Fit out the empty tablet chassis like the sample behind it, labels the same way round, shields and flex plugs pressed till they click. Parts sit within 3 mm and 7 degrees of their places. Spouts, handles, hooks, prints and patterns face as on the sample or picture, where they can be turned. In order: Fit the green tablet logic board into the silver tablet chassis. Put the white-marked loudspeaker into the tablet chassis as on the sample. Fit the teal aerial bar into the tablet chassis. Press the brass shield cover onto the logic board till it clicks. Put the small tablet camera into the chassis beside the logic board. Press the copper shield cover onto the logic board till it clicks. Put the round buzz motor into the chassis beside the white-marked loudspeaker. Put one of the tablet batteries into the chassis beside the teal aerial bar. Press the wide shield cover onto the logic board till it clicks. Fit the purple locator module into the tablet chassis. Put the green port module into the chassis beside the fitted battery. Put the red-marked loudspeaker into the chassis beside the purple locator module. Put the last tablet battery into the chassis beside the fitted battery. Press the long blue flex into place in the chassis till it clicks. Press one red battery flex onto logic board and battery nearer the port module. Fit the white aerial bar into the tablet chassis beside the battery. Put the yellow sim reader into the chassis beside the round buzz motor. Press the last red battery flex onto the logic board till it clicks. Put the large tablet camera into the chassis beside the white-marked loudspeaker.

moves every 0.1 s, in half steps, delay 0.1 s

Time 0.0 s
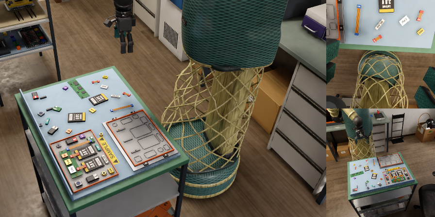C542 R471736606500600499470501595112e495599695

hold
B500500504
B500500515
B500500530
R502500496 B500500544
B500500555
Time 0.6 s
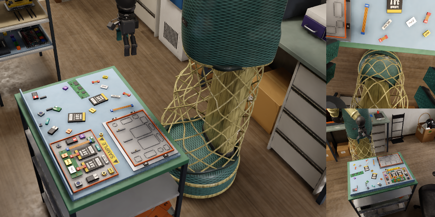C542 R478736597500600499463501593112e494599687

B500500564
R502500499 B500500571
B500500574
B500500573
B500500570
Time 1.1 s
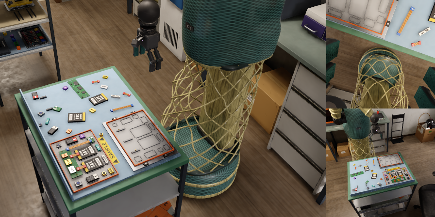C542 R503736571500600499440500580112e497599663

B500500563
B500500554
B500500542
B500500528
R498500501 B500500513
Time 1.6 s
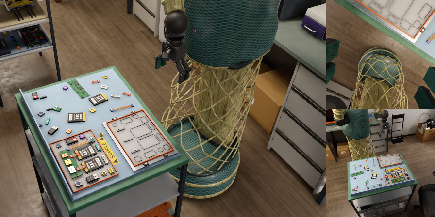C542 R525736558500600499427500568112e502599646

R495500504
hold
hold
hold
R496498501500502500460
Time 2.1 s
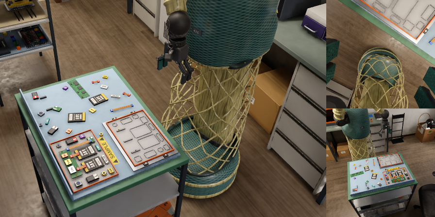C542 R525736558500600499426501567112e502599646

R485494507500508500460
R464488519502518499460
R443482528503526497460
R424480536503534497478
R412482540503542497500e469486551
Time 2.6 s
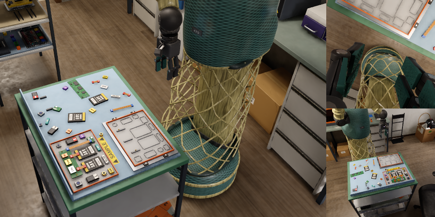C542 R513733564502600500440501580051e498596654

R407488544502544496500
R406496543502544496500
R409508543503544497500
R409522543503544497500
R409544543502544496500e463510509
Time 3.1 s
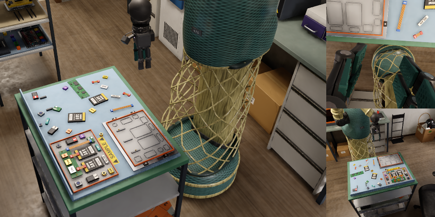C542 R488733576506600501478501598051e490594664

R407564541502544496500e453520496
R406580543502544496500e453528486
R407584541500542497500e452532482
R410584542500542497500e447536482
R409584543500544497500e441540484
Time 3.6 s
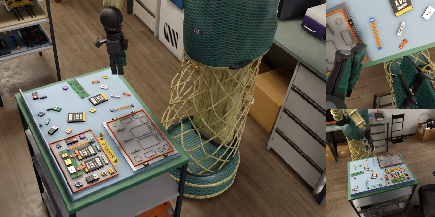C542 R463753587511599498518500598051e475602662

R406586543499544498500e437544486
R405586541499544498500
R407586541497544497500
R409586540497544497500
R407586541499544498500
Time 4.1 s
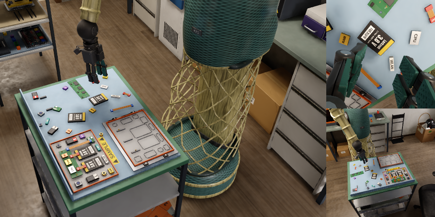C542 R438777599513599492557500582051e456617661

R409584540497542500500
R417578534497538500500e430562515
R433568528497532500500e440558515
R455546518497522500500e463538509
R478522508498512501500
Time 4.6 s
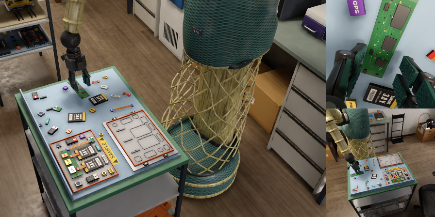C542 R417796608511598486580500560051e439632664

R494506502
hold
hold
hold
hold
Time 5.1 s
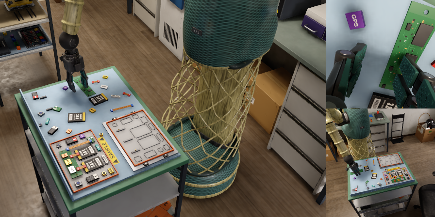C542 R416797609510598486581500559051e439633663

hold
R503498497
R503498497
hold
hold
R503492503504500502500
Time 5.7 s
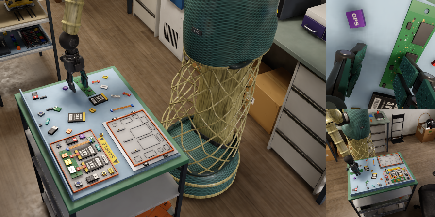C542 R417797608510598486581500559051e439632663

R505486509507500505500
R509490521517500515500e553474444
R512496534528500521500e578474409
R512498537533498525500e596480386
R512500537532498523500e599492387
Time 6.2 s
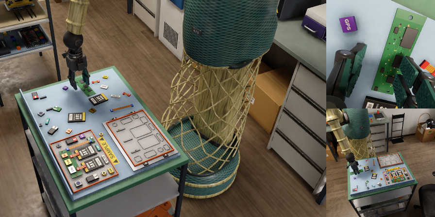C542 R418795614499600500581501559051e455626646

R507502528524500517500
R505504516513500510500
R501504507507500505500
R501502502
hold
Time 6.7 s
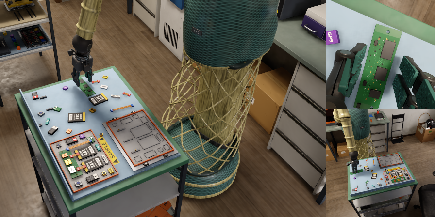C542 R420795619488598515580501560051e466627633

hold
hold
hold
R498500501
R498502504
hold
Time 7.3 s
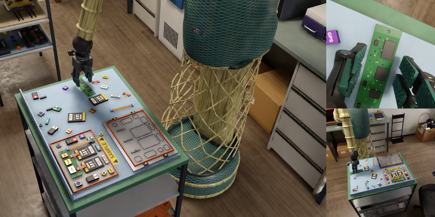C542 R420795619488598515580501560051e466627632

hold
hold
R503502495
R504504492
R502510493
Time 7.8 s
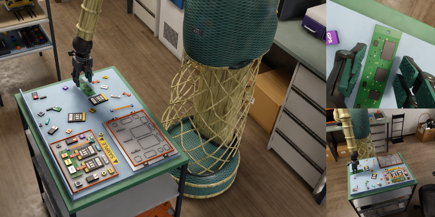C542 R420796618488598515580500560051e466628632

R499514498
R498516501
R500516503
R500512503
R501508502
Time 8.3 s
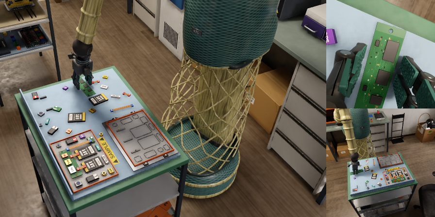C542 R420800618488598515580500560051e465631630

hold
hold
hold
R500502500500498500490
R500502500500498500490
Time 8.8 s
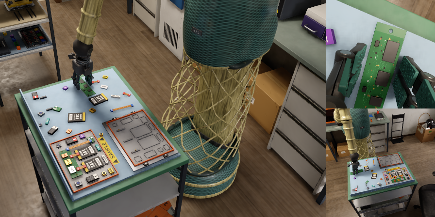C542 R420800618488598514580501560048e465631630

R500504500500500500490
hold
hold
R498504501502500499494
hold
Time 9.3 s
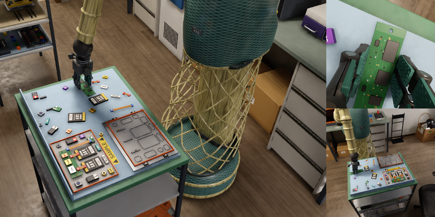C542 R420800618489598514580501560043e464631631

hold
R500500500
R500496500
R502484496501498502500
R508472488500490500500
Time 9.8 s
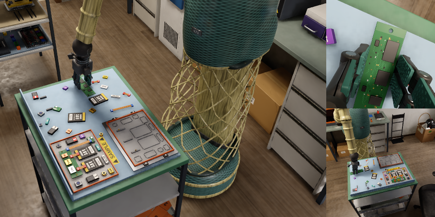C542 R420799618489598514579500561042e465630631

R520466471500474500500
R532466454500456500500
R542466435500440500500
R551468423499428498500
R556474419499424498500
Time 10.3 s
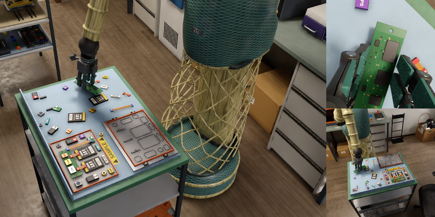C542 R429790604483598508545500589042e474623631

R556482419499424498500e515486503
R554492418499424498500e504494502
R554498418499424498500e494502499
R556502419499424498500e489508499
R554500418499424498500e481512502
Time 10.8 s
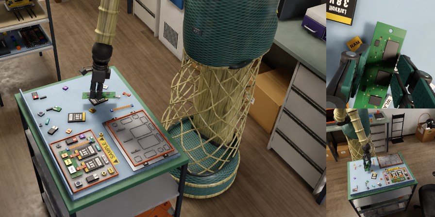C542 R444788582483598496476500597042e476622630

R554500418499424498500e471516505
R556500419499424498500e459522510
R556500419499424498500e449530510
R556500419499424498500e439538511
R554502418499424498500
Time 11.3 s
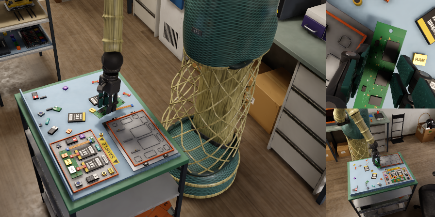C542 R459788560490599486418499557042e466629631

R554504418499424498500
R556508419499424498500
R556512419499424498500
R556514419499424498500e442592485
R555516422499426498500e452594479
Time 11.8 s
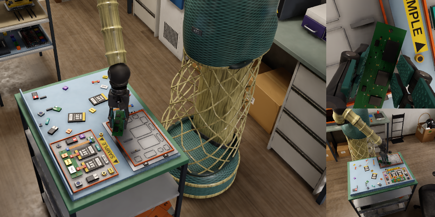C542 R474790538502599484401500489042e450648629

R547516431499434498500e470584475
R542512443499446498500e483572473
R530508463500464500500
R515504483500482500500
R505500493
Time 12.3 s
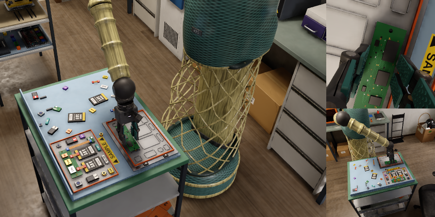C542 R483793525508599486414500449042e446663624

R502500499499498498500
R503500500
R503500500
hold
hold
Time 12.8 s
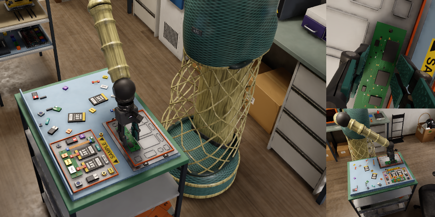C542 R483793525509599486414501448042e445664624

hold
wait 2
R503504500498500501500
R504510502
R503512503498500501500
R501510502
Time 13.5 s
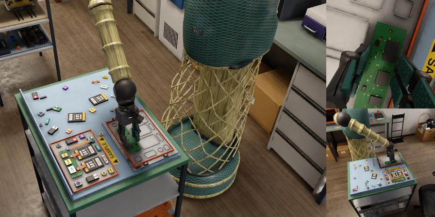C542 R484795525509598485414500449042e446664623

R500508500
R500506500
hold
hold
R500502500500500500510
R500502500500500500508
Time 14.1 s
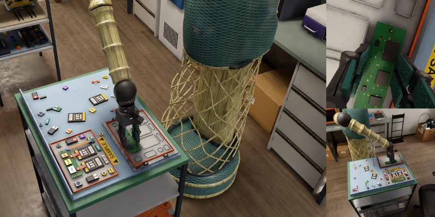C542 R484796525509598485414500448046e446664623

hold
hold
R500498500
R500494500
R496480501500502500500
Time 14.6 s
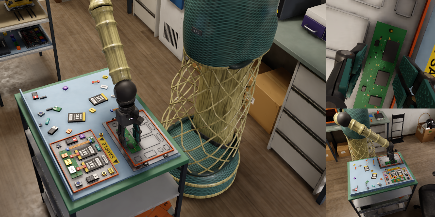C542 R484796525508598485414499448051e446664623

R487466503501504502500
R464460506501514502483e489478524
R429460511504526502500
R397468516507534502500
R379480518507542502500
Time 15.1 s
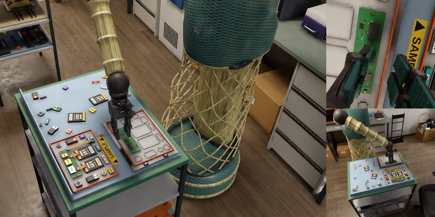C542 R469786527504599487407499464034e443658630

R371492519507546502500e474498534
R370496520507546502500e473508530
R368502522508546501500e475514523
R367500520508546501500e478516518
R369502519508546501500e479522515
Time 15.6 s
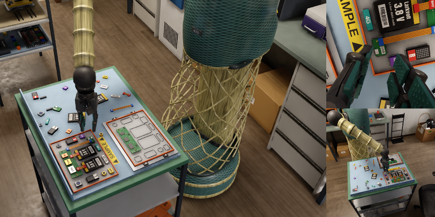C542 R434785533500600493400500506034e436660637

R370508520507546499500
R377516520507544499500
R390522517507538499500
R418522513506528501500
R452514508503518500500e490526500
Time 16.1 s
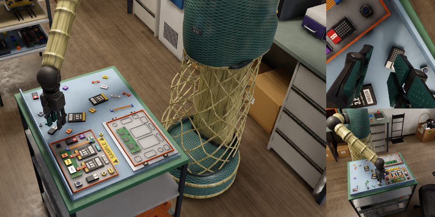C542 R403790538500600499409500542034e432670638

R481506502
R496500501
R502498499
hold
hold
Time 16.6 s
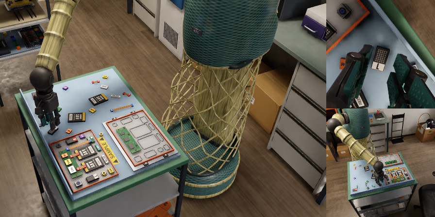C542 R401790539500600500411500545034e431672639

hold
R501512502
R503526503500496500500
R501532502
R500530500
R501518502
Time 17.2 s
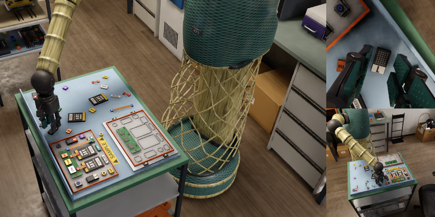C542 R401796539500600500410500543034e430675637

R501506502
R500500500
hold
hold
hold
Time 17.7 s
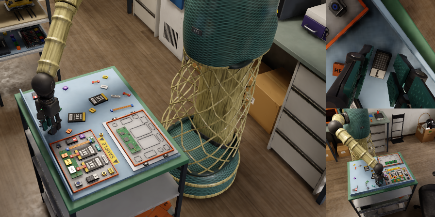C542 R401797539500600500410500543034e430675637

R501508502
R501514502
R501514502
R500506500498500501500
hold
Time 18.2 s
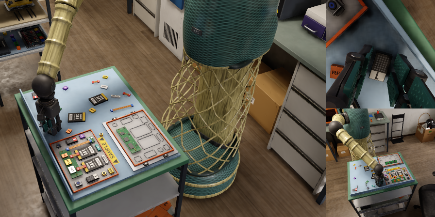C542 R401800539500600500410500543034e430677637

hold
hold
R502500499501500502482
hold
R502500499500500500500
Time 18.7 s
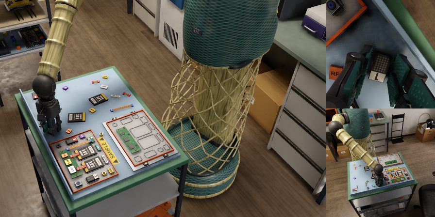C542 R401800539499600499410499543030e431676636

hold
hold
hold
R500500500500500500490
hold
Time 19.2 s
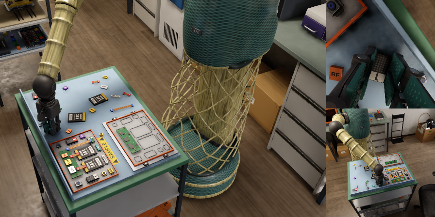C542 R401800539499600499410499543023e431676636

hold
R501496502
R501490502
R506480498
R516472495500502500500e503484503
R541466487500506500500e512472498
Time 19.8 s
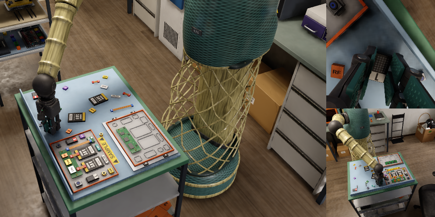C542 R401797539499600499410499543023e431674637

R567466482500512500500e524460486
R595468475502516499500e538452474
R614472469502518499500e546452465
R621482469502518499500e551458461
R619490469500518500500e553466457
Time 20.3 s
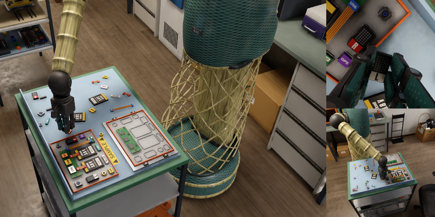C542 R424789533499600500416499555023e441662630

R619496469500520500500e556472455
R620498467500520497500
R620498467500520497500
R620498467500518500500
R619500469500518500500e568482453
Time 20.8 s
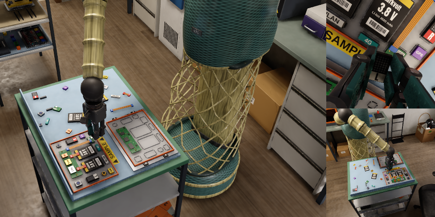C542 R456789524500600500428500569023e459655617

R619500469500520500500e564490456
R617504467499520498500
R617510467499520498500
R616516468500518500500
R610518470500518500500
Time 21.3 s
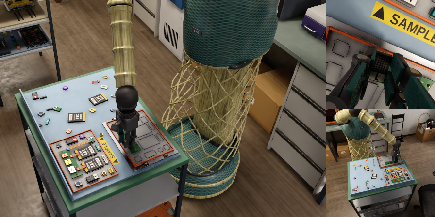C542 R488790515500600500441500581023e479653604

R588518475499514498500e555512466
R561516484499510498500e535512477
R532512492e518508488
R515506496e509504495
R504500499e500502500
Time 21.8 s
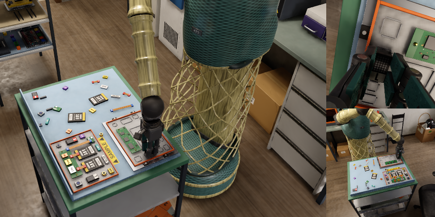C542 R506794510500600499449501586023e489655598

Re498500501
hold
R498500501
hold
hold
R496504501500502500500
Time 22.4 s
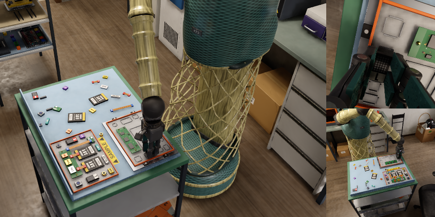C542 R506794510500600499449501586023e489655598

R494508502501502502500
R496510501
R500510500
R500508500
R500504500
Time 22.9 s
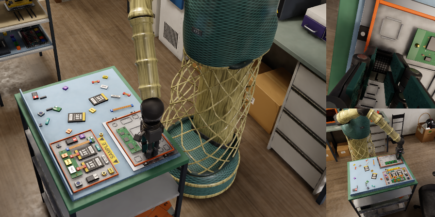C542 R505797510500600500450500587023e489657597

hold
hold
R500500500500500500510
R500500500500500500508
hold
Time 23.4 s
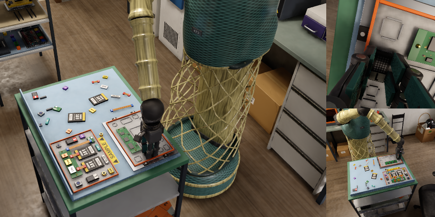C542 R505797510500600500450500587031e489657597

R502502499
hold
R503498500
R498490501500498500500
R490480503498494501500
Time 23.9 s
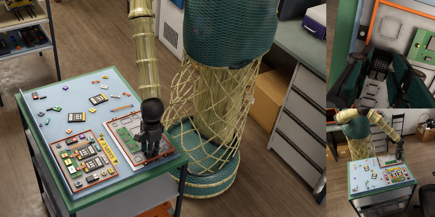C542 R505796510500600500450500586031e489656597

R469474512500480500500
R442472524500460500500e434490536
R414472534500442500513
R395474541502430499500
R387480545502424499500
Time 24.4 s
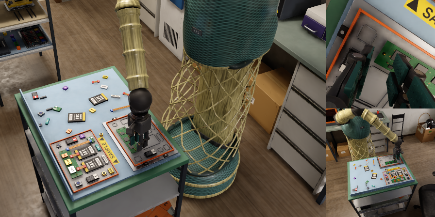C542 R487789517499600499419500559044e471653608

R386488546500422500500e389520572
R384494545500420500500
R384498545502420499500
R384500545502420499500
R384500545500420500500e415536573
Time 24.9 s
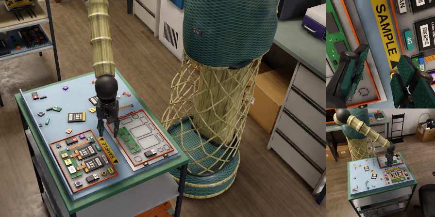C542 R456787529500600500401500489044e444660628

R384500545498420501500e421540574
R384502545500422500500e430540572
R384504545500422500500e437542569
R386508543500420500500e445544565
R386518546500420503500e451548560
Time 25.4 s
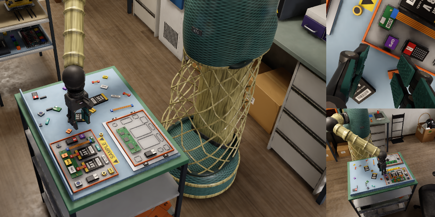C542 R425788542501600500434500425044e426671647

R386526546498420501500e456550556
R392532541500426500500e462554549
R405530535500434500500e470550539
R432524527498450501500e480534526
R461514516500470503500e490520516
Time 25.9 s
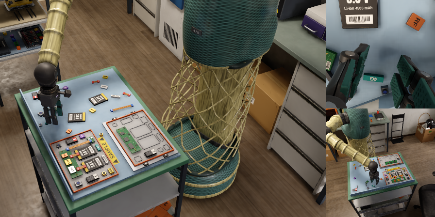C542 R398796553501600500491500400044e416684659

R484504505500486503500e497508505
hold
R502498499500500500500
hold
hold
R504506499500498500500
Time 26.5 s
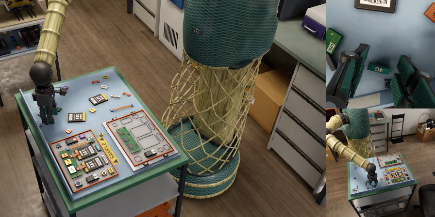C542 R396796554500600499497499400044e416685660

R506514498
R506520498500498500500
R503518497
R502512499
R500504503
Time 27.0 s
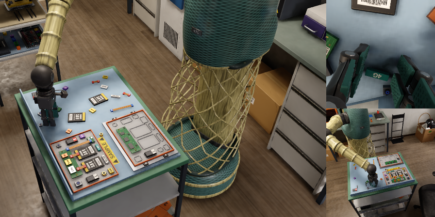C542 R397800553500600499498500400044e416687659

R500500503
hold
R502498499500500500484
hold
hold
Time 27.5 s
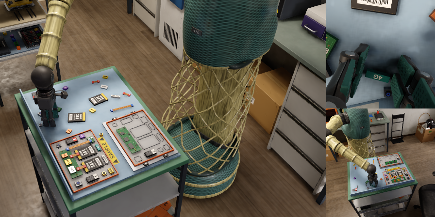C542 R396801553500600499498499400035e416687659

R500500500
hold
hold
R500500500500500500490
hold
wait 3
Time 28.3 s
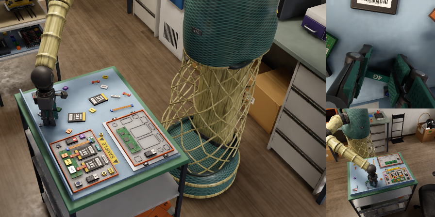C542 R396801553500600499498499400035e416687659

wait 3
R502496499
R503492500
R507482499
R516474500500498500500
R544470500500494500500e502474509
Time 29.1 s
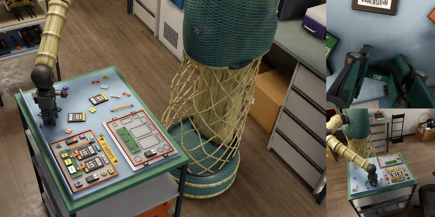C542 R397798553500600499498499400035e416685660

R572472501500490500500e503470507
R598472498500486500500e508464501
R614474498500484500500e511466494
R622480499502482499500e514466489
R625490499502482499500e516472479
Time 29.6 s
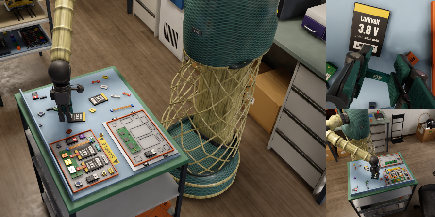C542 R420791553500600499510499401035e418675659

R624496498502482499500e518476475
R624500498502482499500e520480468
R622500499500484500500e522482467
R622498499499484498500e525482461
R622498499500482497500e529484456
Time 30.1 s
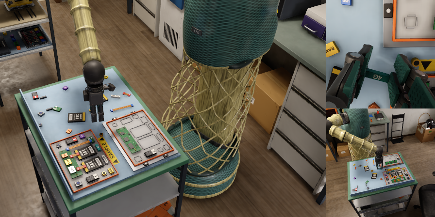C542 R454790552499600499526499403035e425669651

R622500499502482499500e531488452
R624504500500482500500e536494445
R622506499500482500500e539492443
R622512499500484497500e543496439
R620518499500484497500e545502438
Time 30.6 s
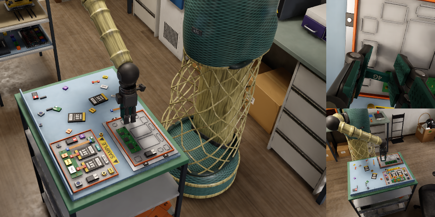C542 R487791552500600500542500409035e435666636

R607518499500486500500e542506443
R587514499500488500500
R555510502499492498500
R528506500499496498500
R510502500
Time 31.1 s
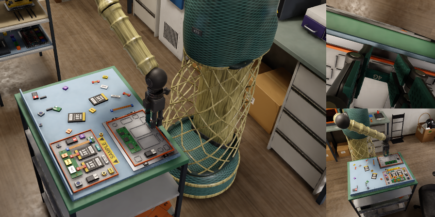C542 R509795552500600499551499414035e443667625

hold
hold
R500498500
hold
R498498501
hold
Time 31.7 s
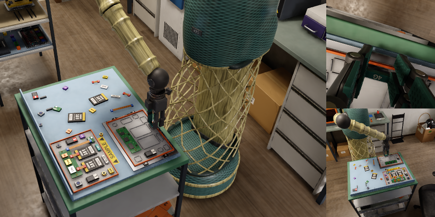C542 R510795552501600499551499414035e443667624

R498500501
hold
R500500500
hold
R500502500
R499506498501498502500
R500510497
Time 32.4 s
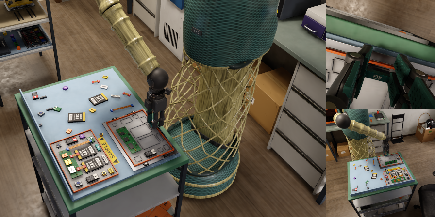C542 R510796552500600500552500414035e443667624

R500510497
R499508498
R500504500
R500504500
hold
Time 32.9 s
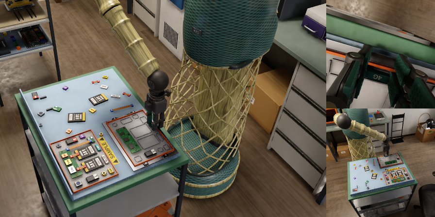C542 R510798552500600500552500415035e444668623

hold
R500500500500500500510
R500500500500500500505
hold
hold
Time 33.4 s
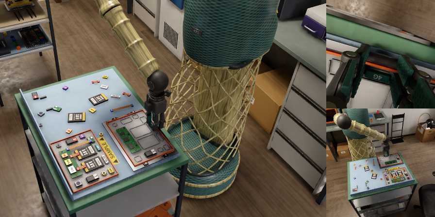C542 R510798552500600500552500415040e444668623

hold
R500496500
R499490498
R496476501500502500500e490492513
R488466504500506500500
R466464512500518500500
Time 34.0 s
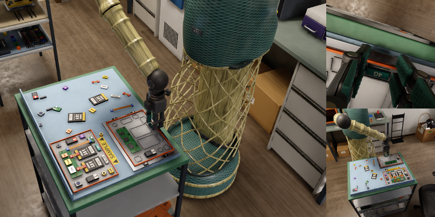C542 R509794552500600500551500414040e442666626

R441466519500530500493
R413476526500544500500e459478567
R396488530500552500500e452486575
R388496534502556499500e455492572
R387498532500558500500e460490571
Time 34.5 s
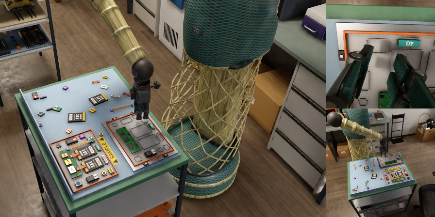C542 R488788558500600499517499401033e432661643

R387500535500558500500e463492571
R387502535500558500500e467494568
R387508535501556502500e471498562
R390516532501554502500e474506554
R405528528501548502500e477514542
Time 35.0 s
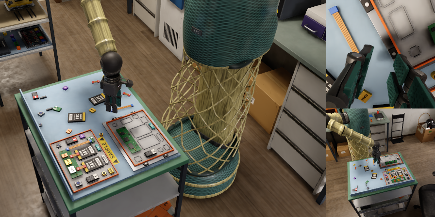C542 R457789568501600499464500407033e423660661

R424536523501540502500
R450530515501526502500
R475516507498512501500
R491506502498504501500
hold
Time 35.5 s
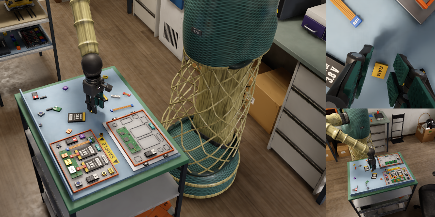C542 R442796572500600499441500419033e420664665

hold
hold
hold
R504498499
R503500497
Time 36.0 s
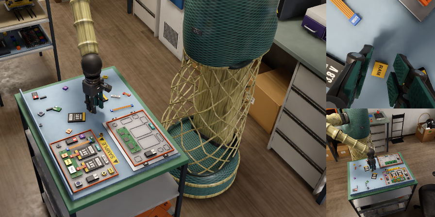C542 R442796572500600499441499419033e421663665

hold
hold
hold
R499508498500502500500
R497516497
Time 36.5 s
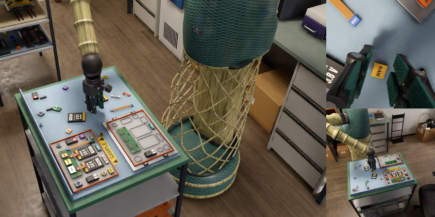C542 R442797572500600499441499420033e421664664

R497520497500502500500
R499520498
R501514502
hold
hold
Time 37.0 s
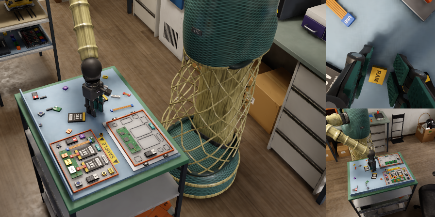C542 R442801572500600499440499420033e421666662

R502500499500500500477
hold
hold
hold
hold
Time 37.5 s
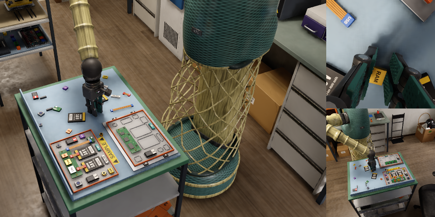C542 R442801571500600499440499420021e421666662

hold
R500492500
R502484499e498498507
R506468495e500488510
R511456488500502500500e507478505
R529452466500508500500e518474481
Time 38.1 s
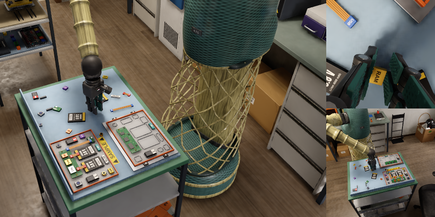C542 R443795570500600499439499420021e421663664

R552460443500514500500e529478451
R568476422501518502500e541488423
R578490409501520502500e548498407
R583498405500522500500e555504402
R583500405499522498500e557506405
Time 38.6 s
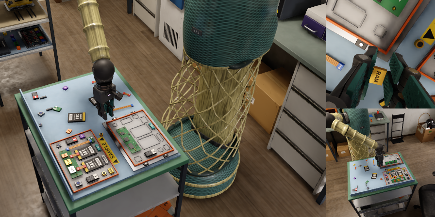C542 R460789549500600500427500432021e432660643

R582504408499522498500e560512408
R581504406497522500500e561516413
R573512415498518501500e557522421
R560520431500516500500e548526433
R540520457499510498500e532520456
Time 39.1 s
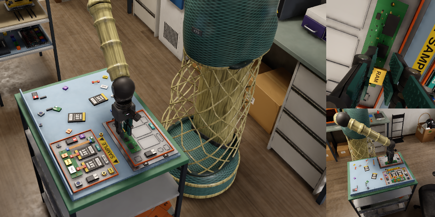C542 R481792526500600500416500446021e448666621

R518512478497504500500e516510479
R505504493e505506493
hold
R501500502500500500500
hold
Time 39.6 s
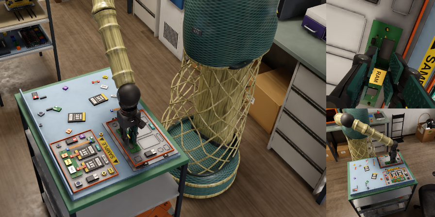C542 R483793523500600499415500448021e450667618

R498502501
R496504501
R496508501
R497510500
R500510500
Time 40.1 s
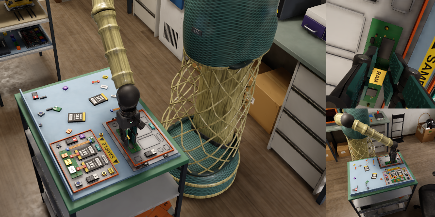C542 R482795524500600499415500448021e450668618

R500508500
hold
R500506500
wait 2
R500512500
R500518500
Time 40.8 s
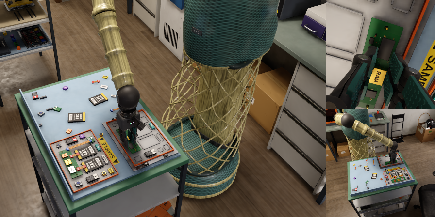C542 R482796524500600499415500448021e450668617

R500526500500500500500
R500530500
R500532500
R500534500
hold
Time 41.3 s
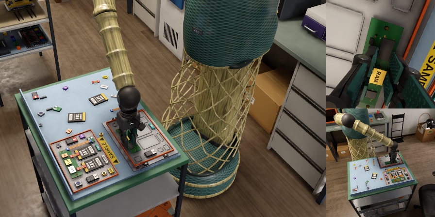C542 R482796524499600500415499448021e451669616

R500530500
R500518500
R500506500e491506505
R502504499
R500504500
hold
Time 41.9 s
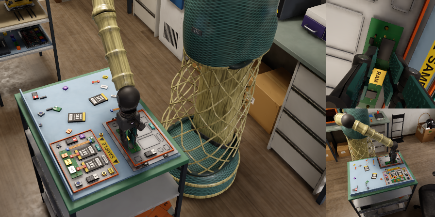C542 R482796524500600500415499448021e450669617

hold
R502500499500500500500
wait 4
R500500500
hold
hold
R500500500500500500510
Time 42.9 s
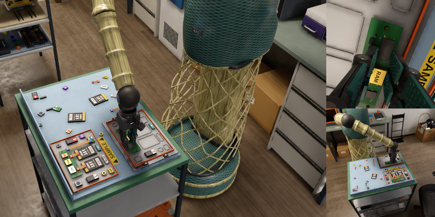C542 R482796524500600500415499448021e450668617

R500500500500500500508
hold
hold
hold
R503496500
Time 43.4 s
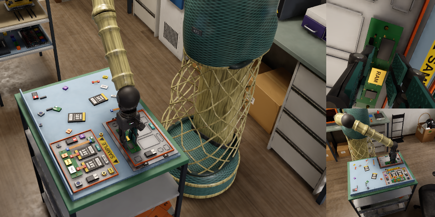C542 R482796524500600500415499448029e450668617

R500492500
R493480503500496500500
R479468506500490500500
R450462515500478500500
R418464523500464500491e446502557
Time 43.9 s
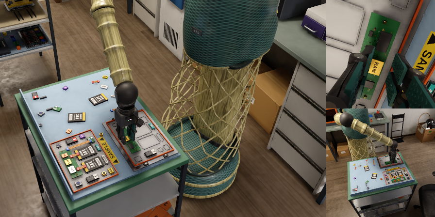C542 R477790525499600500419499441029e447665621

R393472530499454498500e432516568
R378484534502448499500e431522574
R377492535500446500500e439526567
R378498534500444500500e443530566
R376500534500444500500e449532561
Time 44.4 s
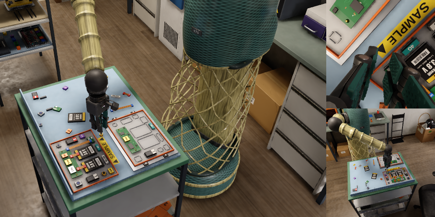C542 R446785534500600499455499410020e430671640

R374502535500444500500e454534558
R376502534500446500500e459536554
R378502534500446500500e463536550
R378510534500444503500e470536545
R380514533500446503500e475536539
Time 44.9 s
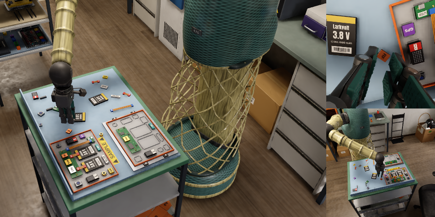C542 R412786544501600499505499400020e419681655

R393520530500452500500e479540528
R409520524500460500500e485534523
R443516515498474501500e490524510
R474506506500486503500e497510505
R496500501
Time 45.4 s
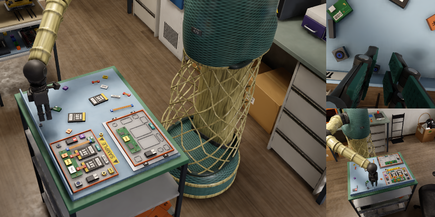C542 R392791549501600500535499406020e415689659

hold
hold
hold
hold
R502502499
R502514499
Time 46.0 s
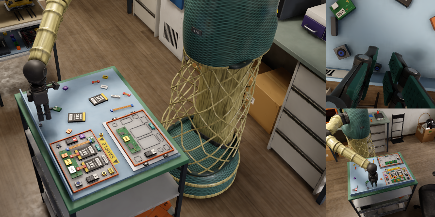C542 R392791549500600500536500407020e415689659

R500526500
R500534500
R502532499
R502520499
R500508500
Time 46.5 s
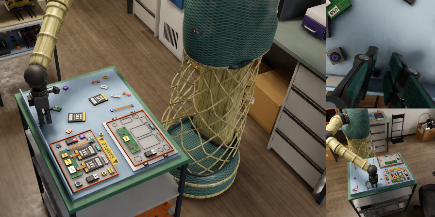C542 R392798549500600500536500407020e416692657

hold
R501500502
hold
hold
hold
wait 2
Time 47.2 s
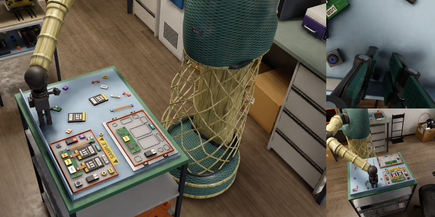C542 R392798549500600500536500407020e416692658

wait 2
R501508502500502500500
R500516503
R501514502
R500504500
hold
R500498500499500498488
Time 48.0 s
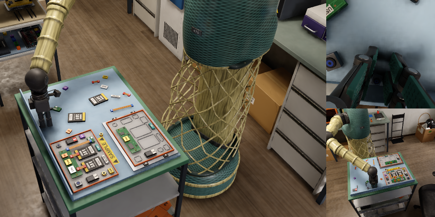C542 R391801550500600500535500406020e416694657

hold
R500500500500500500500
hold
R503500500
hold
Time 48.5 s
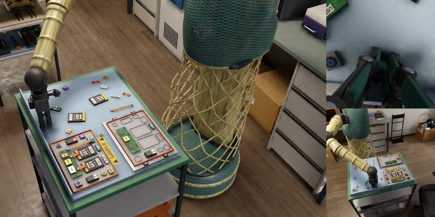C542 R391801550500600499535499406013e415694658

hold
hold
R500494500
R502488499
R510474500e498490507
R521464501500498500500
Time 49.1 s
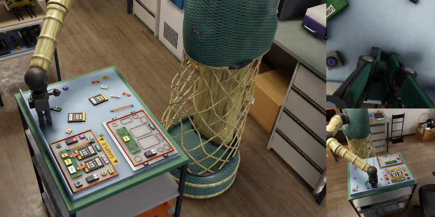C542 R392799550501600499535499406013e415692658

R551460503500496500500
R582462503500494500500
R608474503500494500500e505460509
R623486506500492500500e506470501
R629496507502492499500e509474492
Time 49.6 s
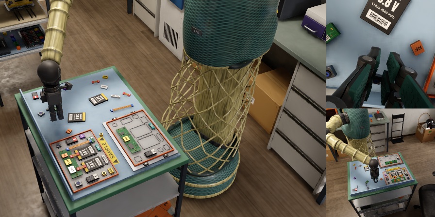C542 R411791550500600499539499408013e416682661

R629498507502492499500e513472484
R630500505502492499500e515476477
R630500505502492499500e517478473
R630504505502492499500e519484466
R627510505500492500500e521488462
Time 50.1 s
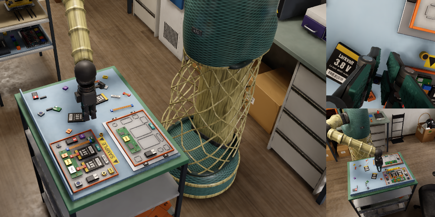C542 R446791552500600500546500411013e421676654

R613518504499492498500
R596522505500494497500
R562518504502496499500
R532512502
hold
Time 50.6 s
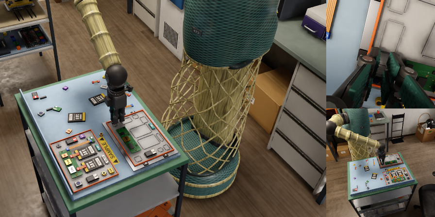C542 R470795553500600500551500414013e426674646

hold
hold
hold
R502504499
R500508497
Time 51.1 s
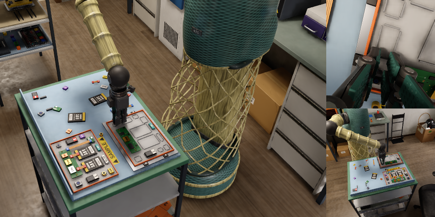C542 R471795553500600500551500414013e426675645

R499510498
R500508500
R501508502
hold
R500504500499500498500
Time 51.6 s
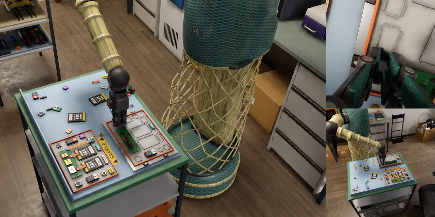C542 R471798553500600500551500414013e426676645

hold
hold
R500502500500500500510
R502502499500500500506
R500502500e497506503
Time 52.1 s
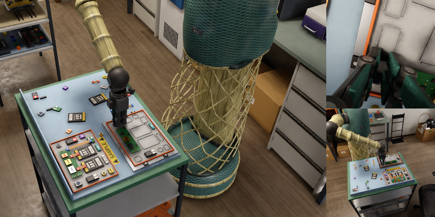C542 R471798553501600499551499414023e425676645

Re497506503
hold
R500496500
R500490500
R496476498500502500500
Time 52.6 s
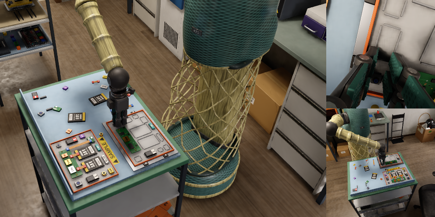C542 R471797553501600499551499414019e425676646

R487464497500506500500
R465462492501518502500e494488518
R440470487501530502514
R412484481500540500500
R394494477500548500500
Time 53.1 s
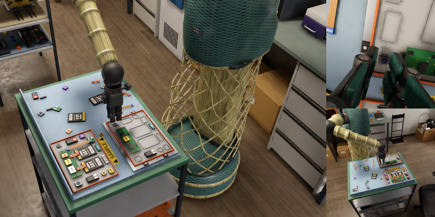C542 R461789551500600500536500407033e424673650

R386498476500554500500e489514514
R385500475500554500500e489520512
R386504476500554500500e493520503
R389508477500552503500e495522497
R403522478500546503500
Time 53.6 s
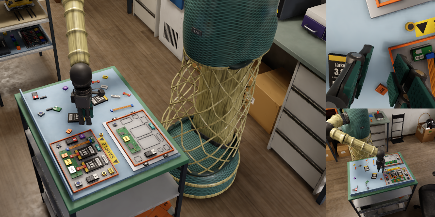C542 R430789544501600500487500401033e421678652

R421534482498538501500
R450530489498524501500
R475520494500512503500
hold
R502502499
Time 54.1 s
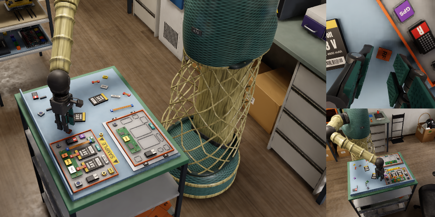C542 R415796541500600499463500407033e421683649

R502500499500500500500
hold
R501502502
R503510500
R500516500
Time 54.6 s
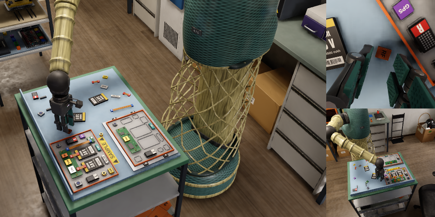C542 R415796541500600499463499407033e421684649

R499520498
R499520498
R500514500
hold
hold
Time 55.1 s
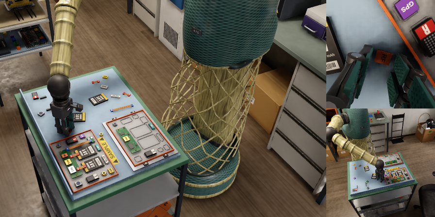C542 R415801541500600500463500407033e421686648

R502498499500500500477
hold
R500500500
hold
hold
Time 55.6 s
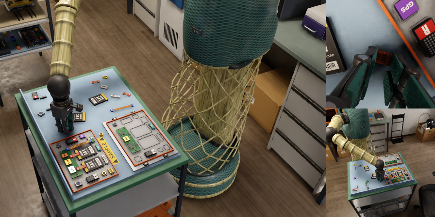C542 R415801541500600500463500407021e421686648

hold
R502494499
R503484500e498494510
R507466499500502500500e497486513
R516454500500506500500
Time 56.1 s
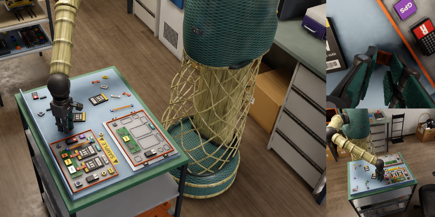C542 R415797541500600499462499407021e421685649

R540454499500512500500
R569462496500522500500
R596476495500530500500
R613490496502536499500e527462473
R620498496502538499500e530466468
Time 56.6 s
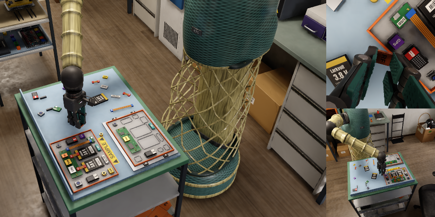C542 R435789540500600499443499418021e426673646

R621500494502538499500e535466461
R621502494500538500500e542466453
R617504495500538500500e543468455
R604512495500534500500e542478456
R584518496500528497500
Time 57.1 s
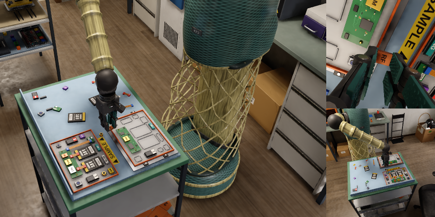C542 R466791539499600499418499442021e437664634

R554518497500518497500
R527512499500508500500
R510504500
R503500500
hold
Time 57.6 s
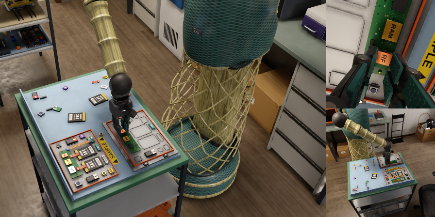C542 R474793538500600499414499449021e441664630

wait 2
R500506500
R499510498
R499512498
R499508498
R500506500499500498500
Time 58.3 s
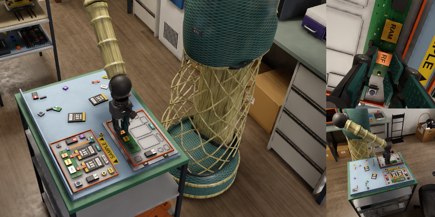C542 R473795538500600499414499449021e441665629

R500506500
hold
hold
R500512500
R500520500
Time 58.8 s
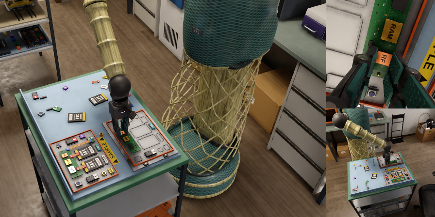C542 R473796538500600499414500449021e440665629

R500526500
R502530499
R502532499
R500534500
hold
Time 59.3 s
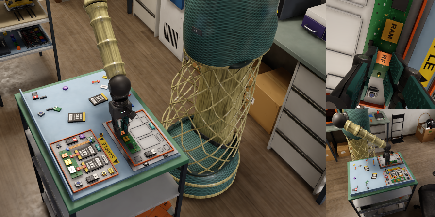C542 R473796538501600498414499449021e440665629

R500530500
R500518500e501512492
R502506499e501506494
R502504499
hold
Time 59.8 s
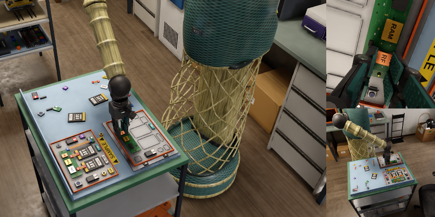C542 R473796538500600499414500449021e440666630

hold
R500500500
hold
hold
hold
R502500499500500500510
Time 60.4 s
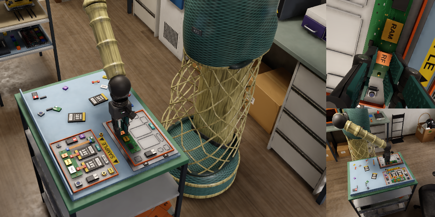C542 R473796538500600499414500449021e440666630

R502500499500500500508
hold
hold
R500500500
R500494500
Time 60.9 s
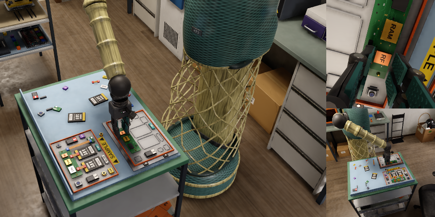C542 R473796538500600499414500449029e440665629

R498484501501500502500
R493472501
R477468503500500500496
R448480506e475502530
R425498506e467520532
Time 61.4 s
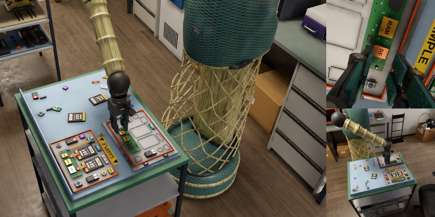C542 R470790539500600499414499449025e438663634

R415516507
R425524506
R454526504
R477522500
R493514501
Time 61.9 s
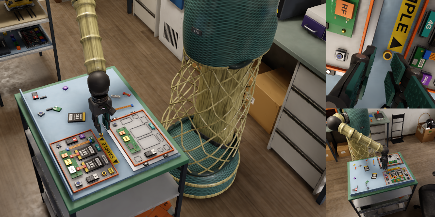C542 R452795540501600499414500449025e432669638

hold
hold
R500508497
R496516495501498502500
R497522497
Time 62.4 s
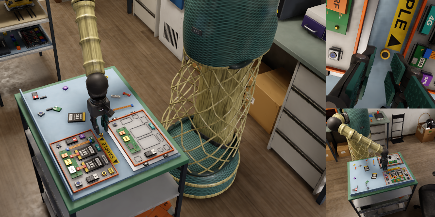C542 R452797540500600499414500449025e432670637

R499518498e497514497
R501512502e496512501
hold
R500502500
R500502500498500501484
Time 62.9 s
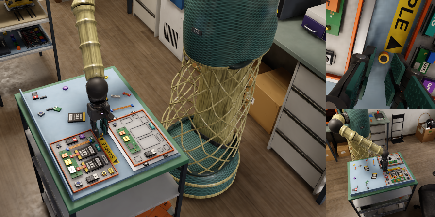C542 R451800540500600500414499448025e432672636

hold
hold
hold
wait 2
R502494499
R502486499
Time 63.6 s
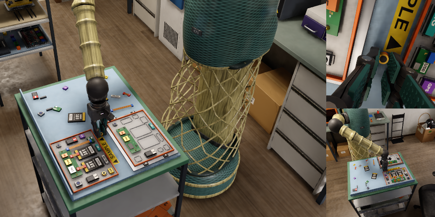C542 R451801540499600499414499448014e432672636

R506472498
R515462496
R537458488
R562462481502500499500e523476481
R591474473e534484462
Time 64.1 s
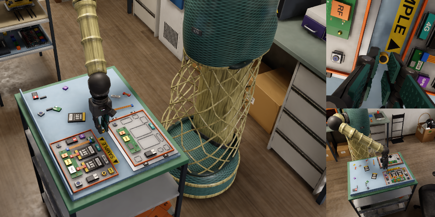C542 R456792538499600499414499449014e436666635

R609488466e545486451
R615496464e553492442
R615498464e556494442
R614500467e559496442
R614502467e560502441
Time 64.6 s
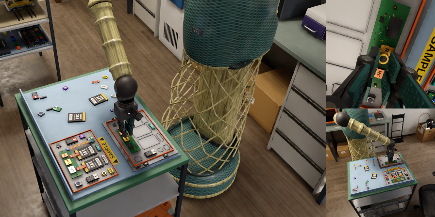C542 R486790529500600500414499449014e450663620

R613506465499502498500e560506444
R604512467e558512445
R585520475e550516454
R560522482e536516465
R531518490
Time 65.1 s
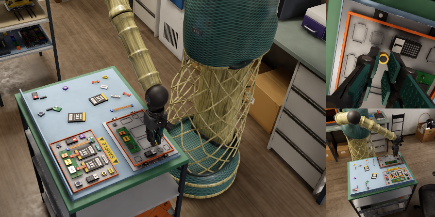C542 R512793521500600500414500449014e464666606

R510512497
R503506500
hold
hold
hold
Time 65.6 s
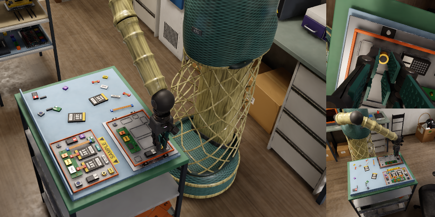C542 R515795520500600499414500449014e465667605

R496504501
R496510501500498500500
R497510500
R500508500
R500506500
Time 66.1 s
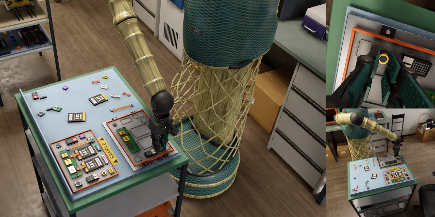C542 R514797520500600499414500449014e465669605

R500506500
hold
hold
R500502500501500502510
R500502500501500502509
hold
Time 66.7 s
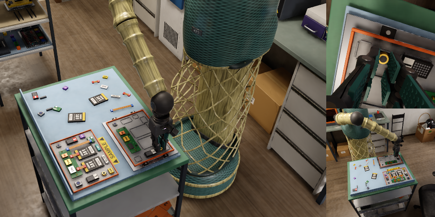C542 R514798520500600499414500449023e465669604

hold
R498500501
R498496501
R497488503
R493478503500498500500
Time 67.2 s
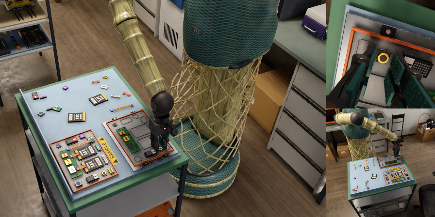C542 R514797520500600500414500449024e465668605

R476470512500490500500e475488523
R452468523500482500500e455486539
R425472535500472500540e439488555
R401476544500464500540e426490567
R391482550502460499538e419498575
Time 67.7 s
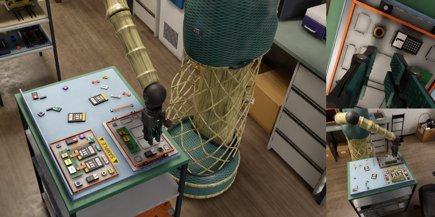C542 R502790526500600499424499435035e452664617

R389490551500460500500e421504577
R389498551500460500500e426510577
R389500551500460500500e432512578
R389500551501458502500e436516577
R389500551501458502500e441518576
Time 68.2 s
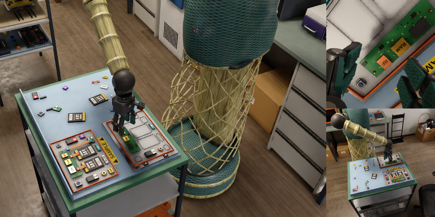C542 R471788540500600499453499412065e433667638

R389502551500460500500e446518577
R389504551500460500500e451520576
R389512551501458502500e454526573
R391522550501458502500e457534568
R398532546500462500500
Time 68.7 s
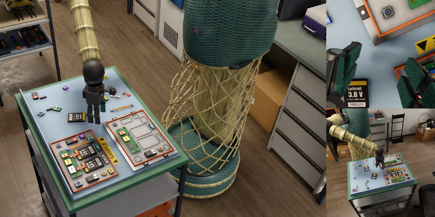C542 R441790554500600499491499400065e419674659

R411534539500468500500
R436526529501476502500
R464514516501486502500
R487506506e495510509
hold
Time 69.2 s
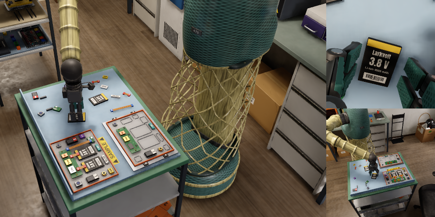C542 R423797562501600500513500401065e415679667

R500500500
hold
hold
R502506499498500501500
R499514498
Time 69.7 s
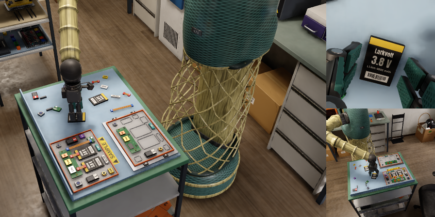C542 R423797562500600499513499401065e415680667

R500518500
R500518500
R502512499
hold
R502500499
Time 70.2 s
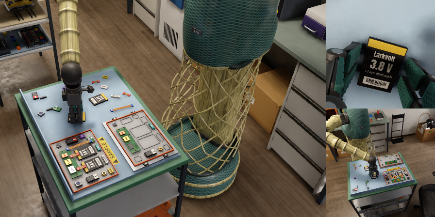C542 R423801562500600499513499401065e415681666

R500500500500500500481
hold
hold
hold
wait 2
R502496499500500500490
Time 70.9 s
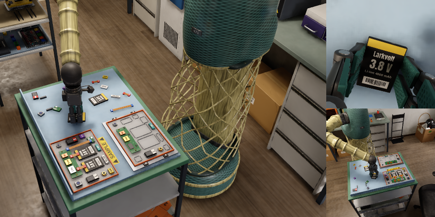C542 R423801562500600499513499401053e415681666

R502492499
R504482499500504500500
R512474498500510500500
R528470493500528500500e506480495
R545470489500548500500e511474486
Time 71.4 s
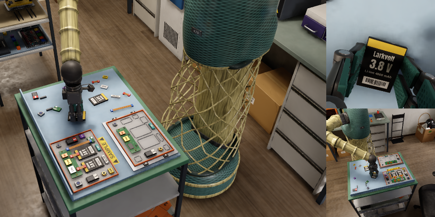C542 R424797561500600499507499400053e415678666

R560470485500564500500e520462474
R567470482500572500500e526456466
R573478482502576499500e530462458
R572484481502578499500e533464455
R572494481502580499500e535466451
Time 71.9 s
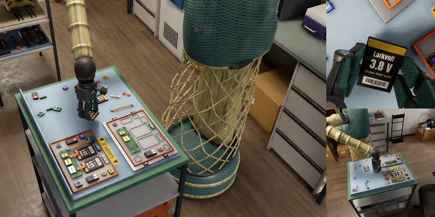C542 R441790557500600499447499415053e423667656

R572496481500580500500e538466451
R573500482500578500500e539468450
R573498482500578500500e544466449
R570498482500580500500e548466448
R570500482500580500500e553466447
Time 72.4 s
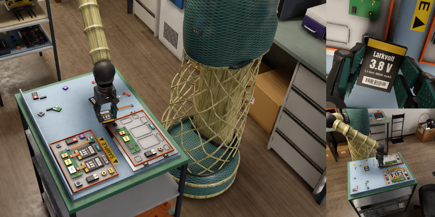C542 R461790552499600500404499473053e434658642

R572500481500578500500e555466448
R571502483500578500500
R570506482499578498500
R570512482499578498500e570472443
R570514482500578500500e574476443
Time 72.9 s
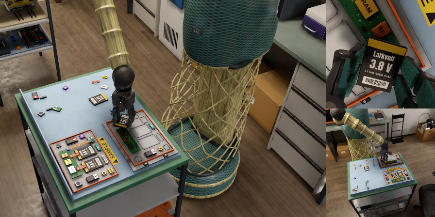C542 R480791546500600499411500545053e451649627

R569516483500574500500e576478444
R556516486500560500500e563486454
R541514490500544500500
R522508495499526498500
R507504499
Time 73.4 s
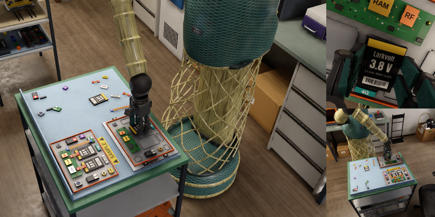C542 R494795543500600500447500585053e467646616

R501500502500502500500
R500500500
hold
hold
R498504501
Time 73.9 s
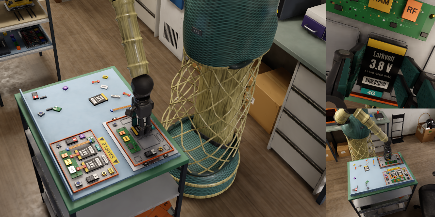C542 R495796542500600500449500586053e467646616

R498508501
R500510500
R500508500
R500506500
R500506500
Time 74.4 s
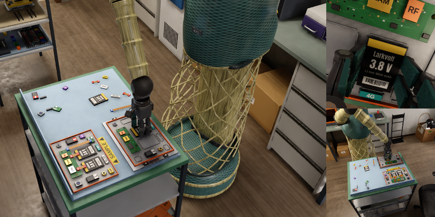C542 R494798542500600500449500586053e467647615

R500502500
hold
hold
R500502500499500498510
R500502500500500500508
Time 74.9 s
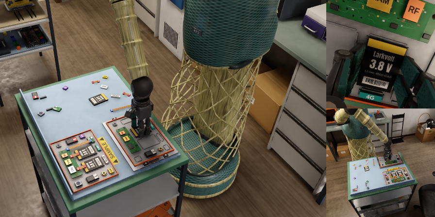C542 R494798543500600499449500586053e467647615

R500502500500500500500
hold
hold
R501494502
R498484504
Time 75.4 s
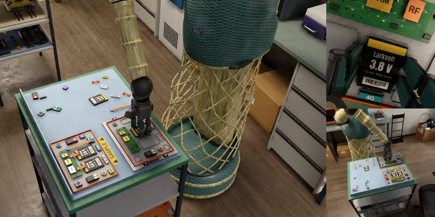C542 R494798543500600499449500586061e467647615

R495474507500502500500
R486468524500508500500e488472530
R471466549500516500500e482460545
R453468572500522500472e480452555
R442476591500528500500e481448562
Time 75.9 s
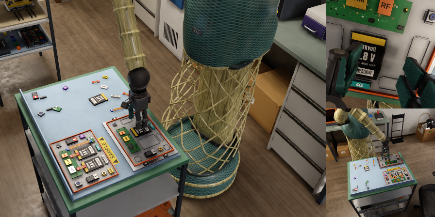C542 R488790552500600499459501591061e464638624

R437488600500532500500e481452562
R435496604500532500500e482458561
R434498602503532500500e482464558
R435500604503534500500e484468557
R435500604501534502500e484470554
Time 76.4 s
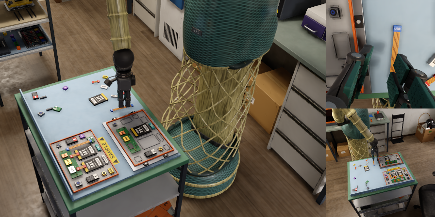C542 R470788580500600499488501599033e459627641

R434500602500532500500e484472554
R434506602502532499500e485478548
R434518602503532500500e484490541
R439526596501530502500e484498528
R449532583501528502500e484506515
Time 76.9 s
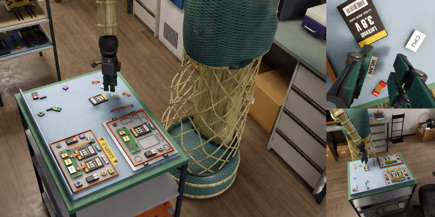C542 R453792608500600499517501598033e454622654

R461528560501520502500e488508502
R479520535503510500500e495508497
R490508513501504502500e501502494
R497502503501502502500e503500495
Re503498495
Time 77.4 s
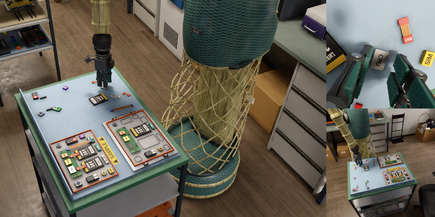C542 R447796617500600499528501596033e452624654

hold
hold
hold
R500508497
R499516496
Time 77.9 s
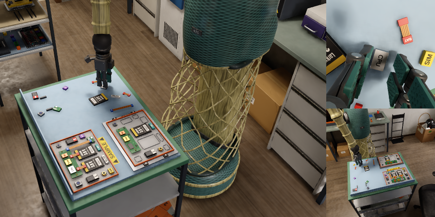C542 R447796616499600499528501596033e452624653

R499520496
R500518500
R501512502
hold
R502502499
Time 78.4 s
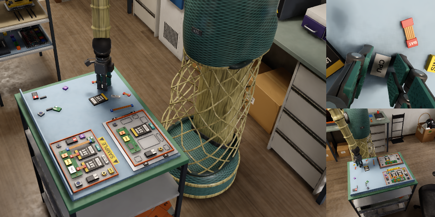C542 R446800616499600500528501596033e452627649

R502500499500500500477
R500500500
hold
hold
hold
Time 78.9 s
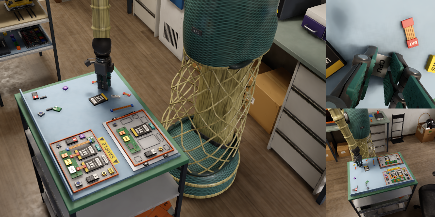C542 R446801616499600500528501596021e452627649

hold
R502494499
R502488499
R503476495500496500500
R507464484500488500500
R517458458500470500500e492486535
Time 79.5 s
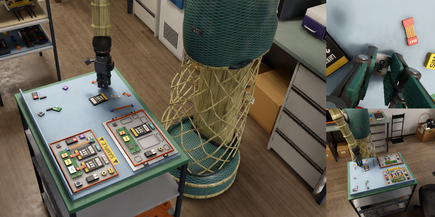C542 R447796614499600499524501597021e453624653

R529458431500452500500e483498529
R537462406500436500500
R543468391500426500500
R545480387500422500500e472540484
R546490388499420498500
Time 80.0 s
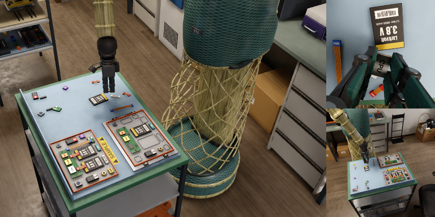C542 R457787590499600500465499594021e448628654

R545498387499420498500
R545500387499420498500e481560451
R546502385499422498500e484564449
R548502387497422500500e492564445
R546502388497420500500e498564440
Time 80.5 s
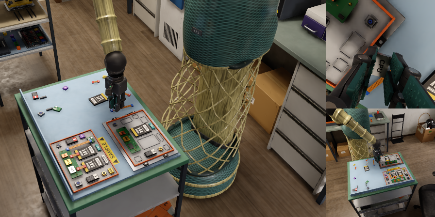C542 R469786559500600500411500545021e443644641

R546502388497420500500e504566438
R546508385499422498500e510572433
R546516388500422500500e517574429
R544520392497426500500e522574431
R540524403497432500500e524570437
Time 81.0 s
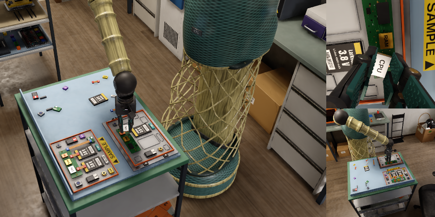C542 R481789529500600500403501475021e446664623

R529522431497450500500e521554452
R517520458497470500500e515536470
R508514481497486500500e506522485
R503508495498494501500
hold
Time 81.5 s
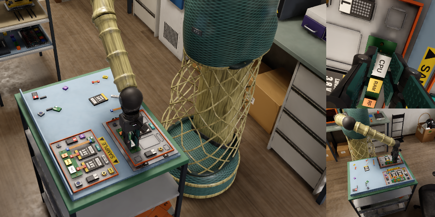C542 R486793518500600499414500450021e450673616

hold
hold
hold
R497504500
R497510500
R497512500
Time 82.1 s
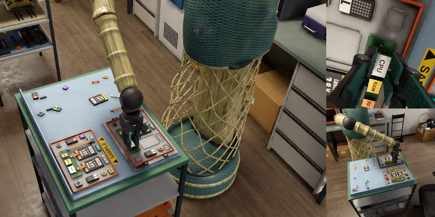C542 R485794518500600499414500450021e450673615

R500510500
R501506502
R501504502
hold
hold
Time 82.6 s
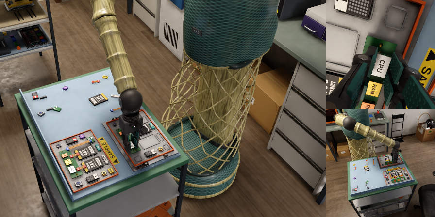C542 R485795518500600499414500450021e450674615

R500512500
R500520500
R500528500
R500534500
R500536500
hold
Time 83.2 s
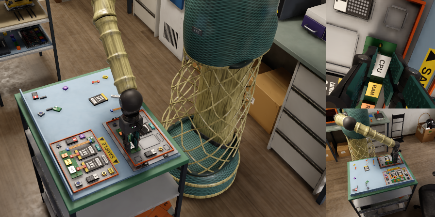C542 R485796518500600499414499450021e450674614

hold
R500532500
R500520500e497510500
R500508500e497502503
R500504500e498500501
Re499504498
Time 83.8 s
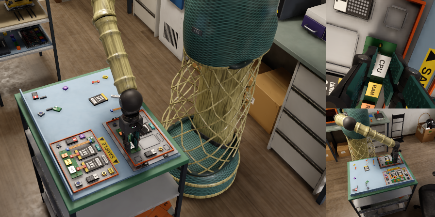C542 R485796518500600499414500450021e450674615

hold
hold
R500504500500500500510
R500504500500500500504
hold
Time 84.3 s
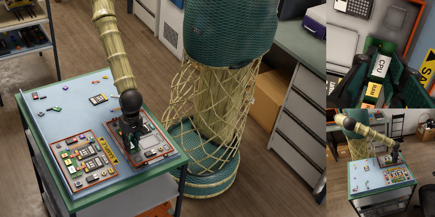C542 R485796518500600499414499450030e450674615

hold
hold
R503500500
R501496502
R501486502
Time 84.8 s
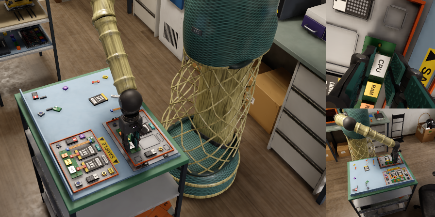C542 R485796518500600499414500450025e450674615

R498476504
R485472517500498500500
R469472535500494500506e472480535
R447472558500490500500e452474562
R431474577500488500500e442474578
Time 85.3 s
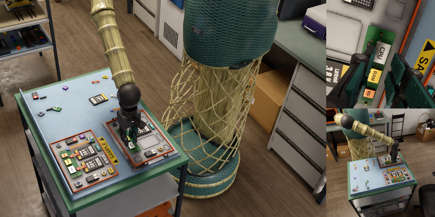C542 R481790524500600499415499447031e444668623

R421478587500488500500e438474589
R419486591500486500500e440478592
R419492591502486499500e443486592
R418498592503486500500e446494592
R418500592503486500500e450496594
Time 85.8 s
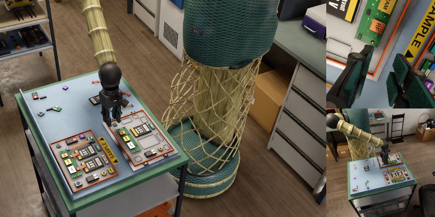C542 R460785547500600499422499437031e428663648

R418500592500486500500e454498596
R419500591500486500500e457502599
R419500591503486500500e463504597
R418500589503486500500e467506599
R419504591501486502500e469510602
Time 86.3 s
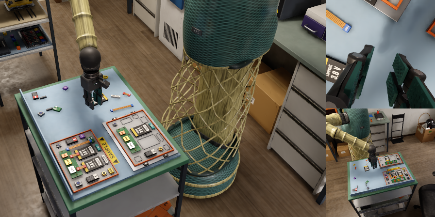C542 R437785572500600499431499427031e417663676

R419510591500488500500e474514598
R421518590500488500500e477520596
R420528588501486502500e480524593
R421534587501486502500e484530585
R431534577502488499500e486532575
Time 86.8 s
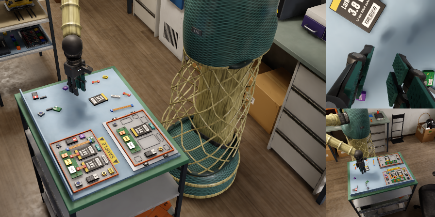C542 R415790597500600499441499419031e411669702

R443530564502490499500e491526559
R463520540501494502500e496512534
R482508519e498506517
R497502505
hold
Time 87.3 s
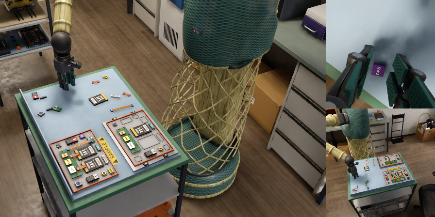C542 R404796609500600499446500416031e410674711

hold
hold
R500498500500504500500
R500498500500512500500
R500498500500528500500
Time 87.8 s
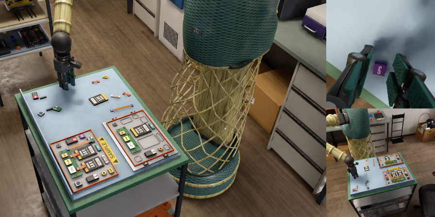C542 R404796610500600499443500418031e410673711

R497498500500546500500
R496496501500562500500e503490497
R497498503500572500500
R495498504500576500500e503490495
R496498501501578502500
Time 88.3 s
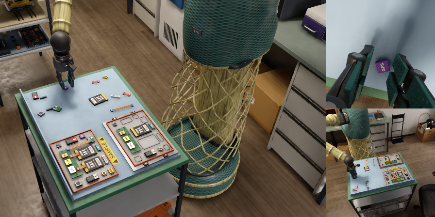C542 R403796610500600499407500462031e411670710

R496498501501578502500e504486492
R496498501500578500500
R495498504500578500500
R495500504500578500500e505486491
R496498501500576500500
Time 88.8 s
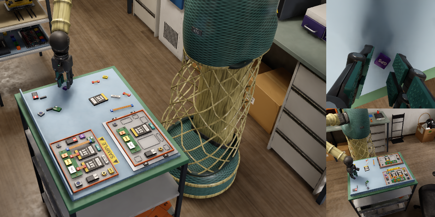C542 R401795611499600500406500533031e412666708

R494500502500576500500e505486491
R495498504500578500500
R497500503502578499500e506484488
R496498501500578500500
R497500503500578500500e507482487
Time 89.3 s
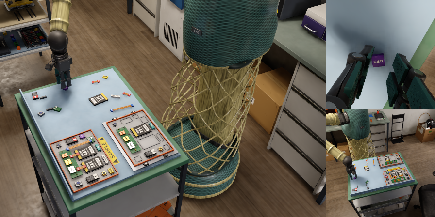C542 R400795611500600500452500588031e414662704

R495500504500576500500
R495500504500576500500e509482482
R494500502500578500500
R496500501500576500500e511480478
R497500503500568500500
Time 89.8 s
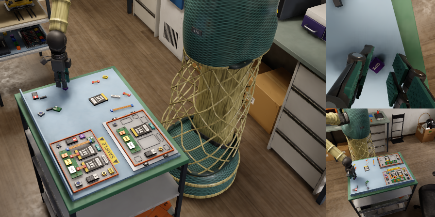C542 R398796612500600499521501598031e416656699

R497500503500556500500e509484482
R498500501500536500500
R500500500500518500500
hold
R502498499500502500500
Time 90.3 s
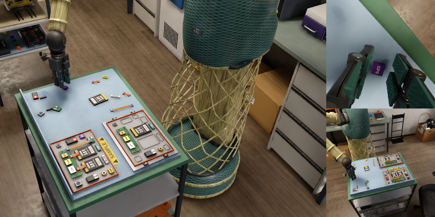C542 R397796613500600499549501587031e418653697

hold
hold
R500508500501498502500
R500516500
R500520500503498500500e494514492
R500518500
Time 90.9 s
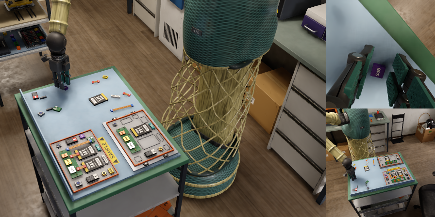C542 R397799613499600500549500587031e417655695

R500512500
R500504500
hold
R502498499500500500481
R502500499
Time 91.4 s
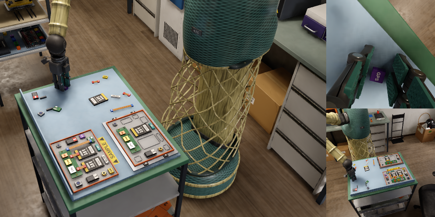C542 R397800613500600501548500588029e417656694

hold
hold
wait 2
R501496502500500500490
R503490500
R507480497498496501500
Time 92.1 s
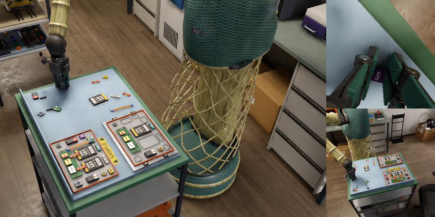C542 R397800613500600501548500587019e417656694

R514472492500488500500
R536468481500472500500e507486502
R559466468500454500500e508486494
R579466457500438500500e509486482
R592468449500428500500e510488474
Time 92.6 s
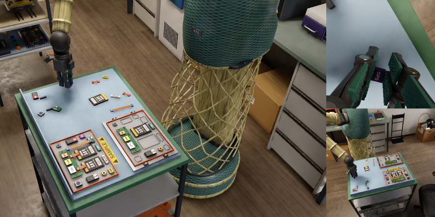C542 R406792608499600500524500597019e419651694

R598478446500422500500e508494465
R598488446500422500500e506502457
R597496448500422497500e507506451
R595498446500422497500e507508448
R598500446499422498500e508510442
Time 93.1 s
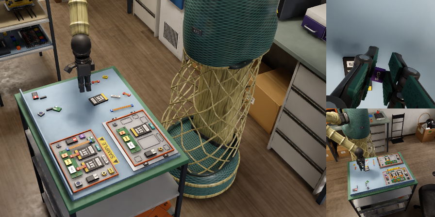C542 R432788593499600500454499589019e422651681

R598500446499424498500e511510440
R597500448499424498500e512512439
R597500448500422500500e514514437
R597502448500422500500e517516432
R597506448499422498500e520520430
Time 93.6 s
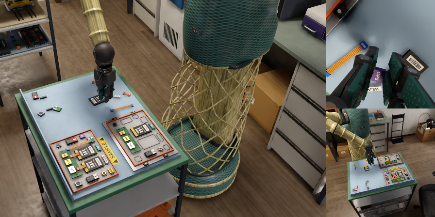C542 R459788579499600500406499535019e426654663

R595508446499422498500e522520428
R595514446499424498500e524528424
R591518450500428500500e525532426
R580520456500436500500
R559518468499452498500
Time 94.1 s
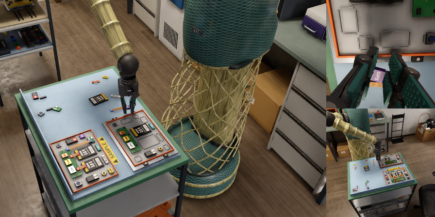C542 R484792565499600500406499466019e433661643

R536516481499470498500
R515510493
R504504499
R500502500500500500500
R500500500
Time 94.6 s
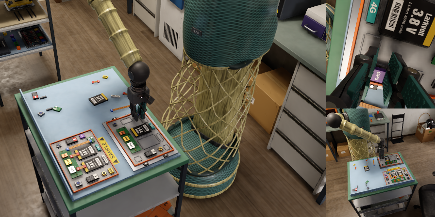C542 R490795561500600499414500449019e435663638

hold
hold
R498504501
R496510501500498500500
R497512500
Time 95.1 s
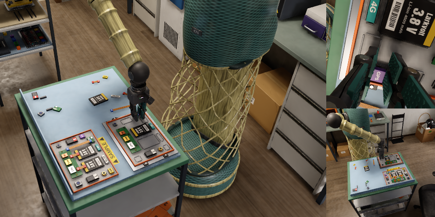C542 R490796561500600500414500449019e435663638

R497510500e494512499
R500506500
R501504502
hold
hold
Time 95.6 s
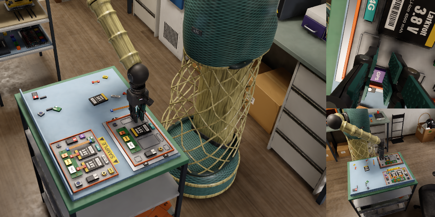C542 R490798561500600499414500448019e434665638

R500502500500500500510
R500502500500500500508
hold
hold
R500498500
R500494500
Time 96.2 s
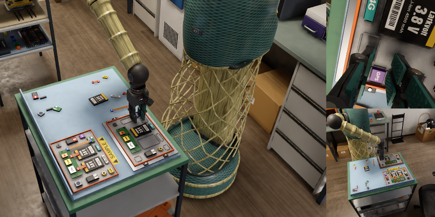C542 R490798561500600500414500448027e434665638

R500484500
R498474501
R483468504500506500500
R455466508504512502500e483484537
R423468513507520502512e476488547
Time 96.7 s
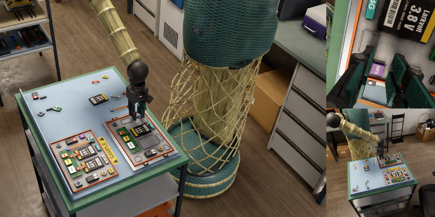C542 R487792562500600500413500451027e433661643

R396474517508528504500e471490557
R380482523508534504500e470494558
R372490523510536502500e472502554
R372496523511536504500e474508547
R372502523511536504500e476514540
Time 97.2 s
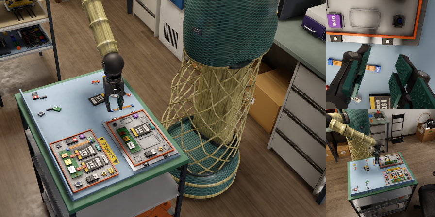C542 R457787567499600508403500477039e425661657

R372500523511536501500e479514535
R372500523511534501500e480518532
R372506523511534501500e480524524
R372518523511536501500e483532514
R380528520510534500500e485538507
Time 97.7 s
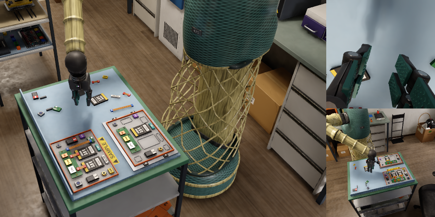C542 R422788574503598518401501510039e419667666

R394534519508528501500e486542499
R422530514506522501500e489536496
R455520508504512502500e495522497
R481510502501506502500
hold
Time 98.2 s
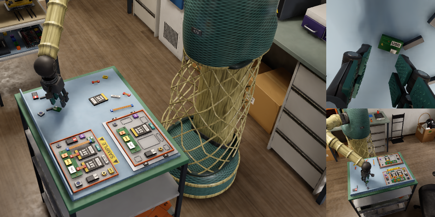C542 R400795578508597523405500530039e416675665

hold
hold
hold
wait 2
R503498497
hold
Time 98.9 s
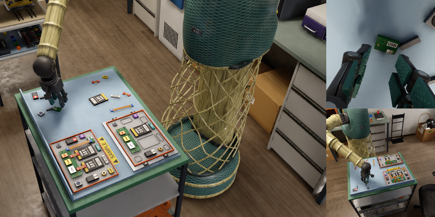C542 R400795578507597523405500531039e416675665

hold
hold
R500506503
R498514504503500500500
R499518506
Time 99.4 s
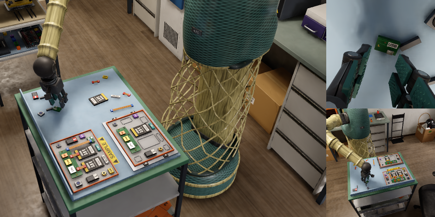C542 R400796578507597523405500531039e416676665

R501518504
R503512503
R501506502
hold
R502500499500500500487
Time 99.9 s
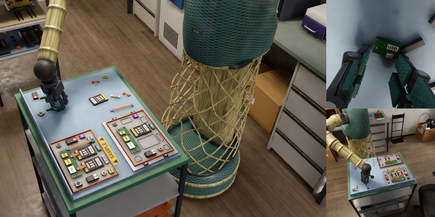C542 R400799579507597524405500531039e416677664

hold
hold
hold
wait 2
R501494502498500501490
R503488500
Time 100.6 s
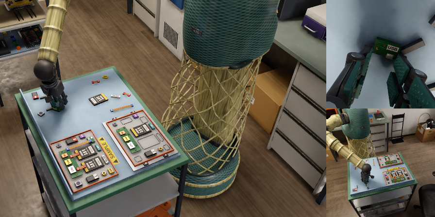C542 R400799579507597523405500531033e416677664

R507476499500502500500
R519466498
R546458494500508500500e505472506
R577458487500516500500e510466502
R603464484502522499500e517462492
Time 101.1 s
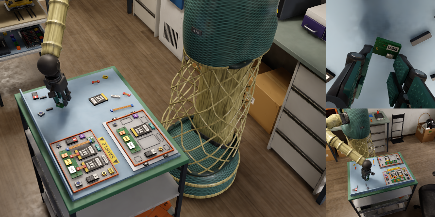C542 R410790577508597522407499537033e418670666

R619470481502524499500e520462484
R627482479502524499500e522466477
R627492479500524500500e523472471
R627498479499526498500
R626498481500526497500
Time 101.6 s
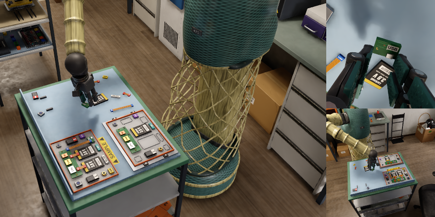C542 R442786572513597520418499557033e424660659

R627500479500526497500e530478458
R627500479499526498500e532480456
R626502481499526498500e536480453
R626504481499526498500e541480446
R627510479500526500500e546484440
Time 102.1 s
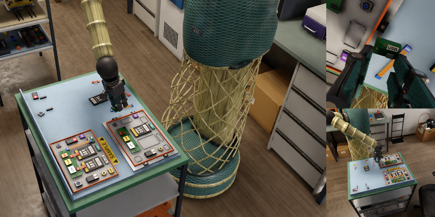C542 R476787567518597516434500575033e434654645

R625516479500526500500e551488436
R610522483500522497500
R588522485499518498500
R555522492499512498500
R527520496
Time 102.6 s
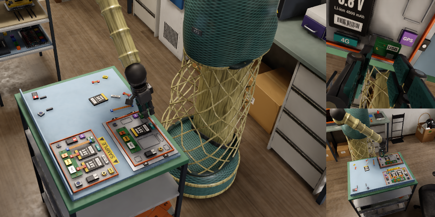C542 R502792563521597513449500586033e447652630

R509514498
hold
hold
hold
hold
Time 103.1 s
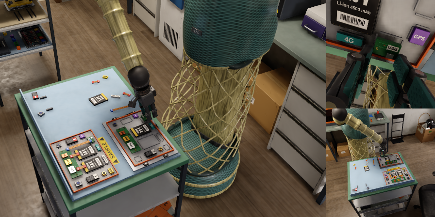C542 R503794562521597512449500586033e447653629

hold
hold
R500500500
hold
R498502501
hold
R500500500
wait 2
R500504500
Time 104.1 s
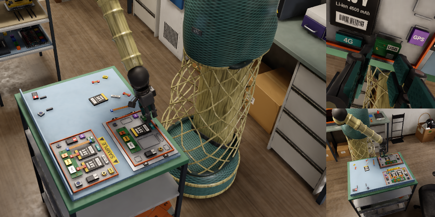C542 R502794563521597512449500586033e447653629

R499508498
R499510498
R500510500e497508497
R500508500e497506497
Re499504498
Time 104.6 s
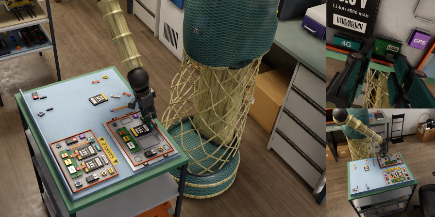C542 R502796563521597512449500586033e447654628

R500504500
hold
hold
R500500500500500500500
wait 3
R500500500500500500510
R500500500500500500506
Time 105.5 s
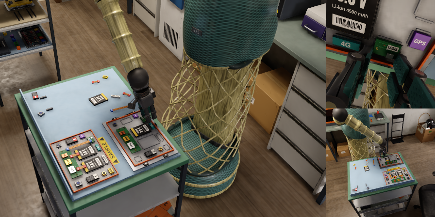C542 R502796562521597512449501586033e447654629

hold
hold
hold
R502498499
R502492499
R500482500
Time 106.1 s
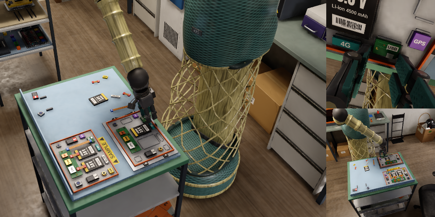C542 R502796562521597512449501586039e447654629

R490476503501504502500
R471474508500512503500
R443474515500520503493e476474547
R412472522498530504500e466472566
R390474527498538504500e465470574
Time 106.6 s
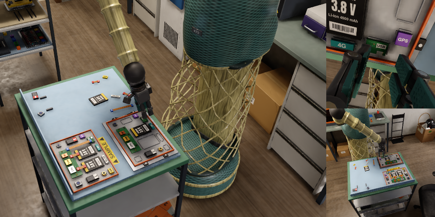C542 R493789565520597509459500591039e443648639

R385480529497542505500e471470572
R382488529498544507500e476474566
R379494528501544507500e480480558
R379498528501544507500e482486551
R379500528501544507500e485488545
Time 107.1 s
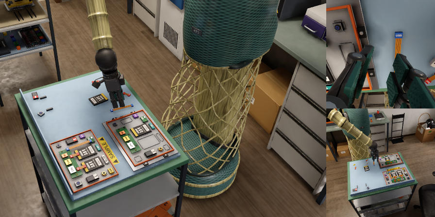C542 R461786572518598500498500600032e435642657

R380500530502544509500e489490540
R380500530502544509500e489494534
R379500528502542509500e491496530
R379500528503542507500e492498525
R379502528503544507500e489504519
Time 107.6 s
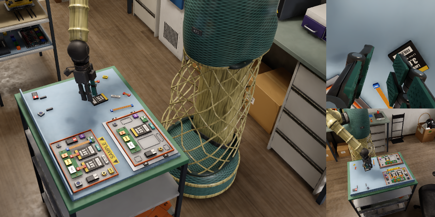C542 R428786581511599495537501593032e431641667

R379502528503544507500
R380508530505544506500
R380516530505544506500e486522501
R380524527505544506500e482532497
R379530528505542506500e481540489
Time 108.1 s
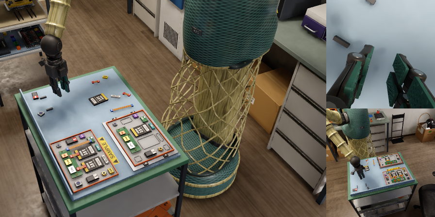C542 R395788589504600496572500570032e427646670

R386532528505540506500e482542487
R401528524504536505500e482542487
R423522519504528505500e486536489
R455514511503518503500e492524491
R480506504501508502500
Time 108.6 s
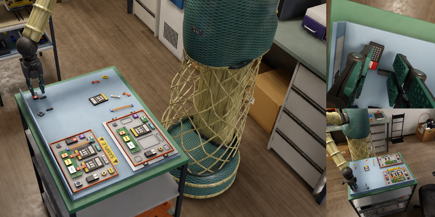C542 R369795596500600499590500544032e423657667

hold
hold
hold
hold
R501506502
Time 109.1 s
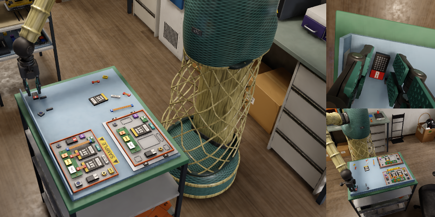C542 R367796596500600500591500542032e423657667

R501514502501500502500
R501518502
R502518499
R500510500
R500504500
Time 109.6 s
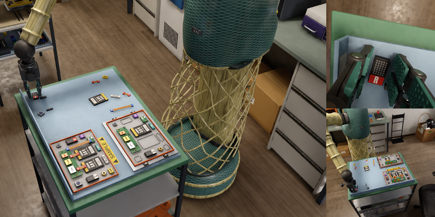C542 R367800596499600500591500542032e422659665

hold
R502500499498500501484
hold
R501498502500500500500
hold
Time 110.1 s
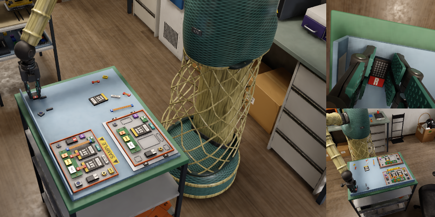C542 R367800596499600499591501542023e422659665

hold
R502500499
R502500499500500500490
hold
hold
hold
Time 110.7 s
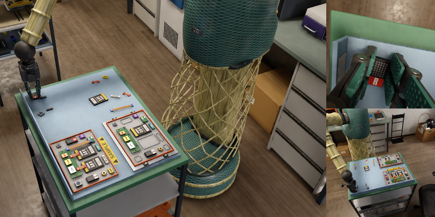C542 R367800596499600500591501542023e422659665

hold
R502494499
R502490499
R503482500
R509474498500496500500
R525468490500488500500
R549468481500480500500e514468504
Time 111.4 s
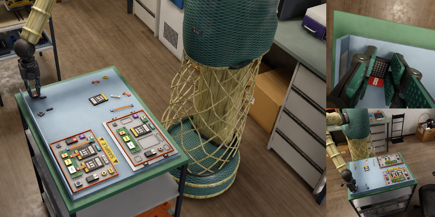C542 R368796596499600499590501544023e424655666

R579468470500466500500e520462499
R604470463502456499500e527458491
R615474458502450499500e529460485
R618482456500448500500e528466480
R617492454500448500500e525476474
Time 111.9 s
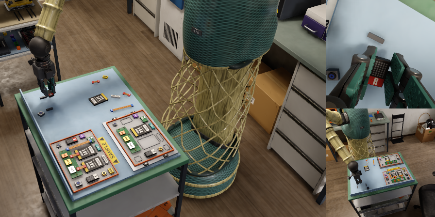C542 R393789587499600500568501573023e431644663

R617498457502448499500e525484470
R618498456500448497500e523486468
R618498456499448498500e525488467
R618498456499446498500e527490463
R617500457500448500500e529494459
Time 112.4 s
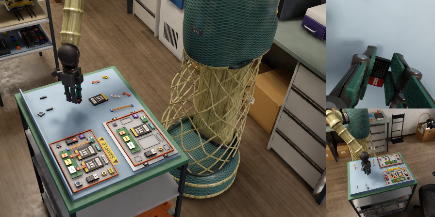C542 R424788575499600499525501597023e439640653

R617502457500448500500e529498456
R618506456500448497500e529502453
R618508456500448497500e528508449
R617514457500448500500e530512445
R609518460500452500500e530516445
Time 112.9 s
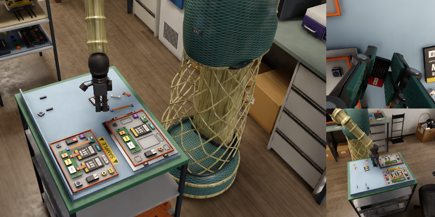C542 R456789563499600500476500597023e447641639

R598520465499458498500e528518449
R568518473499468498500e520518461
R541518485499480498500e511516473
R518510493e503512487
R504504499500498500500
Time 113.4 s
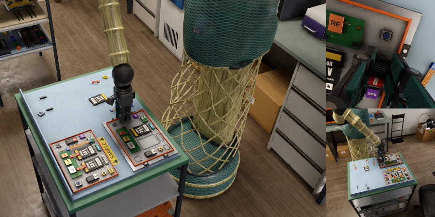C542 R476795556500600499448500586023e452644630

hold
R500500500
hold
hold
R498504501
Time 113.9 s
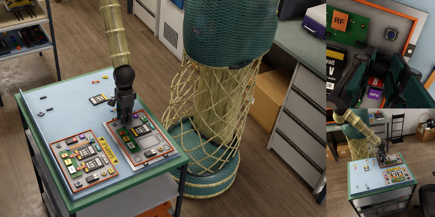C542 R476795555500600500448500586023e453645629

R498506501
R500508500
R500508500
R500506500
R500504500
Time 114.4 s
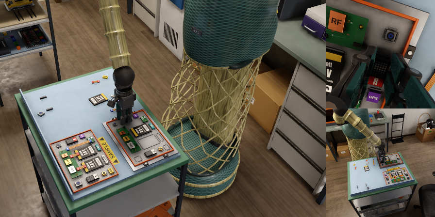C542 R475797556500600500448500586023e453646629

hold
hold
hold
R503500500500500500510
R503500500500500500504
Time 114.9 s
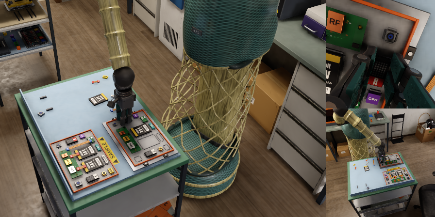C542 R476797556500600500448500586026e453646628

R500500500
hold
hold
hold
R500498500
R500492500
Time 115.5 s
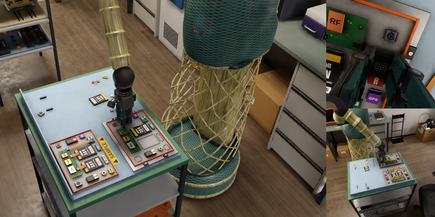C542 R476797555500600500448500586027e453646628

R498480504
R495466509
R480462524e483476539
R460468543500498500500e468478556
R440484566500496500538e458482570
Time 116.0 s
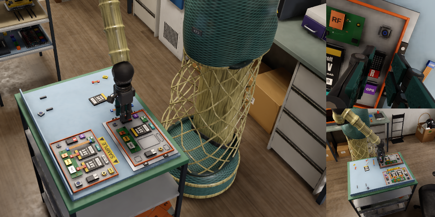C542 R473790559499600499448500586027e449640637

R426494583500494500500e453486579
R420500593500494500500e449490587
R419500594500494500500e450494591
R424510587500494500500e456502579
R432530575e461514557
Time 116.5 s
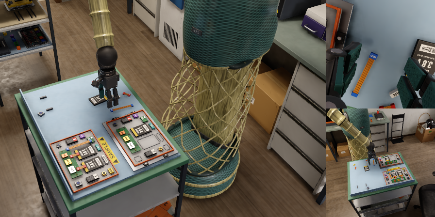C542 R452789582500600499444501583065e436638660

R452538555503498500500e471520531
R471534531
R489520512501498502500
R498508504
hold
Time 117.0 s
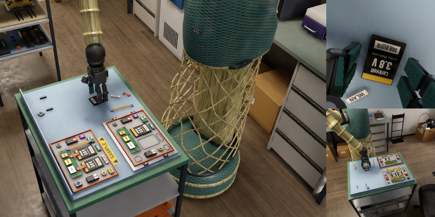C542 R443797593500600499442500581065e432642664

hold
hold
R500506500
R498512501
R498518501500498500500
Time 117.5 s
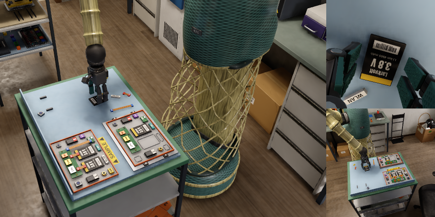C542 R443798593500600499442500581065e432642663

R500518500
R502512499
R502506499
hold
hold
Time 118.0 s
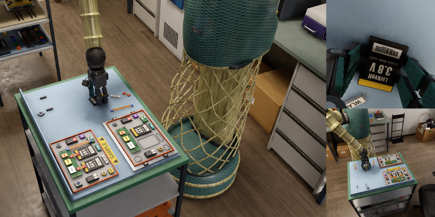C542 R443801593500600499441500581065e432644661

R500500500500500500481
hold
hold
hold
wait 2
R500496500500500500490
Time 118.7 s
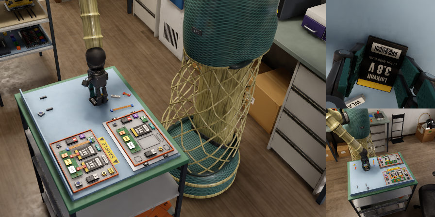C542 R443801593500600500441500581053e432644661

R502490499
R505482496500496500500
R509476492500488500500e500492513
R521470478500472500500e498498510
R534468465500452500500e498504501
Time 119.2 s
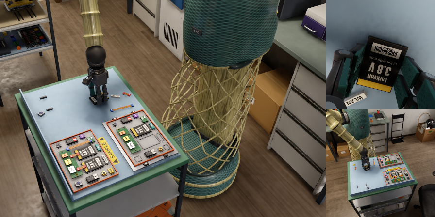C542 R444797592500600499436500577053e432643663

R544470452500436500500e498510491
R553474444500426500500e498516481
R555480440500422500500e499522473
R555486440500422500500e499526467
R555492440500422500500e500530464
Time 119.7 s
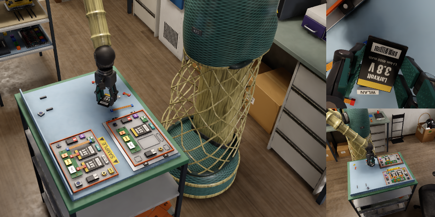C542 R457790578499600500403500523053e432647657

R556498442499422498500e503532459
R556500442499422498500e504534458
R556500442500422500500e505536455
R556500442500422500500
R555500440499422498500
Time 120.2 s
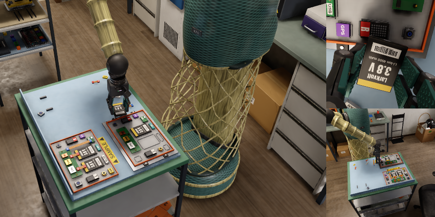C542 R472790562500600500412500452053e434656645

R555500440497422500500e512534454
R554500443497422500500e513534456
R554500443500420500500e516536453
R556502442500420500500e518540452
R556508442500422500500e521542450
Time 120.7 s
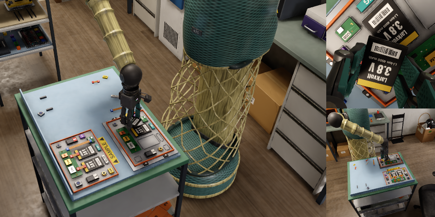C542 R486790546500600500468500405053e438666632

R553512442499422498500e524542450
R553516442499424498500e525546449
R551516446497426500500e527546450
R543516455497440500500
R532514469500456500500
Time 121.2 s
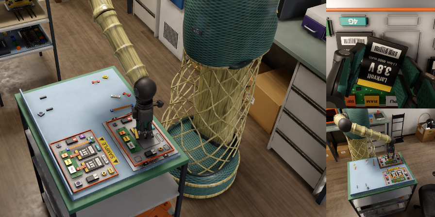C542 R500794531500600500536500407053e445677619

R517510483500474500500
R507504492
R502500499497498500500
hold
R501498502500500500500
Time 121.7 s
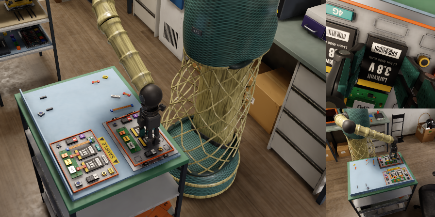C542 R504796527500600499551499414053e446679616

R500498500
R500500500
R500504500
R500508500
R500510500
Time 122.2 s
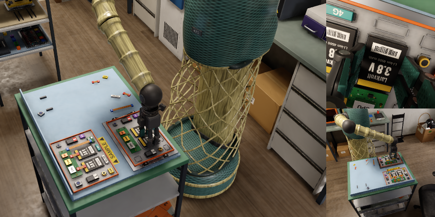C542 R504796527500600499551499414053e447679616

R500510500
R500506500
R500506500
hold
hold
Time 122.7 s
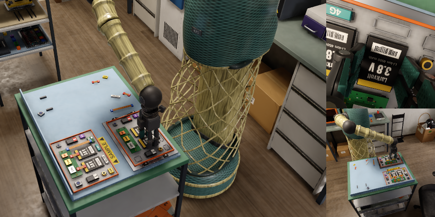C542 R504798527500600500551500414053e447680615

R500500500
hold
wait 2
R500500500500500500510
R500500500500500500506
hold
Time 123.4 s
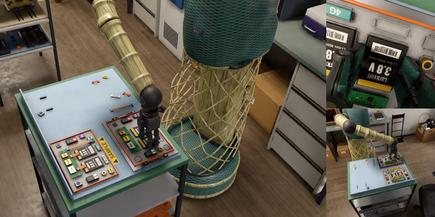C542 R504798527500600500551500414064e447680615

hold
R500498500
R500494500
R500486503
R496472508
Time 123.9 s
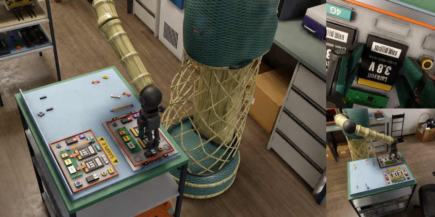C542 R503797527500600500551499414059e447679616

R485462520
R466462543500502500500e465472546
R449472567502506499466e450472566
R433486585502506499500e442474581
R426496596500506500500e439478590
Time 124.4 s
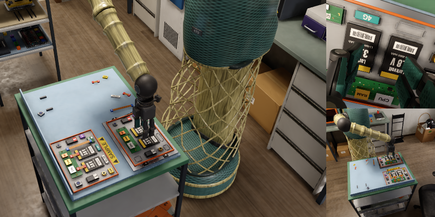C542 R495789538500600500549499413056e437671630

R423500598500506500500e440478597
R424500600502506499500e444484599
R421504600503506500500e448488598
R426514596501508502500e453496595
R436526583e462506580
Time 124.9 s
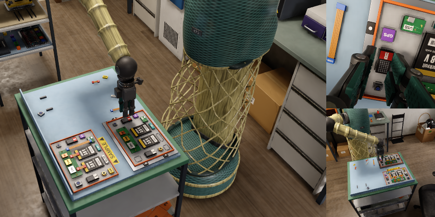C542 R474790565500600499544499410025e422667657

R452534565502504499500e471512559
R470528539e484510534
R485516517501502502500e493508513
Re498504501
R500500500
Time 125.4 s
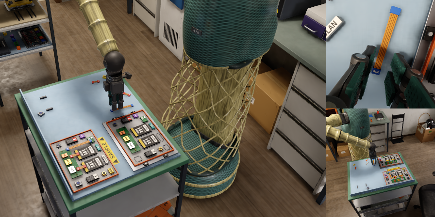C542 R465796578501600499541499409025e418670666

hold
hold
R502510499
R500522497
R499526498
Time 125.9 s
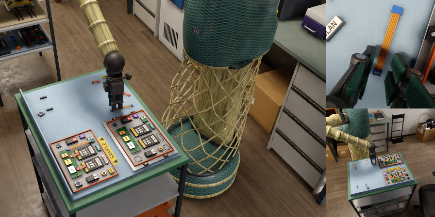C542 R465798578500600500541500409025e418671664

R500520500
R500512500
hold
R502502499
R503500500500500500475
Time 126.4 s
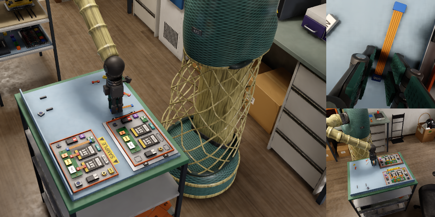C542 R464802577500600500541499409025e418672663

hold
R500500500
hold
hold
hold
R500490500
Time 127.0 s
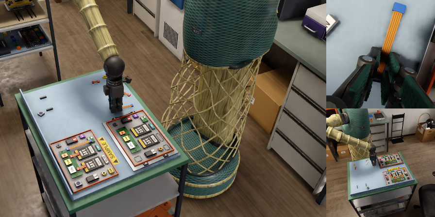C542 R464802577500600500541499409013e418672663

R502480499
R503462495e500484513
R509452485500498500500e505482503
R521460462502496499500e514486476
R535480438502494499500e523496446
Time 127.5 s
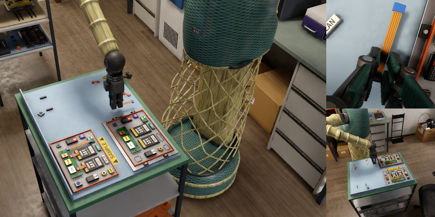C542 R466792574501600500542499409013e419668663

R548494413500490500500e533510420
R553500400500488500500e540518406
R551504407500490500500e539522412
R544508424499492498500e533522430
R528510449e522518454
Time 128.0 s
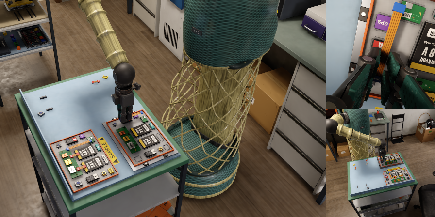C542 R479793550501600501550500413013e429673641

R513510474497498500500
R504506492
hold
hold
hold
R500504500500502500500
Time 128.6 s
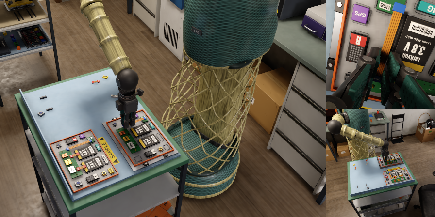C542 R481794547501600500551499414013e430674638

R500510503501504502500
R500512503
R500508500
R500506500
R500506500
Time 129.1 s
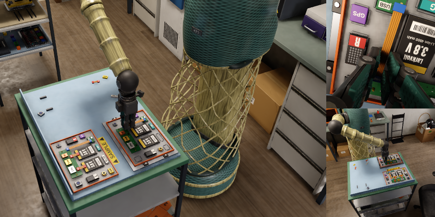C542 R481796547501600500549500413013e431675637

hold
hold
R500510500
R500516500
R500520500
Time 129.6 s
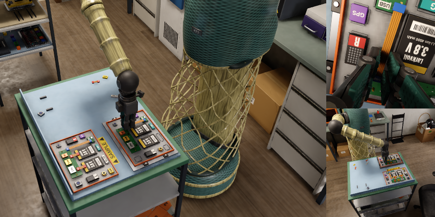C542 R481796547500600500549500413013e431674636

R500522500
R500524500
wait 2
R498522501
R498514501
R500506500e492512506
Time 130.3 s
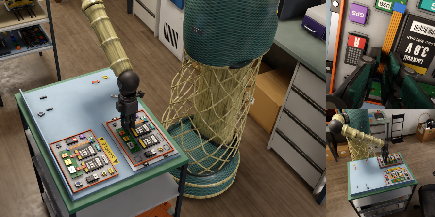C542 R481797547500600499549500413013e431674636

R500504500e494510505
hold
hold
R502500499500500500500
hold
R500500500
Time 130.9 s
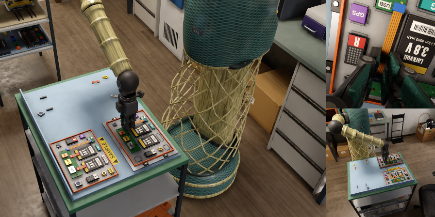C542 R481796547500600500549500413013e431675637

hold
R500500500500500500510
R500500500500500500506
hold
hold
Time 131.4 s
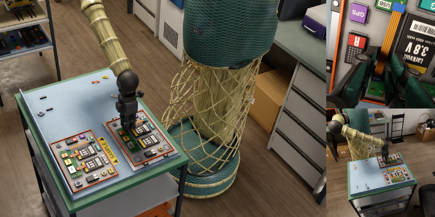C542 R481796547500600500549500413019e431675637

hold
R501498502
R501496502
R500486503502502499500
R497474505
R486466524500502500500
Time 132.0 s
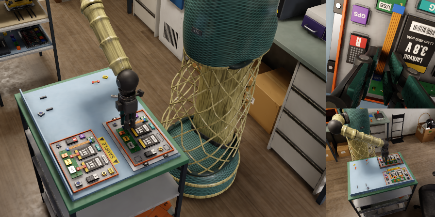C542 R480794548501600500549500413019e430673638

R474464547500502500506e476474556
R455468575500504500500e461474583
R441476599500506500500e455474603
R434484610500508500500e455478616
R434494612500508500500e457488619
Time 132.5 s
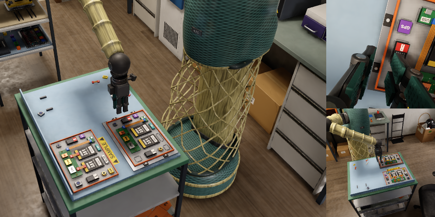C542 R468786569501600499545499410025e421666661

R434500612500508500500e463494620
R434500612501508502500e468496623
R432502614503508500500e472504628
R432502614503508500500e477508631
R432512614501508502500e483514632
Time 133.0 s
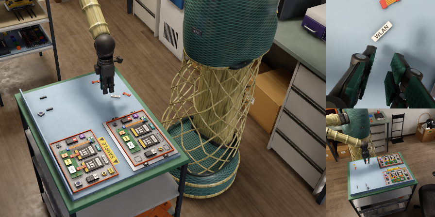C542 R450786599501600499538499407025e413666696

R434524612501506502500e489522627
R440536600503506500500e491534616
R447542587503506500500
R462536561501504502500
R481520534501502502500
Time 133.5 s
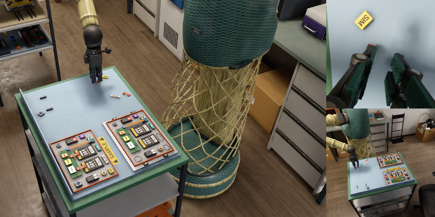C542 R435795624501600499533499406025e411674724

R493508511
R498502501
hold
hold
R499510498
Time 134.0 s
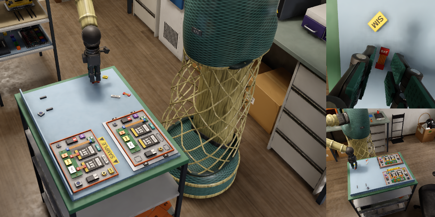C542 R434796626500600500532500405025e411674726

R499522496499500498500
R499524496
R500520500
R501512502
R502504499
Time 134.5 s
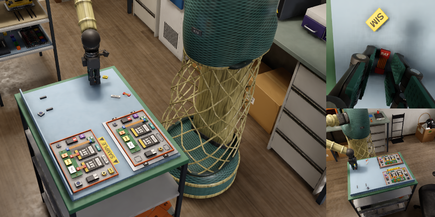C542 R434801626501600499533499405025e410676723

hold
R502500499500500500475
hold
hold
hold
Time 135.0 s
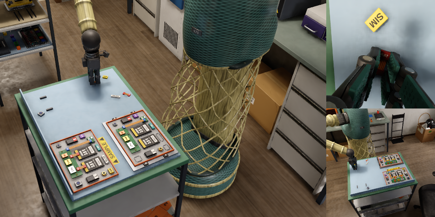C542 R434802625501600499533499405013e410676723

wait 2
R500496500
R502490499
R503480495500502500500e502494506
R507472489501510502500e501494502
R517468473501526502500e501484479
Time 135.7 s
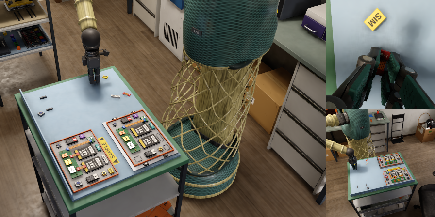C542 R434798624501600499530499404013e410675724

R529466453500544500500e502474452
R540466435500560500500e503470428
R545468425500570500500e506470415
R550474421500576500500e509470406
R550482421500578500500e512476403
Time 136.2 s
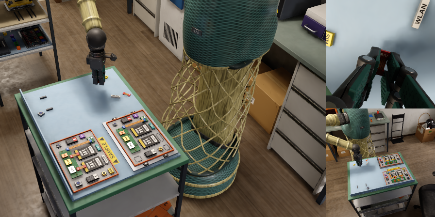C542 R444789608500600500474500403013e412667704

R548490420500576500500e513480405
R548496420499576498500e517484404
R547500421500578500500e520486404
R547500421498578501500e526488405
R547498421498576501500e530488406
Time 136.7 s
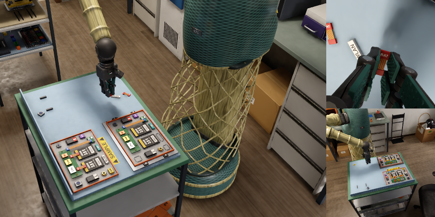C542 R457788586500600500417500444013e417663677

R548498420499576498500e532488410
R550500421499578498500e537488409
R548500423498578501500e541490410
R547502421498576501500e543492414
R547504421500576500500e547494415
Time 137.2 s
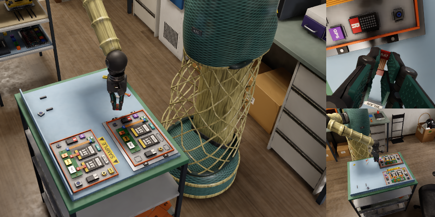C542 R470789564500600500401500513013e427660652

R547508421499578498500e552498414
R548512420497578500500e554498418
R548514423498574501500e556502419
R545516428498570501500e555504425
R535516441497558500500e546508440
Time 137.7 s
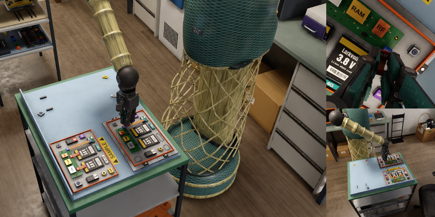C542 R482792543500600500432500573013e442660630

R524514457497542500500
R512508477499524498500
R505502493500510500500
hold
R500500500
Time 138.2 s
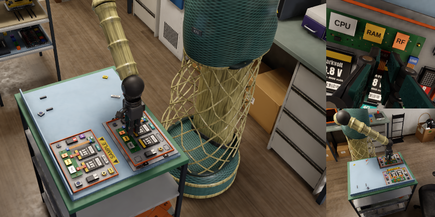C542 R486794537500600500449500586013e447661624

hold
hold
R500504503
R498510504500502500500
R498510501
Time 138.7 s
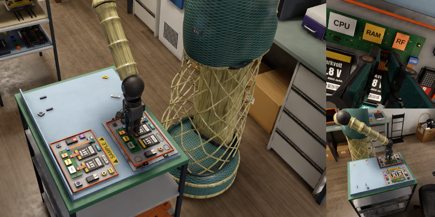C542 R486795538500600500450500586013e447662624

R500508500
R502506499
R502506499
hold
R500504500
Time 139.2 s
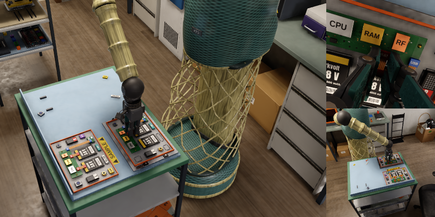C542 R486796538500600500450500587013e447662623

hold
hold
R500502500500500500510
R500502500500500500506
hold
hold
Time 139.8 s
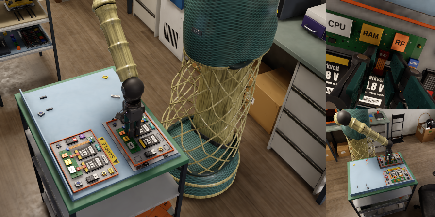C542 R486796538500600500450500587019e447662623

R501500502
R501494502
R500482503e493494511
R496468508500496500500
R489462527500486500500
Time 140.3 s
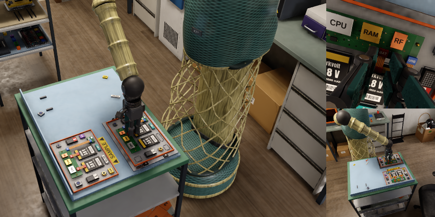C542 R485793538500600499449500586019e446660625

R477464554500474500500
R467474583500464500535e452476575
R458486604500454500500e441486589
R452498613502448499500e438490599
R452500613502446499500e442494601
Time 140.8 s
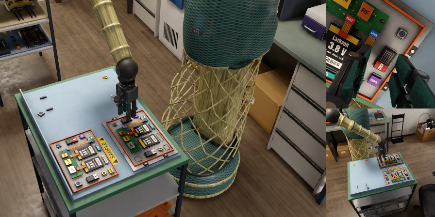C542 R476787561500600499422501563055e434654646

R454502615501446502500e446496605
R455506616501446502500e450502607
R456520608503450500500e456510595
R460538594503458500500e462520574
R473544568502468499500
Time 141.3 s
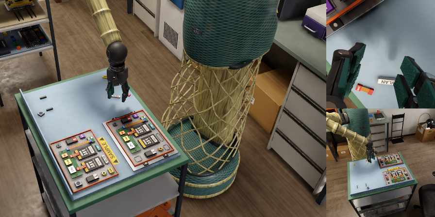C542 R464792590500600499402500521054e421656672

R486534540500482500500
R494518518501492502500
hold
hold
hold
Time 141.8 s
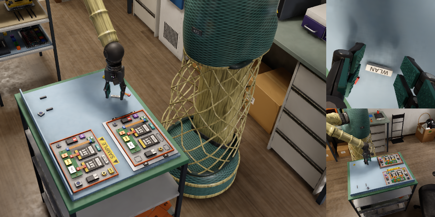C542 R462796596500600499401500512054e420658675

hold
R499506498
R499514498
R499518498
R499518498
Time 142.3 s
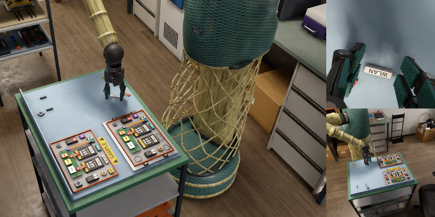C542 R462799595500600500401500512054e419659673

R500512500
hold
hold
R500500500500500500481
hold
hold
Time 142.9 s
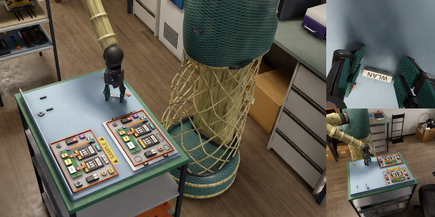C542 R461801595500600499401500512047e419660673

hold
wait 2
R502496499500500500490
R502490499e499500506
R506478495500494500500e501494507
R512470490500486500500e507486502
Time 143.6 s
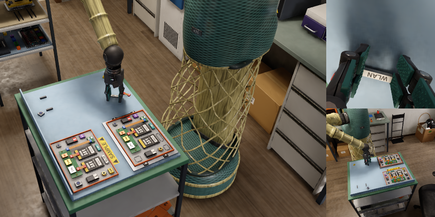C542 R462799595500600500401500512043e419660674

R529464472500470500500e513484482
R548464454501450502500e517488461
R561468438501434502500e522496441
R569478429500424500500e524504431
R571486425499420498500e527512425
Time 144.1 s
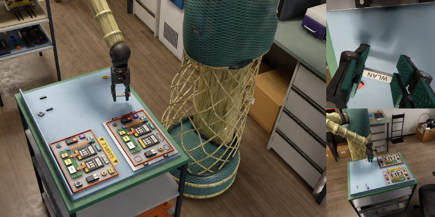C542 R473790584499600500405499469043e424657662

R572496427499420498500e527520422
R572500427500420500500e527524422
R573500428500420500500e529526425
R572500427499420498500e532526428
R572500427499420498500e533530430
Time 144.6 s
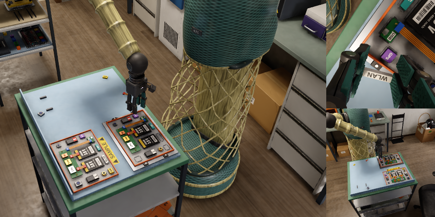C542 R492789564500600500451500413043e433664641

R572502427499420498500e538536426
R572508427499420498500e541540426
R570514428497422500500e542540430
R567518430497426500500e541546433
R556520445498438501500e536542445
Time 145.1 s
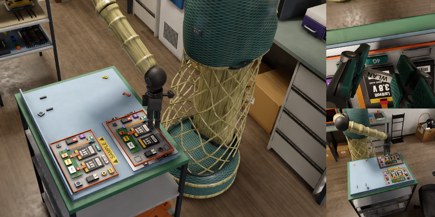C542 R511792544501600500523500403043e444674621

R541520459500454500500
R522514477499474498500
R508508491499488498500
hold
hold
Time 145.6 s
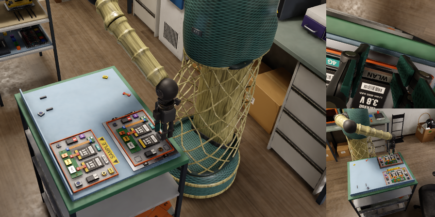C542 R519795536501600500551500414043e448679615

hold
hold
R500504500498500501500
R500508500
R500510500
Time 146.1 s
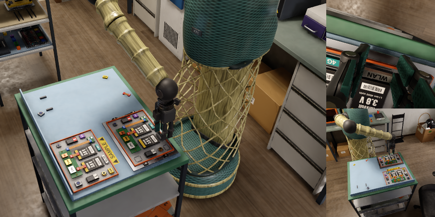C542 R519796536500600499551499414043e448679615

R500508500500502500500
R500506500
R500506500
hold
hold
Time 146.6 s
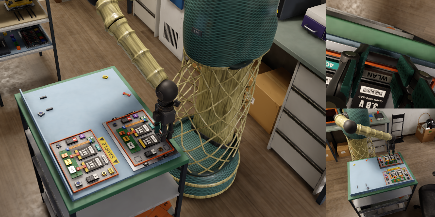C542 R519798536500600499550499414043e448680614

R500500500
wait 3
R500500500500500500510
R500500500500500500505
hold
hold
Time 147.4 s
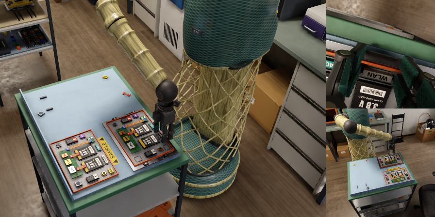C542 R519798536500600499550499414048e448680615

hold
R500496500
R501492502
R500482503
R495476509500498500500
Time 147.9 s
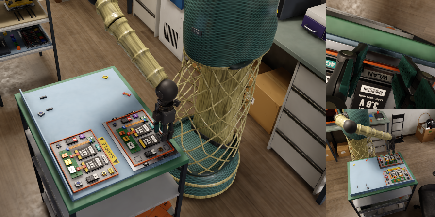C542 R519796537500600499550499414048e448679615

R482472525500494500500
R465472549500488500487e461480547
R448472576500482500500e443476572
R433474592500478500500e435472588
R430482601500476500500e434476597
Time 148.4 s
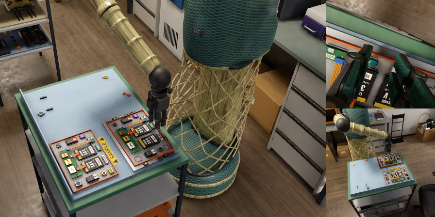C542 R508789552500600499561499421035e437672630

R428488602503476500500e435480604
R428496602503476500500e441490605
R426498603503474500500e443492611
R428500605503476500500e448494611
R426502603501476502500e452498619
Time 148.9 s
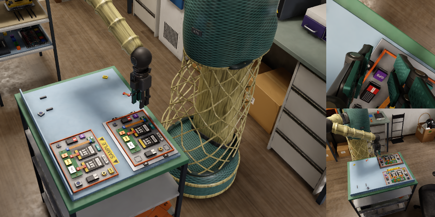C542 R488787579501600499577499436035e421669660

R428502602501476502500e455498626
R428500602503476500500e462506628
R426500603503476500500e469506633
R426506603501474502500e475510638
R426512603501474502500e482518640
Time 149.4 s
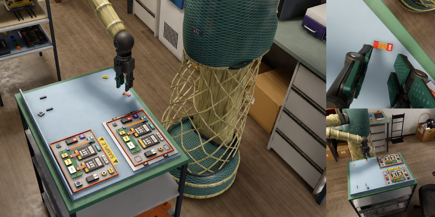C542 R469787607501600499590499456035e411670696

R428518602503476500500e490526637
R428526602503476500500e495532640
R430530598501478502500e502538637
R439530587501480502500e509538619
R452524567501484502500e512530588
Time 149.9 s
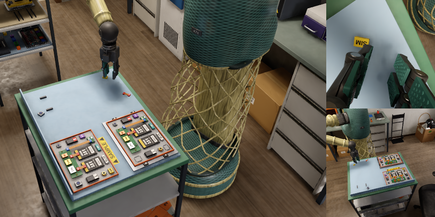C542 R451794633501600499597499476035e411680733

R470516539503490500500e507518553
R485508517
R497502505501498502500
R500500500
hold
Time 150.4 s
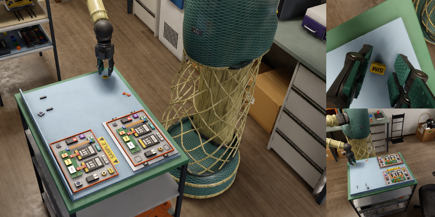C542 R447796639501600499598499481035e412682741

hold
R500506500
R500512500503500500500
R500518500
R500518500
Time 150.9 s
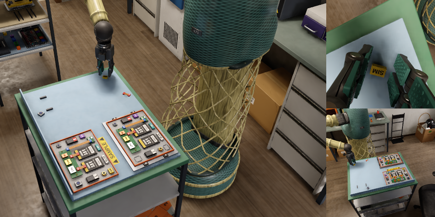C542 R446799639500600501598500481035e412682738

R500512500
R502504499
R502502499
hold
hold
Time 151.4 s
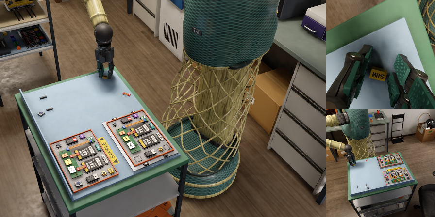C542 R446801639500600501598500481035e411683737

R501498502498500501481
hold
hold
R502500499
hold
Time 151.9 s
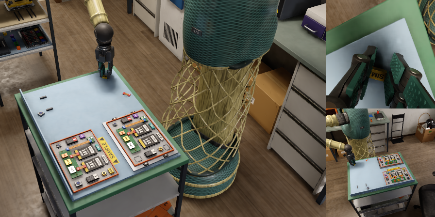C542 R446800639500600500598500481023e411683738

hold
R500500500500500500490
hold
hold
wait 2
R502496499
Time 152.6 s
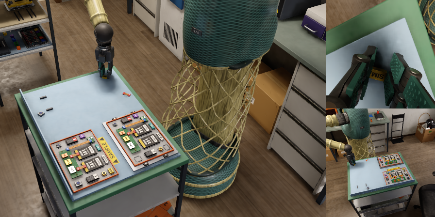C542 R446800639500600500598500481023e411683738

R502492499
R505482493500502500500
R513476484500504500500
R528472462502508499500e494480454
R544470436502512499500e491474415
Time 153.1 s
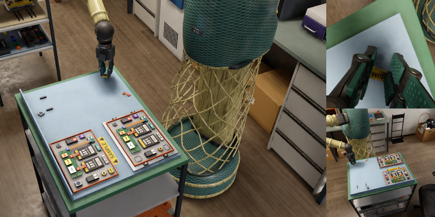C542 R449795635500600500597500477023e411680734

R558472412500518500500e491464381
R568472399500520500500e496464364
R574478397500522500500e502468359
R574486397499522498500e511478358
R572494395497522500500e516486361
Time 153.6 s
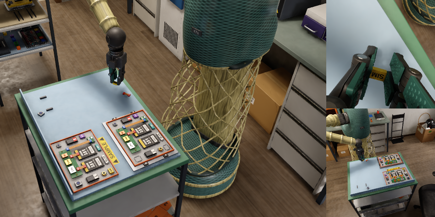C542 R467789610500600501592500460023e411671697

R569498395497522500500e523492366
R571500394499522498500e530498368
R571498394499522498500e536498373
R572500395497522500500e543504375
R572500395497522500500e547506383
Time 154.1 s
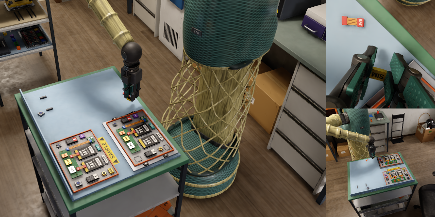C542 R486789581500600501581500442023e420670661

R571500394498522501500e550508387
R569500395500522500500e554514392
R571500394499522498500e558514399
R571504394497522500500e561512404
R569508395497522500500e567520405
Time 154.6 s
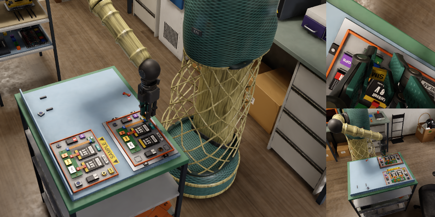C542 R505790553501600501568500427023e435673632

R569512395497522500500e568526409
R568516396498520501500e572532411
R565518402498520501500e573532418
R553518419497516500500e561526438
R538514441497512500500e546522455
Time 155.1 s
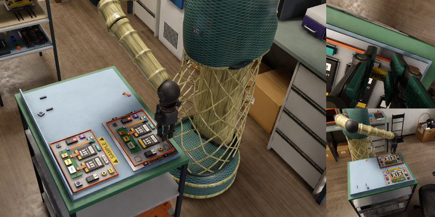C542 R523794527501600501554500416023e454681609

R518508468497508500500
R503504487
R497500497
hold
hold
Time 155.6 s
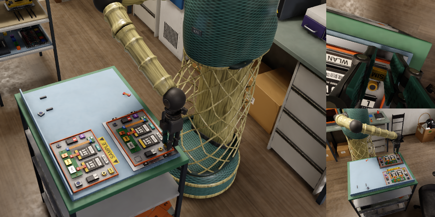C542 R526795522501600499551499414023e457683606

hold
R497504500
R496506501
R498508501
R500508500
R500508500
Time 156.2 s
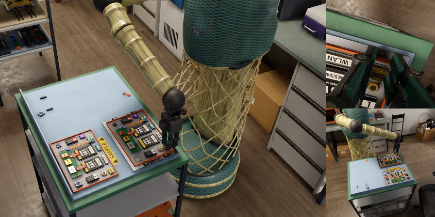C542 R525796523501600500551499414023e457683606

R500506500
hold
hold
R500500500
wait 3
R500500500500500500510
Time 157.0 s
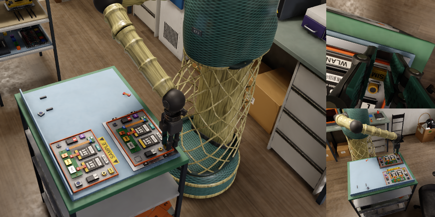C542 R525797523501600500551499414023e457683606

R500500500500500500508
hold
hold
hold
R500498500
R500494500
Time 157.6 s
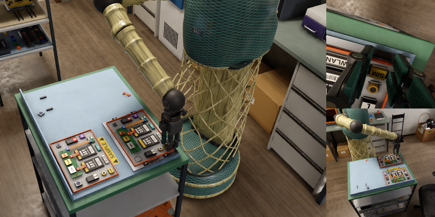C542 R525797523501600500551499414031e457683606

R497484505
R490474516500504500500
R474466541500514500500e471464534
R458466570500522500494e452458555
R442470593500530500500e440452572
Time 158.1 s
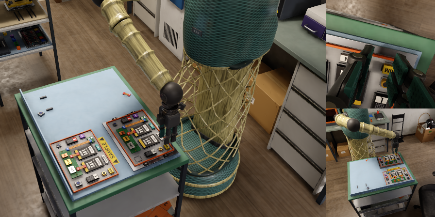C542 R520790531501600499543499410029e451676613

R433480608500534500500e436454583
R428490612501536502500e436456590
R430498613503538500500e440462592
R430500613502538499500e443468595
R428500615502538499500e444472599
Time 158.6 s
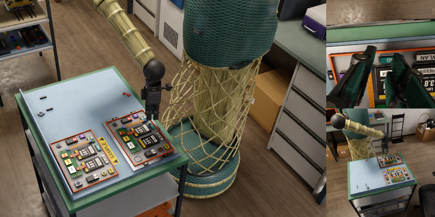C542 R502787560500600498510498401025e434664637

R428500615503538500500e446476602
R430504613503536500500e452480606
R430514613503536500500e453492607
R430524613503538500500e456500608
R435532604503534500500e461508598
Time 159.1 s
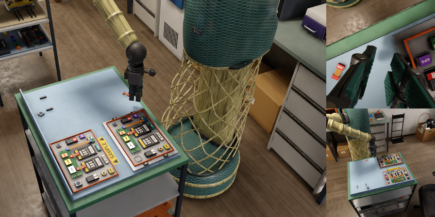C542 R483790591501600499476499403025e421661667

R445536591501530502500e467516586
R461530563501520502500e478514559
R479518535501512502500
R492508512
hold
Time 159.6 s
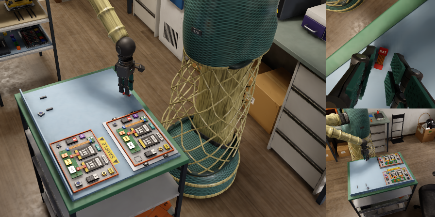C542 R474796605500600499460499408025e416663681

R500500500
hold
hold
R500508500500498500500
R500520500
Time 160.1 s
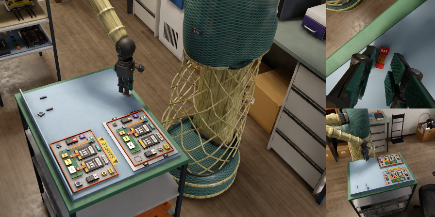C542 R474797606500600499461499408025e416664680

R500524500502498499500
R499522498
R500514500
R503506500
hold
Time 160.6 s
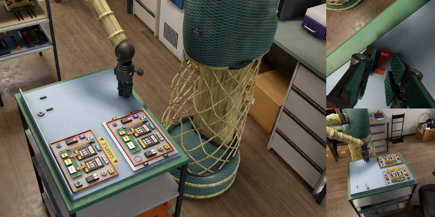C542 R473801606501600500462500408025e416666678

R502500499
R500500500500500500475
R500500500
hold
hold
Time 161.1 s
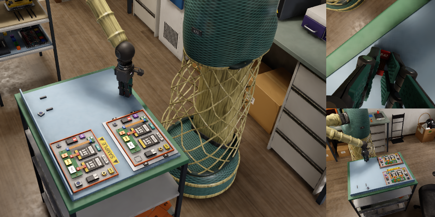C542 R473802606501600500462500408013e416666678

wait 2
R500496500
R502488499
R503476495500504500500e499492511
R504468486500510500500
R510464464500526500500
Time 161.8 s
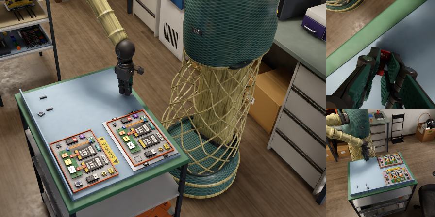C542 R474797604501600500459500409013e416664679

R516464441500546500500
R523466417500562500500e525482439
R526472405500572500500e531490424
R526482399500576500500e535494416
R526492399498576501500e538498413
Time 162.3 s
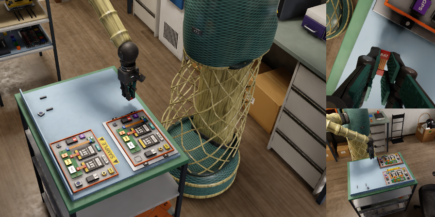C542 R479789582500600500416500446013e423660662

R528498401498578501500e541500413
R528500401498578501500e545500415
R526500399497578500500e549502417
R526500399497576500500e551500420
R526500399500576500500e554504420
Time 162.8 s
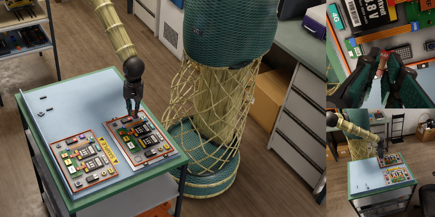C542 R486789555500600500401500515013e436660639

R528504401500578500500e555508422
R528512401498578501500e558514422
R526516402498576501500e561516425
R522518413497568500500e557518434
R519518428497556500500e547518447
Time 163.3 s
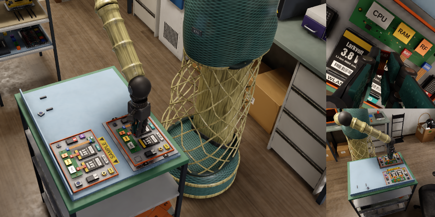C542 R494792529500600500434500575013e451665618

R512512454498536501500e531514465
R505506478498518501500
R499502493
hold
R500500500500500500500
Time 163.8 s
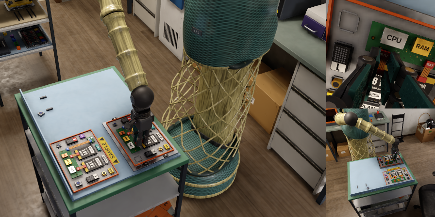C542 R495794522500600499449500586013e456667613

hold
R500502500
R498506501500502500500
R498508501
R498510501
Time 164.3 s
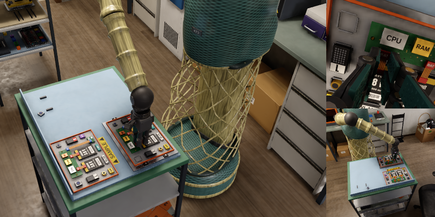C542 R495795522500600500450500586013e456667612

R500510500
R500508500
R500504500
hold
hold
R500502500500500500510
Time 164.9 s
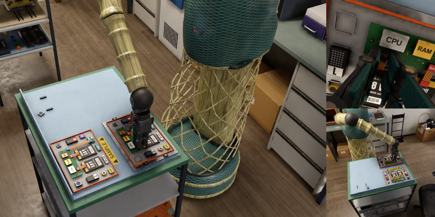C542 R495796522500600499450500586013e456668612

R500502500500500500506
hold
hold
R500500500
R500498500
R500490500
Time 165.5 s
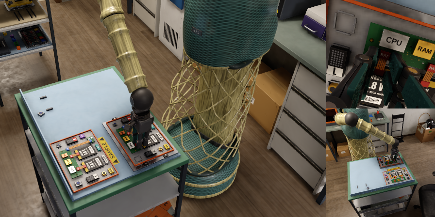C542 R495796522500600499450500586019e456668612

R498478501500498500500
R485472507500490500500
R463472515500480500500e467494532
R432472524500466500508e446502548
R404472534502450499500e432506565
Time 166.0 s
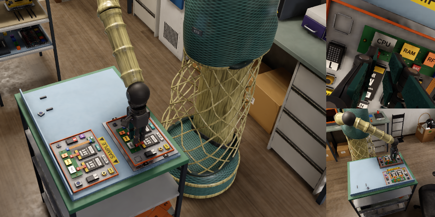C542 R487790525500600499437500578022e450665619

R389476541502440499500e425510576
R383482543500436500500e426516577
R382490541500434500500e431522577
R382498541501434502500e437526574
R380500543501434502500e443530572
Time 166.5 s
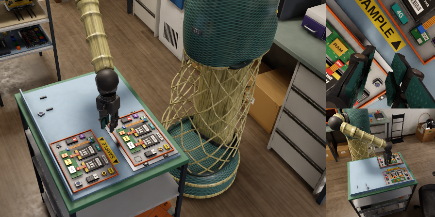C542 R456786537500600500405500530027e431670640

R380500543500434500500e448528573
R382500544500436500500e453528572
R383500543498434501500e459526567
R382502541498434501500e463528563
R382508541501434502500e467536558
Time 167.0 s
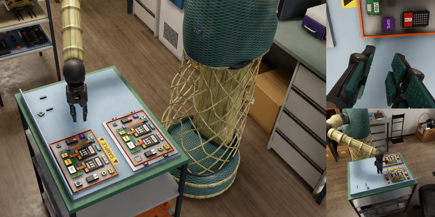C542 R423786548500600499405500470027e418678659

R382518541501434502500e470542552
R382530541500434500500e474546547
R389536541498440501500e477546539
R402534535498446501500e483542529
R429528527500460503500
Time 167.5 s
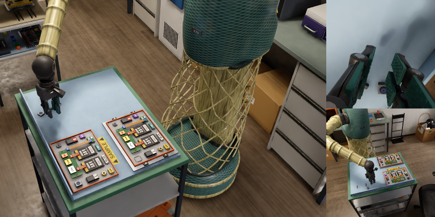C542 R393794560501600499436500423027e411690670

R460516514500476503500
R485504504
R497500500500496500500
hold
hold
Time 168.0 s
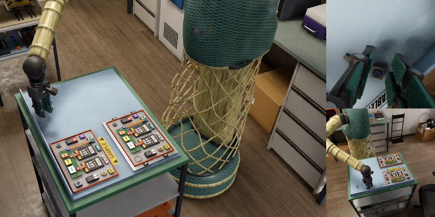C542 R387796562500600499446499416027e411692671

hold
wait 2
R504498499
hold
hold
R502498499
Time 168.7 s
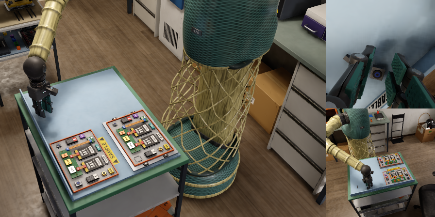C542 R388796561500600499446499416027e411692671

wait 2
R500506500
R500512500500498503500
R500518500
R502518499500500500500
R502512499
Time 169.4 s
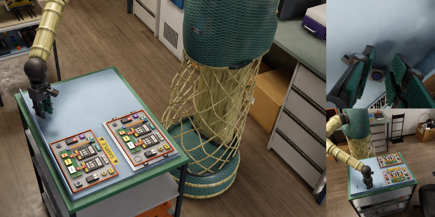C542 R387799561499600499446499416027e411693670

R502506499
R500500500
R500498500500500500487
R500498500
hold
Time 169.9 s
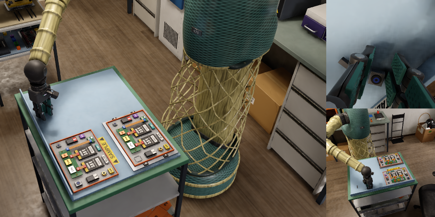C542 R387800561500600499446499416021e411694670

hold
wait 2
R503500500500500500490
hold
R500496500
R502490499
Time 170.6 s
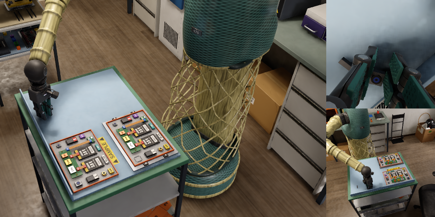C542 R387800561500600499446499416021e411694670

R507480497500502500500
R517472492500508500500e502488499
R538466477501522502500e507482489
R562464463501536502500
R587464448500548500500
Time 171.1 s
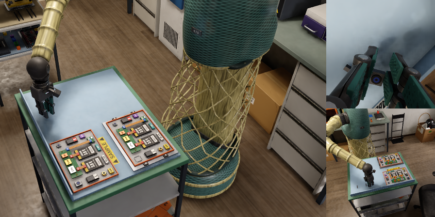C542 R395793557499600499434499425021e413689668

R602468441502556499500e526466446
R606476437502560499500e529474438
R608488436500562500500e534476434
R606496437500562500500e539476430
R608498436500562500500e543476429
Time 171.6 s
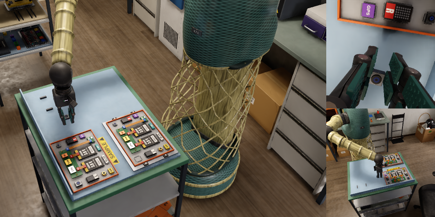C542 R423788540499600500404499471021e421681651

R608498436499562498500e545484425
R607500439499562498500e548486425
R606500437499562498500e553484426
R606500437500562500500e559486424
R609502438500562500500e564490423
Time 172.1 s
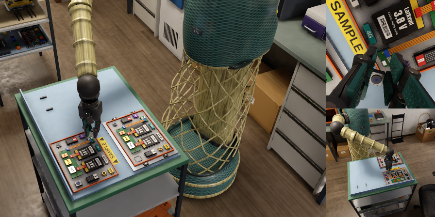C542 R452788523500600500404500528021e435676630

R608504436500560500500e569492423
R606508437499560498500e572496427
R605514439499562498500e573502428
R597518442498558501500e574506433
R588520447498550501500e569512439
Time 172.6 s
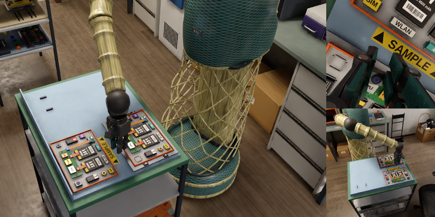C542 R480791506500600500434500575021e455676610

R565518463500536500500
R536514478499522498500
R515510493497512500500
R504506499
R500500500500500500500
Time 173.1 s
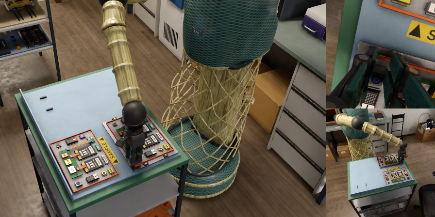C542 R489794500500600499450501587021e463678603

R500500500
hold
hold
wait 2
R498500501
hold
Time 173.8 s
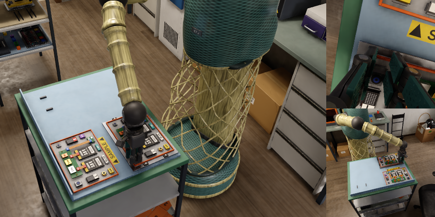C542 R489794500500600499450500586021e463678603

hold
hold
R498504501
R498510501500498500500
R498510501
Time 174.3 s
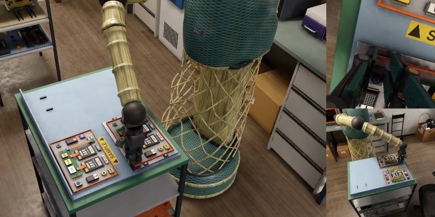C542 R489795501500600499449500586021e462679603

R500508500
R503506500
R501506502
R500504500
hold
hold
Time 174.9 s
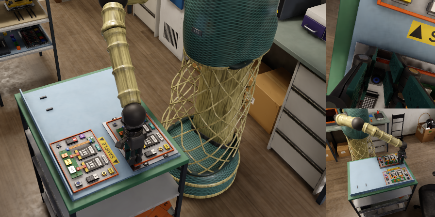C542 R489797501500600499449500586021e463680603

R500500500
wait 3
R500500500500500500510
R500500500500500500508
hold
hold
R500498500
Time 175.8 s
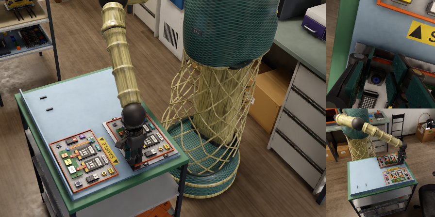C542 R489797501500600499449500586029e463679603

R500490500
R501474502
R504448505
R506428513500502500540e494450521
R510418531500504500540e490436532
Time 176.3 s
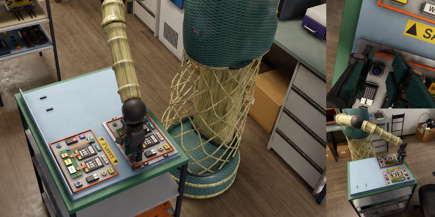C542 R489787502500600499449501586032e462672606

R515420547500506500540e487426541
R521420561500508500540e486422547
R524418568502508499539e489418553
R524420571503508500500e491420556
R524422571503510500500e494424556
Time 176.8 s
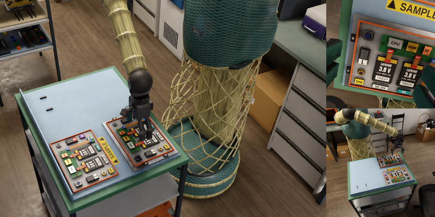C542 R495765518500600499455501589112e459651619

R524426571502510499500e495428558
R524438571502508499500e496436555
R524462571502508499500e495450548
R523488566502510499500e497464538
R519508559502508499500e499476527
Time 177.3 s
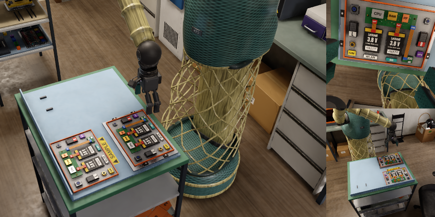C542 R501752536500600499463501593112e458635633

R515514544503506500500e500486516
R510514528
R504510512
R501506504
hold
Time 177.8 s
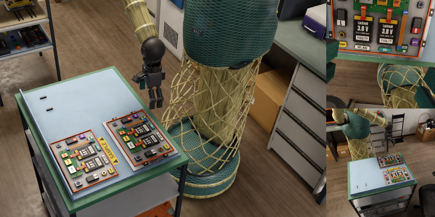C542 R503755543500600500466500594112e459633635

hold
hold
hold
hold
hold
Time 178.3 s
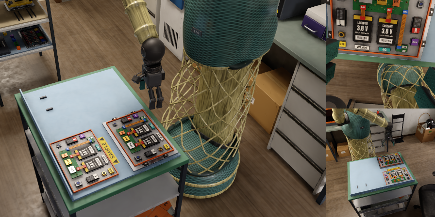C542 R503755543500600500466500594112e459633635

hold
hold
hold
hold
hold
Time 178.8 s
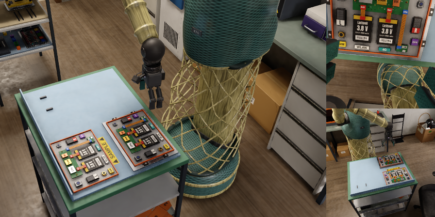C542 R503755543500600500466500594112e458633635

done
